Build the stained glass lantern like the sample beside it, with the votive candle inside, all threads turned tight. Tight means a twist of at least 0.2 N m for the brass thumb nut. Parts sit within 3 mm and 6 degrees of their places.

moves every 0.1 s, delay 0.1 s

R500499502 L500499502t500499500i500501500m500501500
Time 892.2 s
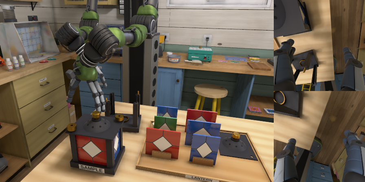C522 R452581456502599486402499482126t500425646i512574647m488574647e438528547 L459579406492599486413500550126t500575645i512426647m488426647e512519485

R499494508498500500500 L506494502t500491500i500509500m500509500
R497486519494500499500 L514487503t500488500i500512500m500512500
R495478533489500498500 L526478504499500500500t500489500i500511500m500511500
R494470545484500497500 L537471506t500489500i500511500m500511500
R493468552481500497500 L540474507t500489500i500511500m500511500
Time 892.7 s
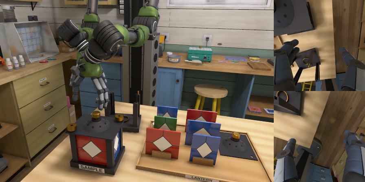C522 R451577462503598479402499482126t500425646i512574647m488574647e438532554 L464575406492599486413500550108t500563646i512438647m488438647e514521487

R493468553479499497500 L535485506499500500500t500489500i500511500m500511500
R493471551479499497500 L524495504t500489500i500511500m500511500
R493474549478500497500 Lt500489500i500511500m500511500
R492476548478500497500 Lt500489500i500511500m500511500
R493478549478500497500 Lt500489500i500510500m500510500
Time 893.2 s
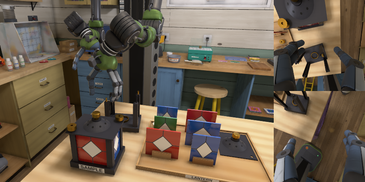C522 R449565482506587451402496483126t500425646i512574647m488574647e439541585 L476570407491598485413500550076t500547646i512454647m488454647e520525490

R493482552478500497500 Lt500493499i500505499m500505499
R493487554478500497500 Lt500498500i500503500m500503500
R494501552478501497500 Lt500493499i500506499m500506499
R495521545478501497500 Lt500484497i500513498m500513498
R497535531481501498500 Lt500494499i500504500m500504500
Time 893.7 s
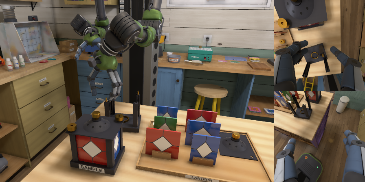C522 R447560502508567426401494484126t500425646i512574647m488574647e446539619 L476570407492598485413500550056t500537645i512463646m488463646e520525490

R498539516485501499500 Lt500504501i500497501m500497501
R499531505490501500500
Lt500507501
R500507500
hold
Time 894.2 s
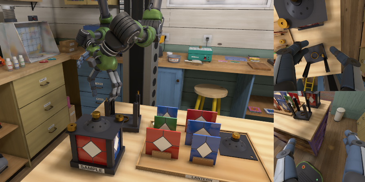C522 R447571507508553416401492486126t500425646i512574647m488574647e452533633 L476571407492598485413500550057t500537646i512463647m488463647e520524489

hold
hold
hold
hold
L500499501
R501499501 L501498502
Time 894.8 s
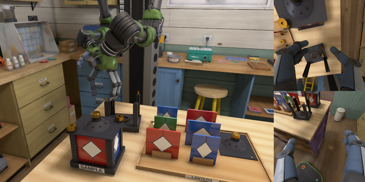C522 R447572507508553416401492486126t500425646i512574647m488574647e452533633 L476571407492598485413500550058t500538645i512463647m488463647e520524489

hold
hold
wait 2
R500499501 L500499501
R500494501e501495498 L500493501e499493499
R500485501e501486498 L500485501e499485499
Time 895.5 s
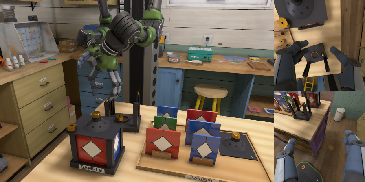C522 R447571507508553416401492486126t500425646i512574647m488574647e452533634 L476570407492598485413500550058t500538645i512463647m488463647e521525490

R500477501e501478498 L500476501e499477499
R500473501e501474499 L500473501e499473499
R500476501e501475498 L500475501e499474499
R500483501e500483498 L500483501e499481499
hold
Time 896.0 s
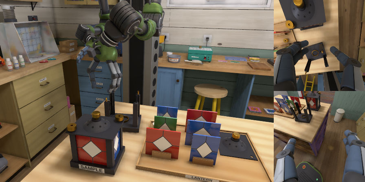C522 R447563507508553416401492486126t500425646i512574647m488574647e452525634 L476562407492598485413500550058t500538645i512463647m488463647e520517490

hold
hold
L503493489
L507488476
L512482459
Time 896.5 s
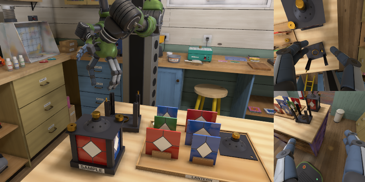C522 R447561507508553416401492486126t500425646i512574647m488574647e452523633 L476560407492598485413500550058t500538645i512463647m488463647e520514489

L517479449
L522476443
L528475445499500500500
L539475455
L549478470
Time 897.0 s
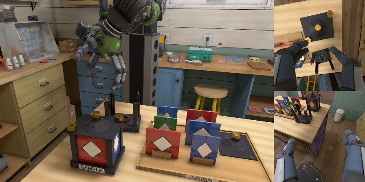C522 R447561507508553416401492486126t500425646i512574647m488574647e452523633 L482552386492599485413500550058t500538645i512463647m488463647e520497470

L556486494498500500500
L557496517
L553508536
L548516545
L542524549
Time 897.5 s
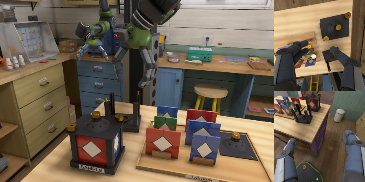C522 R447561507508553416401492486126t500425646i512574647m488574647e452523634 L503548382491598483413501550058t500538645i512463647m488463647e530498469

L537530550
L532538548499500500500
L528544544
L524551539
L519557532
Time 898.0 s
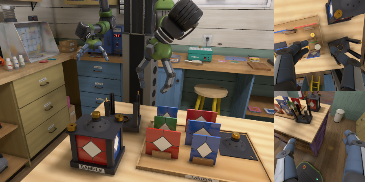C522 R447561507508553416401492486126t500425646i512574647m488574647e452523633 L520561401491598482413501550058t500538645i512463647m488463647e538515488

L514562524
L509564517
L505555510
L502543505499500500500
L500525502
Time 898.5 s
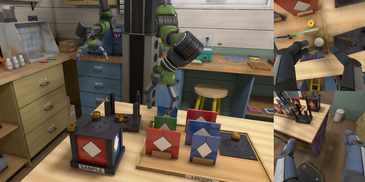C522 R447561507508553416401492486126t500425646i512574647m488574647e452523633 L526586410491598482413501550058t500538645i512463647m488463647e540520496

L500513501
hold
hold
hold
hold
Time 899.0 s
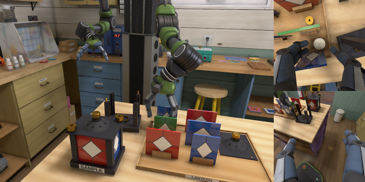C522 R447561507508553416401492486126t500425646i512574647m488574647e452523633 L526593410491598481413501550058t500538645i512463647m488463647e540520496

L497512499500499499500t500495500i500505500m500505500
L496524497
L496528497t500495500i500505500m500505500
L498522498t500495500i500505500m500505500
L499513500t500495500i500505500m500505500
Lt500495500i500506500m500506500
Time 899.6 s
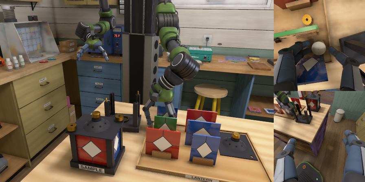C522 R447561507508553416401492486126t500425646i512574647m488574647e452523633 L525601409492598481413502549048t500533646i512468647m488468647e539517492

Lt500495500i500506500m500506500
Lt500495500i500506500m500506500
Lt500495500i500506500m500506500
Lt500495500i500506500m500506500
Lt500499500i500501500m500501500
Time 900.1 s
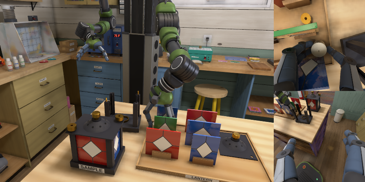C522 R447561507508553416401492486126t500425646i512574647m488574647e452523633 L525603409492598481413502549033t500526646i512476647m488476647e539517491

Lt500490496i500508497m500508497
Lt500480492i500515494m500515494
Lt500474488i500520492m500520492
Lt500475490i500520493
Lm500520493
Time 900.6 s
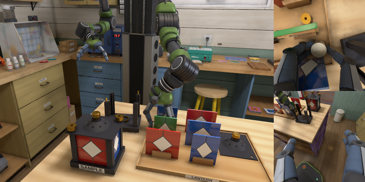C522 R447561507508553416401492486126t500425646i512574647m488574647e452523633 L525603409492598481413502549028t500523644i512477646m488478646e539517491

hold
hold
L499498500
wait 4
L500495502
L500488502
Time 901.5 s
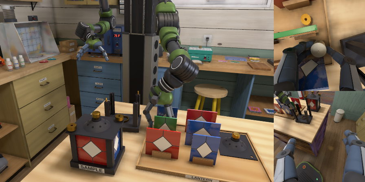C522 R447561507508553416401492486126t500425646i512574647m488574647e452523633 L525603408492598481413502549028t500523644i512477646m488478646e539517491

L500470501
L500451501
L500439501
L500438502
L500454502
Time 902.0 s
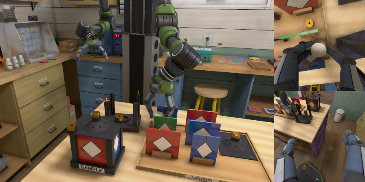C522 R447561507508553416401492486126t500425646i512574647m488574647e452523633 L525590408492598481413502549028t500523644i512477646m488478646e539519495

L500472502
hold
R500500501
hold
hold
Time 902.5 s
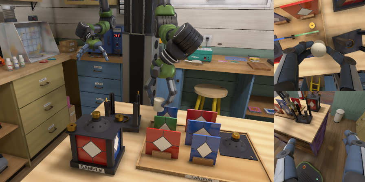C522 R447561507508553416401492486126t500425646i512574647m488574647e452523633 L525578409492598481413502549028t500523644i512477646m488478646e539520497

hold
L504487505500496500500
L510475510500492500500
L519463517500485500500
L526458523500481500500
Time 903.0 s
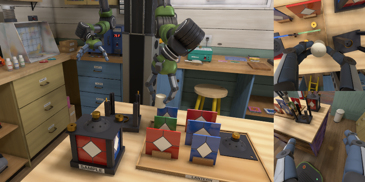C522 R447561507508553416401492486126t500425646i512574647m488574647e452523633 L527573410493598481410502544028t500523644i512477646m488478646e539521498

L530457526500478500500
L531459526500477500500
L530463526500476499500
L529466524500476499500t500477491i500521492
L528468524500476499500
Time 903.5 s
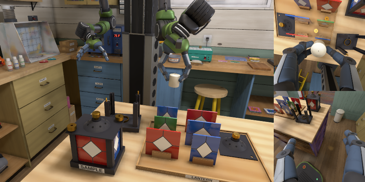C522 R447561507508553416401492486126t500425646i512574647m488574647e452523633 L540557419500598479401503514028t500523644i512477646m488478646e542525509

L528470524501477500500
L528471524501477500500
L529473524500477500500
L529475524500476500500
L530476524500476499500
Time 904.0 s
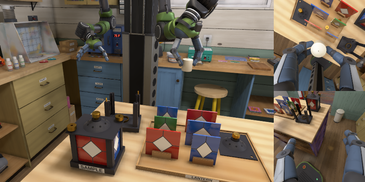C522 R447561507508553416401492486126t500425646i512574647m488574647e452523633 L552545428506598481402503480028t500523644i512477646m488478646e544527516

L530478524501476499500
L531479525501477499500
L532482526501477500500
L534484527500477500500
L536490528500476500500
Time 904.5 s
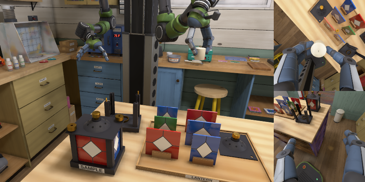C522 R447561507508553416401492486126t500425646i512574647m488574647e452523633 L566536437513598485414503449028t500523644i512477646m488478646e545529520

L538496528500476499500
L538507528500476499500
L536519526501476499500
L531535521501476500500
L524546516501477500500
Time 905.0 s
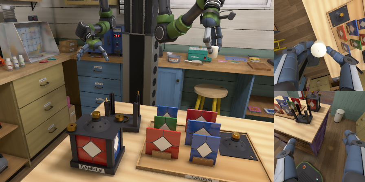C522 R447561507508553416401492486126t500425646i512574647m488574647e452523633 L582538447517598490437503423028t500523644i512477646m488478646e545530526

L516547510500481499500
L509541505500486499500
L504526502500492499500
L501513501
hold
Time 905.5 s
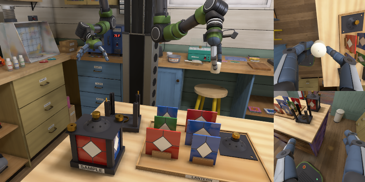C522 R447561507508553416401492486126t500425646i512574647m488574647e452523633 L588555450519598495455504411028t500523644i512477646m488478646e541531535

L499500501
hold
hold
B502498496
B507492486
B515483471
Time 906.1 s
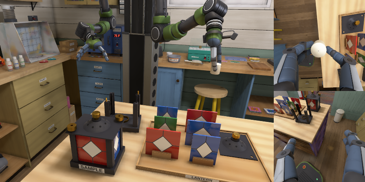C522 R447561507507553416401492487126t500425646i512574647m488574647e452523633 L587555450519598495455504411028t500523644i512477646m488478646e540531535

B523474456
B529466443
B534461435
B536458430
B536457428
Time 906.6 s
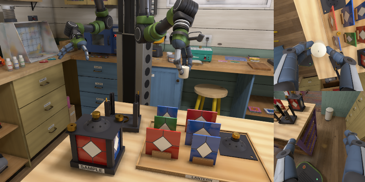C522 R415561514493553416400492504126t500425646i512574647m488574647e442523637 L544555433518598492441504420028t500523644i512477646m488478646e511531526

B534458430
B531462437
B526469446
B520476458
B513485473
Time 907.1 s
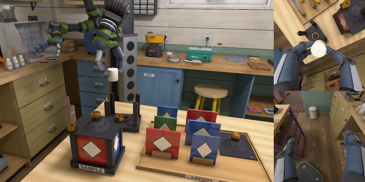C522 R372561533473553420404492527126t500425646i512574647m488574647e429523647 L478555424516598488423505436028t500523644i512477646m488478646e469531521

R504499499500500500500 B506494489
hold
hold
hold
Lt500478492m500521492
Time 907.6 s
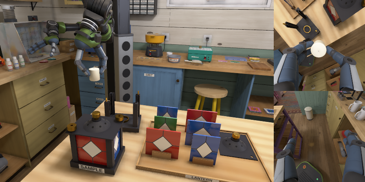C522 R366561538469553421406492532126t500425646i512574647m488574647e427523649 L466555424515598487420504440028t500523644i512477646m488478646e461531521

hold
hold
hold
hold
hold
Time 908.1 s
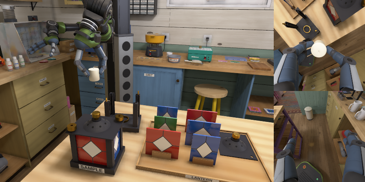C522 R365561538469553421406493532126t500425646i512574647m488574647e427523648 L465555424515598487420504440028t500523645i512478646m488478646e461531521

L513495502500496500500
L525491504500491500500
L537490507500485500500
L544493508500480500500
L546500507500477500500
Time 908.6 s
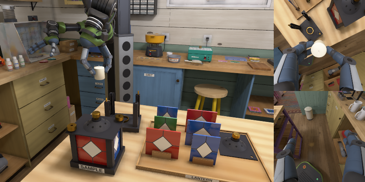C522 R366561538469553421406493532126t500425646i512574647m488574647e427523648 L472553424516598488425504434028t500523645i512478646m488478646e462531521

L544509506501476499500
L538522505501476499500
L531532504501477499500
L521536503500481499500
L512533502500486499500
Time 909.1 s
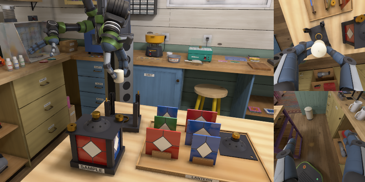C522 R366561538469553421406493532126t500425646i512574647m488574647e427523648 L489559426519598495451505413028t500523645i512478646m488478646e463531521

L506523502499491500500
L502512501
L501504501
hold
L500500501500500499500
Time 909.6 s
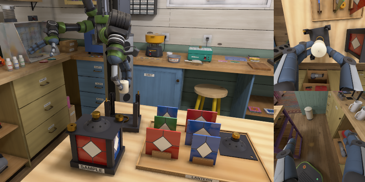C522 R366561538469553421406493532126t500425646i512574647m488574647e427523648 L492568426519598498463505407028t500523645i512478646m488478646e462531524

hold
hold
L500499501500500500500
hold
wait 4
L498507502499500500500
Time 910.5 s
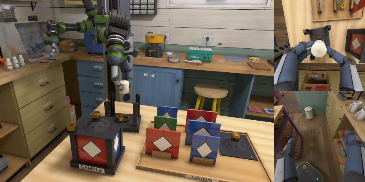C522 R366561538469553421406493532126t500425646i512574647m488574647e427523648 L492568426520598498464505407028t500523645i512478646m488478646e462531524

L497517502
L496532503
L498543502499500500500
L499550502
L500552501
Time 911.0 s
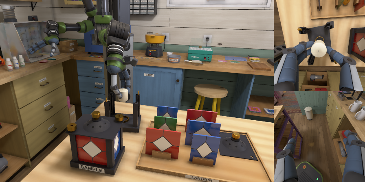C522 R366561538469553421406493532126t500425646i512574647m488574647e427523648 L491579426520598497464504407028t500523645i512478646m488478646e461531526

L500546501
L500537501
L500527501
L500519501
L500514501
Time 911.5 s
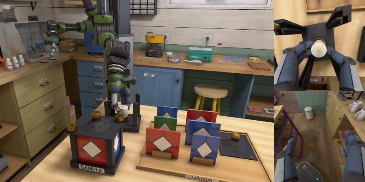C522 R366561538469553421406493532126t500425646i512574647m488574647e427523648 L491596426520598497464504407028t500523645i512478646m488478646e461531527

L500509501
L500505501
hold
hold
hold
L500503501
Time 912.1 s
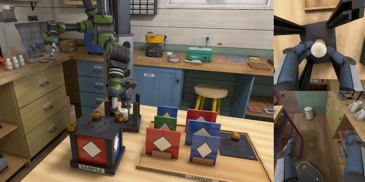C522 R366561538469553421406493532126t500425646i512574647m488574647e427523648 L491599426520598496464504407028t500523645i512478646m488478646e461531526

L500506501
L500509501
L500510502
hold
hold
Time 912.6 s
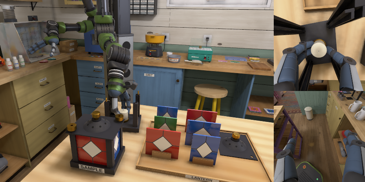C522 R366561538469553421406493532126t500425646i512574647m488574647e427523648 L491600426520598496464503407028t500523644i512478646m488478646e461531526

L500507501
L500504501t500476490i500519494m500519494
hold
hold
hold
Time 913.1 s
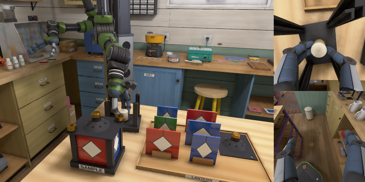C522 R366561538469553421406493532126t500425646i512574647m488574647e427523648 L491600426520598496464503407028t500523644i512478646m488478646e461531526

hold
L500502502t500488496i500511497m500510497
L500500502t500499500i500501500m500501500
Lt500501500i500499500m500499500
L500500501t500502500i500497500m500497500
L500499501t500503500i500496500m500496500
L500496501t500508500i500491500m500491500
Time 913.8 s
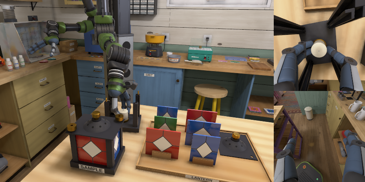C522 R366561538469553421406493532126t500425646i512574647m488574647e427523648 L491600426520598496464504407033t500526645i512475647m488476646e461531526

L500484501t500509500
L500471501t500506501
L501455500499499498500
L503444500498498496500
L511439498497497491500
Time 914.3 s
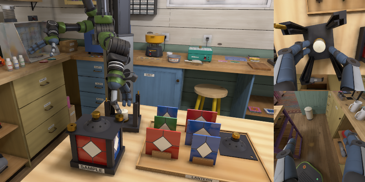C522 R366561538469553421406493532126t500425646i512574647m488574647e427523648 L492590426521598496464504407050t500534645i512467647m488467646e461531527

L520441496496496486500
L531449493496495482500
L540460491496495480500
L547472490496494479500
L551484489496494479500
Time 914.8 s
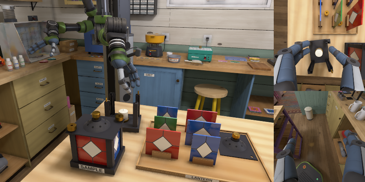C522 R366561538469553421406493532126t500425646i512574647m488574647e427523648 L503568423541591491470504405050t500534646i512467647m488467646e461531527

L552496489496494479500
L552508489496495478500
L550523490497495478500
L545535491497495480500
L534539494498496484500
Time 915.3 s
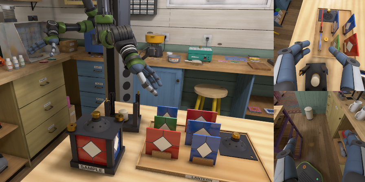C522 R366561538469553421406493532126t500425646i512574647m488574647e427523648 L524570417566574491480506402050t500534646i512467647m488467646e463531522

L521535496498498488500
L510524499499499493500
L504513500
hold
hold
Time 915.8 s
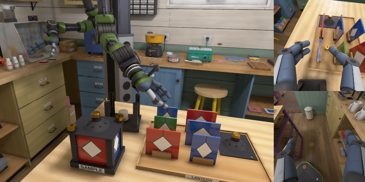C522 R366561538469553421406493532126t500425646i512574647m488574647e427523648 L532581415576564492484506401050t500534646i512467647m488467646e464531518

hold
L504511501500500499500t500496500i500504500m500504500
L507522500t500495500i500505500m500505500
L507525500t500495500
L505521500t500495500i500505500m500505500
L502512501t500495500i500505500m500505500
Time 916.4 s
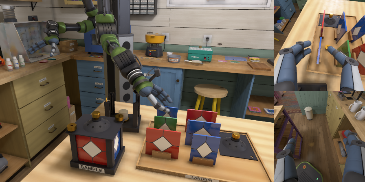C522 R366561538469553421406493532126t500425646i512574647m488574647e427523648 L534586415577564492484506401042t500530646i512471647m488471646e465530516

Lt500495500i500505500m500505500
Lt500495500i500505500m500505500
Lt500495500i500505500m500505500
Lt500495500i500505500m500505500
Lt500495500i500505500m500505500
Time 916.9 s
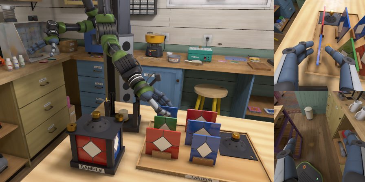C522 R366561538469553421406493532126t500425646i512574647m488574647e427523648 L534589415577564492484506401028t500523646i512477647m488478646e465530515

Lt500495500i500505500m500505500
Lt500495500i500505500m500505500
Lt500495500i500505500m500505500
Lt500495500i500505500m500505500
Lt500495500i500505500m500505500
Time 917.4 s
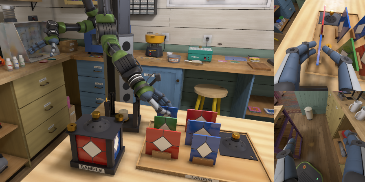C522 R366561538469553421406493532126t500425646i512574647m488574647e427523648 L534589415577564492484506401014t500516646i512484647m488485646e465530515

Lt500495500i500505500m500505500
Lt500495500i500505500m500505500
Lt500495500i500505500m500505500
Lt500499500i500505500m500505500
Lt500491496i500507497m500506497
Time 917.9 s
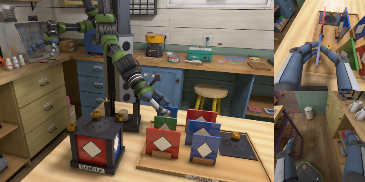C522 R366561538469553421406493532126t500425646i512574647m488574647e427523648 L534589415577564492484506401002t500510646i512490647m488490647e465530515

L500500501t500482490i500513493m500513493
Lt500474484i500518490m500518490
hold
Lt500477487i500518491m500518491
L500497501i500519491
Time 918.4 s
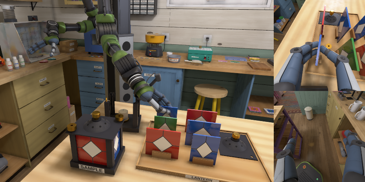C522 R366561538469553421406493532126t500425646i512574647m488574647e427523648 L534590415577564492484506401000t500508644i512492646m488492646e465530515

L500493501
L500483501
L500469501
L500456501
L500449501
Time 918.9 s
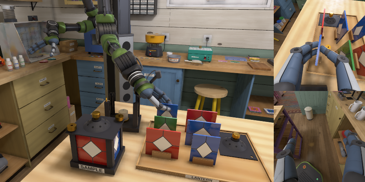C522 R366561538469553421406493532126t500425646i512574647m488574647e427523648 L534585415577564492484506401000t500508644i512492646m488492646e465530516

L500448501
L500450501
L500458501
L500473501
L500486501
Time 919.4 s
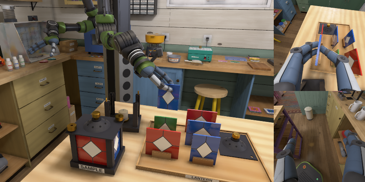C522 R366561538469553421406493532126t500425646i512574647m488574647e427523648 L534565415576564491484506401000t500508644i512492646m488492646e464531518

L500494501
hold
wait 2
L499499501
L499497502
L495487505500504500500
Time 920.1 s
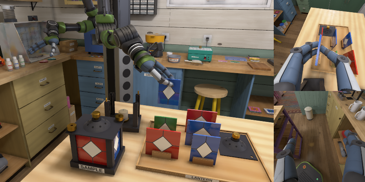C522 R366561538469553421406493532126t500425646i512574647m488574647e427523648 L534562415577564492484506401000t500508644i512492646m488492646e464531518

L490474510500510500500
L486461515500516500500
L482453518500521500500
L481451518500523500500
L481453518500524500500
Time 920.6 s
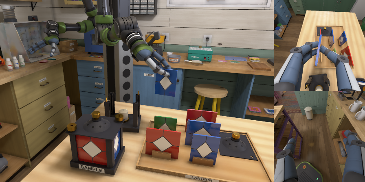C522 R366561538469553421406492532126t500425646i512574647m488574647e427523648 L531552418574564481470506405000t500508644i512492646m488492646e462531525

L482456517500525500500
L482459516500525500500
L481461515500526499500
L480463515500525499500
L478465515500525499500
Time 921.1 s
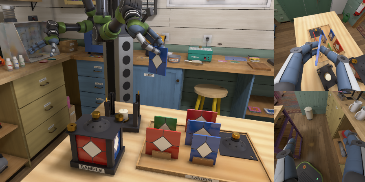C522 R366561538469553421406493532126t500425646i512574647m488574647e427523648 L523534425563564456439506421000t500508644i512492646m488492646e459531532

L476469515501525500500
L473480513501525500500t500478488i500519490m500519490
L472494510501525500500
L476514505501525500500
L481529500500525500500
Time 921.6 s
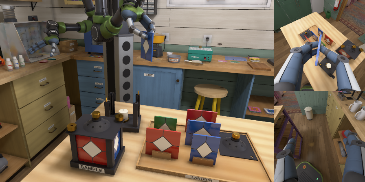C522 R366561538469553421406493532126t500425646i512574647m488574647e427523648 L512523430544564437415507448000t500508645i512492646m488492646e457531533

L488540496500525500500
L493545493500525500500
L497550491500525500500
L498552490501524500500
L499548491501520500500
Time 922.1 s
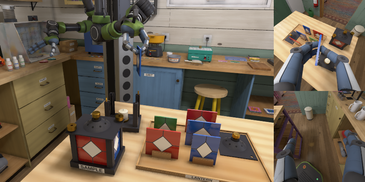C522 R366561538469553421406493532126t500425646i512574647m488574647e427523648 L506539429519564425402508482000t500508645i512492646m488492646e457531532

L500539493500516500500
L500526496
L500513498500505500500
hold
hold
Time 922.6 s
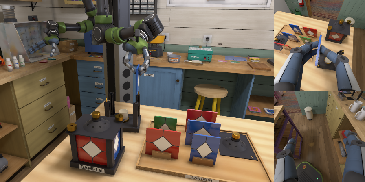C522 R366561538469553421406493532126t500425646i512574647m488574647e427523648 L506554425503564423400508503000t500508645i512492646m488492646e461531528

L500500501
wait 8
L499499501
hold
hold
L499502499
L499505498499500500500
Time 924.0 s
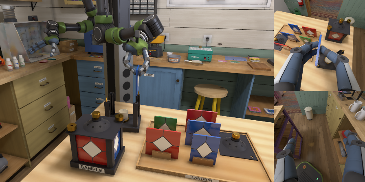C522 R366561538469553421406493532126t500425646i512574647m488574647e427523648 L506554425503564423400508503000t500508645i512492646m488492646e461531528

L499508498
L499510500
L499511501
L500511503
L500510503
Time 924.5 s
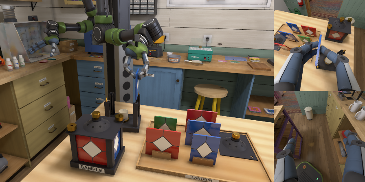C522 R366561538469553421406493532126t500425646i512574647m488574647e427523648 L505558425503563423400508503000t500508645i512492646m488492646e461531528

L500510503
L500509502
L500507501
L500504501
L500502501
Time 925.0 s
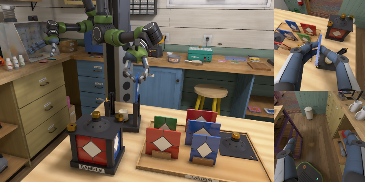C522 R366561538469553421406493532126t500425646i512574647m488574647e427523648 L505562425503563423400508503000t500508645i512492646m488492646e461531528

hold
hold
hold
L499515501
L499531500t500479489i500520490m500520490
L499545501
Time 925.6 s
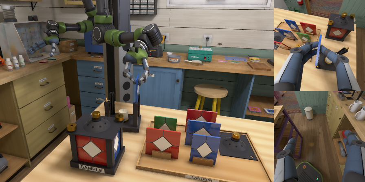C522 R366561538469553421406493532126t500425646i512574647m488574647e427523648 L505565425503563423400508503000t500508645i512492646m488492646e461531528

L500548501
L500544501
L500537501
L499527501
L499519502
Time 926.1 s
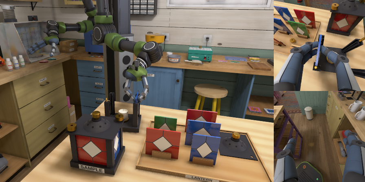C522 R366561538469553421406493532126t500425646i512574647m488574647e427523648 L505583425503563423400508503000t500508645i512492646m488492646e461531528

L499511501
hold
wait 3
L500502501t500489495i500510495m500510495
L500500501t500499500i500501500m500501500
Lt500502500i500499500m500499500
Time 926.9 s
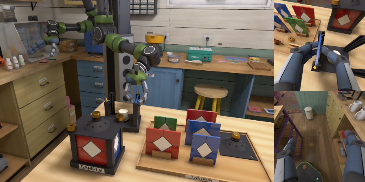C522 R366561538469553421406493532126t500425646i512574647m488574647e427523648 L505586425503563422400508503000t500509645i512491646m488492646e462531527

Lt500503500i500497500m500497500
L500499501t500503500i500497500m500497500
L500495500t500508500i500492500m500492500
L499484500500499500500t500512500i500489500m500489500
L500471500500498500500t500510500
L501455498499493500500
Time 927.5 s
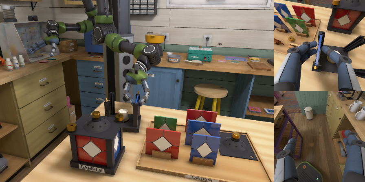C522 R366561538469553421406493532126t500425646i512574647m488574647e427523648 L506585425503563423400508503015t500517645i512484647m488484646e462531527

L504444495499487500500
L508440490499482500500
L512440485498479500500
L515446480498478500500
L518451477498477500500
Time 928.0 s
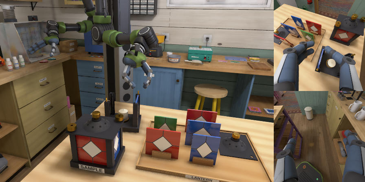C522 R366561538469553421406493532126t500425646i512574647m488574647e427523648 L508564422517563424402508485027t500523645i512478647m488478646e458531531

L521456474498477500500
L523461472498477500500
L525465470498478500500
L527469469498478500500
L529473467498478499500
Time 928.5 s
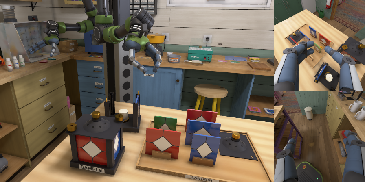C522 R366561538469553421406493532126t500425646i512574647m488574647e427523648 L517546411540562433412507454027t500523645i512478647m488478646e463531526

L531477464498477499500
L534484461498477499500
L536491459498477499500
L538504459498478499500
L537517461499479499500
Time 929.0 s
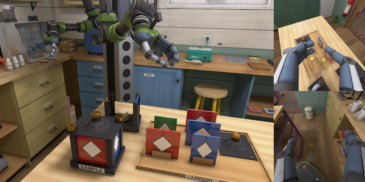C522 R366561538469553421406493532126t500425646i512574647m488574647e427523648 L530538395561560448431507428027t500523645i512478647m488478646e470529510

L530526471499483499500
L520528482499488499500
L510521493499493499500
hold
L501503501500499500500
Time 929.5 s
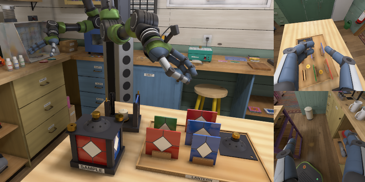C522 R366561538469553421406492532126t500425646i512574647m488574647e427523648 L541547383571559462449506414027t500523645i512478647m488478646e475525497

hold
hold
hold
hold
hold
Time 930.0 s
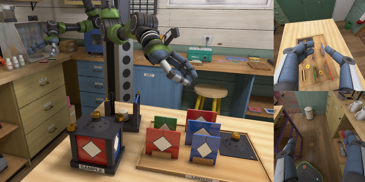C522 R366561538469553421406493532126t500425646i512574647m488574647e427523648 L541548383572559463450506413027t500523645i512478647m488478646e475525497

R499504502e500504500 L499503502e500504500
R500511502e500512500 L500510502e500512500
R500521501e500521500 L500520501e500520500
R500529501e499526500 L500528501e500526500
R500533501e499528500 L500533501e500528500
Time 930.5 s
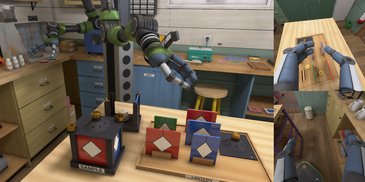C522 R366565538469553421406493532126t500425646i512574647m488574647e427526648 L541551383572559463450506413027t500523645i512478647m488478646e475528497

R500531501e500528500 L500531501e500528501
R499529501e500528500 L499528501e500528500
R499527501e500528500 L500526501e500528500
R499527501e500528500 L500526501e500528500
R500527501e500528500 L500526501e500528500
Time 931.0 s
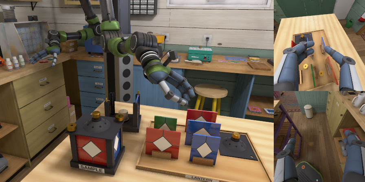C522 R366577538469553421406493532126t500425646i512574647m488574647e427538648 L541564383572559463450506413027t500523645i512478647m488478646e475539497

R500524501e500528501 L500523501e500528500
R500517501e500523501 L500516501e500523499
hold
hold
hold
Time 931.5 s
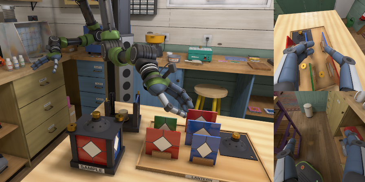C522 R366586538469553421406492532126t500425646i512574647m488574647e427548648 L542572383572559463450506413027t500523645i512478647m488478646e475550497

hold
L504492493500496500500
L510486484500492500500
L518487473499487499500
L524496469499483499500
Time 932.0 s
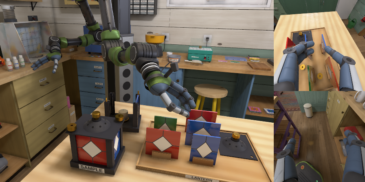C522 R366586538469553421406493532126t500425646i512574647m488574647e427548648 L543570380574559467455506411027t500523645i512478647m488478646e476548494

L524512471499480499500
L522526477499480499500
L516532486499484499500
L511530493499488499500
L506520498
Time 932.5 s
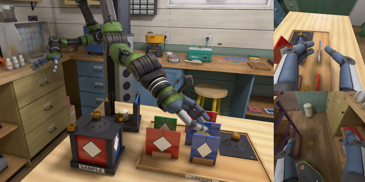C522 R366586538469553421406493532126t500425646i512574647m488574647e427548648 L552578370581558486479506402027t500523645i512478647m488478646e480538476

L503510500
hold
L500500502500499500500
L500500502
hold
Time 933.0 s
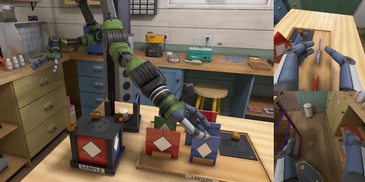C522 R366586538469553421406493532126t500425646i512574647m488574647e427548648 L553582369581557490484506401027t500523645i512478647m488478646e481535472

hold
hold
L504509501499500500500t500496500i500504500m500504500
L508518501i500505500
L508522501t500496500m500504500
L505518501t500496500i500505500m500504500
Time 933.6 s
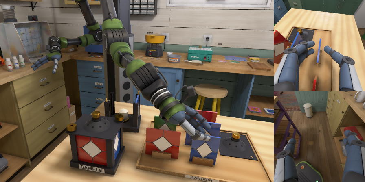C522 R366586538469553421406493532126t500425646i512574647m488574647e427548648 L554584369581557490484505401023t500520645i512481647m488481646e482534471

L502510501t500496500i500505500m500504500
Lt500496500i500505500m500504500
Lt500496500i500505500m500504500
Lt500496500i500505500m500504500
L500499501t500496500i500505500m500504500
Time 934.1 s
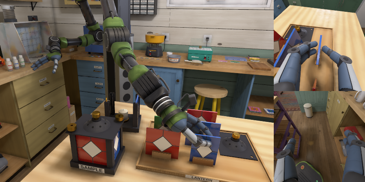C522 R366586538469553421406493532126t500425646i512574647m488574647e427548648 L556589369581557490484505401011t500515645i512487647m488486646e483532470

Lt500496500i500505500m500505500
Lt500496500i500505500m500505500
Lt500501500i500501500m500505500
Lt500501500m500505500
Lt500491496i500508496m500506497
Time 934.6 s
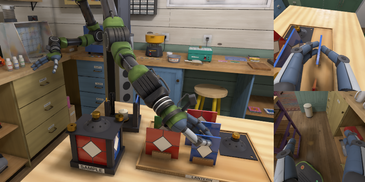C522 R366586538469553421406493532126t500425646i512574647m488574647e427548648 L556589369581557490484505401002t500511646i512492647m488491647e483532469

Lt500480490i500515493m500512494
Lt500474485i500519490m500517490
L500497501
L500493501t500477487i500519490
L499482501t500478488
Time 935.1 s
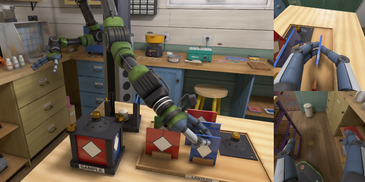C522 R366586538469553421406493532126t500425646i512574647m488574647e427548648 L556589369581557490484505401000t500509644i512493646m488493646e483532469

L500468502
L499456502
L500449502
L500447501
L500449501
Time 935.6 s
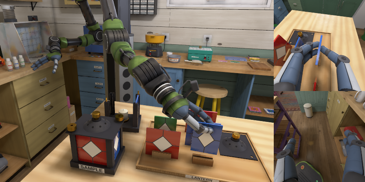C522 R366586538469553421406493532126t500425646i512574647m488574647e427548648 L556577369581557490484505401000t500509644i512493646m488493646e482534472

L500458501
L500472501
L500486501
L500493501
hold
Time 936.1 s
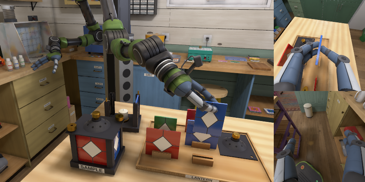C522 R366586538469553421406493532126t500425646i512574647m488574647e427548648 L556562369581557490484505401000t500509644i512493646m488493646e482535473

hold
hold
L490494509500503500500
L480488518500507500500
L466482529500512500500
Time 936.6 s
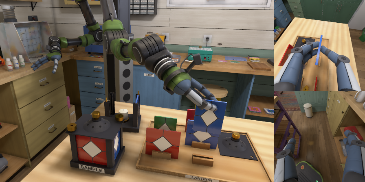C522 R366586538469553421406492532126t500425646i512574647m488574647e427548648 L554561370581557489483505402000t500509644i512493646m488493646e482535473

L458478536500517500500
L454476540500520500500
L453476541500522500500
L455478539500523500500
L456480537500523500500
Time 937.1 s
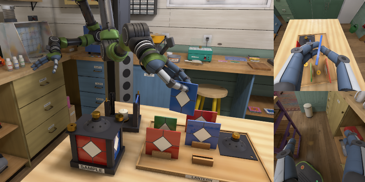C522 R366586538469553421406493532126t500425646i512574647m488574647e427548648 L538553384576557468458505409000t500509644i512493646m488493646e474548492

L458481536500523500500
L459482535500523500500
L460483534500523500500
L460485534500524500500
L460486533500524500500
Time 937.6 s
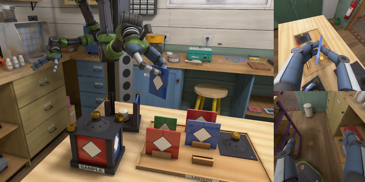C522 R366586538469553421406492532126t500425646i512574647m488574647e427548648 L521545399561557445431505428000t500509644i512493646m488493646e469554510

L460487533500523500500
L459488533500523501500
L459490533500523501500
L457492534500524501500
L456495534500524500500
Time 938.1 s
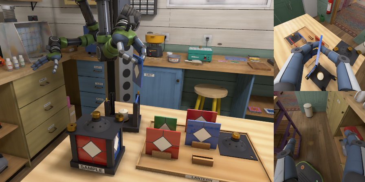C522 R366586538469553421406493532126t500425646i512574647m488574647e427548648 L504541412540557428411505454000t500509644i512493646m488493646e464556522

L453499534501524500500
L452505534501523500500t500479489i500520490m500518490
L453519530501522500500
L457531524500521501500
L470536514500517501500
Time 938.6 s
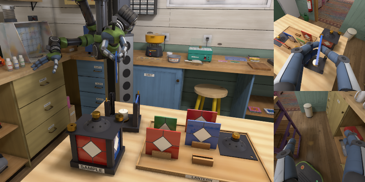C522 R366586538469553421406493532126t500425646i512574647m488574647e427548648 L485543426515557419401506486000t500509644i512494646m488493646e457556535

L483533505500512501500
L493523500500507500500
L498514499
L500506500500502500500
hold
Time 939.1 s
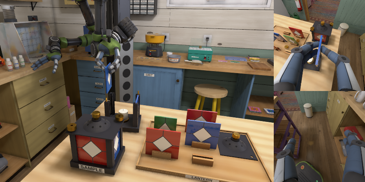C522 R366586538469553421406493532126t500425646i512574647m488574647e427548648 L478554428503557418400505500000t500509644i512494646m488493646e452555542

hold
hold
L500502500
L500506500
L500510501500501500500
L500511501
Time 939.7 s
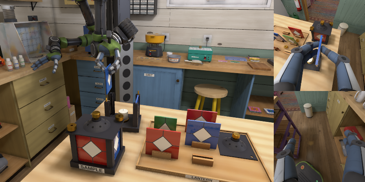C522 R366586538469553421406493532126t500425646i512574647m488574647e427548648 L478555428503557418400505500000t500509644i512494646m488493646e452555542

L500511500
L500511499
L500511499
L500510499
L500509500
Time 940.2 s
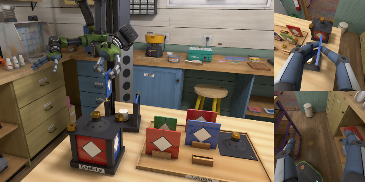C522 R366586538469553421406493532126t500425646i512574647m488574647e427548648 L478560428502557418400505501000t500509644i512494646m488493646e452555543

L500507500
L500504501
L500502501
hold
hold
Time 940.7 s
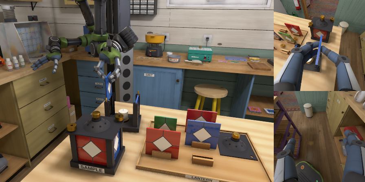C522 R366586538469553421406493532126t500425646i512574647m488574647e427548648 L478563428502557418400505501000t500509644i512494646m488493646e451555543

hold
L500515501
L500531501
L500545502
L500549502
L500545502
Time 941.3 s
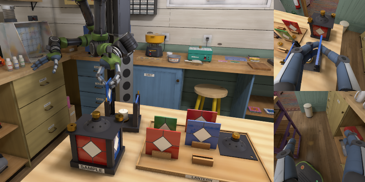C522 R366586538469553421406493532126t500425646i512574647m488574647e427548648 L478571428502557418400505501000t500509644i512494646m488493646e450554545

L500537501
L500527501
L500519501
L500511501
hold
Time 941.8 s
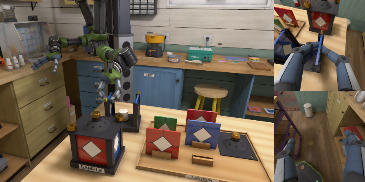C522 R366586538469553421406493532126t500425646i512574647m488574647e427548648 L478586428502557418400505501000t500509644i512494646m488493646e449554547

hold
hold
L500502501t500484493i500516492m500514493
L500500501t500495498i500506498m500505498
Lt500501500i500499500m500499500
L500500500t500502500i500498500m500498500
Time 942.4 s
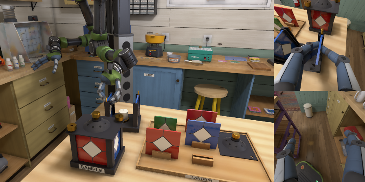C522 R366586538469553421406493532126t500425646i512574647m488574647e427548648 L478586428502557418400505501000t500510645i512493646m488493646e449554547

L500499500t500503500i500497500m500497500
L500495500t500504500i500496500m500496500
L500484500500499500500t500512500i500487500m500488500
L501470499500497500500t500510500
L503455496502491500500
L507444491503485500500
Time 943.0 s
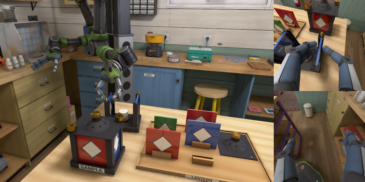C522 R366586538469553421406493532126t500425646i512574647m488574647e427548648 L478582428503557418400505500020t500520645i512483646m488483646e449554547

L512443483504480500500
L518448477504477500500t500500501
L522457471504476501500
L525465468503476501500
L527473466503476502500
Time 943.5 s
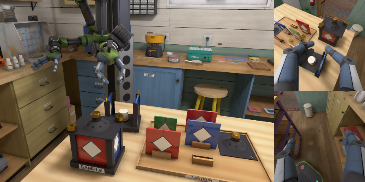C522 R366586538469553421406493532126t500425646i512574647m488574647e427548648 L484561421524562425404506474027t500523645i512478646m488479646e455555541

L528480465503476502500
L529486465503476502500
L529491465503476502500
L530496465503477502500
L530500465503477503500
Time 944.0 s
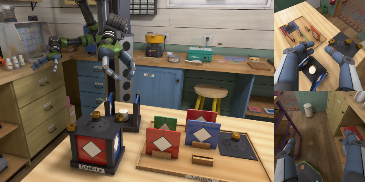C522 R366586538469553421406493532126t500425646i512574647m488574647e427548648 L495553406546566441418506443027t500523646i512478646m488479646e462556522

L530504465503477503500
L531508465503476503500
L531513466502476503500
L530518467502476503500
L530525469502477503500
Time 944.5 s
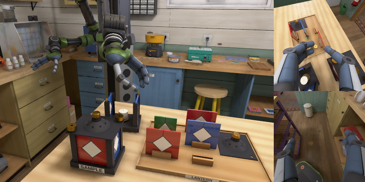C522 R366586538469553421406493532126t500425646i512574647m488574647e427548648 L508556391559571462441506419027t500523646i512478646m488479646e467552502

L530531471502477503500
L529540474501477504500
L527547478501478504500
L521545486501482503500
L514538493500487502500
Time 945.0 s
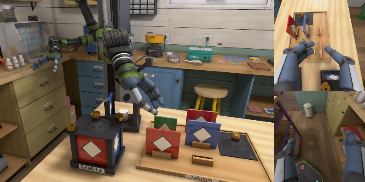C522 R366586538469553421406493532126t500425646i512574647m488574647e427548648 L520570378565575486471507405027t500523646i512478646m488479646e470545486

L507525498500492501500
L503513500
L501505501
hold
hold
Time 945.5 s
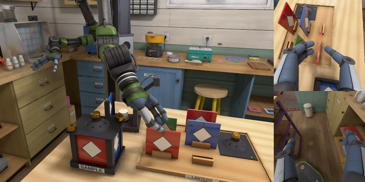C522 R366586538469553421406493532126t500425646i512574647m488574647e427548648 L523581376565576494483507402027t500523646i512478646m488479646e471542481

hold
L504510502499499501500t500495500i500504500m500503501
L507520502i500505500m500504501
L507524502t500494500
L505519501t500494500i500505500m500506500
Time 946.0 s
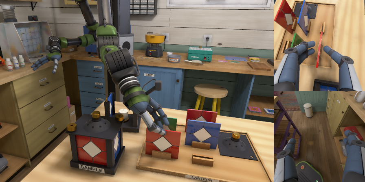C522 R366586538469553421406493532126t500425646i512574647m488574647e427548648 L524585376564577494484507402020t500519646i512482646m488481647e472542481

L503511501t500494500i500505500m500506500
Lt500494500i500505500m500506500
Lt500494500i500505500m500506500
Lt500494500i500505500m500506500
Lt500494500i500505500m500506500
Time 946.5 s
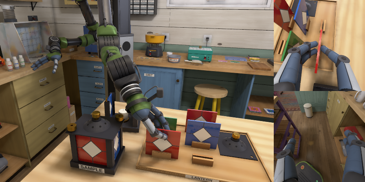C522 R366586538469553421406493532126t500425646i512574647m488574647e427548648 L525589376564577494484506402005t500511646i512488647m488489647e472542480

Lt500499500i500505500m500504500
Lt500494497i500504498m500505497
Lt500485492i500510495m500512494
Lt500476486i500516492m500518491
Lt500475485i500518491m500520490
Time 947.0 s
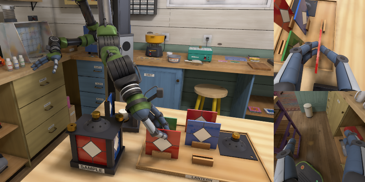C522 R366586538469553421406493532126t500425646i512574647m488574647e427548648 L525589376564577494483506402000t500508645i512491646m488491647e472542481

hold
hold
Lt500477487
hold
L500497501
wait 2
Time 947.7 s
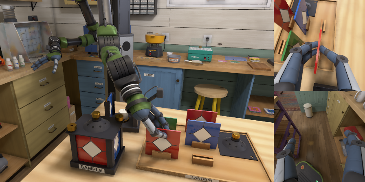C522 R366586538469553421406493532126t500425646i512574647m488574647e427548648 L525589376564577494484506402000t500507645i512491646m488491647e472542481

hold
L500494502
L500489502
L500475502
L500462501
L500452501
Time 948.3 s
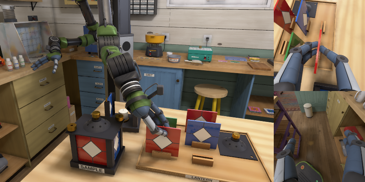C522 R366586538469553421406493532126t500425646i512574647m488574647e427548648 L525586376564577494483506402000t500507645i512491646m488491647e472542481

L499448501
L500448501
L500452501
L500465501
L500479501
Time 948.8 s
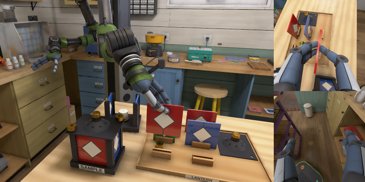C522 R366586538469553421406493532126t500425646i512574647m488574647e427548648 L525566376564577494483506402000t500507645i512491646m488491647e473541479

hold
hold
L500498502t500478487i500519490
hold
hold
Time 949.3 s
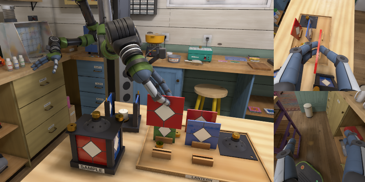C522 R366586538469553421406493532126t500425646i512574647m488574647e427548648 L525561376564577494483506402000t500507645i512491646m488491647e473540477

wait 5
L500499502
hold
hold
L493494512
L485490525500499500500
L475485540501498500500
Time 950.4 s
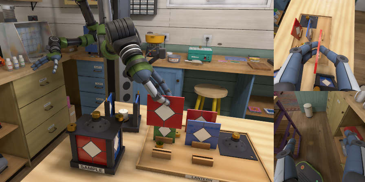C522 R366586538469553421406493532126t500425646i512574647m488574647e427548648 L525561377564577494484506402000t500507645i512491646m488491647e473541478

L468482551501497500500
L464480557501496500500
L463481560501496500500
L463482561501495500500
L463483561502495499500
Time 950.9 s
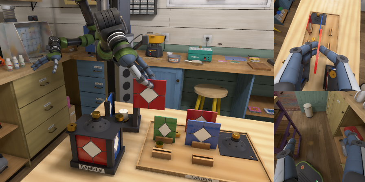C522 R366586538469553421406493532126t500425646i512574647m488574647e427548648 L513554396564577497487507401000t500507645i512491646m488491647e467549492

L463485561502495500500t500478488m500521489
L463488562502495500500
L463493563501496500500
L465498562501496500500
L474507550501497500500
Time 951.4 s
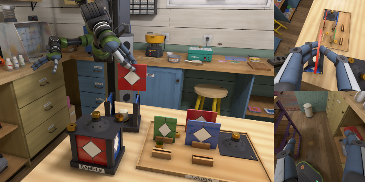C522 R366586538469553421406492532126t500425646i512574647m488574647e427548648 L499549422565576502493508401000t500507645i512491646m488492647e461554509

L484513536501497500500
L492514520
L497509510
L499504504
hold
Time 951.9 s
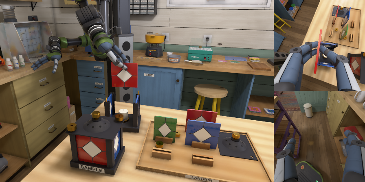C522 R366586538469553421406493532126t500425646i512574647m488574647e427548648 L493553436565576504496509400000t500507645i512491646m488492647e460556523

hold
hold
L500503502501500500500
L500507502
L500511502
L500512502500501500500
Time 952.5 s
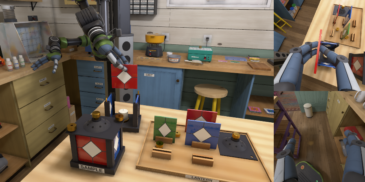C522 R366586538469553421406493532126t500425646i512574647m488574647e427548648 L493555437565576505496510401000t500507645i512491646m488492647e460556524

L501512501
L502511501
L502510501
L501509501
L501508501
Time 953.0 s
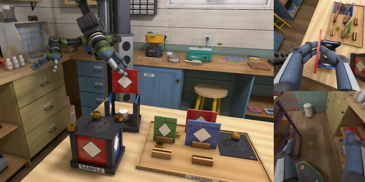C522 R366586538469553421406493532126t500425646i512574647m488574647e427548648 L493560437565576505495510401000t500507645i512491646m488492647e460556527

L501507501
hold
L500502501
hold
hold
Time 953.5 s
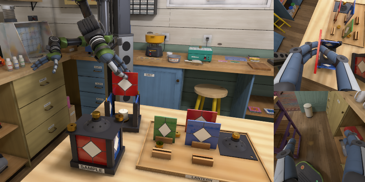C522 R366586538469553421406493532126t500425646i512574647m488574647e427548648 L493563437565576505495510401000t500507645i512491646m488492647e460556529

hold
L500515501
L500531501
L500545502
L500549502
L500545502
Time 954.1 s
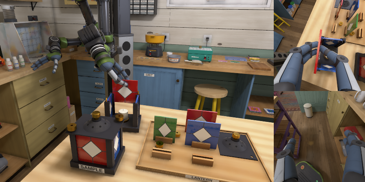C522 R366586538469553421406493532126t500425646i512574647m488574647e427548648 L493573437565576505495510401000t500507645i512491646m488492646e460556532

L499537501
L500527501
L500519502
L500511502
hold
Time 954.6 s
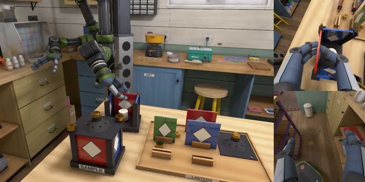C522 R366586538469553421406493532126t500425646i512574647m488574647e427548648 L493586437565576504495510401000t500507645i512491646m488492646e461556537

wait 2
L500502501t500483491i500514493m500516492
L500501501t500494498i500505498m500506498
L500500501t500501500i500499500m500499500
Lt500502500i500498500m500498500
L500499501t500503500i500497500m500497500
L501496501t500504500i500496500m500496500
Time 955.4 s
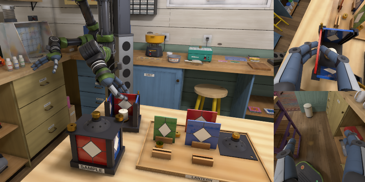C522 R366586538469553421406493532126t500425646i512574647m488574647e427548648 L493586437565576504495510401003t500510645i512489646m488490647e461556537

L501484501t500514500i500488500m500488500
L504472500i500491500m500490500
L516463495499501498500t500509500i500493500
L531461489499501497500
L545465483499502495500
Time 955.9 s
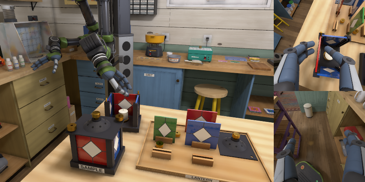C522 R366586538469553421406493532126t500425646i512574647m488574647e427548648 L496577436565576504495510401026t500523645i512479646m488479647e460556535

L554472480499502494500
L560479479499503494500
L562485478499503493500
L563490479498503493500
L563494479498503493500
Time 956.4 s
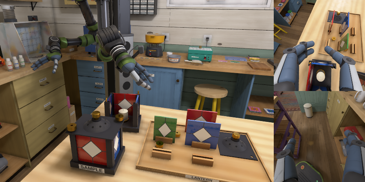C522 R366586538469553421406493532126t500425646i512574647m488574647e427548648 L518567426571570500492509401027t500523645i512479646m488478647e461556523

L563498479498504493500
L563502479498504493500
L562508479498504493500
L561514480498503493500
L558523481498503493500
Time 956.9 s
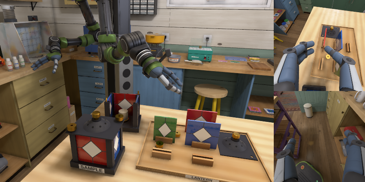C522 R366586538469553421406493532126t500425646i512574647m488574647e427548648 L544568415577563495488507401027t500523645i512479646m488478647e468555512

L553530484498503494500
L540533489
L525530494498502497500
L512521497
L505512500
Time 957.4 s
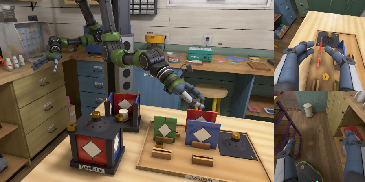C522 R366586538469553421406492532126t500425646i512574647m488574647e427548648 L562579409581558491486506401027t500523645i512479646m488478647e475552505

hold
hold
hold
hold
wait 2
L498499500
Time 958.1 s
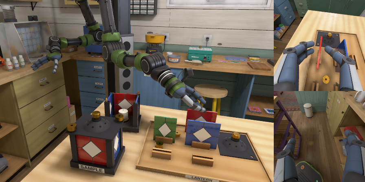C522 R366586538469553421406492532126t500425646i512574647m488574647e427548648 L563582409581557491485505401027t500523645i512479646m488478647e475552505

hold
hold
L500499501
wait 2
L503509501t500495500i500504500m500505500
L505518500
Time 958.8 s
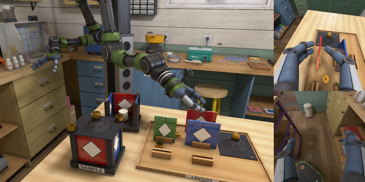C522 R366586538469553421406493532126t500425646i512574647m488574647e427548648 L563582408581557491485505401027t500523645i512479646m488478647e475552505

L505522500m500505500
L504518500500500499500t500495500i500504500m500506500
L501511501t500495500i500504500m500505500
Li500504500m500506500
Lt500495500i500504500m500506500
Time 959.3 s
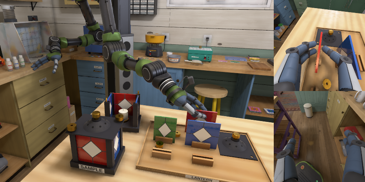C522 R366586538469553421406492532126t500425646i512574647m488574647e427548648 L565589408582557491485505401012t500515645i512484646m488486647e476552504

Lt500495500i500504500m500506500
Li500504500m500506499
Lt500495500i500504500m500506499
Lt500501500i500504500m500501499
L500499501t500501500i500504501
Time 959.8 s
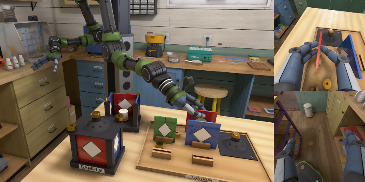C522 R366586538469553421406493532126t500425646i512574647m488574647e427548648 L564589408582557491485505401002t500510646i512490646m488491647e476552504

Li500505500
Li500505500
Lt500489495i500506496m500507497
Lt500480490i500512493m500514494
L500497501t500474485i500517490m500519491
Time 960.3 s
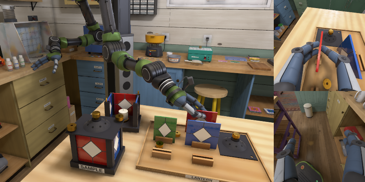C522 R366586538469553421406493532126t500425646i512574647m488574647e427548648 L565589408582557491485505401001t500511645i512493647m488492646e476552504

L500493501t500476487
L500482501t500478488m500519491
L500468501i500518491
L500456501
L499449501
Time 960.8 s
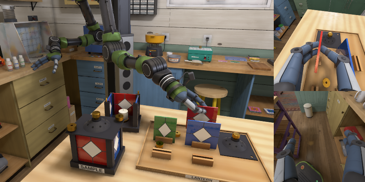C522 R366586538469553421406492532126t500425646i512574647m488574647e427548648 L565583408582557491485505401000t500509644i512493646m488493646e476552504

L499448501
L499449501
L500458501
L500472501
hold
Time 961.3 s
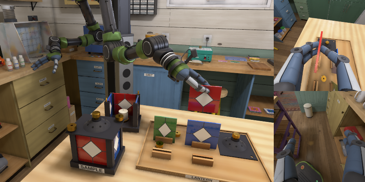C522 R366586538469553421406493532126t500425646i512574647m488574647e427548648 L565564408582557491485505401000t500509644i512493646m488493646e477551502

L500494501
hold
hold
hold
B499501501
B496506503
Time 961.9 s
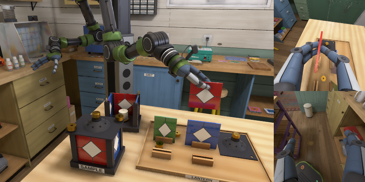C522 R366586538469553421406493532126t500425646i512574647m488574647e427548648 L565562408582557491485505401000t500509644i512493646m488493646e477551502

B492513506
Lm500520490 B487520509
B482526512
B478532514
B475538517
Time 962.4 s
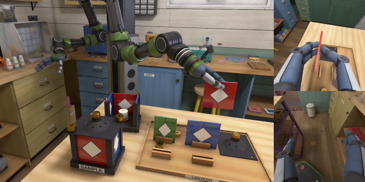C522 R377586531472553420405493529126t500425646i512574647m488574647e434548644 L580561408582556493488505401000t500509644i512493646m488493646e488551499

B471543520
B468547522
B465551523
B463554525
B461557527
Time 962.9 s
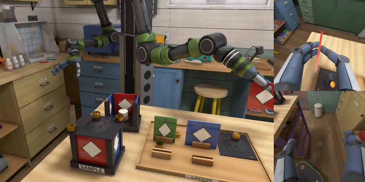C522 R410586515478553418403493521126t500425646i512574647m488574647e456548633 L622562408582557500496505400000t500509644i512493646m488493646e521551492

B460558528
B459559527
B459559527
B459559527
Lt500479489i500518490m500520489 B460558527
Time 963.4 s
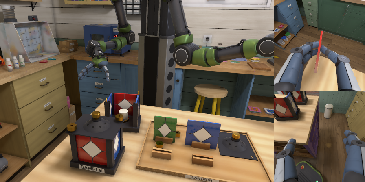C522 R454586498486553416401492511126t500425646i512574647m488574647e487548620 L675562413582557508506505400000t500509644i512493646m488493646e566551487

L499498501 B462555526
B464552525
B467549523
B470545521
B473540519
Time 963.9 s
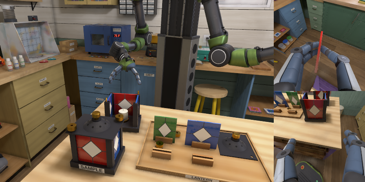C522 R494586487494553416400492502126t500425646i512574647m488574647e517548611 L723562423581557516515505401000t500509644i512493646m488493646e607551486

B476535516
B480530513
B485523511
B489516508
B494510505
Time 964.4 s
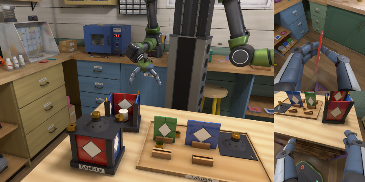C522 R518586483498553415400492497126t500425646i512574647m488574647e535548607 L749562430580557520521505402000t500509644i512493646m488493646e633551487

hold
hold
hold
hold
hold
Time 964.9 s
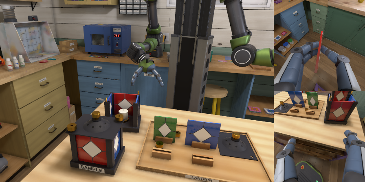C522 R519586482499553415400493496126t500425646i512574647m488574647e537548607 L751561431580557520521505402000t500509644i512493646m488493646e636551488

hold
hold
hold
hold
hold
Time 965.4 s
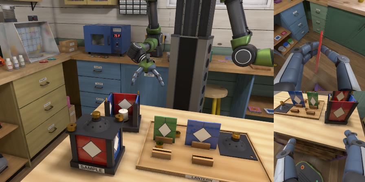C522 R519586482499553415400492496126t500425646i512574647m488574647e537548607 L751562431580557520521505402000t500509644i512493646m488493646e636551487

hold
hold
L487496497500503500500
L472494492500507500500
L453491486500512500500
L441489482500515500500
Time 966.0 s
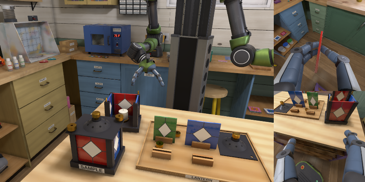C522 R519586482499553415400492496126t500425646i512574647m488574647e537548607 L748561430580557518518505402000t500509644i512493646m488493646e634552489

L434487480500518500500
L432488480500520500500
L432488481500521500500t500480490m500521489
L432489481500522500500
L432489482500523500500
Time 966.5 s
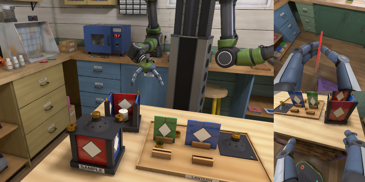C522 R519586482499553415400493496126t500425646i512574647m488574647e537548607 L722557422582557498493506400000t500509644i512493646m488493646e620555498

L432489483500524500500
L433489484500525500500
L434489485500525501500
L436490486500525501500
L438491487500525500500
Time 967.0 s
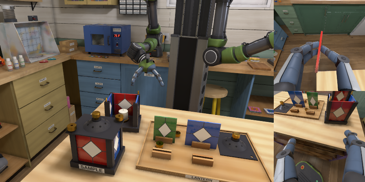C522 R519586482499553415400493496126t500425646i512574647m488574647e537548607 L694553416577557471461506408000t500509645i512493646m488494646e609556509

L439492488500525500500
L440492489500525500500
L441491489500525501500
L442492490500526501500
L443492491500526501500
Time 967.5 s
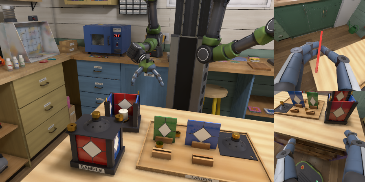C522 R519586482499553415400493496126t500425646i512574647m488574647e537548607 L668549411562557446432506427000t500509645i512493646m488494646e603555518

L443493492500526500500
L444493492500525500500
L444494493500525500500
L444493493500525501500
L445494494500525501500
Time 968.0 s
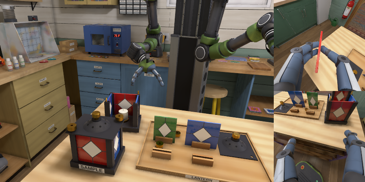C522 R519586482499553415400493496126t500425646i512574647m488574647e537548607 L644546408540557428411507456000t500509645i512493646m488494646e602555523

L445494494500525501500
L446494495500525500500
L446494495500526500500
L446494496500526500500
L445495496500525501500
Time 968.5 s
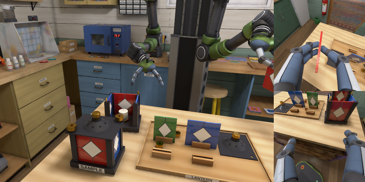C522 R519586482499553415400493496126t500425646i512574647m488574647e537548607 L620544406512557419401507490000t500509645i512493646m488494646e605555523

L445495497500525501500
L445495498500525500500m500521488
L445495498500525500500
L444495499500525500500
L444495499500525500500
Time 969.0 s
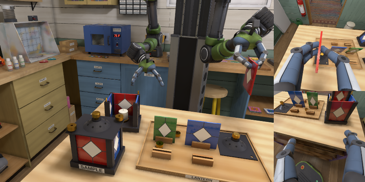C522 R519586482499553415400493496126t500425646i512574647m488574647e537548607 L597542406483557420403507525000t500509645i512493646m488494646e609556517

L443496500500525500500
L443496500500525500500
L442497501501525501500
L441497501500525501500
L439497501500525501500
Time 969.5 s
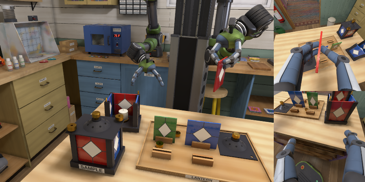C522 R519586482499553415400493496126t500425646i512574647m488574647e537548607 L573541406457557431418507557000t500509645i512493646m488494646e611556506

L438498502500525500500
L437499503500525500500
L435500504500525500500
L433500504500525500500
L432501505500525500500
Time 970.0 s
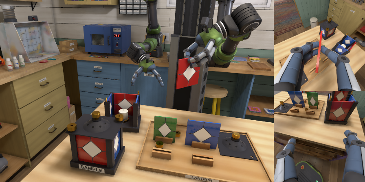C522 R519586482499553415400493496126t500425646i512574647m488574647e537548607 L546541408435557450443506582000t500509645i512493646m488494646e608555492

L431503506500524500500
L431505506500524501500
L430508507500523501500
L431512507500522500500
L433518507500520500500
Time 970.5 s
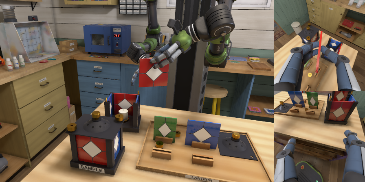C522 R519586482499553415400493496126t500425646i512574647m488574647e537548607 L517543412422557475474506596000t500509645i512493646m488494646e597551478

L437523507500518500500
L451526505500515500500
L467526504500511500500
L483519502
L493510502500503500500
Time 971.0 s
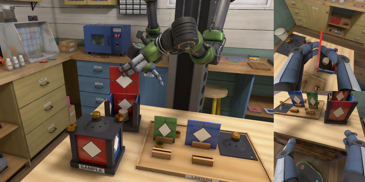C522 R519586482499553415400493496126t500425646i512574647m488574647e537548607 L493552415418558496499506600000t500509645i512493646m488494646e585544469

L499503501
hold
hold
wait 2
L502499501
hold
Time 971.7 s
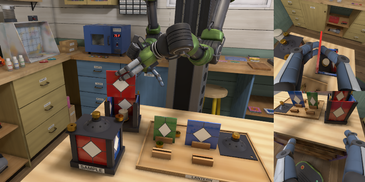C522 R519586482499553415400493496126t500425646i512574647m488574647e537548607 L491555416418558498502506600000t500509645i512493646m488494646e584544468

L502500501
hold
hold
L501499501
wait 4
Lt500480490m500522487
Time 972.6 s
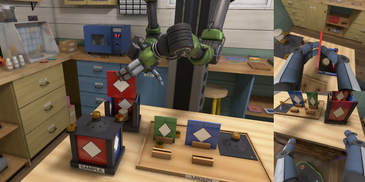C522 R519586482499553415400493496126t500425646i512574647m488574647e537548607 L492555416418558498502506600000t500509645i512493646m488494646e584544468

hold
hold
L501499501500502501500
L501500500500504501500
L501504500
L500508500
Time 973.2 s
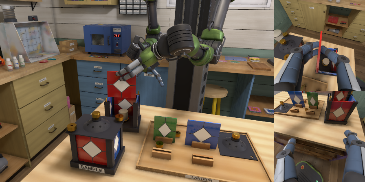C522 R519586482499553415400493496126t500425646i512574647m488574647e537548607 L492556416418557500504506600000t500509645i512493646m488494645e584544468

L500511501500501500500
L499510501
L499510502
L499509501
L499509501
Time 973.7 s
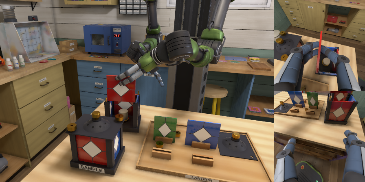C522 R519586482499553415400493496126t500425646i512574647m488574647e537548607 L491560416418557501506506600000t500509645i512493646m488494645e584543467

L500507501
hold
hold
hold
hold
L501515501
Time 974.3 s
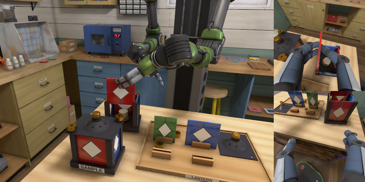C522 R519586482499553415400493496126t500425646i512574647m488574647e537548607 L491563416418557501506506600000t500509645i512493646m488494645e584544468

L501531501
L501546501
L501549501
L502544501
L502536502
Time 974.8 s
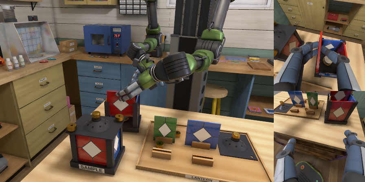C522 R519586482499553415400493496126t500425646i512574647m488574647e537548607 L491577416418557502506506600000t500509645i512493646m488494645e585544469

L501527501
L501519502
L500511501
hold
hold
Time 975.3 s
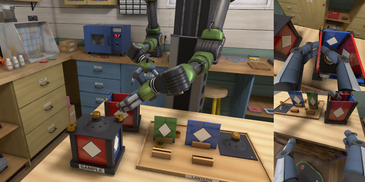C522 R519586482499553415400493496126t500425646i512574647m488574647e537548607 L491586416417556501506506600000t500509645i512493646m488494645e584544468

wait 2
L501502501t500490496i500509496m500511495
L501500502t500499500i500501500m500500501
Lt500501500i500499500m500499500
L501499502t500503500i500497500m500497500
L500498501t500504499i500497499m500497499
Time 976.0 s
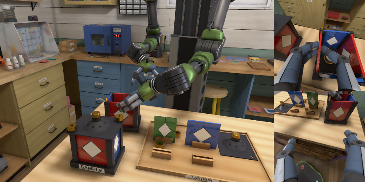C522 R519586482499553415400493496126t500425646i512574647m488574647e537548607 L491586416418557501506506600002t500511645i512492646m488492646e584544468

L500494501t500508500i500491500m500491500
L501483501500499500500t500516500i500483500m500482500
L503469501499497500500t500515501i500483501m500482501
L510454501499491499500
L519444501499485498500
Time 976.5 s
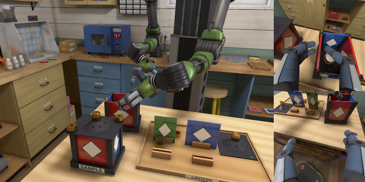C522 R519586482499553415400493496126t500425646i512574647m488574647e537548607 L491582416418557500504506600030t500525645i512478646m488478646e585545469

L531444500499480497500
L540450499499478497500
L546460498499477497500i500499500
L549468498499477497500
L550476498499477497500
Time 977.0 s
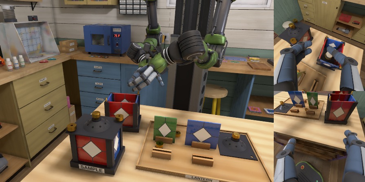C522 R519586482499553415400493496126t500425646i512574647m488574647e537548607 L503561414423560478479508597040t500529646i512472647m488472646e594551479

L550481497499477497500
L549485497499477497500
L548489496499477497500
L547492496500477497500
L547495496500477496500
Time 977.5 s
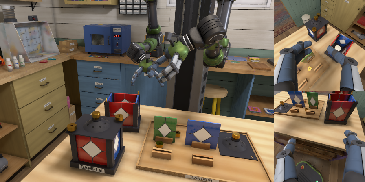C522 R519586482499553415400493496126t500425646i512574647m488574647e537548607 L524553411437563454449511585040t500529646i512472647m488472646e603555491

L546497496500477496500
L546500496500477496500
L546503495501476497500
L546505495501476497500
L545507494501476497500
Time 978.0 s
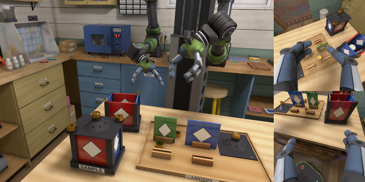C522 R519586482499553415400493496126t500425646i512574647m488574647e537548607 L544553407459566437424514564040t500529646i512472647m488472646e608556501

L544509494501477496500
L544512494501477496500
L544515493502477497500
L543518493502477497500
L543522492502477497500
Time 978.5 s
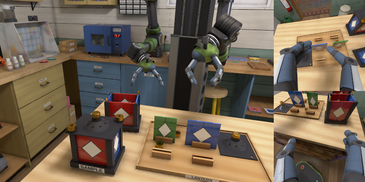C522 R519586482499553415400493496126t500425646i512574647m488574647e537548607 L562557403485569429408517536041t500529646i512472647m488472646e611556509

L542526491502477497500
L541531490502477497500
L538537489503476498500
L536543489503477498500
L531550488503477498500
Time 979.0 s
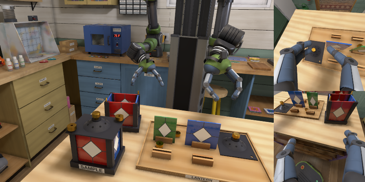C522 R519586482499553415400493496126t500425646i512574647m488574647e537548607 L580569398511571431402520505041t500529646i512472647m488472646e613556514

L526555487502478498500
L518551489502482498500
L511541492501487499500
L505526495501492499500
L502514498
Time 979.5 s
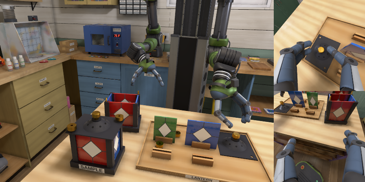C522 R519586482499553415400493496126t500425646i512574647m488574647e537548607 L590589393531573440405523478041t500529646i512472647m488472646e612556513

hold
hold
hold
hold
L499512501500500501500t500495500i500505500m500505500
L498524500499500501500
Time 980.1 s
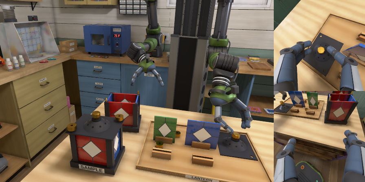C522 R519586482499553415400493496126t500425646i512574647m488574647e537548607 L591593392534573441406523475041t500529646i512472647m488472646e612556512

L498528500t500495500i500505500
L499523501t500495500i500505500m500505500
L499513501t500495500i500505500m500505500
L500506501t500495500i500505500
Lt500495500i500505500m500505500
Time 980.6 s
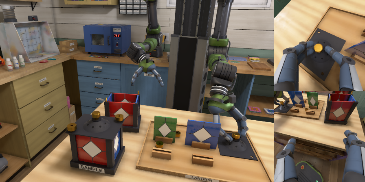C522 R519586482499553415400493496126t500425646i512574647m488574647e537548607 L590602392533573441406522474027t500522646i512478647m488478646e613556513

Lt500495500i500502500m500500501
Lt500494500i500500499m500500499
Lt500493499i500500499m500500499
Lt500493499
Lt500493499i500501500m500501500
Lt500493499i500501500m500501500
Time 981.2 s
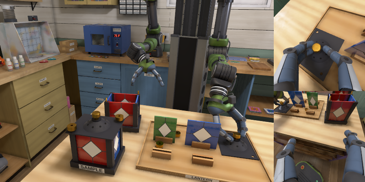C522 R519586482499553415400493496126t500425646i512574647m488574647e537548607 L590602392533573440406522474022t500517646i512477647m488477647e613556513

Lt500493499m500501500
Lt500493499
Lt500493499
L501499501t500497499
L501495501t500488495i500511497m500510497
L501485501t500480489i500518494m500517494
L500470500t500475485i500523491m500522492
L500456500t500479488i500519493m500518494
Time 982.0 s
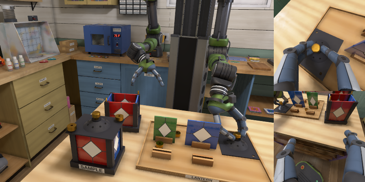C522 R519586482499553415400493496126t500425646i512574647m488574647e537548607 L590601392533573441406522475015t500510645i512478647m488478646e613556513

L500448501t500482491i500516494m500516495
L500447501t500480490i500518494m500518494
L500449501t500478488i500520493m500520493
L500459501
L500473501
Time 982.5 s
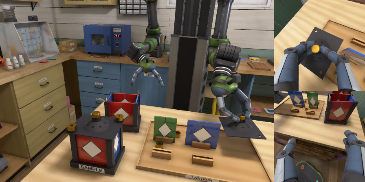C522 R519586482499553415400493496126t500425646i512574647m488574647e537548607 L590582392533573440406522475013t500509644i512480647m488478646e612556511

L500486501
L500494501
hold
hold
hold
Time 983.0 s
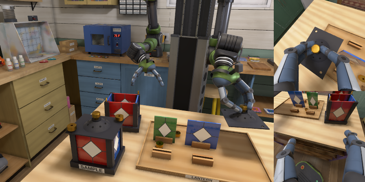C522 R519586482499553415400493496126t500425646i512574647m488574647e537548607 L590575392533573441406522475013t500509644i512480647m488478646e611556509

L491489504500503500500
L481479509500507500500
L465471515501513500500
L452469520501517500500
L445469522501521500500
L442471522501523501500
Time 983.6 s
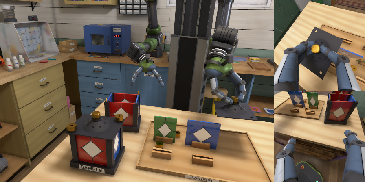C522 R519586482499553415400493496126t500425646i512574647m488574647e537548607 L581568396526574438404522486013t500509644i512480647m488478646e611556508

L444475522502524501500
L445478521502525501500
L447481521502525500500
L448482520501525500500
L449484520501525500500
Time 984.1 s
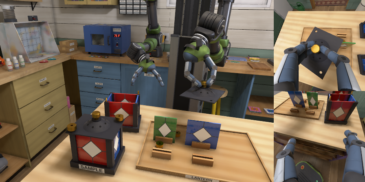C522 R519586482499553415400493496126t500425646i512574647m488574647e537548607 L557558406504575434404522519013t500509644i512480647m488478646e609556503

L449485519502525500500
L449487519502524500500
L449488518502524500500
L449490518501524500500
L448492518501525500500
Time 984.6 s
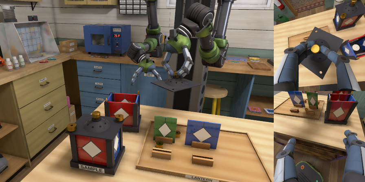C522 R519586482499553415400493496126t500425646i512574647m488574647e537548607 L536552414482576438417522551013t500509644i512480647m488478646e603555496

L446495519501525500500
L444498519502525500500t500479489i500520492
L442503519502524500500
L441510519501524499500
L442522517501523499500
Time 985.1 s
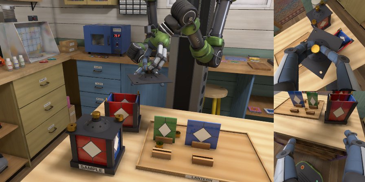C522 R519586482499553415400493496126t500425646i512574647m488574647e537548607 L513551423462578449440521577013t500509644i512480647m488478646e593553489

L447532514501522499500
L461536509501518500500
L476533505501513500500
L489523502500508500500
L496513501
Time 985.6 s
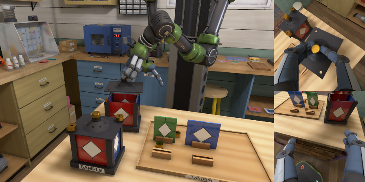C522 R519586482499553415400493496126t500425646i512574647m488574647e537548607 L492563429451579463464521591013t500509644i512480647m488478646e586550485

hold
hold
hold
hold
L502501500500500501500
L502504500
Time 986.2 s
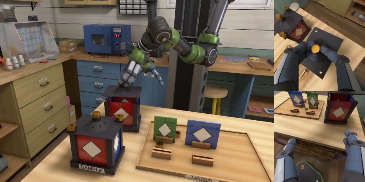C522 R519586482499553415400493496126t500425646i512574647m488574647e537548607 L491566429450579465468521592013t500509644i512480647m488478646e586550485

L502506500
L502507500
L501507501
L501507501
hold
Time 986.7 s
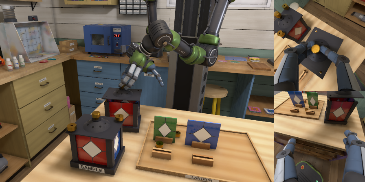C522 R519586482499553415400493496126t500425646i512574647m488574647e537548607 L491569429449578465467520592013t500509644i512480647m488478646e587551486

hold
hold
hold
L501503501
L501507501
L501510501
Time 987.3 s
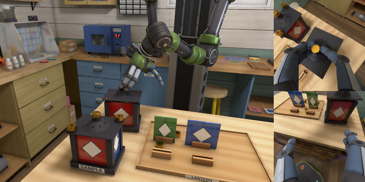C522 R519586482499553415400493496126t500425646i512574647m488574647e537548607 L492571429449578465467520592013t500509644i512480647m488478646e587551486

L501509501
L501506501
hold
Lt500480490i500521491m500521493
hold
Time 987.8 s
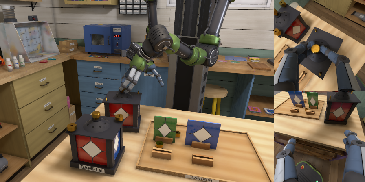C522 R519586482499553415400493496126t500425646i512574647m488574647e537548607 L491573429449578464467521592013t500509644i512480647m488478646e588551487

hold
L501502500t500490495i500511496m500511497
L501500501t500499500i500500501m500501500
Lt500502500i500498500m500499500
L501499501t500502500i500497500m500497500
Lt500503499i500497499m500496500
L501495501t500513500i500493499m500492500
L501483501501499499500t500522500i500488499m500486500
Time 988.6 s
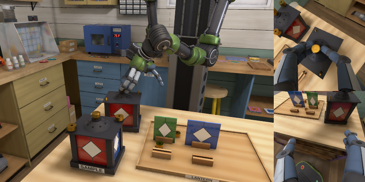C522 R519586482499553415400493496126t500425646i512574647m488574647e537548607 L491573429449578465467520592020t500513644i512476647m488475646e588551487

L503469501501498499500t500517501i500491500m500491500
L512456503503493497500i500497500m500497500
L525451505505488494500t500502500i500502500m500504500
L539460506507484492500
L549475506508481491500
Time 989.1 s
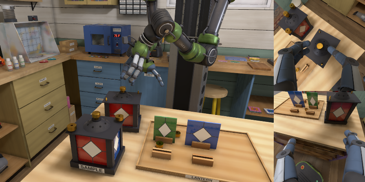C522 R519586482499553415400493496126t500425646i512574647m488574647e537548607 L496559429456582464460519590046t500531645i512469646m488467646e585550485

L553492505509480492500
L553504503509480492500
L550513500510481492500
L547518497510481493500
L543522492510480493500
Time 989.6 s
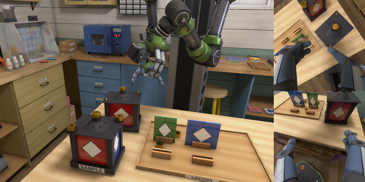C522 R519586482499553415400493496126t500425646i512574647m488574647e537548607 L518558429476591465439514578044t500531645i512470646m488469646e591552487

L540526489510480494500
L535528485510480494500
L533531482511480495500
L529533478511480495500
L526536475511480496500
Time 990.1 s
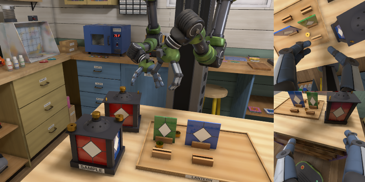C522 R519586482499553415400493496126t500425646i512574647m488574647e537548607 L533569423493597475420510559044t500531645i512470646m488469646e596553488

L522539471511480497500
L519542469511480497500
L516546466511480498500
L514549466511480498500
L511546473509483499500
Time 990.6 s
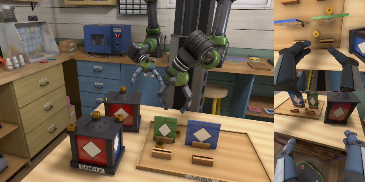C522 R519586482499553415400493496126t500425646i512574647m488574647e537548607 L541587410504600491407507536044t500531645i512470646m488469646e597552483

L507538482506488499500
L504524491503493500500
L502512496
L501504499
hold
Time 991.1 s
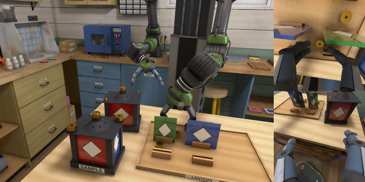C522 R519586482499553415400493496126t500425646i512574647m488574647e537548607 L543599404505600500403505523044t500531645i512470646m488469646e596550477

L500500501
hold
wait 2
L500509502t500496500i500504500m500504500
L499518502
L499522503500499501500t500496500i500504500m500505500
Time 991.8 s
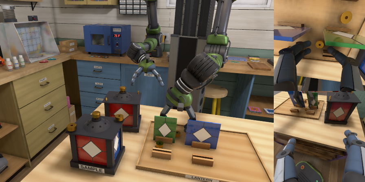C522 R519586482499553415400493496126t500425646i512574647m488574647e537548607 L543601404505600499403505523041t500530645i512471646m488471646e596550477

L499518502t500496500i500504500m500504500
L500511502t500496500i500504500m500504500
Lt500496500i500504500m500504500
Lt500496500i500504500m500504500
L501501501t500496500i500504500m500504500
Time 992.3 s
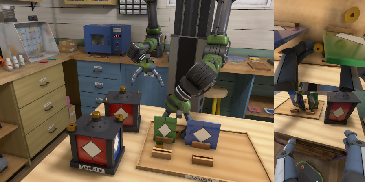C522 R519586482499553415400493496126t500425646i512574647m488574647e537548607 L542607404504600499402504522030t500524645i512477646m488477646e596551478

Lt500496500i500504500m500504500
Lt500496500i500504500m500504500
Lt500496500i500504500m500504500
Lt500496500i500504500m500504500
Lt500496500i500504500m500504500
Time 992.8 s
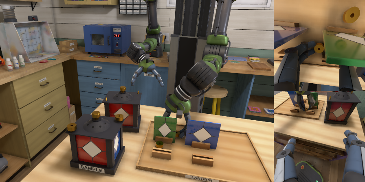C522 R519586482499553415400493496126t500425646i512574647m488574647e537548607 L542607404504600499402504522020t500520645i512482646m488482646e596551478

Lt500501500i500499500m500504500
Li500499500m500504500
Lm500501500
L501499501t500490497i500509498m500506498
L501495501t500480492i500516494m500512494
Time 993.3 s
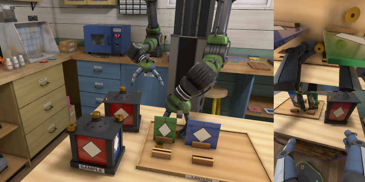C522 R519586482499553415400493496126t500425646i512574647m488574647e537548607 L543607404504600499402504522019t500520645i512482647m488486647e596551478

L500486501t500474488i500520492m500518492
L500474500t500477489
L500466501i500520492m500518492
L500463501t500479490
L500468501
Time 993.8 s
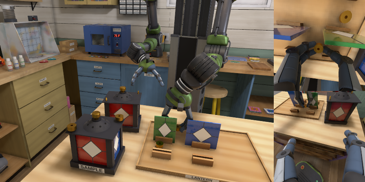C522 R519586482499553415400493496126t500425646i512574647m488574647e537548607 L543599404504600499402504522014t500516644i512484646m488486646e596551478

L500479500
L500489500
hold
hold
hold
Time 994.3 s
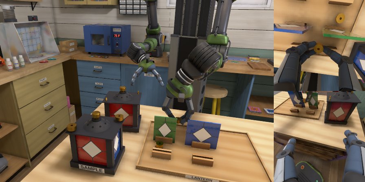C522 R519586482499553415400493496126t500425646i512574647m488574647e537548607 L542592404504600499402505522014t500516644i512484646m488486646e596550477

L493491508500498500500
L484482515500494500500
L472471524500489499500
L464464530500484499500
L459461533500481500500
L457460535500479500500
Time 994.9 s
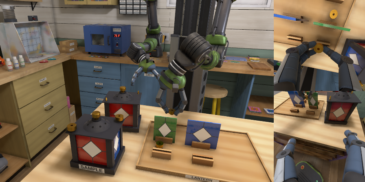C522 R519586482499553415400493496126t500425646i512574647m488574647e537548607 L535585410505600500401505512014t500516644i512484646m488486646e594551479

L456461536500478500500
L455463537500477500500
L453467538500478500500
L454474538500480500500
L462488531500485501500
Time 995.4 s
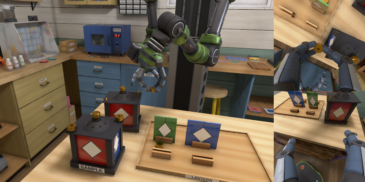C522 R519586482499553415400493496126t500425646i512574647m488574647e537548607 L518569426506600501402506481014t500516644i512484646m488486646e587550483

L473502523500489501500
L486508513
L494506507t500480491i500520491
hold
L500500501500499500500
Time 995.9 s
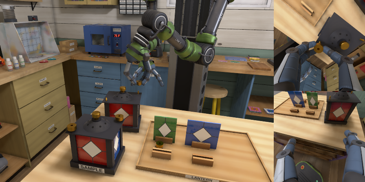C522 R519586482499553415400493496126t500425646i512574647m488574647e537548607 L507568435505600502406506466014t500516644i512484646m488486646e583550486

hold
hold
hold
L500506501
L500513501
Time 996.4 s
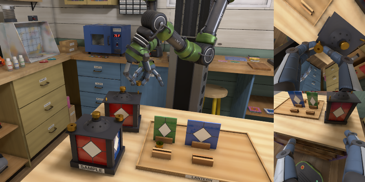C522 R519586482499553415400493496126t500425646i512574647m488574647e537548607 L506568435505600502406506465014t500516644i512484646m488486646e582550486

L500516502
L501514501
L501510501
L501508501
L501506501
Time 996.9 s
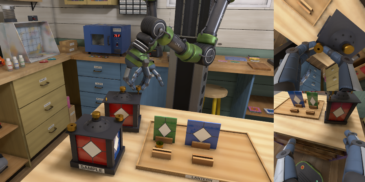C522 R519586482499553415400493496126t500425646i512574647m488574647e537548607 L506574435505600502406506465014t500516644i512484646m488486646e584550487

L501505501
hold
hold
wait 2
L501501500
L501503500
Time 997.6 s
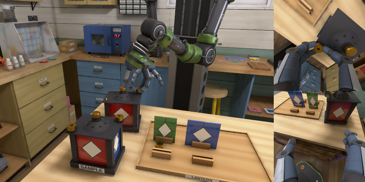C522 R519586482499553415400493496126t500425646i512574647m488574647e537548607 L506576435505600502406506465014t500516644i512484646m488486646e585551488

L501504501500502500500
L500503501500505500500
L500501501500511500500
L500502501500519500500
L501502501501534500500
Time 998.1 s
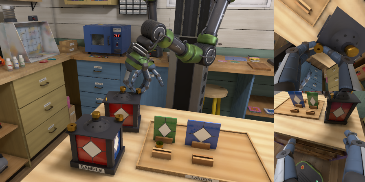C522 R519586482499553415400493496126t500425646i512574647m488574647e537548607 L506577435506600502405506470013t500516644i512484646m488487646e585551488

L501502502501548500500
L501501502501557501500
L501501502500561501500
L501501502500562501500
L501501502501560501500
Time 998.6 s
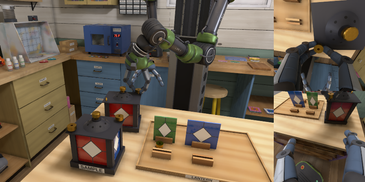C522 R519586482499553415400493496126t500425646i512574647m488574647e537548607 L507577436506600499405506532013t500516644i512484646m488487646e582549483

L501501502501544501500
hold
L500501501
hold
hold
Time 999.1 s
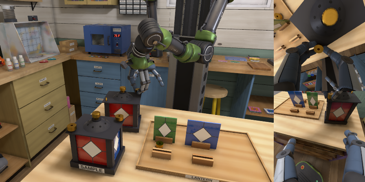C522 R519586482499553415400493496126t500425646i512574647m488574647e537548607 L507577436504600496436505577013t500516644i512484646m488487646e578546479

Lt500481492i500520491m500519492
L500501501500501500500t500490496i500511496m500510496
L500500501500503500500t500499500i500501500m500501500
L500498501t500501500i500499500m500498500
L500495501500500500500t500502500i500497500m500497500
L500490501502498501500t500503500i500497500m500497500
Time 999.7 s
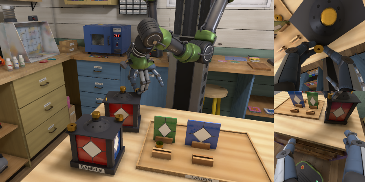C522 R519586482499553415400493496126t500425646i512574647m488574647e537548607 L507577436504600496438505578016t500518644i512482646m488485646e578546478

L500485500503498503500t500505500i500496500m500494500
L501484500504499504500t500505501i500495500m500493500
Li500497500m500493500
Lt500502501m500497500
hold
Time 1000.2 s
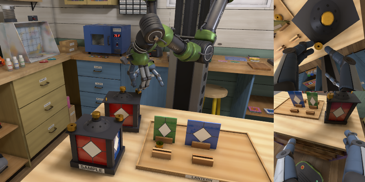C522 R519586482499553415400493496126t500425646i512574647m488574647e537548607 L507572436501600500437501577029t500523645i512477646m488477646e578545477

Lt500501500
hold
L501499500500496500500t500496500i500504500m500503500
L501499500500477500500t500489500i500511500m500511500
L501499500500455500500
L501500500500438500500t500496499i500503499m500503499
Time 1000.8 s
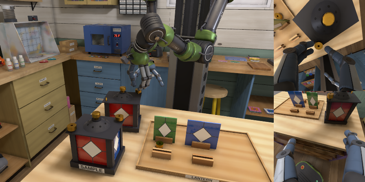C522 R519586482499553415400493496126t500425646i512574647m488574647e537548607 L507572436501600500432500573024t500521645i512480647m488479646e578545477

L500499501499431500500t500487494i500511496m500511496
L500499501499429501500t500498500i500501500m500501500
L500499500499432501500t500488496i500510498m500509498
L500500500499451501500t500483491i500514494m500514494
L500500500499473501500t500502501i500500501m500499501
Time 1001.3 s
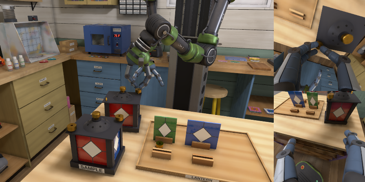C522 R519586482499553415400493496126t500425646i512574647m488574647e537548607 L507572435501600501401501488003t500509643i512489645m488489645e585551486

Lt500510505i500494503m500495503
L500500501
L501503501t500506503
L501506501500504500500
L501506502500523500500
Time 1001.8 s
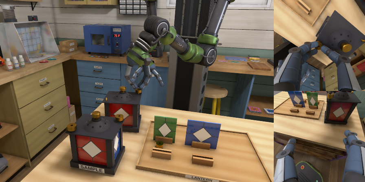C522 R519586482499553415400493496126t500425646i512574647m488574647e537548607 L506572435500600500406500465007t500513645i512489647m488488646e586551489

L501505502500545500500
L501505501501562500500
L500505500501570500500
L500504500501573501500m500497501
L500503501501570501500m500497502
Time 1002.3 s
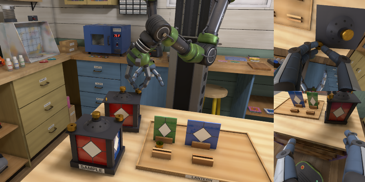C522 R519586482499553415400493496126t500425646i512574647m488574647e537548607 L507573436501600500403501523006t500513645i512489646m488490646e584549484

L500500501502551501500i500498502m500497502
L500496501502525501500m500496502
L499496500501489501500
L500497500500459501500
L501498500500439500500m500501500
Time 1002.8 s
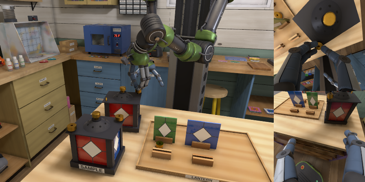C522 R519586482499553415400493496126t500425646i512574647m488574647e537548607 L507572436501600500431500572008t500513645i512487647m488487647e578546477

L501498501500431500500i500501499
L501498501499429501500m500502499
L500499500499432501500
L499503500499451501500
L499507500499476501500
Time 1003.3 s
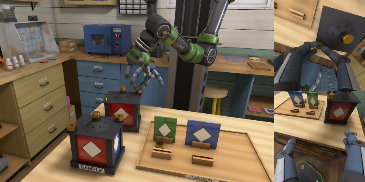C522 R519586482499553415400493496126t500425646i512574647m488574647e537548607 L507572435501600501401501488007t500513645i512488647m488488647e585551487

L500507501500512500500
L501505502500542500500
L501505501500562500500
L501504501501571501500m500498501
L500504501501574501500
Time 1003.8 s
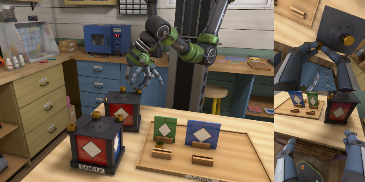C522 R519586482499553415400493496126t500425646i512574647m488574647e537548607 L507573436501600500400501502006t500513645i512489646m488490646e585550486

L500503501501571501500i500499502m500497502
L500500501501552502500m500496502
L500496501502526501500
L500496500501489501500
L500497500501459500500i500499501m500497501
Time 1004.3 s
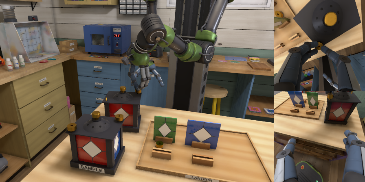C522 R519586482499553415400493496126t500425646i512574647m488574647e537548607 L507573436501600499433501574007t500513645i512489647m488488647e578546478

L501498501500439500500m500501500
L501498501500432501500i500500499
L501498501499429501500m500502499
L500499500499432501500
L499503500499451501500
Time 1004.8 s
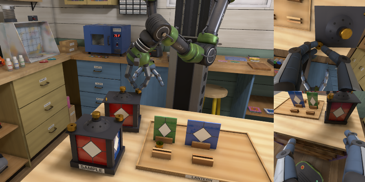C522 R519586482499553415400493496126t500425646i512574647m488574647e537548607 L507572435501600501400501508008t500513645i512488647m488488647e584550485

L499507500499477501500
L500507501500513501500
L501505502500542500500
L501505502500562500500
L500504501500570500500i500500501m500498501
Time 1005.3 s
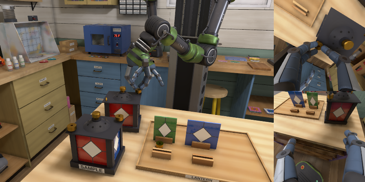C522 R519586482499553415400493496126t500425646i512574647m488574647e537548607 L507573435501600500401501484007t500513645i512488646m488490646e586551487

L500504501501573501500
L500504501502571501500m500497502
L500504501502552502500i500500502m500496502
L500504501502530501500
Lm500496502
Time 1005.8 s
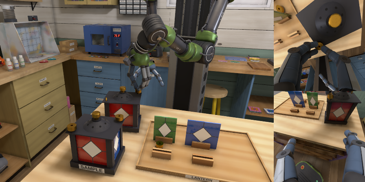C522 R519586482499553415400493496126t500425646i512574647m488574647e537548607 L507573436501600499429501570007t500513645i512488646m488490646e579546478

hold
L500504502m500496502
hold
L500502502i500498502
L500498501m500496502
L500495501501489501500
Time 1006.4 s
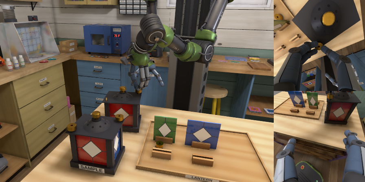C522 R519586482499553415400493496126t500425646i512574647m488574647e537548607 L507573436501600500436501577007t500513645i512488647m488488647e578545477

L500496501500467501500
L501497501500446500500i500499500m500500499
L502498501500434500500i500501499m500502499
L501498501500430501500m500503499
L501498500499428501500i500501499
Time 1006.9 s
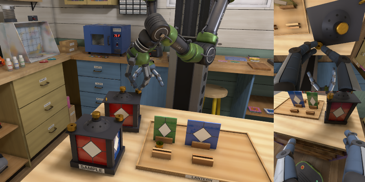C522 R519586482499553415400493496126t500425646i512574647m488574647e537548607 L507572435501600500404501528009t500513645i512488648m488486647e582548482

L499501500499440501500
L499505500499462501500
L500508501500495501500
L501505501500529500500
L501504502500554500500
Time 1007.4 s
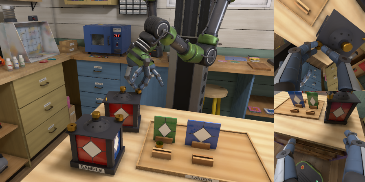C522 R519586482499553415400493496126t500425646i512574647m488574647e537548607 L506573435500600500404500471007t500513645i512488647m488488647e586551488

L501504501500567500500
L500503501500572501500
L500503500501574501500i500499501m500497501
L500501501501562502500m500496501
L500497500502540501500i500498501
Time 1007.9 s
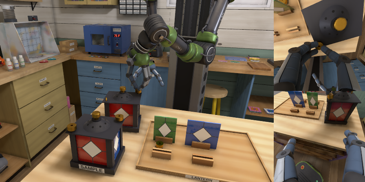C522 R519586482499553415400493496126t500425646i512574647m488574647e537548607 L507573436501600499419502559006t500513645i512489646m488490646e581548481

L500495501501507501500
L500495500501474500500m500497501
L501496501500448500500m500500501
L501497501500435501500i500501500m500501500
L501498501499430501500
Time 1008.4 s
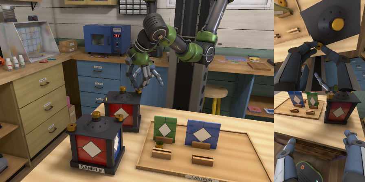C522 R519586482499553415400493496126t500425646i512574647m488574647e537548607 L507572435502600500412501547009t500513645i512487647m488486647e580547480

L500499500499428501500
L499502500499440501500
L499505500499462501500
L500507501500495501500
L501505501500529500500
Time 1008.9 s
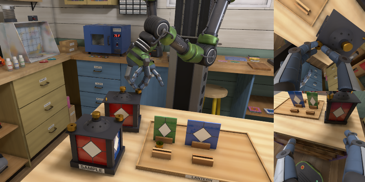C522 R519586482499553415400493496126t500425646i512574647m488574647e537548607 L506573435501600500405501468008t500513645i512488647m488487647e586551488

L501504502500554500500
L501504501500567500500
L500503501501572501500
L500503501501574501500i500499501
L500501501502562502500m500498501
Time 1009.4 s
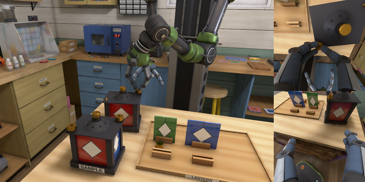C522 R519586482499553415400493496126t500425646i512574647m488574647e537548607 L507573436502600499409502541007t500513645i512489646m488489646e583549483

L500497501502540502500i500498501m500498501
L499495501501508501500m500498501
L500495500501474500500m500498501
L501496501500448500500m500499500
L501498501500434500500i500501500m500501500
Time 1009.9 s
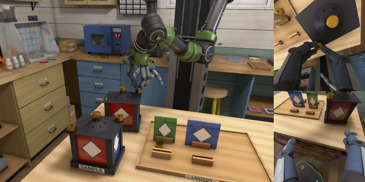C522 R519586482499553415400493496126t500425646i512574647m488574647e537548607 L506572435501600500422501562008t500513645i512487647m488487647e579546478

L501498501499429501500m500501500
L500498500499428501500
L500501500499441501500
L499505500499463501500
L500508501500495501500
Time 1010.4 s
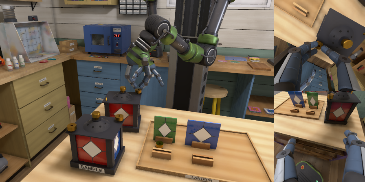C522 R519586482499553415400493496126t500425646i512574647m488574647e537548607 L507572435501600501404501474007t500513645i512488647m488488647e585551487

L501505501500528501500
L501504502500553500500
L501504501500567500500
L500503501500573501500i500499501m500497501
L500503501501574501500
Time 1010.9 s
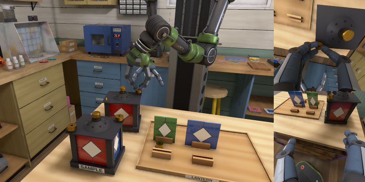C522 R519586482499553415400493496126t500425646i512574647m488574647e537548607 L507573436502600499402502522006t500513645i512489646m488490646e584550485

L500503501502562501500m500496501
L500503501502540501500i500498501
Lm500496501
L500503501501508501500
hold
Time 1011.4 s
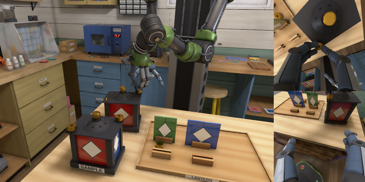C522 R519586482499553415400493496126t500425646i512574647m488574647e537548607 L507573436501600500435501576007t500513645i512489646m488488646e578545477

hold
Lm500497502
L500502501i500498502
L500499501
L500496501501497500500
L500496500500478500500
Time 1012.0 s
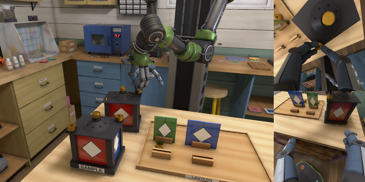C522 R519586482499553415400493496126t500425646i512574647m488574647e537548607 L507573436501600500436501577008t500513645i512488647m488488647e578545477

L501496500500456500500i500498501
L501497501500439500500i500500499m500501499
L501498501500431501500i500501499m500502499
L501499501499429501500
L500500500499432501500
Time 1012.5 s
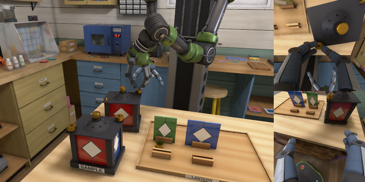C522 R519586482499553415400493496126t500425646i512574647m488574647e537548607 L507572435502600501404501528009t500513645i512487647m488487647e583549483

L499503500499451501500
L499506500499477501500
L500506501500513501500
L501504502500542500500
L501504502500562500500i500501500m500501500
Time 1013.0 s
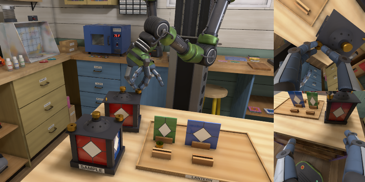C522 R519586482499553415400493496126t500425646i512574647m488574647e537548607 L506573435500600500404500472008t500513645i512487647m488488647e586551488

L501504501500570500500
L500504501501573501500
L500503501501570501500m500498501
L500499501502552502500
L499495501502526502500
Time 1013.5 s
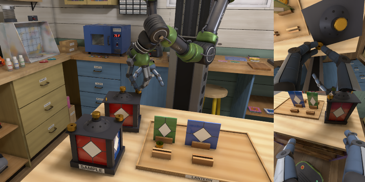C522 R519586482499553415400493496126t500425646i512574647m488574647e537548607 L507573436502600499419502558007t500513645i512488646m488489646e580547480

L499495500501490501500i500500501m500497501
L500496500500459500500m500498500
L501497501500439500500m500499500
L501498502500431501500m500501500
L501498501500429501500
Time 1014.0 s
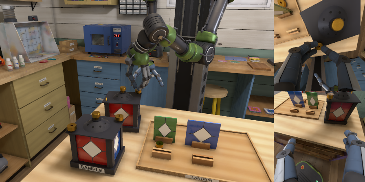C522 R519586482499553415400493496126t500425646i512574647m488574647e537548607 L506572435501600500411501547008t500513645i512488647m488487647e581548481

L500500500499432501500
L499503500499451501500
L499507500499477501500
L501506501500513501500
L502505502500542500500
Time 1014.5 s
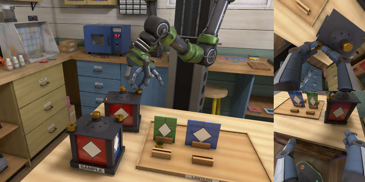C522 R519586482499553415400493496126t500425646i512574647m488574647e537548607 L506573435500600500405500468008t500513645i512488647m488488647e586551488

L501504501500562500500
L500504501500571500500i500499500
L500504501501574501500m500497501
L500503501501571501500
L500499500502551501500i500499501
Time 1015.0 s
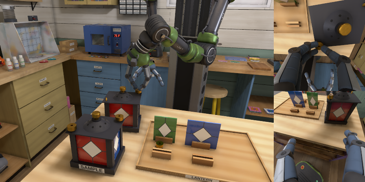C522 R519586482499553415400493496126t500425646i512574647m488574647e537548607 L507573436502600499409502542006t500513645i512488646m488490646e582548482

L499495500502525501500m500496501
L499495500501489501500
L500495501500459501500m500498501
L502497501500440500500m500501500
L502497502500432501500
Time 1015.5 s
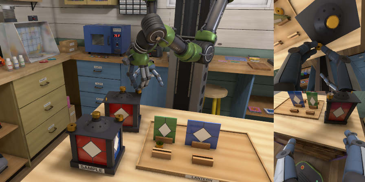C522 R519586482499553415400493496126t500425646i512574647m488574647e537548607 L506572435501600500421501562009t500513645i512487647m488486647e580547479

L501499501500429501500
L500500500499432501500
L499503500499451501500
L499506500499477501500
L500506501500513500500
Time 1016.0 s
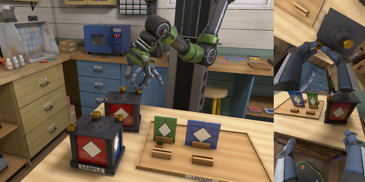C522 R519586482499553415400493496126t500425646i512574647m488574647e537548607 L507572435501600501404501474008t500513645i512487647m488488647e586551488

L501504502500542500500
L501504501500562500500i500501500
L501504501500570501500
L500503500501573501500
L500503501501570501500i500500501m500498501
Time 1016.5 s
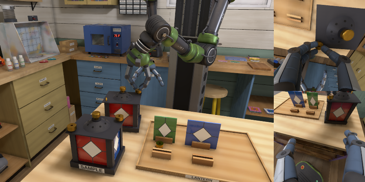C522 R519586482499553415400493496126t500425646i512574647m488574647e537548607 L507573436501600499403502522007t500513645i512488646m488489646e584549484

L499503501502552501500
hold
Lm500498501
L500503501m500498501
L500503501501502501500i500499502m500498502
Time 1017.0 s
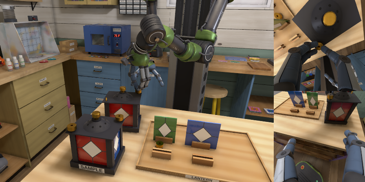C522 R519586482499553415400493496126t500425646i512574647m488574647e537548607 L507573436501600500435501576007t500513645i512489646m488488646e578545477

hold
hold
hold
L500500501
L500496501500498500500i500498501
L500496501500478500500
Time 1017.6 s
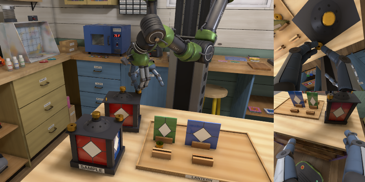C522 R519586482499553415400493496126t500425646i512574647m488574647e537548607 L507573436500600500436500577007t500513645i512489647m488488647e578545477

L500496501500456500500m500499500
L501497501500438500500i500500499m500501499
L501498501500431501500
L501499501499429501500i500501499
L500500500499432501500
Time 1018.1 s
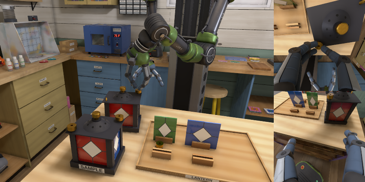C522 R519586482499553415400493496126t500425646i512574647m488574647e537548607 L507572435502600500404501528008t500513645i512488647m488487647e583549483

L499503500499451501500
L499506500499477501500
L501507501500513501500
L502504502500542500500
L502504502500562500500
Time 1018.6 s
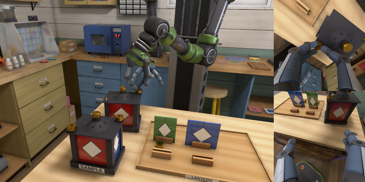C522 R519586482499553415400493496126t500425646i512574647m488574647e537548607 L506573435500600500404500471008t500513645i512488646m488488646e586551488

L501503501500570500500
L500503500501573501500i500499501
L500502501501571501500m500497501
L500499501502552502500m500497501
L499495501502526501500i500498502m500496502
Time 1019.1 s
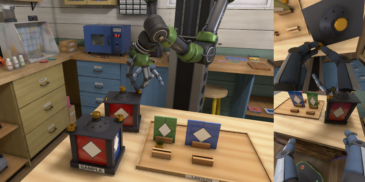C522 R519586482499553415400493496126t500425646i512574647m488574647e537548607 L507573436501600499419502559006t500513645i512489646m488490646e581547480

L499495500501489501500
L500495500500459500500m500499500
L502497501500439500500i500500499m500501499
L501498501500432501500i500501499
L501499501499429501500m500501500
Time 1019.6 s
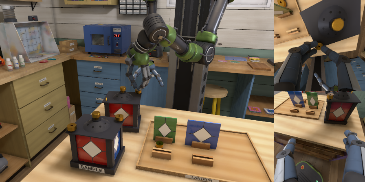C522 R519586482499553415400493496126t500425646i512574647m488574647e537548607 L507572435501600500411501546009t500513645i512487647m488487647e581548481

L500500500499432501500
L499503500499451501500
L499506500499477501500
L500506501500513501500
L501504502500542500500
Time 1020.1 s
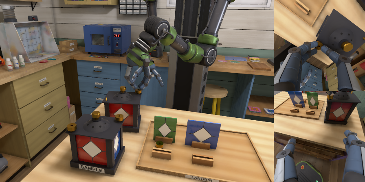C522 R519586482499553415400493496126t500425646i512574647m488574647e537548607 L506573435500600500405500468008t500513645i512488647m488488647e586551488

L501504502500562500500
L501504501500570500500
L501503501501573501500
L500502501501570501500m500497501
L500499501502552501500m500496501
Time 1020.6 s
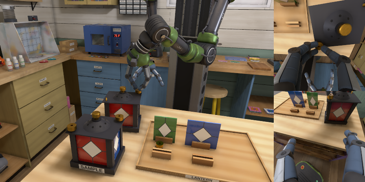C522 R519586482499553415400493496126t500425646i512574647m488574647e537548607 L507573436502600499409502541006t500513645i512488646m488490646e582548482

L499495501502526501500m500496502
L500495500501490501500i500499502
L500495500500459501500i500500501m500499501
L501497501500439500500m500501499
L501498502500431501500i500501499
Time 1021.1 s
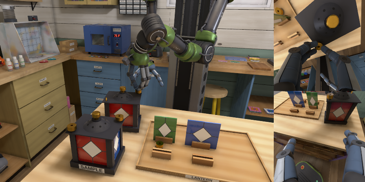C522 R519586482499553415400493496126t500425646i512574647m488574647e537548607 L506573435501600500422501562009t500513645i512487647m488486647e580547479

L501499501500429501500
L500500500499432501500
L499503500499451501500
L499506500499477501500
L501506501500513500500
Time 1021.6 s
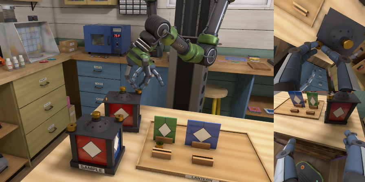C522 R519586482499553415400493496126t500425646i512574647m488574647e537548607 L507573435501600501404501474007t500513645i512489646m488488646e586551488

L501504502500542500500
L501504501500562500500
L501503501500570501500i500499501m500499501
L501503500501573501500
L500503501501571501500i500498502m500498502
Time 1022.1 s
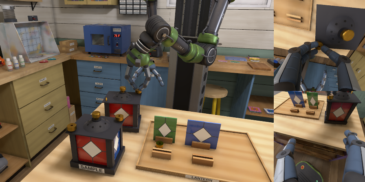C522 R519586482499553415400493496126t500425646i512574647m488574647e537548607 L507573436501600500402501522007t500513645i512489646m488489646e584549484

L500502501502552501500
hold
L500503500501512501500i500497502m500498502
Lm500498501
hold
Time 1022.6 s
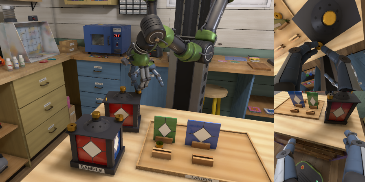C522 R519586482499553415400493496126t500425646i512574647m488574647e537548607 L507573436501600500435501576007t500513645i512489646m488489646e578545477

Lm500497501
L499501501
L500497501i500496502
L500495500501489500500
L500496500501467500500i500496501m500498501
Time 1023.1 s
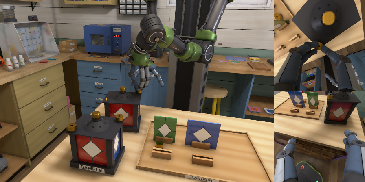C522 R519586482499553415400493496126t500425646i512574647m488574647e537548607 L507573436501600500436501577008t500513645i512489647m488488647e578545477

L501497500500446500500i500499500m500501500
L501498501499434500500i500502499
L501498501499430501500m500502499
L500498501499428501500i500502499
L499501500499440502500
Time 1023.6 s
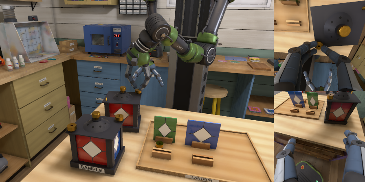C522 R519586482499553415400493496126t500425646i512574647m488574647e537548607 L507572435502600500402502518009t500513645i512487647m488487647e584549484

L499505500499462501500
L500508501500495501500
L501505501500529500500
L502504502500554500500
L501504501500567500500
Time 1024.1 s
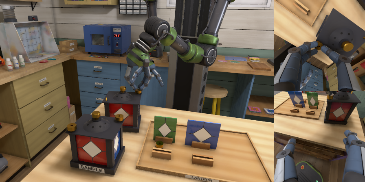C522 R519586482499553415400493496126t500425646i512574647m488574647e537548607 L506573435501600500403501477007t500513645i512488646m488489646e586551488

L500503501501572501500m500498501
L500503501501574501500m500497501
L500500501502562502500
L500497501502540502500m500497501
L500495501501507501500m500497502
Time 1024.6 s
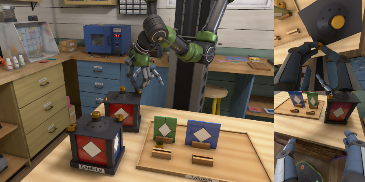C522 R519586482499553415400493496126t500425646i512574647m488574647e537548607 L507573436501600499424501565007t500513645i512489646m488489646e580547479

L500495500500473500500i500499501m500498501
L501496501500448500500m500500501
L501497501500435500500m500501499
L501498501500430501500
L500499500499428501500i500501499
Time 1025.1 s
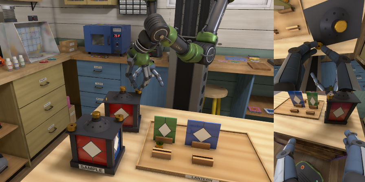C522 R519586482499553415400493496126t500425646i512574647m488574647e537548607 L507572435501600500407501538009t500513645i512487647m488487647e582548482

L499502500499440501500
L499505500499462501500
L500507501500495501500
L501505501500529500500
L501504502500554500500i500500501
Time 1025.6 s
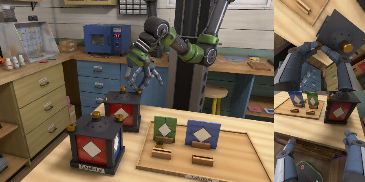C522 R519586482499553415400493496126t500425646i512574647m488574647e537548607 L506573435500600501405500468008t500513645i512488646m488488646e586551488

L501503501500567500500m500499501
L500503501500572501500
L500503501501574501500m500498502
L500500501502562502500i500498502
L500497501502540501500m500498502
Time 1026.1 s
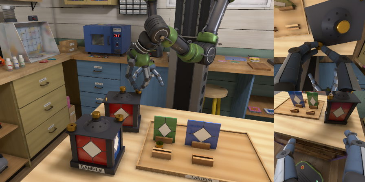C522 R519586482499553415400493496126t500425646i512574647m488574647e537548607 L507573436502600499414502550007t500513645i512489646m488489646e581548481

L500495500501508501500m500497502
L500496500500474501500
L501496500500448500500m500499500
L501498502500434500500i500500499m500501499
L501498501500429501500i500501499
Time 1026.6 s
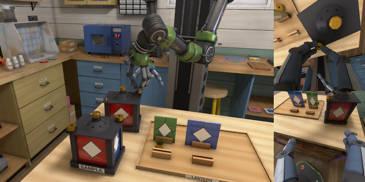C522 R519586482499553415400493496126t500425646i512574647m488574647e537548607 L507573435501600500417501555009t500513645i512487648m488487648e581547480

L500499501499428501500
L499501500499441501500
L499505500499463501500
L500507501500495501500
L501505501500529501500
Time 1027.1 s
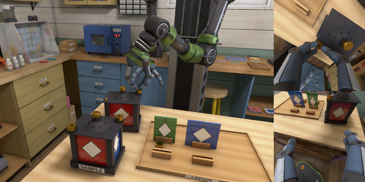C522 R519586482499553415400493496126t500425646i512574647m488574647e537548607 L506573435501600501405501470008t500513645i512488647m488488647e586551488

L501504502500553500500
L501504501500567500500
L500503501500572501500
L500503500501574501500i500499501m500497501
L500503501502562502500
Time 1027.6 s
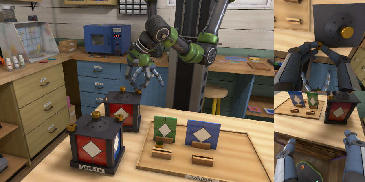C522 R519586482499553415400493496126t500425646i512574647m488574647e537548607 L507573436502600499405502532006t500513645i512489646m488490646e583549483

L500503501502540501500m500497501
L500503501502520501500m500497501
Lm500497502
L500503501i500498502
Lm500497502
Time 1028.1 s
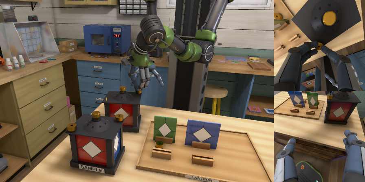C522 R519586482499553415400493496126t500425646i512574647m488574647e537548607 L507573436501600500436500577007t500513645i512489646m488489646e578545477

L500502501
L500499501
L500496501500497501500m500497501
L500496500500478500500i500498501m500497501
L501496500500456500500m500499500
L501497501500439500500i500500499m500501499
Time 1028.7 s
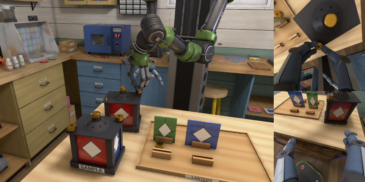C522 R519586482499553415400493496126t500425646i512574647m488574647e537548607 L506573435501600500427501568009t500513645i512487648m488486647e578546477

L501498501499431501500i500501499m500502499
L500499501499429501500
L500500500499432501500
L499503500499451501500
L500506500499477501500
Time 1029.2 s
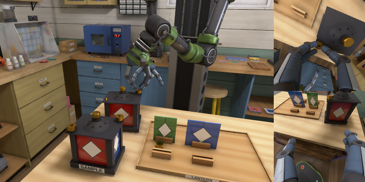C522 R519586482499553415400493496126t500425646i512574647m488574647e537548607 L507572435501600501402501480008t500513645i512488647m488488647e585551487

L500506501500513501500
L501504502500542500500
L501504502500562500500
L501503501500570500500
L500503501501573501500m500498501
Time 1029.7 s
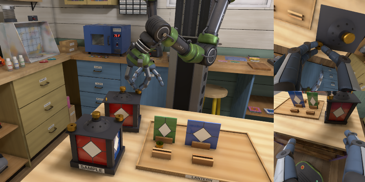C522 R519586482499553415400493496126t500425646i512574647m488574647e537548607 L507574436501600499401501512007t500513645i512488646m488490646e585550486

L500502501502570501500
L500499501502552501500
L500495501502526501500i500500502m500497502
L499495501501490501500
L500495500500459501500i500500501
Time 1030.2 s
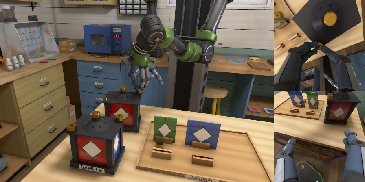C522 R519586482499553415400493496126t500425646i512574647m488574647e537548607 L507573436501600500433501574008t500513645i512488647m488488647e578546478

L501497501500439500500i500500499m500500499
L501498501500431501500m500501499
L501499501500429501500
L500500500499432501500
L499503500499451501500
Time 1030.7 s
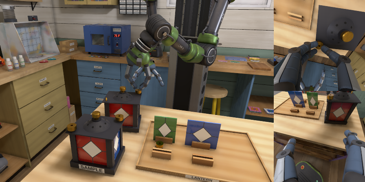C522 R519586482499553415400493496126t500425646i512574647m488574647e537548607 L507572435501600501400501498008t500513645i512488646m488488647e584550485

L499506500499477501500
L500506501500513500500
L501504502500542500500
L502504502500562500500
L501503501500570501500i500500501
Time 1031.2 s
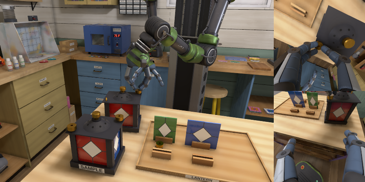C522 R519586482499553415400493496126t500425646i512574647m488574647e537548607 L507574436501600500400501493007t500513645i512488646m488489646e586551487

L501503500501573501500
L500502500501570501500m500497502
L500498501501552501500
L499495501501526501500i500498502m500497502
L499495500501490501500m500497502
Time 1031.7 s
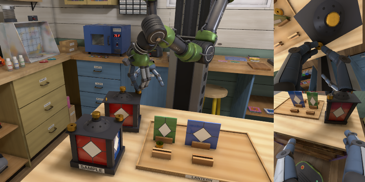C522 R519586482499553415400493496126t500425646i512574647m488574647e537548607 L507573436501600499432501573007t500513645i512489646m488489646e579546478

L500496500501459501500m500498501
L502497501500439500500i500501499m500500499
L501498501500431500500i500501499m500501499
L501498501499429501500
L500499500499432501500
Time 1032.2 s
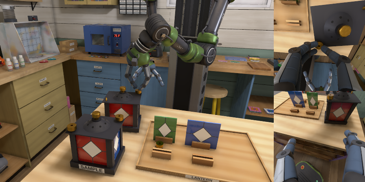C522 R519586482499553415400493496126t500425646i512574647m488574647e537548607 L507572435502600501402502518008t500513645i512488647m488488647e583549483

L499503500499451501500
L499507500499477501500
L500507501500513501500
L501504502500542500500
L502504502500562500500
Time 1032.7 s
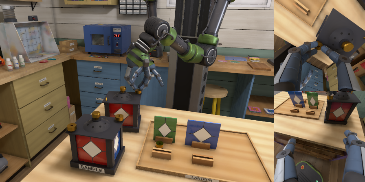C522 R519586482499553415400493496126t500425646i512574647m488574647e537548607 L506573435500600500403501477007t500513645i512488646m488489646e586551488

L501503501500570501500
L500503501501573501500i500499501
L500503501501571501500m500497501
L500503501502552501500m500496502
Li500499502
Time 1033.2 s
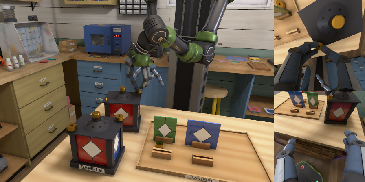C522 R519586482499553415400493496126t500425646i512574647m488574647e537548607 L507574436501600499424502566006t500513645i512489646m488490646e581547480

L500503501502512501500i500498502
L500503501m500496502
hold
hold
L500499501
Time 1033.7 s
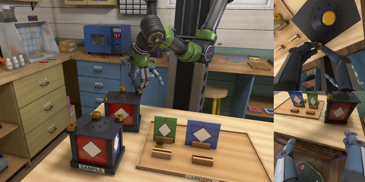C522 R519586482499553415400493496126t500425646i512574647m488574647e537548607 L507573436500600500436500577007t500513645i512489646m488489646e578545477

L500496501500497500500
L500495500500478500500
L501496500500456500500
L501497501500439500500i500500499m500501499
L501498501499431501500i500501499m500502499
L500499501499429501500
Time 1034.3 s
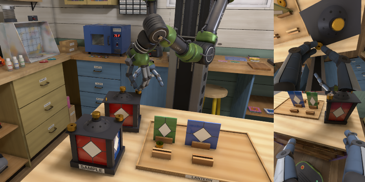C522 R519586482499553415400493496126t500425646i512574647m488574647e537548607 L507573435502600500412501547009t500513645i512487647m488486648e581548481

L500500500499432501500
L499503500499451501500
L500506500499477501500
L501507501500513501500
L501504502500542500500
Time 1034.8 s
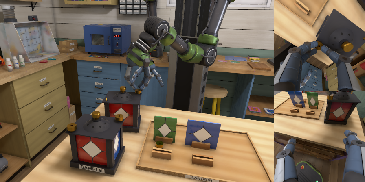C522 R519586482499553415400493496126t500425646i512574647m488574647e537548607 L506573435500600500405501468008t500513645i512488647m488487647e586551488

L501504502500562500500
L500503501500570500500
L500503500501573501500
L500502500501570501500i500499501
L500499501502552502500m500497501
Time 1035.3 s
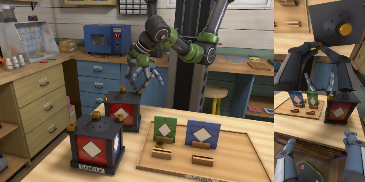C522 R519586482499553415400493496126t500425646i512574647m488574647e537548607 L507574436502600499409502541007t500513645i512488646m488490646e582548482

L500495501502526501500
L500495500501490501500
L500495500500459500500m500499501
L501497501500439500500m500501500
L501497502500431501500m500501500
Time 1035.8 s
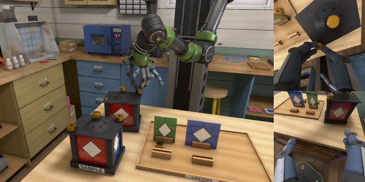C522 R519586482499553415400493496126t500425646i512574647m488574647e537548607 L507573435501600500422501562008t500513645i512488647m488487647e580547479

L501499501499429501500
L500500500499432501500
L499503500499451501500
L499506500499477501500
L500506501500513501500
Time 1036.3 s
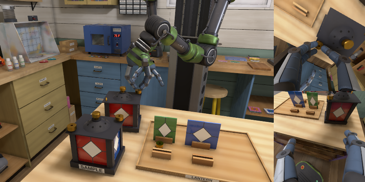C522 R519586482499553415400493496126t500425646i512574647m488574647e537548607 L507573435501600501404501473008t500513645i512488647m488488647e586551488

L501504502500542500500
L501504501500562500500i500501500
L501504501500570500500
L500503500501573501500
L500502501501571501500m500498501
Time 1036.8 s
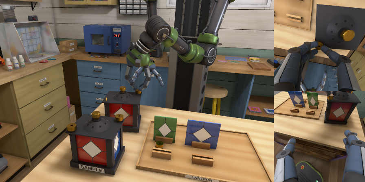C522 R519586482499553415400493496126t500425646i512574647m488574647e537548607 L507574436502600499402502522007t500513645i512488646m488490646e584549484

L500499501502552502500m500497501
L499495501502526501500i500499501
L499495501501489501500i500499501m500497501
L500495500500459500500m500499501
L502497501500439500500
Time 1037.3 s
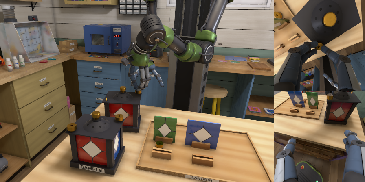C522 R519586482499553415400493496126t500425646i512574647m488574647e537548607 L506573435501600500431500572008t500513645i512488647m488487647e579546478

L501498501500431501500m500501500
L501499501500429501500
L500500500499432501500
L499503500499451501500
L499506500499477501500
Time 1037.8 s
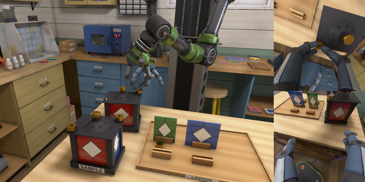C522 R519586482499553415400493496126t500425646i512574647m488574647e537548607 L507573435501600501401501488008t500513645i512487647m488487647e585551487

L500506501500513501500
L501504502500542500500
L501504502500562500500i500501500
L501504501500571500500
L500504500501574501500
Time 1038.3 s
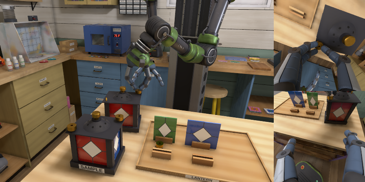C522 R519586482499553415400493496126t500425646i512574647m488574647e537548607 L507574436501600500400501502007t500513645i512488646m488489646e585550486

L500503501501571501500m500498501
L500503501502551502500m500497501
L499503501502529502500
hold
Li500499501
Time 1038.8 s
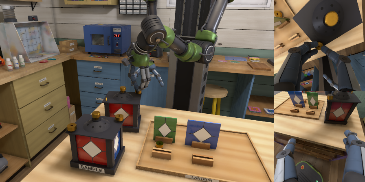C522 R519586482499553415400493496126t500425646i512574647m488574647e537548607 L507574436501600500434501575007t500513645i512488646m488489646e579546478

Lm500498501
hold
L500501501
L500497501
L500495501500489500500
L500495501500467500500i500499501m500499501
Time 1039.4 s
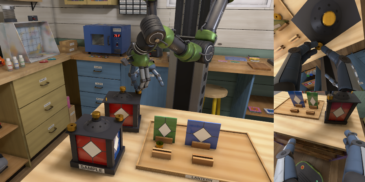C522 R519586482499553415400493496126t500425646i512574647m488574647e537548607 L507574436500600500436500577008t500513645i512488646m488488646e578545477

L501497501500446500500m500501500
L501498501500434500500
L501498501500430501500i500501499
L500498500499428501500
L500501500499440501500
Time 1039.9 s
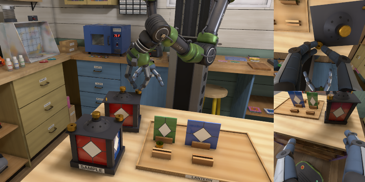C522 R519586482499553415400493496126t500425646i512574647m488574647e537548607 L507573435501600501402501518008t500513645i512487647m488487647e584549484

L499505500499462501500
L500508501499495501500
L501506501500529500500
L502504502500554500500
L501503501500567500500
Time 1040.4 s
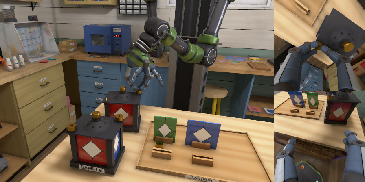C522 R519586482499553415400493496126t500425646i512574647m488574647e537548607 L506574435500600500403500477007t500513645i512488646m488489646e586551488

L500503500500572501500i500499501
L500503500501574501500
L500500500501562501500i500498502m500497502
L500496500501540501500
L499495500501507501500m500496502
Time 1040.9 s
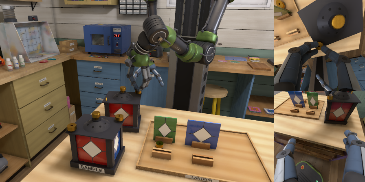C522 R519586482499553415400493496126t500425646i512574647m488574647e537548607 L507574436501600499424501565006t500513645i512489646m488490646e580547479

L500495500501473501500
L501496501500448501500m500499500
L502497502500435501500i500501499m500501499
L501498502500430501500
L500499501500428501500
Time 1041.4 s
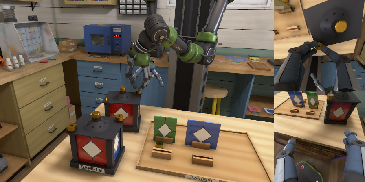C522 R519586482499553415400493496126t500425646i512574647m488574647e537548607 L507573435501600500407501538009t500513645i512487647m488487647e583549482

L499502500500440501500
L499506500499462501500
L500507500499495500500
L501505501500529500500
L501504502500554500500
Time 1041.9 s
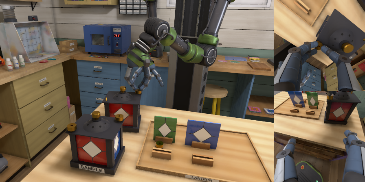C522 R519586482499553415400493496126t500425646i512574647m488574647e537548607 L506574435500600500405500468008t500513645i512488646m488488646e586551489

L501503501500567500500
L500503501500572501500i500499501
L500503500501574501500
L500500500502562501500i500499502m500497502
L500496500502541501500m500497502
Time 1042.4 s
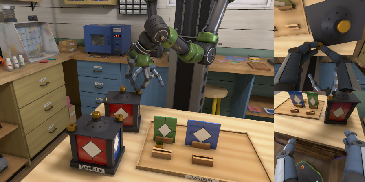C522 R519586482499553415400493496126t500425646i512574647m488574647e537548607 L507574436501600499414502550007t500513645i512488646m488490646e582548481

L499495500501508501500m500497502
L499495500501474501500i500499501
L501496501500448501500m500500499
L502497502500434501500i500501499m500501499
L501498501499429501500
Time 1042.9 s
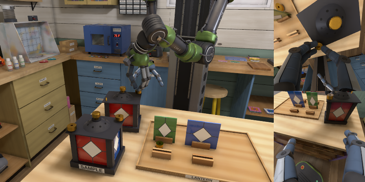C522 R519586482499553415400493496126t500425646i512574647m488574647e537548607 L506573435501600500417501555009t500513645i512487648m488487647e581547480

L500499500499428501500
L499502500499441501500
L499506500500463501500
L500507501500495501500
L501505501500528500500
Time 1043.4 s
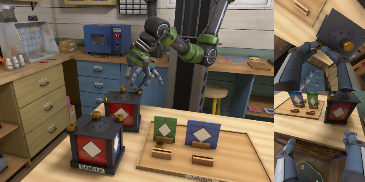C522 R519586482499553415400493496126t500425646i512574647m488574647e537548607 L506573435500600500405501470008t500513645i512488647m488488647e586551488

L502504502500553500500
L501504501500567500500
L500503500500573501500i500499501
L500503500501574501500m500497501
L500503500502562501500
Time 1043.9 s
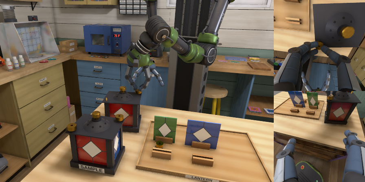C522 R519586482499553415400493496126t500425646i512574647m488574647e537548607 L507574436502600499405502532006t500513645i512489646m488490646e583549483

L499503500502540501500m500496502
Li500499502
L499503501501508501500m500496502
L500503501i500499502m500496502
Lm500496502
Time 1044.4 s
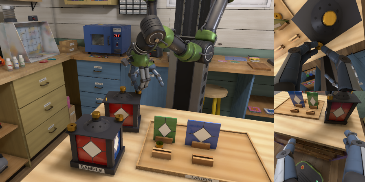C522 R519586482499553415400493496126t500425646i512574647m488574647e537548607 L507574436501600500435501576007t500513645i512488646m488489646e578545477

L500503501t500504500i500494502m500491502
L500499501t500513500i500484501m500481501
L500496500501497500500i500482501m500479501
L501495500500478500500t500509500i500481500m500483500
L501495500500456500500i500495499m500498499
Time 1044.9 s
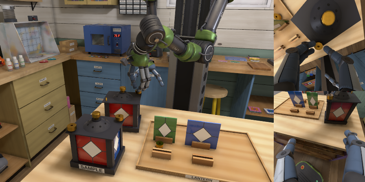C522 R519586482499553415400493496126t500425646i512574647m488574647e537548607 L507574436501600500436501576028t500522646i512478648m488476648e578545477

L501497501500439501500i500502499m500504499
L501497501500431501500i500505500
L500498501499429501500i500504500m500504500
L500500500499432500500
L499507500500451498500
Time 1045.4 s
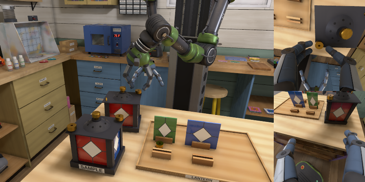C522 R519586482499553415400493496126t500425646i512574647m488574647e537548607 L507572435501600501400501508034t500526646i512475647m488474647e584550485

L499513500501473496500
L499514500501490496500
L500511501
L501506501
hold
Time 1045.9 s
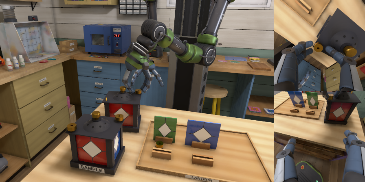C522 R519586482499553415400493496126t500425646i512574647m488574647e537548607 L506577435505600502406505465033t500526646i512475647m488476647e585551488

hold
hold
hold
Lt500491500i500509500m500506500
Lt500489500i500511500
Lt500495500i500505500
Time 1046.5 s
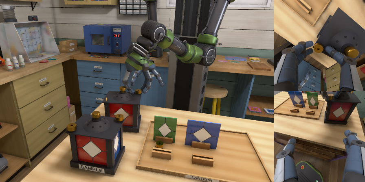C522 R519586482499553415400493496126t500425646i512574647m488574647e537548607 L506577435505600502406505465031t500525646i512477647m488476647e585551488

Lt500495500i500502500m500506500
Lt500499500i500502499m500501500
L501500501500502500500t500488495i500511496m500508497
L501500501500511500500t500478490i500519493m500515494
L501500501500521500500t500474486i500522490m500519491
L501499502500529500500t500476487i500521491m500517492
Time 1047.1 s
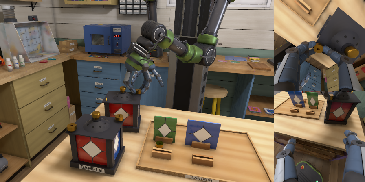C522 R519586482499553415400493496126t500425646i512574647m488574647e537548607 L506577435505600502405505468015t500516645i512483646m488484646e585551488

L501499502500533500500t500476488m500517493
L501499502500534500500t500476488m500517493
L501499502500534500500t500475487i500522491m500518492
L502499502500534500500
L502499501501532501500
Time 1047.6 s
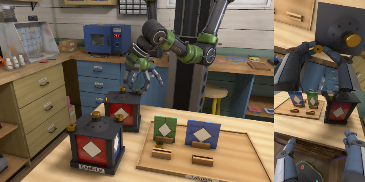C522 R519586482499553415400493496126t500425646i512574647m488574647e537548607 L506578435506600499401506512013t500515644i512484646m488485645e584550485

L502499501501523501500
L501499501501514500500
hold
L501499500500503500500
hold
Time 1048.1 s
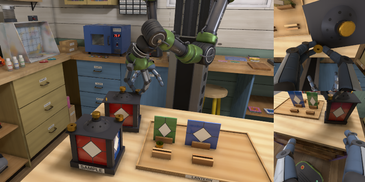C522 R519586482499553415400493496126t500425646i512574647m488574647e537548607 L506578436505600498409505541013t500515644i512484646m488485645e582548483

hold
Lt500476488m500517493
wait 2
Lt500488495i500511496m500509497
L501498500500498500500t500499500i500501500m500501500
L501499500500486500500t500501500i500499500m500499500
L501499500500472500500t500502500i500497500m500497500
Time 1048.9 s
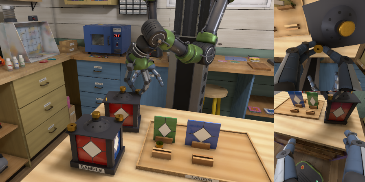C522 R519586482499553415400493496126t500425646i512574647m488574647e537548607 L506577436505600498408505540015t500516645i512483647m488485646e582548482

L501500500500461500500t500503500i500496500m500496500
L501500500500457500500t500505500i500494500m500494500
L501499500499455500500t500506500i500495499m500494500
L500499499499457500500t500507501i500497500m500496501
L500499500499469501500t500506501
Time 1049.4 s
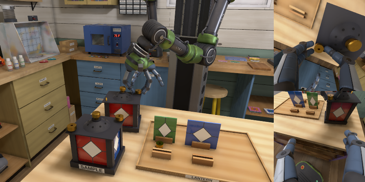C522 R519586482499553415400493496126t500425646i512574647m488574647e537548607 L507577435506600501401506486028t500522645i512477646m488478646e585550486

L500500500t500502500
Lt500501500
hold
Lt500500501
hold
Lt500493501i500505500m500506500
Lt500490500
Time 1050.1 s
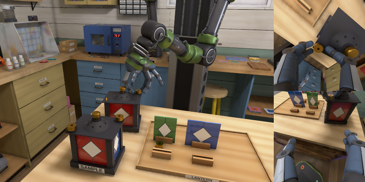C522 R519586482499553415400493496126t500425646i512574647m488574647e537548607 L506577435505600502406505465031t500525645i512476647m488477647e585551488

Lt500494500i500505500
Lt500494500i500506500m500506500
Li500505500m500501500
Lt500489496i500508497m500509497
L501500501500506499500t500479489i500516493m500517492
L501500501500516499500t500477488i500517492m500518492
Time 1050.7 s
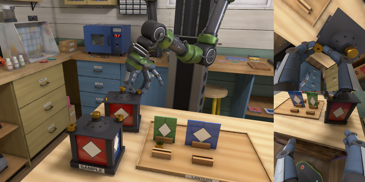C522 R519586482499553415400493496126t500425646i512574647m488574647e537548607 L506577435504600502406505466017t500517646i512482647m488483647e585551488

L501500501500526500500t500481490i500514494m500515494
L502499502500532500500t500481491i500515494m500515494
L502499502500534500500t500479489i500518492m500517493
L502499501500535500500t500476488i500520492m500518493
L502499500501535500500t500475487i500522491
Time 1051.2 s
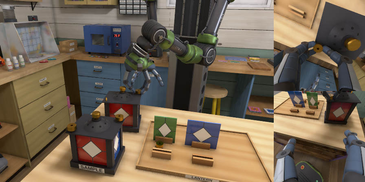C522 R519586482499553415400493496126t500425646i512574647m488574647e537548607 L506578436506600500400506497014t500515644i512482646m488486646e584550486

L502499498501534501500i500523490m500514494
L501499498500528501500m500512495
L501498497500519501500t500477489m500510496
hold
L500498498500505500500t500479489i500525489m500509496
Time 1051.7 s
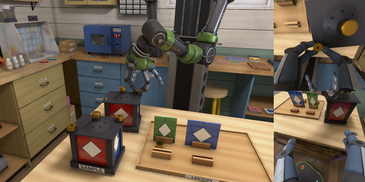C522 R519586482499553415400493496126t500425646i512574647m488574647e537548607 L507578436505600498407506537011t500513644i512480647m488490645e582549483

hold
Lt500480490m500508496
hold
hold
Lt500480490i500527489
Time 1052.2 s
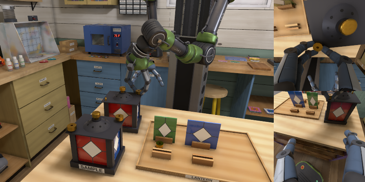C522 R519586482499553415400493496126t500425646i512574647m488574647e537548607 L507578436506600498409506540011t500513643i512479647m488491644e582548483

hold
L500499500t500484493i500521492m500505498
L500498498t500495498i500508498m500502499
L501498496500499501500t500501500i500499500m500499500
L501499496500487501500t500502500i500498500m500497500
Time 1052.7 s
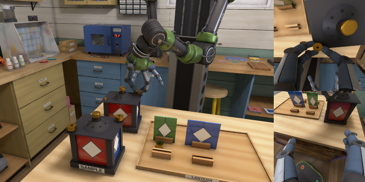C522 R519586482499553415400493496126t500425646i512574647m488574647e537548607 L507578435506600498409506541011t500513643i512479647m488491644e582548482

L501499496500472501500t500503500i500497500m500496500
L501499497500461500500t500504500i500496500m500495500
L500499497499456500500t500507501m500488502
L501499499499456500500t500508501i500500499m500486502
L501499500499459500500t500506501m500487502
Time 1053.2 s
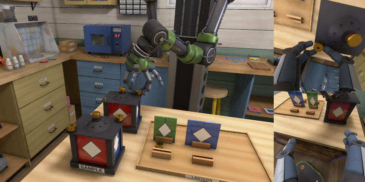C522 R519586482499553415400493496126t500425646i512574647m488574647e537548607 L507578434506600500400506505022t500519644i512475647m488485645e584550485

L501499500500470501500t500505501i500502500m500495501
L500499501500482500500t500503501m500500501
Lm500502500
L501500501t500502501
hold
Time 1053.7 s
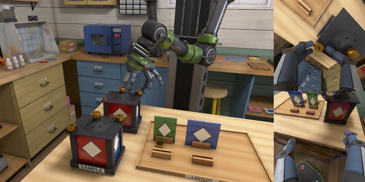C522 R519586482499553415400493496126t500425646i512574647m488574647e537548607 L507577434505600503406506466032t500525645i512476647m488476647e585551487

hold
L501500499t500492500i500505500m500508500
L501500498t500490500m500510500
Lt500494500i500506500m500505500
L501500499t500495500i500506500m500505500
L501500500500501500500t500499500i500501500m500501500
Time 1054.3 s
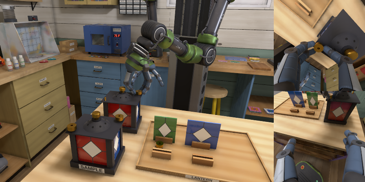C522 R519586482499553415400493496126t500425646i512574647m488574647e537548607 L507577433505600502406506465019t500518646i512480647m488484647e585551487

L501500500500503500500t500488495i500509496m500509497
L501500500500511500500t500477489i500518493m500517493
L501500501500521500500t500474486i500521491m500519491
L501499501500529501500t500476488i500520492m500517493
L501499501500532501500m500517493
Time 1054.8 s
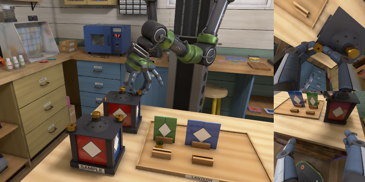C522 R519586482499553415400493496126t500425646i512574647m488574647e537548607 L507578433506600502402506479013t500515644i512482646m488487645e584550486

L501499502500534501500t500476488i500521491m500517492
L501499502500535501500
L501499501500534500500
L501499500500532501500i500524490m500514494
L500499499500523500500t500479490m500510496
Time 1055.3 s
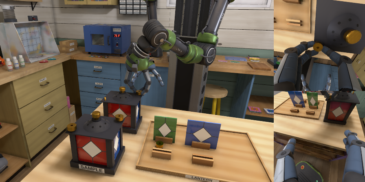C522 R519586482499553415400493496126t500425646i512574647m488574647e537548607 L507578434506600499404506526010t500513643i512480647m488492644e583549483

L500498499500514501500
Lt500481491i500526489m500506498
Lt500482491m500505498
L499499499500501500500t500483492i500526489m500504498
L499499500t500484493i500525490
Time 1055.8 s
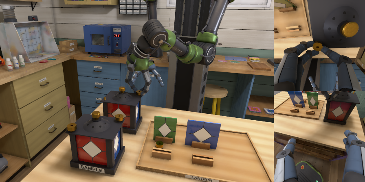C522 R519586482499553415400493496126t500425646i512574647m488574647e537548607 L507578434505600498409505541009t500512643i512479647m488493644e582548482

Lt500485493m500503499
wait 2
L501499498t500492497i500513496m500502499
L501499495500497500500t500499500i500501500m500501500
L501499494500485500500t500501500i500499500m500499500
L501499495500471500500t500502500i500497500m500497500
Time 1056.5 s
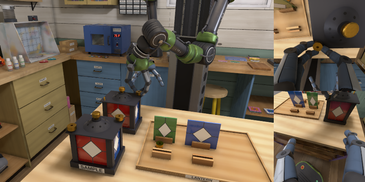C522 R519586482499553415400493496126t500425646i512574647m488574647e537548607 L507577433505600498409505541010t500513644i512479647m488492644e582548481

L501499496499461500500t500503500i500496500m500496500
L501499497499456500500t500507500i500494499m500489500
L501499498499455501500t500509501i500498500m500486502
L501499499499458501500t500509501i500502500m500485502
L501499500499469501500i500503500m500492502
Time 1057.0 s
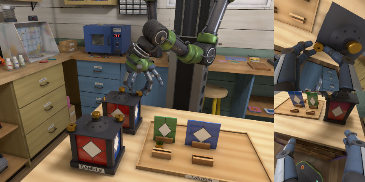C522 R519586482499553415400493496126t500425646i512574647m488574647e537548607 L507577432506600501400506493025t500520644i512473647m488483645e584550485

L501499500500482500500t500505501m500498501
L500500501500492500500
hold
Lt500501501
hold
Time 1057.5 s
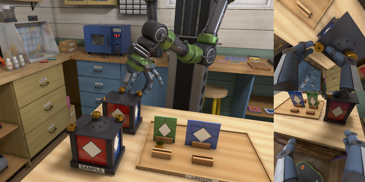C522 R519586482499553415400493496126t500425646i512574647m488574647e537548607 L507577432505600502406505465033t500526645i512476647m488476647e585550486

Lt500500501
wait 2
L501500499t500494500i500505500m500505500
L501500497
Lt500494500i500505500m500505500
Lt500494500i500505500m500505500
L501501500500501500500t500494500i500505500m500505500
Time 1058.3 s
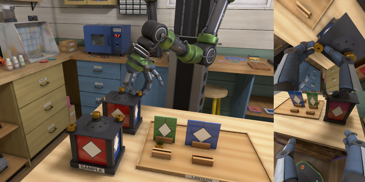C522 R519586482499553415400493496126t500425646i512574647m488574647e537548607 L507577431505600502406505465023t500521646i512480647m488481647e584550486

L501502500500503500500t500496499i500503499m500502499
L501503501500511500500t500486494i500511496m500510496
L501504501500521500500t500477488i500519492m500518492
L501504501500529500500t500477487i500520491m500518492
L501503502500533500500t500478488i500520491m500519492
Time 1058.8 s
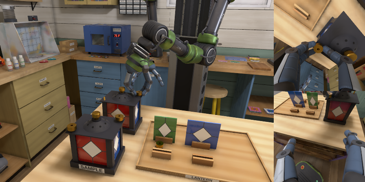C522 R519586482499553415400493496126t500425646i512574647m488574647e537548607 L507578431505600501403505475015t500515644i512483646m488484646e584550486

L502502502500534500500t500476487i500522490m500521491
L502502501500535500500t500475487i500523490m500521491
L502502500500535500500t500475486i500524489
L502502500500533500500t500474486
L502501498500524500500i500527488m500517493
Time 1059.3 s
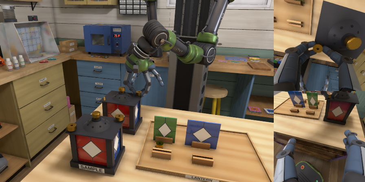C522 R519586482499553415400493496126t500425646i512574647m488574647e537548607 L507578432505600499402506521012t500514643i512482646m488488645e583549482

L501501497500514500500m500514493
Lt500476487i500528487m500512494
L500501496500503500500
hold
hold
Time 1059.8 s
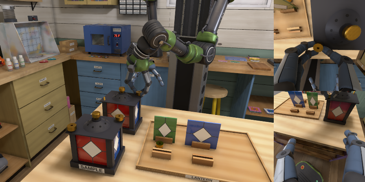C522 R519586482499553415400493496126t500425646i512574647m488574647e537548607 L507578432505600498409506540010t500514643i512481646m488492644e582548481

L500499496500499501500t500481491i500522491m500508496
L500496496500498501500t500493498i500508498m500503499
L500495496500497501500t500501500i500499500m500499500
L500493496t500502500i500498500m500498500
L500482497t500503500i500497500m500497500
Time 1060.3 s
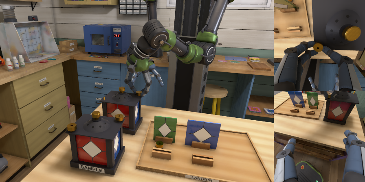C522 R519586482499553415400493496126t500425646i512574647m488574647e537548607 L507578432505600499408505538014t500516643i512480647m488490645e582548481

L499468495t500503500i500497500m500497500
L497458484t500513501i500490500m500484501
L494459469500501500500i500492500m500482501
L491473452500502500500t500510502m500485502
L491490440500503500500t500505501m500493501
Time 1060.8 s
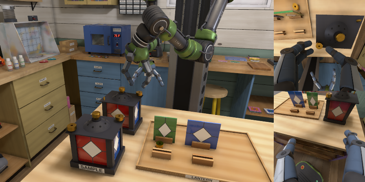C522 R519586482499553415400493496126t500425646i512574647m488574647e537548607 L506565425505600498408505538037t500527644i512471647m488474646e577544475

L495508435500503500500
L501520435499503500500
L510532440499503500500
L520539448499503500500
L531546459499503500500
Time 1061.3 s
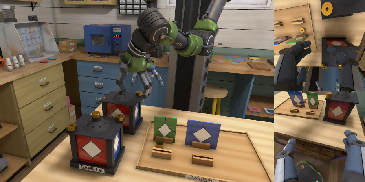C522 R519586482499553415400493496126t500425646i512574647m488574647e537548607 L504571399505600499410505542043t500530645i512470647m488471647e571533459

L539549471499503501500
L545552482
L546552491499502500500
L539545497500502500500
L528536500
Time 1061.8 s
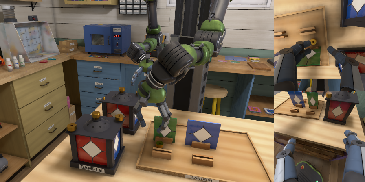C522 R519586482499553415400493496126t500425646i512574647m488574647e537548607 L519592388505600498411505546043t500530645i512470647m488471647e577533454

L516522501
L508512502
hold
hold
hold
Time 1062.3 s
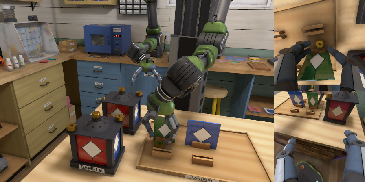C522 R519586482499553415400493496126t500425646i512574647m488574647e537548607 L525600388505600498412505547043t500530645i512470647m488471647e581535455

L500510501499500500500t500496500i500505500m500504500
L500520502498500500500m500505500
L501524502t500496500i500505500m500505500
L501519502t500496500i500505500m500505500
L501511501t500496500i500505500m500505500
Lt500496500i500505500m500505500
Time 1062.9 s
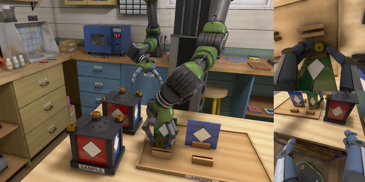C522 R519586482499553415400493496126t500425646i512574647m488574647e537548607 L525606388505600497412506546034t500526645i512475647m488476647e581535456

Lt500496501i500505500m500505500
Li500505500m500505500
Lt500496500i500505500m500505500
Lt500495500i500506500m500505500
Lt500494500i500506500m500505500
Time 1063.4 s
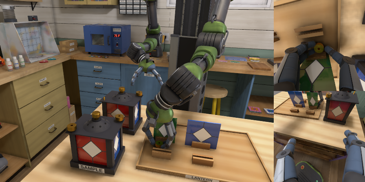C522 R519586482499553415400493496126t500425646i512574647m488574647e537548607 L525607388504600497412505547023t500523646i512482647m488483647e581535455

Li500506500m500505500
Lt500499500i500501500m500501500
Lt500490496i500507497m500507497
Lt500481491i500514493m500514493
L502503501t500474487i500520490m500519491
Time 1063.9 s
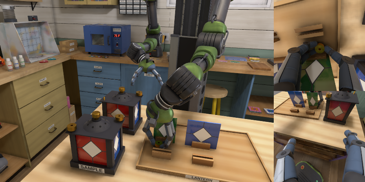C522 R519586482499553415400493496126t500425646i512574647m488574647e537548607 L525607388504600497412505547017t500521646i512486647m488486647e581535455

L502500501t500476489
L502496501i500518492
L501487501t500478490
L501475501
L500466501
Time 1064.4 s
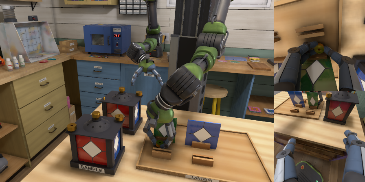C522 R519586482499553415400493496126t500425646i512574647m488574647e537548607 L525606388505600497412506546013t500518644i512487646m488487646e581535456

L500463502
L500468502
L500479501
L501489501
L501495500
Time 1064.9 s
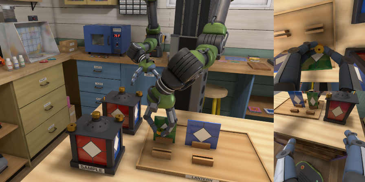C522 R519586482499553415400493496126t500425646i512574647m488574647e537548607 L525594388505600496412506546013t500518644i512487646m488487646e582536457

hold
hold
L500499501
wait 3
L494488500500498500500
L487476499500495500500
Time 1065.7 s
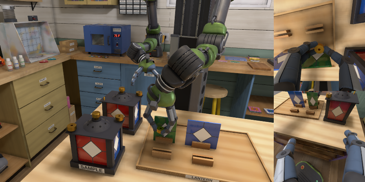C522 R519586482499553415400493496126t500425646i512574647m488574647e537548607 L525593388505600497412506546013t500518644i512487646m488487646e581536456

L473463497500491500500
L461458496500487500500
L451456496500484500500
L446457498500483500500
L444458501500481500500
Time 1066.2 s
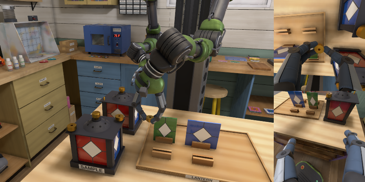C522 R519586482499553415400493496126t500425646i512574647m488574647e537548607 L514580387505600498406506534013t500518644i512487646m488487646e575531454

L444459505500480501500
L445461511500479501500
L447462518500479501500
L450465528500479500500
L454468538500479500500
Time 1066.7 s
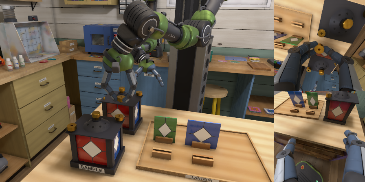C522 R519586482499553415400493496126t500425646i512574647m488574647e537548607 L491564390506600500400506507013t500518644i512487646m488487646e562522453

L462478549500480500500t500479491i500519491m500519491
L471489556499480501500
L481509556500482501500
L488527550500484501500
L495535535500487500500
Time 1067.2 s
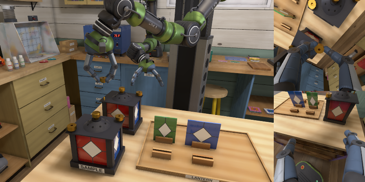C522 R519586482499553415400493496126t500425646i512574647m488574647e537548607 L476556410505600501403505478013t500518644i512487646m488487646e556525464

L498534520500491500500
L500523508500495500500
L501513503
L501505501500499500500
hold
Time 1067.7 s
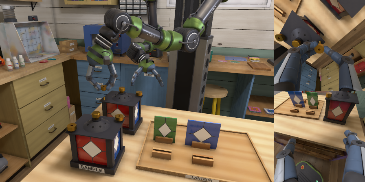C522 R519586482499553415400493496126t500425646i512574647m488574647e537548607 L475568419505600502406505466013t500518644i512487646m488487646e558531471

hold
hold
L501506502
L501513503
L501516503
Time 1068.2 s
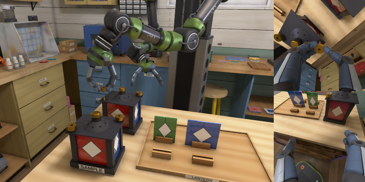C522 R519586482499553415400493496126t500425646i512574647m488574647e537548607 L475569419505600502406506465013t500518644i512487646m488487646e558532471

L502514502
L502510501
L501508501
L501506501
L501505501
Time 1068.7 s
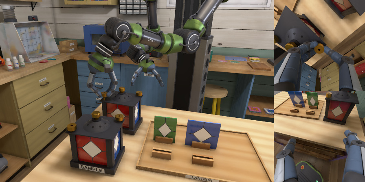C522 R519586482499553415400493496126t500425646i512574647m488574647e537548607 L475574420505600502406506465013t500518644i512487646m488487646e559533472

hold
hold
hold
L501498500
L501491500
L501485500
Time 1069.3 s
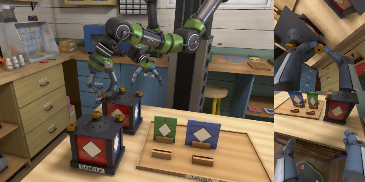C522 R519586482499553415400493496126t500425646i512574647m488574647e537548607 L475575420505600502406505465013t500518644i512488646m488487646e559533472

L501481500
L502484501
hold
L501495501
hold
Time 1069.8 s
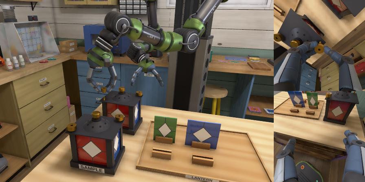C522 R519586482499553415400493496126t500425646i512574647m488574647e537548607 L475569420505600502406505466013t500518644i512488646m488487646e558532472

hold
hold
hold
hold
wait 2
L501505500500500501500
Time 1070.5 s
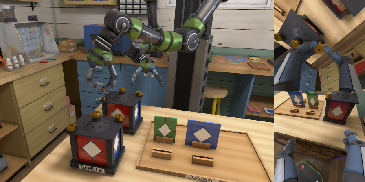C522 R519586482499553415400493496126t500425646i512574647m488574647e537548607 L475569420505600502406506465013t500518644i512488646m488487646e558532472

L501510500
L502513500m500520490
L502512500
L501509500
L501507501
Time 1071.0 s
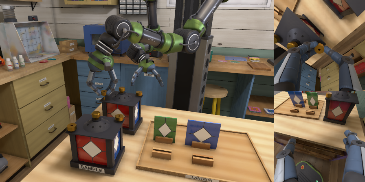C522 R519586482499553415400493496126t500425646i512574647m488574647e537548607 L475573419504600502406505465013t500518644i512488646m488488646e559533472

L501506501
L501505501
hold
hold
hold
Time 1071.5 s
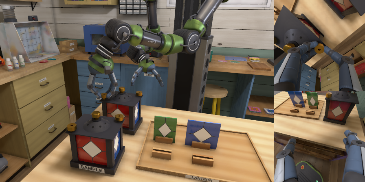C522 R519586482499553415400493496126t500425646i512574647m488574647e537548607 L475576419504600502406505465013t500518644i512488646m488488646e559533472

hold
L501501501
L501502501
L501503501500502500500
L501503501500505500500
L501502501500511500500
L501501501500519500500
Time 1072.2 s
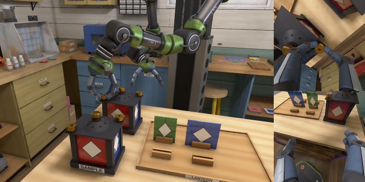C522 R519586482499553415400493496126t500425646i512574647m488574647e537548607 L475577419505600502406505467013t500518644i512488646m488488645e560533472

L501501501500534500500
L501502502500549500500
L502501502500559500500
L502501502501564501500
L501501502501565501500
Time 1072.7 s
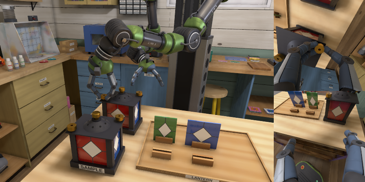C522 R519586482499553415400493496126t500425646i512574647m488574647e537548607 L475577419505600499401506516013t500518644i512488646m488488645e558530468

L501501502501566501500
L501501502501566500500
L502501502501562500500
L502501502502545500500
hold
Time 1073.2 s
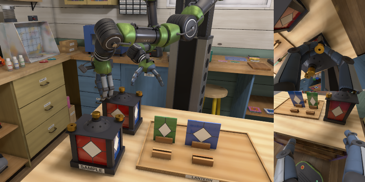C522 R519586482499553415400493496126t500425646i512574647m488574647e537548607 L475577419502600495453506588013t500518644i512488646m488488645e550516459

L502501502501510500500
hold
hold
hold
L502500502500502500500t500489496i500510496m500510496
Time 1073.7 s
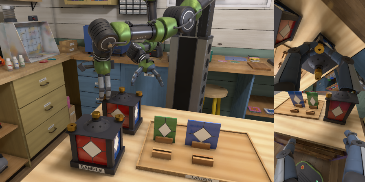C522 R519586482499553415400493496126t500425646i512574647m488574647e537548607 L475577419501600496473504596013t500518644i512488646m488488645e547510457

L502499502500503500500t500501500i500501500m500501500
L502496502500501500500t500502500i500499500m500499500
L502492502501499500500t500503500i500498500m500498500
L501487503503498500500t500503500i500497500m500497500
L501483503504498501500t500505500i500493499m500493499
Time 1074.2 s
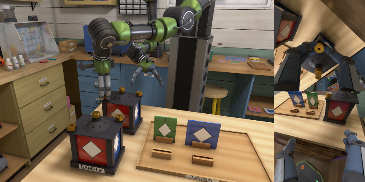C522 R519586482499553415400493496126t500425646i512574647m488574647e537548607 L475576419501600496474504597019t500521644i512484647m488485646e547511457

L501486503504499501500t500503500i500492499m500491500
L502492502t500501501i500493500
Lt500500501i500497501m500496501
hold
hold
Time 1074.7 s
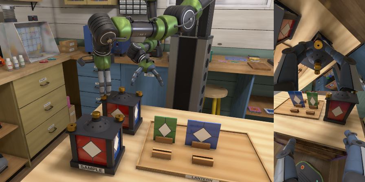C522 R519586482499553415400493496126t500425646i512574647m488574647e537548607 L475572420500600501473500596031t500524645i512476646m488476646e547510456

hold
L501499501499477500500t500492500i500508500m500508500
L501499501499454500500t500496499i500503499m500502499
L501500501500436500500t500487496i500511497m500510498
L501498501500430501500t500495500i500505500m500505500
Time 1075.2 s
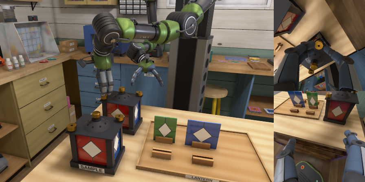C522 R519586482499553415400493496126t500425646i512574647m488574647e537548607 L474572420501600499446501584022t500520645i512481646m488480646e550515458

L501498501500428501500t500497501m500503501
L501499501500428501500t500500502i500502501m500502501
L500499501500428501500i500501500
L500499501500432501500t500488495i500510497m500510497
L499499501499451501500t500498500i500502500m500503500
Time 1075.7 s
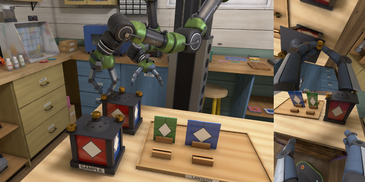C522 R519586482499553415400493496126t500425646i512574647m488574647e537548607 L475572419501600501400501498012t500515645i512486646m488485646e560532469

L500501501499473501500t500493497i500506498m500505498
L500504501t500488494i500510496m500510496
L501507501500501500500t500504502i500498501m500498501
L502506501500522500500i500495502
L502503501500545500500m500494503
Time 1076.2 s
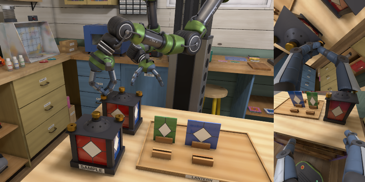C522 R519586482499553415400493496126t500425646i512574647m488574647e537548607 L474573420500600500405500468000t500506642i512494644m488493644e561534473

L502503501500562500500m500495502
L501503502501570500500t500506502i500496502m500496502
L500503502501573501500t500506503i500496502m500496502
L500503502501574501500t500507503i500496502
L501503502502574501500t500508503i500496502m500500499
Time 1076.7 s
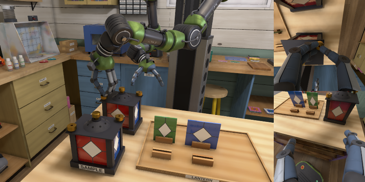C522 R519586482499553415400493496126t500425646i512574647m488574647e537548607 L475573419501600499414501551004t500509644i512490646m488487647e557528465

L501503503502570500500i500496502m500501499
L501499504502551500500t500509503i500495502
L501496505502525500500i500499500
L501495504501489500500t500509503i500501499
L501495502500459500500t500502501i500502499
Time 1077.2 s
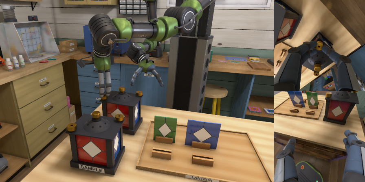C522 R519587482499553415400493496126t500425646i512574647m488574647e537548607 L474573420501600500469500595013t500516646i512486647m488487647e547511457

L502496502500439500500t500497499m500501500
L502498502500431501500t500495498
L501499501500428501500i500501500
L500499501500428501500
L500499501500428501500t500499500
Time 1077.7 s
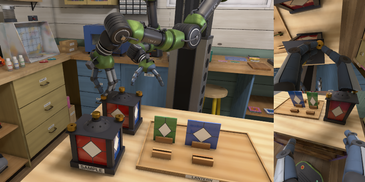C522 R519586482499553415400493496126t500425646i512574647m488574647e537548607 L475572420501600500408501538009t500514645i512487647m488488647e557527465

L500499501500431501500
L500503501499451502500
L500506501499476501500
L500507501500513500500
L501504501500542500500
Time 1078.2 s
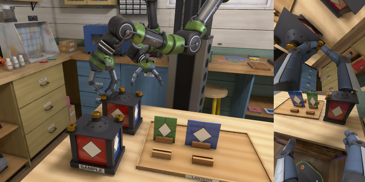C522 R519586482499553415400493496126t500425646i512574647m488574647e537548607 L474573420500600500405500469008t500513645i512488647m488488647e561535473

L502503501500562500500
L502503502501570500500
L501503502501573501500
L501503502502574501500
L502502502502574501500
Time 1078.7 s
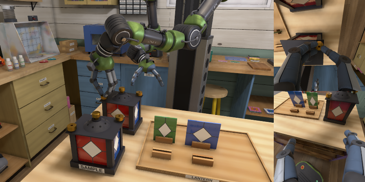C522 R519586482499553415400493496126t500425646i512574647m488574647e537548607 L474573419501600499414501551008t500513645i512487647m488488647e557528465

L502501503502570500500t500501501i500501499
L502498504502551500500i500502499
L502494504502525500500
L502494503501489500500
L501494502500459500500
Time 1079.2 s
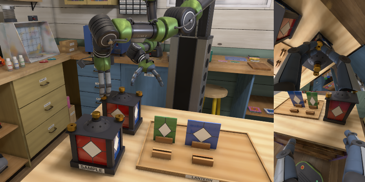C522 R519587482499553415400493496126t500425646i512574647m488574647e537548607 L475573420501600500469500595009t500513646i512486647m488487647e548511457

L501496502500439500500i500503499
L501498502500431501500i500501500
L501499501500429501500i500500501
L501499501500428501500
L500499500500428501500i500499500
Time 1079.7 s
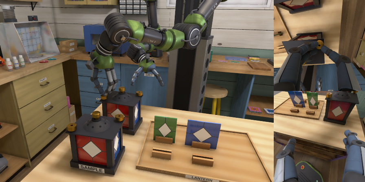C522 R519586482499553415400493496126t500425646i512574647m488574647e537548607 L475572420501600500408501538008t500513646i512489647m488488647e557527465

L500499500500431501500
L499503501499451501500
L500506501499477501500
L501507502500513501500
L501504501500542500500
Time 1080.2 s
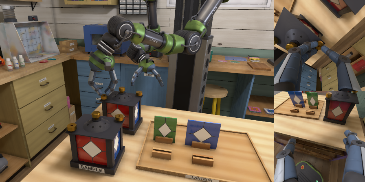C522 R519586482499553415400493496126t500425646i512574647m488574647e537548607 L474573420500600500405500469008t500513646i512488646m488488647e561534473

L501504501500561500500
L501504501501570500500i500500501
L501503501501573501500
L501503501502574501500i500500502
L501503502502574501500
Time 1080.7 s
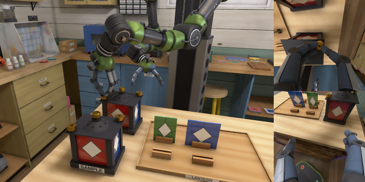C522 R519586482499553415400493496126t500425646i512574647m488574647e537548607 L475573420502600499414502551008t500513646i512488646m488488647e557528465

L500503502502571501500
L500503503502552501500i500499502
L500503504
Li500498502
L501503504502504500500
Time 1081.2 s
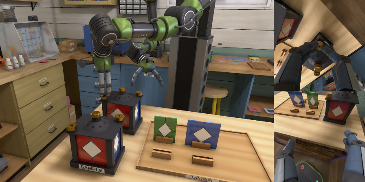C522 R519586482499553415400493496126t500425646i512574647m488574647e537548607 L475573419500600499471501596008t500513646i512489646m488488647e547510457

Li500498502
Li500497502
hold
L502501503
L502497503
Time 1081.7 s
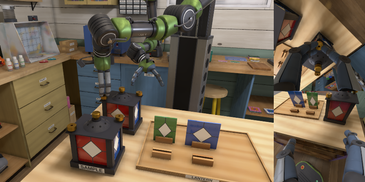C522 R519586482499553415400493496126t500425646i512574647m488574647e537548607 L475573419500600499473501596008t500513646i512488647m488488647e547509456

L501495503501489500500
L501495502501467500500i500498501
L501496501500446501500i500499500
L502498501500433501500i500501499
L502498502500429501500
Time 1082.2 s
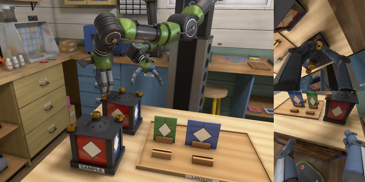C522 R519586482499553415400493496126t500425646i512574647m488574647e537548607 L474572419501600499438501579009t500513646i512486648m488488647e551517459

L501498502500428501500
L500499501500428501500i500501499
L499499501500428501500
L499501500500440501500
L499505501499462501500
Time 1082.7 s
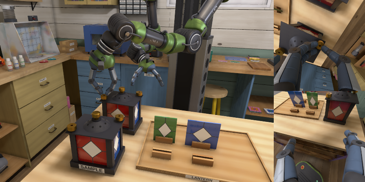C522 R519586482499553415400493496126t500425646i512574647m488574647e537548607 L475572419501600501401501488008t500513646i512488647m488488647e560532470

L500507501499495501500
L501506502500529500500
L502503502500553500500
L502503501501567500500
L501502500501572501500i500499501
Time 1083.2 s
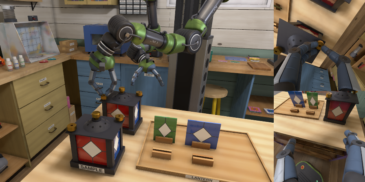C522 R519586482499553415400493496126t500425646i512574647m488574647e537548607 L475573420501600500400501503008t500513646i512489646m488488647e560533471

L500502501501574501500
L500502501502574501500
L500502501502574501500i500499502
L500500502503562501500
L500496503502540501500
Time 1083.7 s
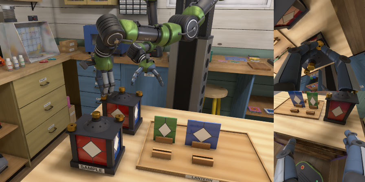C522 R519586482499553415400493496126t500425646i512574647m488574647e537548607 L475573419501600498450502587008t500513646i512489646m488488647e552518460

L500494503502507501500i500498502
L500495503501473501500
L501496502501448501500i500499500
L503497502500434500500i500501499
L502497502500429501500
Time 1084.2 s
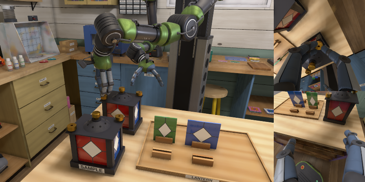C522 R519586482499553415400493496126t500425646i512574647m488574647e537548607 L474572420501600500438501579009t500513646i512487648m488488647e551517459

L501498501500428501500
L500499501500428501500
L500499501500428501500
L500501501500440501500
L499505501499462501500
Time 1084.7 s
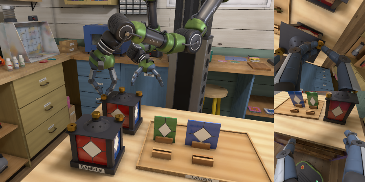C522 R519586482499553415400493496126t500425646i512574647m488574647e537548607 L475572419501600501401501488008t500513646i512488647m488488647e560532470

L500507501500495501500
L501506502500529500500
L502504501500553500500
L501503501500567500500
L500503500501572501500
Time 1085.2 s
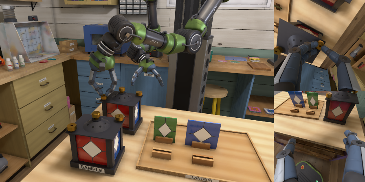C522 R519586482499553415400493496126t500425646i512574647m488574647e537548607 L475573420501600500400501503008t500513646i512489646m488488647e560533471

L500503501501574501500i500499501
L500503501502574501500
L500502502502574501500
L500500503503562501500
L500496503503540501500
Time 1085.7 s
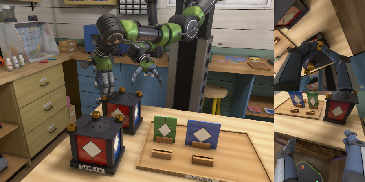C522 R519586482499553415400493496126t500425646i512574647m488574647e537548607 L475573419501600498450502587008t500513646i512488646m488488647e552518460

L500494503502507501500
L500494503501473501500
L501496502500448501500
L502497502500434500500
L502498502500429501500
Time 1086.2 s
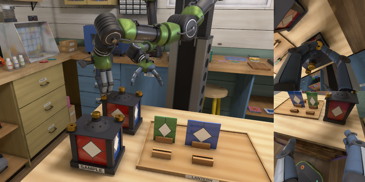C522 R519586482499553415400493496126t500425646i512574647m488574647e537548607 L474572420501600499438501579009t500513646i512488647m488488647e551518459

L501498501500428501500
L500499501500428501500
L500499500500428501500
L500501501500440501500
L500505501500462502500
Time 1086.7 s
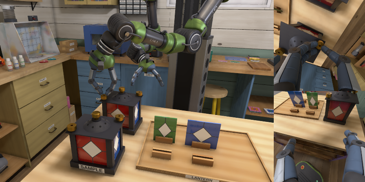C522 R519586482499553415400493496126t500425646i512574647m488574647e537548607 L475572419501600500401502488009t500513646i512488647m488488647e560532470

L500507501500495501500
L501506502500529500500
L501503501500553500500
L501502502500567500500
L501502502501572501500
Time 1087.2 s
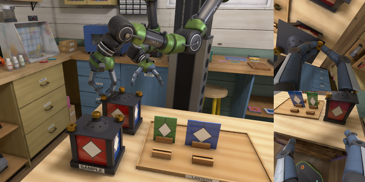C522 R519586482499553415400493496126t500425646i512574647m488574647e537548607 L475573419501600500400501503009t500513646i512487647m488488647e560533470

L501502502501574501500
L501502502501574501500i500501499
L502501503501574501500
L502501504502561500500
L502501504502539500500
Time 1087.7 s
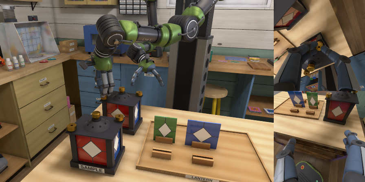C522 R519586482499553415400493496126t500425646i512574647m488574647e537548607 L474573419500600498450502587008t500512645i512487647m488487647e552519460

L502501504502519500500
Li500501500
Lt500502501m500502500
Li500502500
L502500503t500503501
L502497502m500502499
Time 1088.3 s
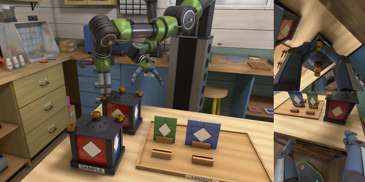C522 R519586482499553415400493496126t500425646i512574647m488574647e537548607 L475574420500600500473500596009t500513646i512486647m488487647e547510457

L502494502501497500500m500503499
L501494502500478500500t500501500i500503499
L501495502500455500500t500499500i500504499
L501497501500438500500i500503499m500501499
L501498501500431500500i500500499m500499500
L501499501500429501500i500499500
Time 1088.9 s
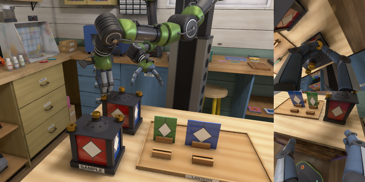C522 R519586482499553415400493496126t500425646i512574647m488574647e537548607 L474572420501600499438501579007t500514646i512489646m488489646e553520460

L500499501500428501500
L500499501500427501500
L500499501500431501500
L500503501499451502500i500499500
L500507501499477501500
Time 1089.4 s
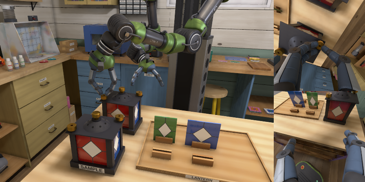C522 R519586482499553415400493496126t500425646i512574647m488574647e537548607 L475572419502600501401502488008t500514646i512489646m488488646e560533471

L501507501500513500500
L501504502500542500500
L501504501500562500500i500500501
L501504501501570501500t500499499
L501503501501573501500
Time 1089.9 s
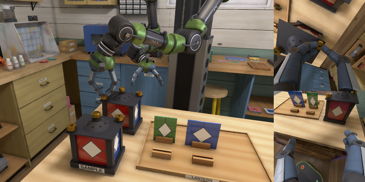C522 R519586482499553415400493496126t500425646i512574647m488574647e537548607 L475573420501600499400501503008t500514646i512488646m488488646e560532470

L501503502502574501500
L501503502502574501500
L500502503502571501500i500499502
L500499504502551501500
L500495504502525501500
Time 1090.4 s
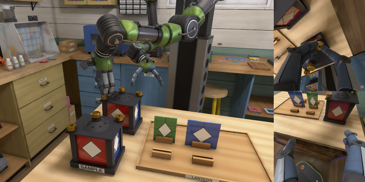C522 R519586482499553415400493496126t500425646i512574647m488574647e537548607 L475573419501600498450502586007t500513645i512489645m488488646e551516459

L501495503502489500500i500498502
L501496502501460500500
L502497502501440500500
L502498502500431501500i500501499
L501498502500428501500
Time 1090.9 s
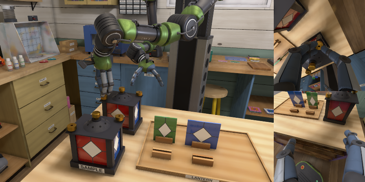C522 R519586482499553415400493496126t500425646i512574647m488574647e537548607 L474573419501600499438501579008t500513645i512487648m488488646e552519460

L500499501500428501500
L499499501500428501500
L500500501500432501500
L500503501499451502500
L500506501499476501500
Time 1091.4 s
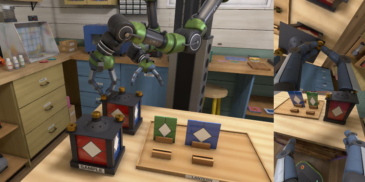C522 R519586482499553415400493496126t500425646i512574647m488574647e537548607 L475572419501600501401502489007t500513645i512488647m488488646e560533471

L501506501500512500500
L501505502500542500500
L501504501501562500500
L500504501501571501500
L500503501501573501500
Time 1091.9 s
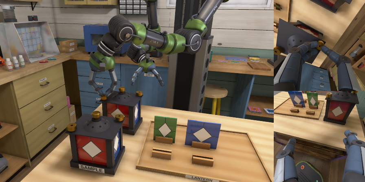C522 R519586482499553415400493496126t500425646i512574647m488574647e537548607 L475573420501600500400501502007t500513645i512489646m488488646e560532470

L500503502501574501500
L500503502502574501500
L500502503503571501500t500500501i500499502
L500499504503552501500t500501501
L500495504503526501500
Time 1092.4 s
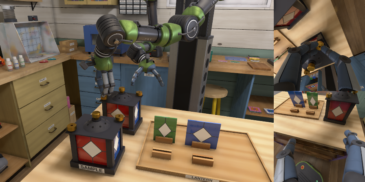C522 R519586482499553415400493496126t500425646i512574647m488574647e537548607 L475573419501600498450502586007t500513645i512489645m488488646e550516459

L500495503502489501500i500498502
L501496502501459501500
L502497502500439501500i500501500
L502497503500431501500i500501499
L501498502501429501500
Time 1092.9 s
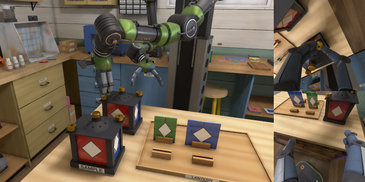C522 R519586482499553415400493496126t500425646i512574647m488574647e537548607 L474573419501600499438501578009t500513646i512487648m488488646e553520460

L500499502501428501500
L500499501500428501500
L500500500500432501500
L500503501499451501500
L500506501499476501500
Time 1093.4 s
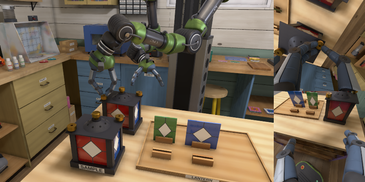C522 R519586482499553415400493496126t500425646i512574647m488574647e537548607 L475572419501600501401501489008t500513646i512488647m488488646e560533471

L501506502500512500500
L501505502500542500500
L501504501501562500500
L500504501501571500500
L500504501501573501500
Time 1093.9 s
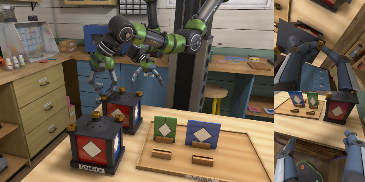C522 R519586482499553415400493496126t500425646i512574647m488574647e537548607 L475573420501600500400501502008t500513646i512488646m488488646e560532470

L500504501501574501500
L500504501502574501500
L500503502502571501500
L500503503503552501500
Li500500502
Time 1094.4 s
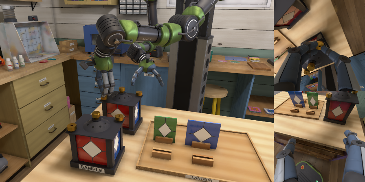C522 R519586482499553415400493496126t500425646i512574647m488574647e537548607 L475573419501600498450502586007t500513645i512488646m488488646e550516459

Lt500501500
hold
hold
hold
L502499504
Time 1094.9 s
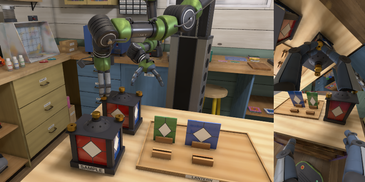C522 R519586482499553415400493496126t500425646i512574647m488574647e537548607 L475573419500600499472501596008t500514645i512488646m488488646e547509456

L502496503501497500500
L501496503501478500500
L501496502501456500500
L501497501500439501500
L502497501500431501500i500500499
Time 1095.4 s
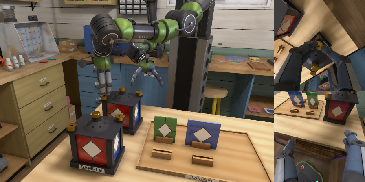C522 R519586482499553415400493496126t500425646i512574647m488574647e537548607 L474573420501600499454501589009t500514645i512488648m488488647e550515458

L501498502500429501500
L500499502500428501500
L500499501500428501500
L500500500500431501500
L500503501499451502500
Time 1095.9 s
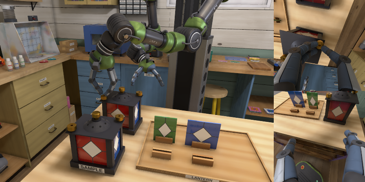C522 R519586482499553415400493496126t500425646i512574647m488574647e537548607 L475572420502600500400502508009t500514645i512488647m488488647e560531469

L500506501499476501500
L501506502500513501500
L501504501500542500500
L501504501500562500500
L500503501501570500500
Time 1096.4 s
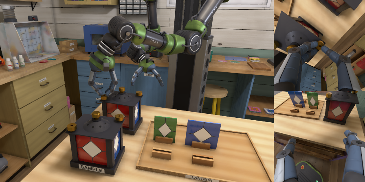C522 R519586482499553415400493496126t500425646i512574647m488574647e537548607 L475573420501600500401501485008t500514645i512488646m488488647e561534471

L500503501501573501500
L500503501502574501500
L500503502502574501500
L500502503502571501500t500499500
L500498504503552501500i500500502
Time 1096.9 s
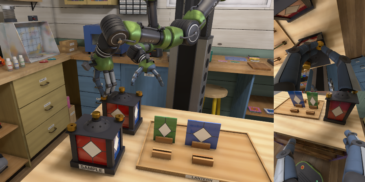C522 R519586482499553415400493496126t500425646i512574647m488574647e537548607 L475574419502600498434502575008t500513645i512488646m488488647e553521461

L500495504503526501500
L500494503502489501500i500500502
L501496502501459501500
L502497502500439501500t500501500i500501499
L502497502500431501500
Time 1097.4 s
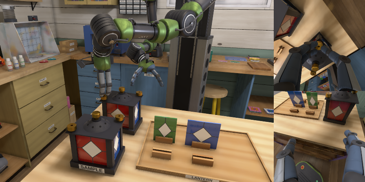C522 R519586482499553415400493496126t500425646i512574647m488574647e537548607 L474573419501600499454501589008t500513645i512487648m488488647e550515458

L501498502500429501500
L500499501501428501500
L500499501500428501500
L500500500500431501500
L500503501499451501500
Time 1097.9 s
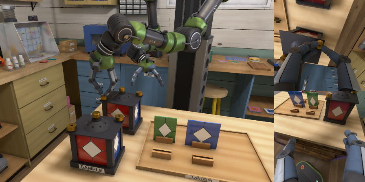C522 R519586482499553415400493496126t500425646i512574647m488574647e537548607 L475572419501600500400501508008t500513645i512488647m488488647e560532469

L500506501499477501500
L501506502500513500500
L501504502500542500500
L501503501501561500500
L500503501501570501500i500499501
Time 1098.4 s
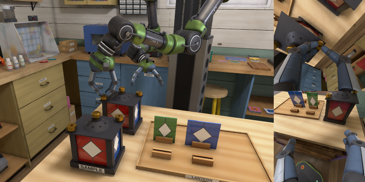C522 R519586482499553415400493496126t500425646i512574647m488574647e537548607 L475573420501600500401501485008t500513645i512489646m488488647e561534471

L500503500501573501500
L500503501501574501500
L500503502502574501500i500499501
L500502503502571501500i500498502
L500498503503552501500
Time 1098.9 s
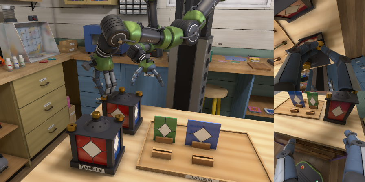C522 R519586482499553415400493496126t500425646i512574647m488574647e537548607 L475574419502600498434502575008t500513645i512489646m488488647e553521461

L500494504503525501500
L500494503502489501500i500498502
L501495502501459501500
L502497501500439500500i500501500
L502498502500431501500i500501499
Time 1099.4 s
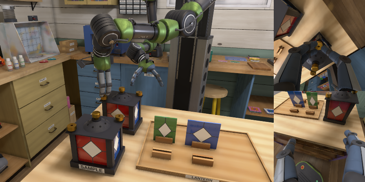C522 R518586482499553415400493496126t500425646i512574647m488574647e537548607 L474573419501600499454501589009t500513645i512487648m488488647e550515458

L501498502500429501500
L500499502500428501500i500501499
L500499501500428501500
L500500500500431501500
L500503501500451501500
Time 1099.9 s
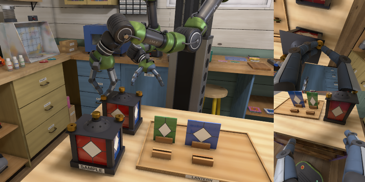C522 R519586482499553415400493496126t500425646i512574647m488574647e537548607 L475572419502600500400502508008t500513645i512488647m488488647e560532469

L500506501500477501500
L501506502500513501500
L501504501500542500500
L501503501500562500500
L500503501500570501500
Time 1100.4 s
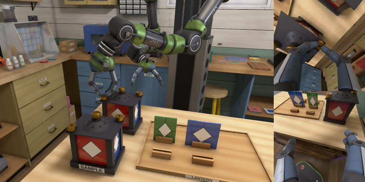C522 R519586482499553415400493496126t500425646i512574647m488574647e537548607 L475574420501600500401501485008t500513645i512488646m488488647e561534471

L500503500501573501500
L500503501501574501500
L500502502502574501500
L500502503502570501500i500499502
L500502503503551501500
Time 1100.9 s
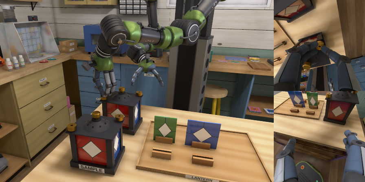C522 R519586482499553415400493496126t500425646i512574647m488574647e537548607 L475574419502600498434502575008t500513645i512488646m488488647e553521461

L500502504503529501500
Li500498502
hold
Li500498502
hold
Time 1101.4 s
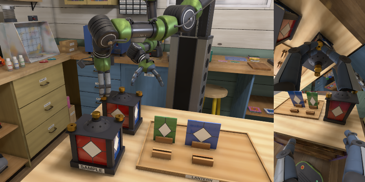C522 R519586482499553415400493496126t500425646i512574647m488574647e537548607 L475573419500600499472501596008t500513645i512488646m488488647e547509456

L502501503501501500500
L502497503
L501495503501489500500
L501496502501467500500
L501496501500446500500
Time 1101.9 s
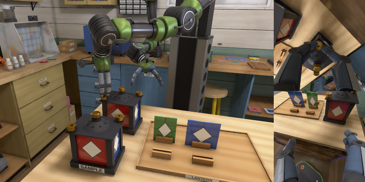C522 R519586482499553415400493496126t500425646i512574647m488574647e537548607 L474573420501600500467500594009t500513645i512487648m488488647e547510457

L502498501500434500500i500501499
L502498502500429501500
L501499502500428501500
L500499501500428501500
L500499501500428501500
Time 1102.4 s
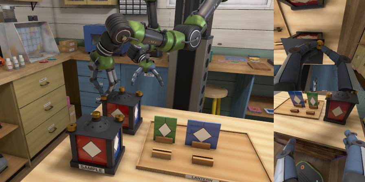C522 R519586482499553415400493496126t500425646i512574647m488574647e537548607 L475572420502600500404501529008t500513645i512488647m488488647e558528466

L499501500499440501500
L499505501499462502500
L500506501499495501500
L501506502500528500500
L502504502500553500500
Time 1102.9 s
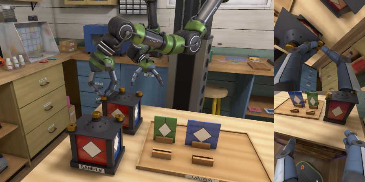C522 R519586482499553415400493496126t500425646i512574647m488574647e537548607 L474573420500600500404500472008t500513645i512488646m488488647e561534473

L501503501501567500500
L500503500501572501500
L500503501501574501500
L500503501502574501500
L500502502502575501500
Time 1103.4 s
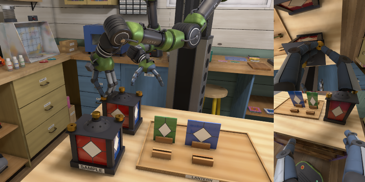C522 R519586482499553415400493496126t500425646i512574647m488574647e537548607 L475574419502600498420502559008t500513645i512489646m488488647e556526464

L500500503503562501500
L500496504503540501500i500498502
L500494504502507501500
L501495503501473501500
L501496502500448501500
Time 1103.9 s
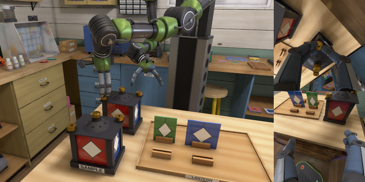C522 R519587482499553415400493496126t500425646i512574647m488574647e537548607 L474573420501600500466501594009t500513645i512487647m488488647e547511457

L502497502500434500500i500501499
L502497502501429501500
L501498501501428501500
L500499501500428501500
L500499501500428501500
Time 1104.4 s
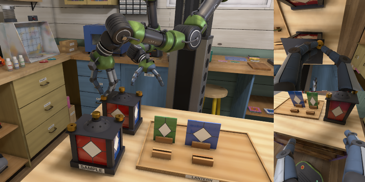C522 R519586482499553415400493496126t500425646i512574647m488574647e537548607 L475572420501600500404501528008t500513645i512488646m488488647e558528466

L500501501499440501500
L500505501499462501500
L500507501499495501500
L501506501500529500500
L501503501500554500500
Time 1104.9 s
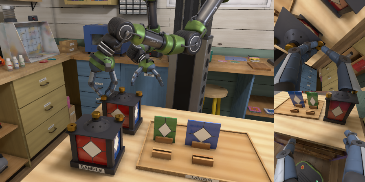C522 R519586482499553415400493496126t500425646i512574647m488574647e537548607 L474574420500600500404500472008t500513645i512488646m488488647e561535473

L501502502501567500500
L501502502501572501500
L501502502501573501500t500500501
L501502502501574501500i500501500
L502501503502574500500t500499500i500503499m500502499
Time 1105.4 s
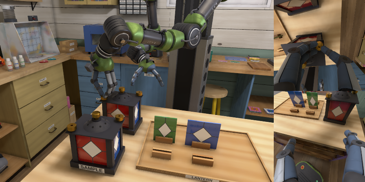C522 R519586482499553415400493496126t500425646i512574647m488574647e537548607 L474574419501600499420501560008t500513645i512487647m488488647e557526464

L502499504502561500500t500496498i500505498m500505498
L502495503502539500500t500494498i500506498m500507498
L502493503502507500500t500495498m500506498
L501493502501473500500
L501493502500447500500t500498499i500505498m500505498
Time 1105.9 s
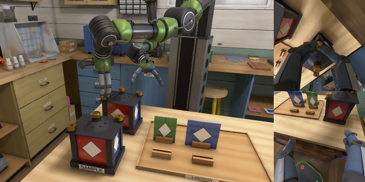C522 R519587482499553415400493496126t500425646i512574647m488574647e537548607 L475574419501600500466500594006t500511644i512487647m488488647e548511457

L501496503500434500500t500504502i500499500m500499500
L501498502500429501500i500497501
L500499501500428501500
L500499500500428501500
L500499500500428501500
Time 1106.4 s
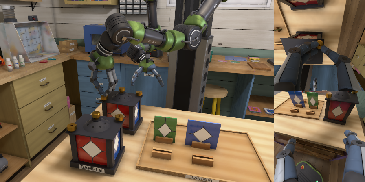C522 R519586482499553415400493496126t500425646i512574647m488574647e537548607 L475572420502600500404501529007t500513645i512489646m488489646e558528466

L500501501499440501500
L500505502499462501500
L500506501499495501500
L501506501500529500500
L502503501500553500500
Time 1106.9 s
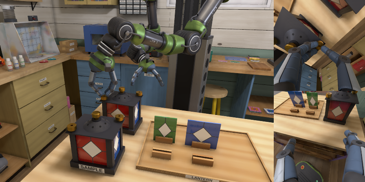C522 R519586482499553415400493496126t500425646i512574647m488574647e537548607 L474574420500600500404500472007t500513646i512488646m488488646e561534473

L501503501500567500500
L501503500501572501500i500499501
L500503501501574501500
L500503501502574501500i500499502
L500503501502574501500
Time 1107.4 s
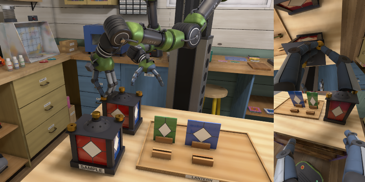C522 R519586482499553415400493496126t500425646i512574647m488574647e537548607 L475574420502600499420502560007t500512645i512489646m488488646e556526464

L500502502503561501500t500501500
L500502504503540501500i500498502
Li500497502
hold
L502502504i500497502
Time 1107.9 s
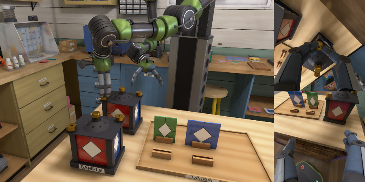C522 R519586482499553415400493496126t500425646i512574647m488574647e537548607 L475574419500600500472500596008t500513645i512489646m488488647e547509456

Li500497502
Li500497502
L502499503i500497502m500501500
L502496502501497500500
L501495502500478500500
L501496501500455500500
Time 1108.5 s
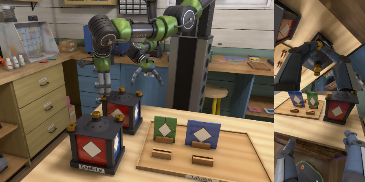C522 R519586482499553415400493496126t500425646i512574647m488574647e537548607 L475573420501600500471500596009t500513645i512487648m488488647e547510457

L501497501500438500500i500501499
L502498501500431501500
L501498502500429501500i500502499
L500499502500428501500i500501499
L500499501500428501500
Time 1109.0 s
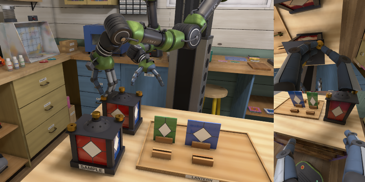C522 R519586482499553415400493496126t500425646i512574647m488574647e537548607 L475573420502600500408502539009t500513645i512487647m488488647e557527465

L500500500500431501500
L500503500499450502500
L500506501499476501500
L500506502500513501500
L501504502500543500500
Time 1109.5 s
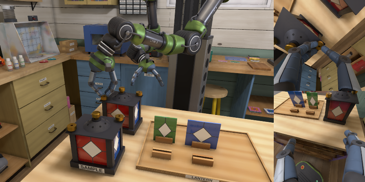C522 R519586482499553415400493496126t500425646i512574647m488574647e537548607 L474574419500600500405500468008t500513645i512488646m488488647e561535473

L501503502500562500500
L501503501500570500500i500500501
L500503500501573501500
L500503501502574501500
L500503501502574501500i500500502
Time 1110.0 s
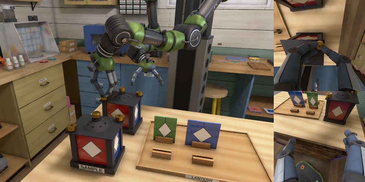C522 R519586482499553415400493496126t500425646i512574647m488574647e537548607 L475574420502600499414502551008t500513645i512488646m488488647e557528466

L500502503502570501500
L500498503503551501500i500499502
L500495504503526501500t500500501
L499495503502490501500
L500496502501459501500
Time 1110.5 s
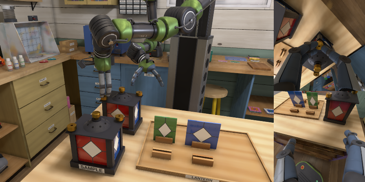C522 R519586482499553415400493496126t500425646i512574647m488574647e537548607 L475573419501600499469501595008t500513646i512488647m488488647e548511457

L501497502500439500500
L502497502500431501500t500500499i500500499
L502497502500429501500
L501499502500428501500
L500499501500428501500
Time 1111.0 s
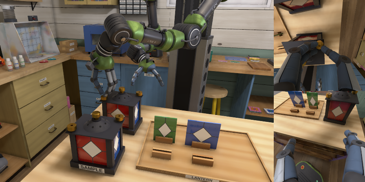C522 R519586482499553415400493496126t500425646i512574647m488574647e537548607 L475573419501600500408501538008t500513645i512488647m488488647e557527465

L500500501500431501500
L499503501500451502500
L500506501500477501500
L501506501500513500500
L501504501500542500500
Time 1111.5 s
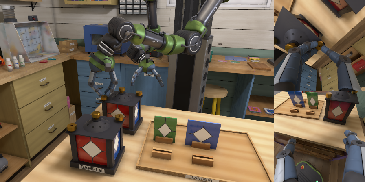C522 R519586482499553415400493496126t500425646i512574647m488574647e537548607 L474574420500600501405500469008t500513645i512487646m488488647e561534473

L501504501500561500500
L501503500500570501500i500500501
L500503499501573501500
L500503500501574502500
L500503500502574502500i500500502
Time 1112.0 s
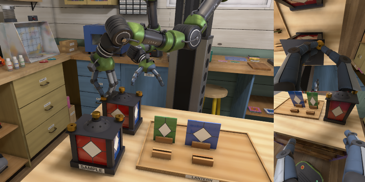C522 R519586482499553415400493496126t500425646i512574647m488574647e537548607 L475574420502600499414502551008t500513645i512488645m488488647e557528466

L500502502502571501500
L501502504503552501500t500500501
Li500498503
hold
Li500498502
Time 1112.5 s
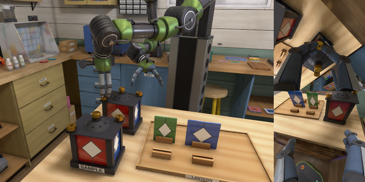C522 R519586482499553415400493496126t500425646i512574647m488574647e537548607 L475574419500600499471501596008t500513646i512488647m488488647e547510457

L500504504501502500500
hold
hold
L500499503t500507500i500491501m500492500
L500496503501497500500t500512500i500484501m500488500
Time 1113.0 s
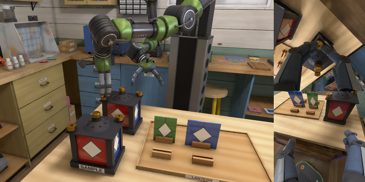C522 R519586482499553415400493496126t500425646i512574647m488574647e537548607 L475574420500600499472501596009t500513646i512487647m488488647e547509456

L500495502501478500500i500482500
L500495501501456500500i500489500
L501497501500439501500i500499499
L502498502500431501500i500503499
L502498502500428501500m500499500
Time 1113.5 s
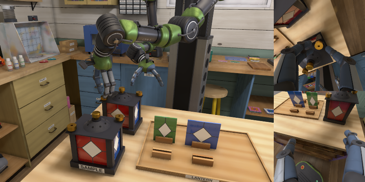C522 R519586482499553415400493496126t500425646i512574647m488574647e537548607 L474573419501600499431501572033t500525646i512472647m488476647e552519460

L501498501500428501500
L500499501500428501500i500501500
L499500500500432501500
L499506501500451498500
L499512501501473496500
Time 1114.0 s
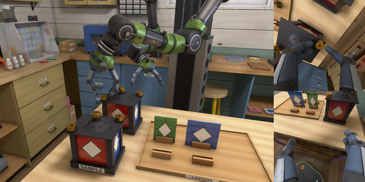C522 R519586482499553415400493496126t500425646i512574647m488574647e537548607 L475573419501600501402501480033t500525646i512475647m488476647e560533471

L500513501
L500511500
L501506500500499499500
hold
hold
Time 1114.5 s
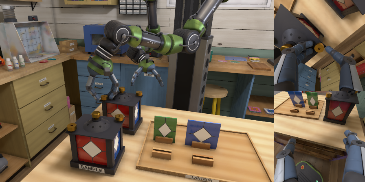C522 R519586482499553415400493496126t500425646i512574647m488574647e537548607 L474577419505600502406505465033t500525646i512475647m488476647e559533472

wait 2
Lt500494500i500509500m500506500
L501499500i500511500
Lt500494500i500505500
L501499500500501500500t500494500i500505500m500506500
L501500500t500498499i500502499m500501499
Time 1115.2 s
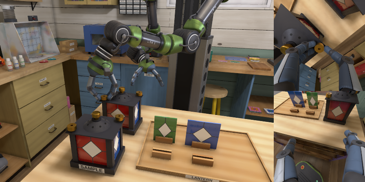C522 R519586482499553415400493496126t500425646i512574647m488574647e537548607 L474577419505600502406505465021t500520646i512482647m488481647e559533472

L501501501500502500500t500487494i500511496m500509496
L501502501500508500500t500477488i500519492m500516493
L501502501500515500500t500473486i500522490m500519492
L502502502500525500500t500471484i500524489m500519492
L502501503501531500500t500471484i500524489m500520491
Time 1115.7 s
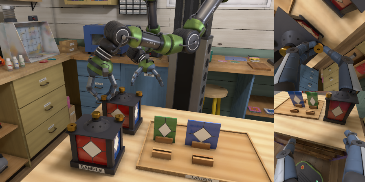C522 R519586482499553415400493496126t500425646i512574647m488574647e537548607 L474578419505600501404505472015t500517645i512484646m488485645e559532472

L502501502501536500500
L502501502501537500500i500524489m500518492
L502500502500537500500
L502500502500535500500
L501500501500526500500
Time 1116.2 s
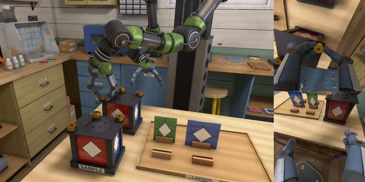C522 R519586482499553415400493496126t500425646i512574647m488574647e537548607 L474578420505600499402506519013t500516644i512484646m488487644e558530468

L501500501501516500500
hold
hold
hold
hold
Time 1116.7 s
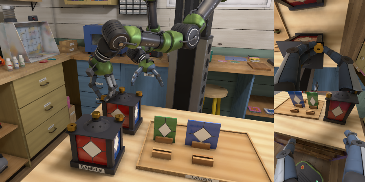C522 R519586482499553415400493496126t500425646i512574647m488574647e537548607 L474578420505600498409506541013t500516644i512484646m488487644e556527466

L502500501500508501500
L502500501500517501500
L502500501500526500500t500473486i500525488
L502500501500533500500
L502500501500537500500
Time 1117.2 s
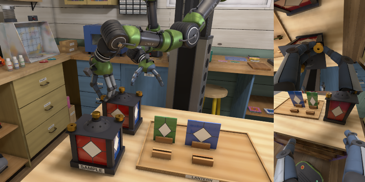C522 R519586482499553415400493496126t500425646i512574647m488574647e537548607 L474578420505600497418506557013t500516644i512483646m488489644e555525465

L502500500500538500500i500528487m500515493
L502500500501538500500t500471484i500527488m500516492
L502500499501537500500
L501500498500529499500
L501500498500519499500
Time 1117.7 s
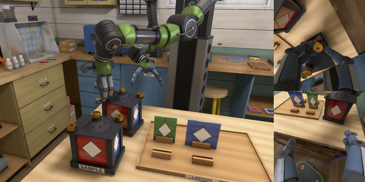C522 R519586482499553415400493496126t500425646i512574647m488574647e537548607 L475578421501600496454504588017t500520645i512481647m488491643e551518460

hold
L500500498
L500500498499504498500
hold
hold
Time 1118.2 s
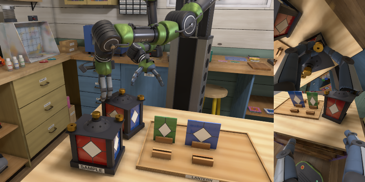C522 R519586482499553415400493496126t500425646i512574647m488574647e537548607 L475578421501600496463504593016t500520645i512481646m488492643e549514459

hold
hold
hold
hold
hold
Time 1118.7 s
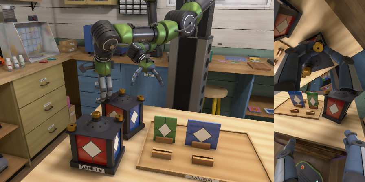C522 R519586482499553415400493496126t500425646i512574647m488574647e537548607 L475578421501600496464504593016t500520645i512481646m488492643e548514459

hold
hold
hold
hold
hold
hold
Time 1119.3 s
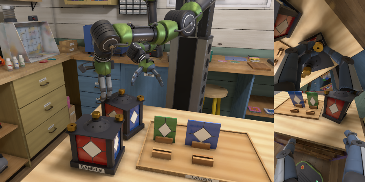C522 R519586482499553415400493496126t500425646i512574647m488574647e537548607 L475578421502600496464504593016t500520645i512481646m488492643e548514459

hold
hold
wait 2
R499496495500501500500t500504500i500496500m500496500 L500498499m500513493
R496493489500502499500t500512500i500488500m500488500 L499497499t500476489i500520493m500507497
R493488482500503499500 Lt500492497i500506498m500495501
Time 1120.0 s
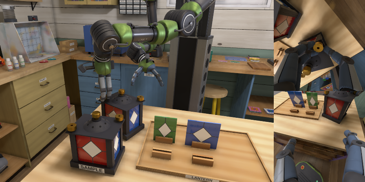C522 R519586481499553415400493497126t500427646i512571647m488571647e537548607 L475578421502600496465504593016t500519645i512481646m488492643e548513459

R491485477500503498500t500511499i500489499m500489499 L498497499499499500500t500504500i500496500m500486503
R491483475500503498500t500511499i500490499m500490499 L499497499499492500500t500505500i500495500m500484503
R490482473500504498500t500511500i500489500m500489500 L499497499499483500500t500506501i500495500m500484503
R490482473500504498500t500512500i500488500m500488500 L500498500500476500500i500497500
R490482474500504498500t500513500i500487500m500487500 L501499501500473500500t500501500i500499500m500498500
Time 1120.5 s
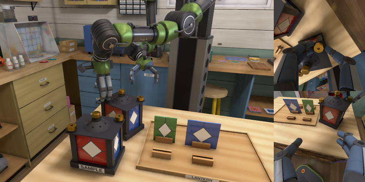C522 R514580472496553416400496502091t500445645i512553646m488553646e533551599 L474577420503600495455505589031t500524645i512477646m488476647e549515459

R490483474499504498500t500512500i500488500m500488500 L501498501500473500500m500501500
R490485474t500512500i500488500m500488500 L501499501500472500500m500502500
R490487474500503499500t500512500i500488500m500488500 L501499501500472500500
R490489474500503499500t500504500i500497500m500497500 L500500500500472500500
R490490474t500507499i500494499m500494499 L500500500500472500500
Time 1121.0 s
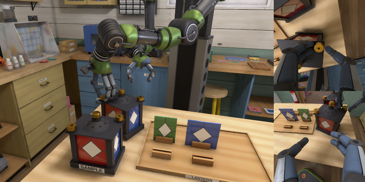C522 R509574461493553416400498506056t500463645i512536647m488536647e529554589 L474577420504600497424505564031t500524645i512476647m488476647e553522463

R490492475500502499500t500503500i500497500m500497500 L500499500500474500500
R491494475t500505500i500495500m500495500 L501499501500481500500
R491496476500502499500t500503500i500498500m500498500
R491498477t500514497i500490498m500490498
R491499477t500503500i500497500m500497500
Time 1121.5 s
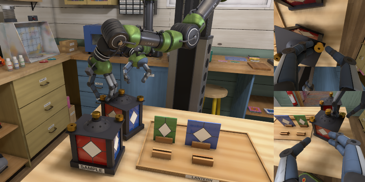C522 R504571450492553416400499509046t500469645i512532646m488532646e524556579 L474577420505600499409505540031t500524645i512476647m488476647e556526466

R491500478t500511498i500491499m500491499
R492501479t500494501i500503501m500503501
R492502480t500494501
R492502480
R492503480
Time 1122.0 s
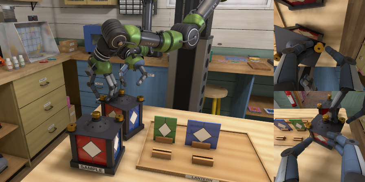C522 R500572441492553416400500510040t500471645i512528646m488528646e520556569 L474577420505600499409505540031t500524645i512476647m488476647e556527466

R493503481
R494502484
R496502488
R497500493
R499500497
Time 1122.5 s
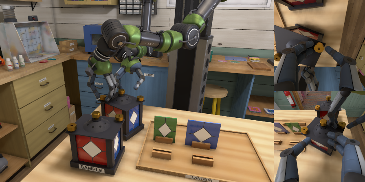C522 R497573434492553416400500510044t500469645i512530646m488530646e517556562 L474577420505600499409505540031t500524645i512476647m488476647e556527466

R500499499
hold
hold
R501504500 Lt500492500i500508500m500505500
R501509500 Lt500491500i500510500
R501511500 Lt500496500i500505500m500505500
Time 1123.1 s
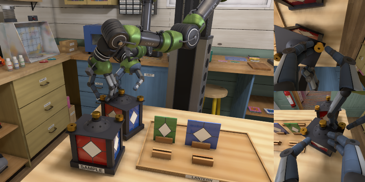C522 R496574433492553416400500510044t500469645i512530646m488530646e517556561 L474577420505600499409505540026t500521645i512479647m488478647e556527466

R501510500 Lt500501500i500505500m500505500
R501508501 L501499500499501500500i500500499m500505500
R501507501 Lt500494498i500505498m500504498
R501507501 L501500500t500482493i500514495m500511495
L502500499500501500500t500476489i500519493m500515493
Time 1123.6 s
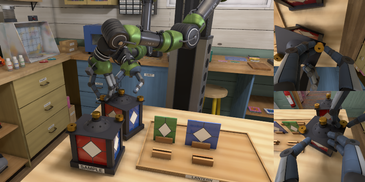C522 R496576433491552415400499510044t500469645i512530646m488530646e517556561 L474577420505600498409506541018t500519645i512483646m488485646e556527466

Rm500501501 L504499497i500519493
L506499495500502500500t500476488i500521491m500515494
L508499493t500473486i500523490m500516493
Rm500502502 L510499492500502500500t500471484i500524489m500517492
Rm500503502 L511499492t500470484
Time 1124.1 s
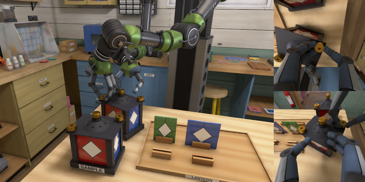C522 R496576433491552415400498510043t500469645i512530646m488528646e517556561 L474577420505600498410505543014t500518644i512485646m488489644e556527465

L511499491500502500500m500515493
Rm500505502 L510499492500510500500m500515492
Rm500505502 L510499493500519500500
Rm500505502 L509499495500527500500
Rm500505501 L508499497500530500500
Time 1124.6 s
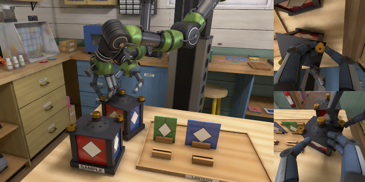C522 R496576433491552415400498510043t500469645i512530646m488528647e517556561 L475577418504600498416505555013t500519645i512486646m488491644e556526464

Rm500505501 L507499498500531499500
Rm500505501 L507499498500529499500
L506499498500522499500
L505498497500513500500i500524489m500509496
Li500526487m500504498
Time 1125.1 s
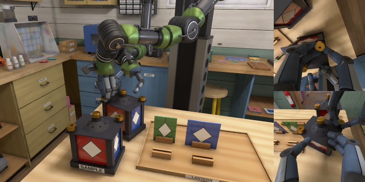C522 R496576433491552415400498509044t500469645i512530646m488531647e517556561 L477577418503600496443505582009t500517644i512484646m488497641e553520460

hold
Lt500473485i500526487m500502499
Rm500502501
L502499498t500474487m500502500
hold
Rm500501501
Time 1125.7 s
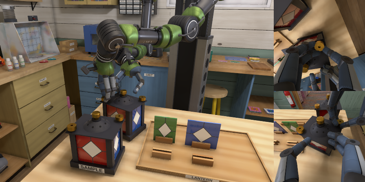C522 R496576433491552415400498509044t500469645i512530646m488531647e517556561 L477577418503600496445505583009t500516643i512483646m488496641e552519460

hold
L500499499t500487494i500515494m500502499
Rm500501501 L497498500500498500500t500501500i500501500m500501500
R501506502 L496497500500497500500t500502500i500499500m500499500
R501503502 L496497500500497500500t500503500i500498500m500497500
R501496505 L497490500500497501500t500503500i500497500m500496500
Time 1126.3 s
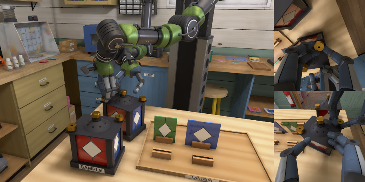C522 R496576433491552415400498509045t500469645i512530646m488532647e517556561 L477577418504600496443505582013t500518644i512480647m488494643e552518460

R501484511m500499500 L497479500t500509501i500493500m500486502
R500475525501501499500 L500464501498499503500t500515501i500486499m500474503
R499472543500502499500m500498499 L506450503495498506500t500513501i500489499m500471502
R498478559501503499500 L516444507493497510500i500493500m500482502
R497483568501503500500 L525443510490496513500m500494501
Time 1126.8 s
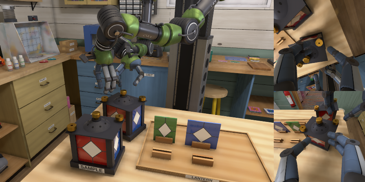C522 R496570442491553416401499511044t500469645i512530646m488531647e519556566 L476565417499600494441505580046t500531645i512468646m488469645e553521461

R497486570502503500500 L533449512489496515500t500502501m500501501
R496488570502504500500 L538457513488496515500
R496490563 L542465513488496516500
R497492553501503500500 L544470514488495515500
R498494537 L548477515488495515500
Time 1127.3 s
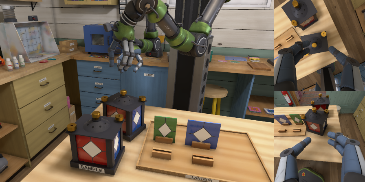C522 R496564470487555418401500515044t500469645i512530646m488530647e531555586 L489546421478595478435503576050t500534646i512467647m488467646e567536468

R500497521 L551484516488496515500
L552497515487496515500
L550514513487496514500
L540527509488496512500
L525533504491497509500
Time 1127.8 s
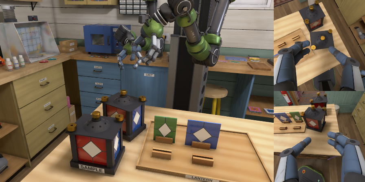C522 R496563477486556418401500516044t500469645i512530646m488530647e537553592 L509544426460583461430500572050t500534646i512467647m488467646e587550482

R500499501 L512528501494498506500
hold
L501508500
hold
hold
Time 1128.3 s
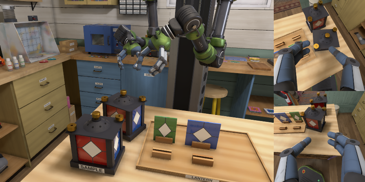C522 R495563477486556418401500516044t500469645i512530646m488530647e537553592 L514552425455577455429500570050t500534646i512467647m488467646e599555494

hold
hold
hold
hold
hold
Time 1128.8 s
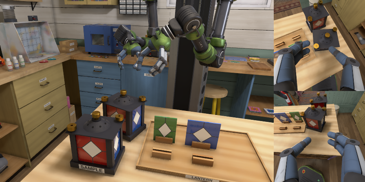C522 R495563477486556418401500516044t500469645i512530646m488530647e537553592 L514552426455577455429500570050t500534646i512467647m488467646e599555494

hold
hold
hold
hold
hold
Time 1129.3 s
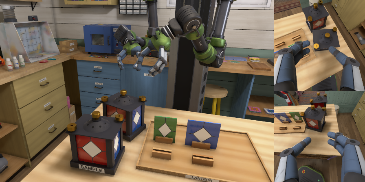C522 R495563477486556418401500516044t500469645i512530646m488530647e537553592 L514552426455577455429500570050t500534646i512467647m488467646e599555494

done
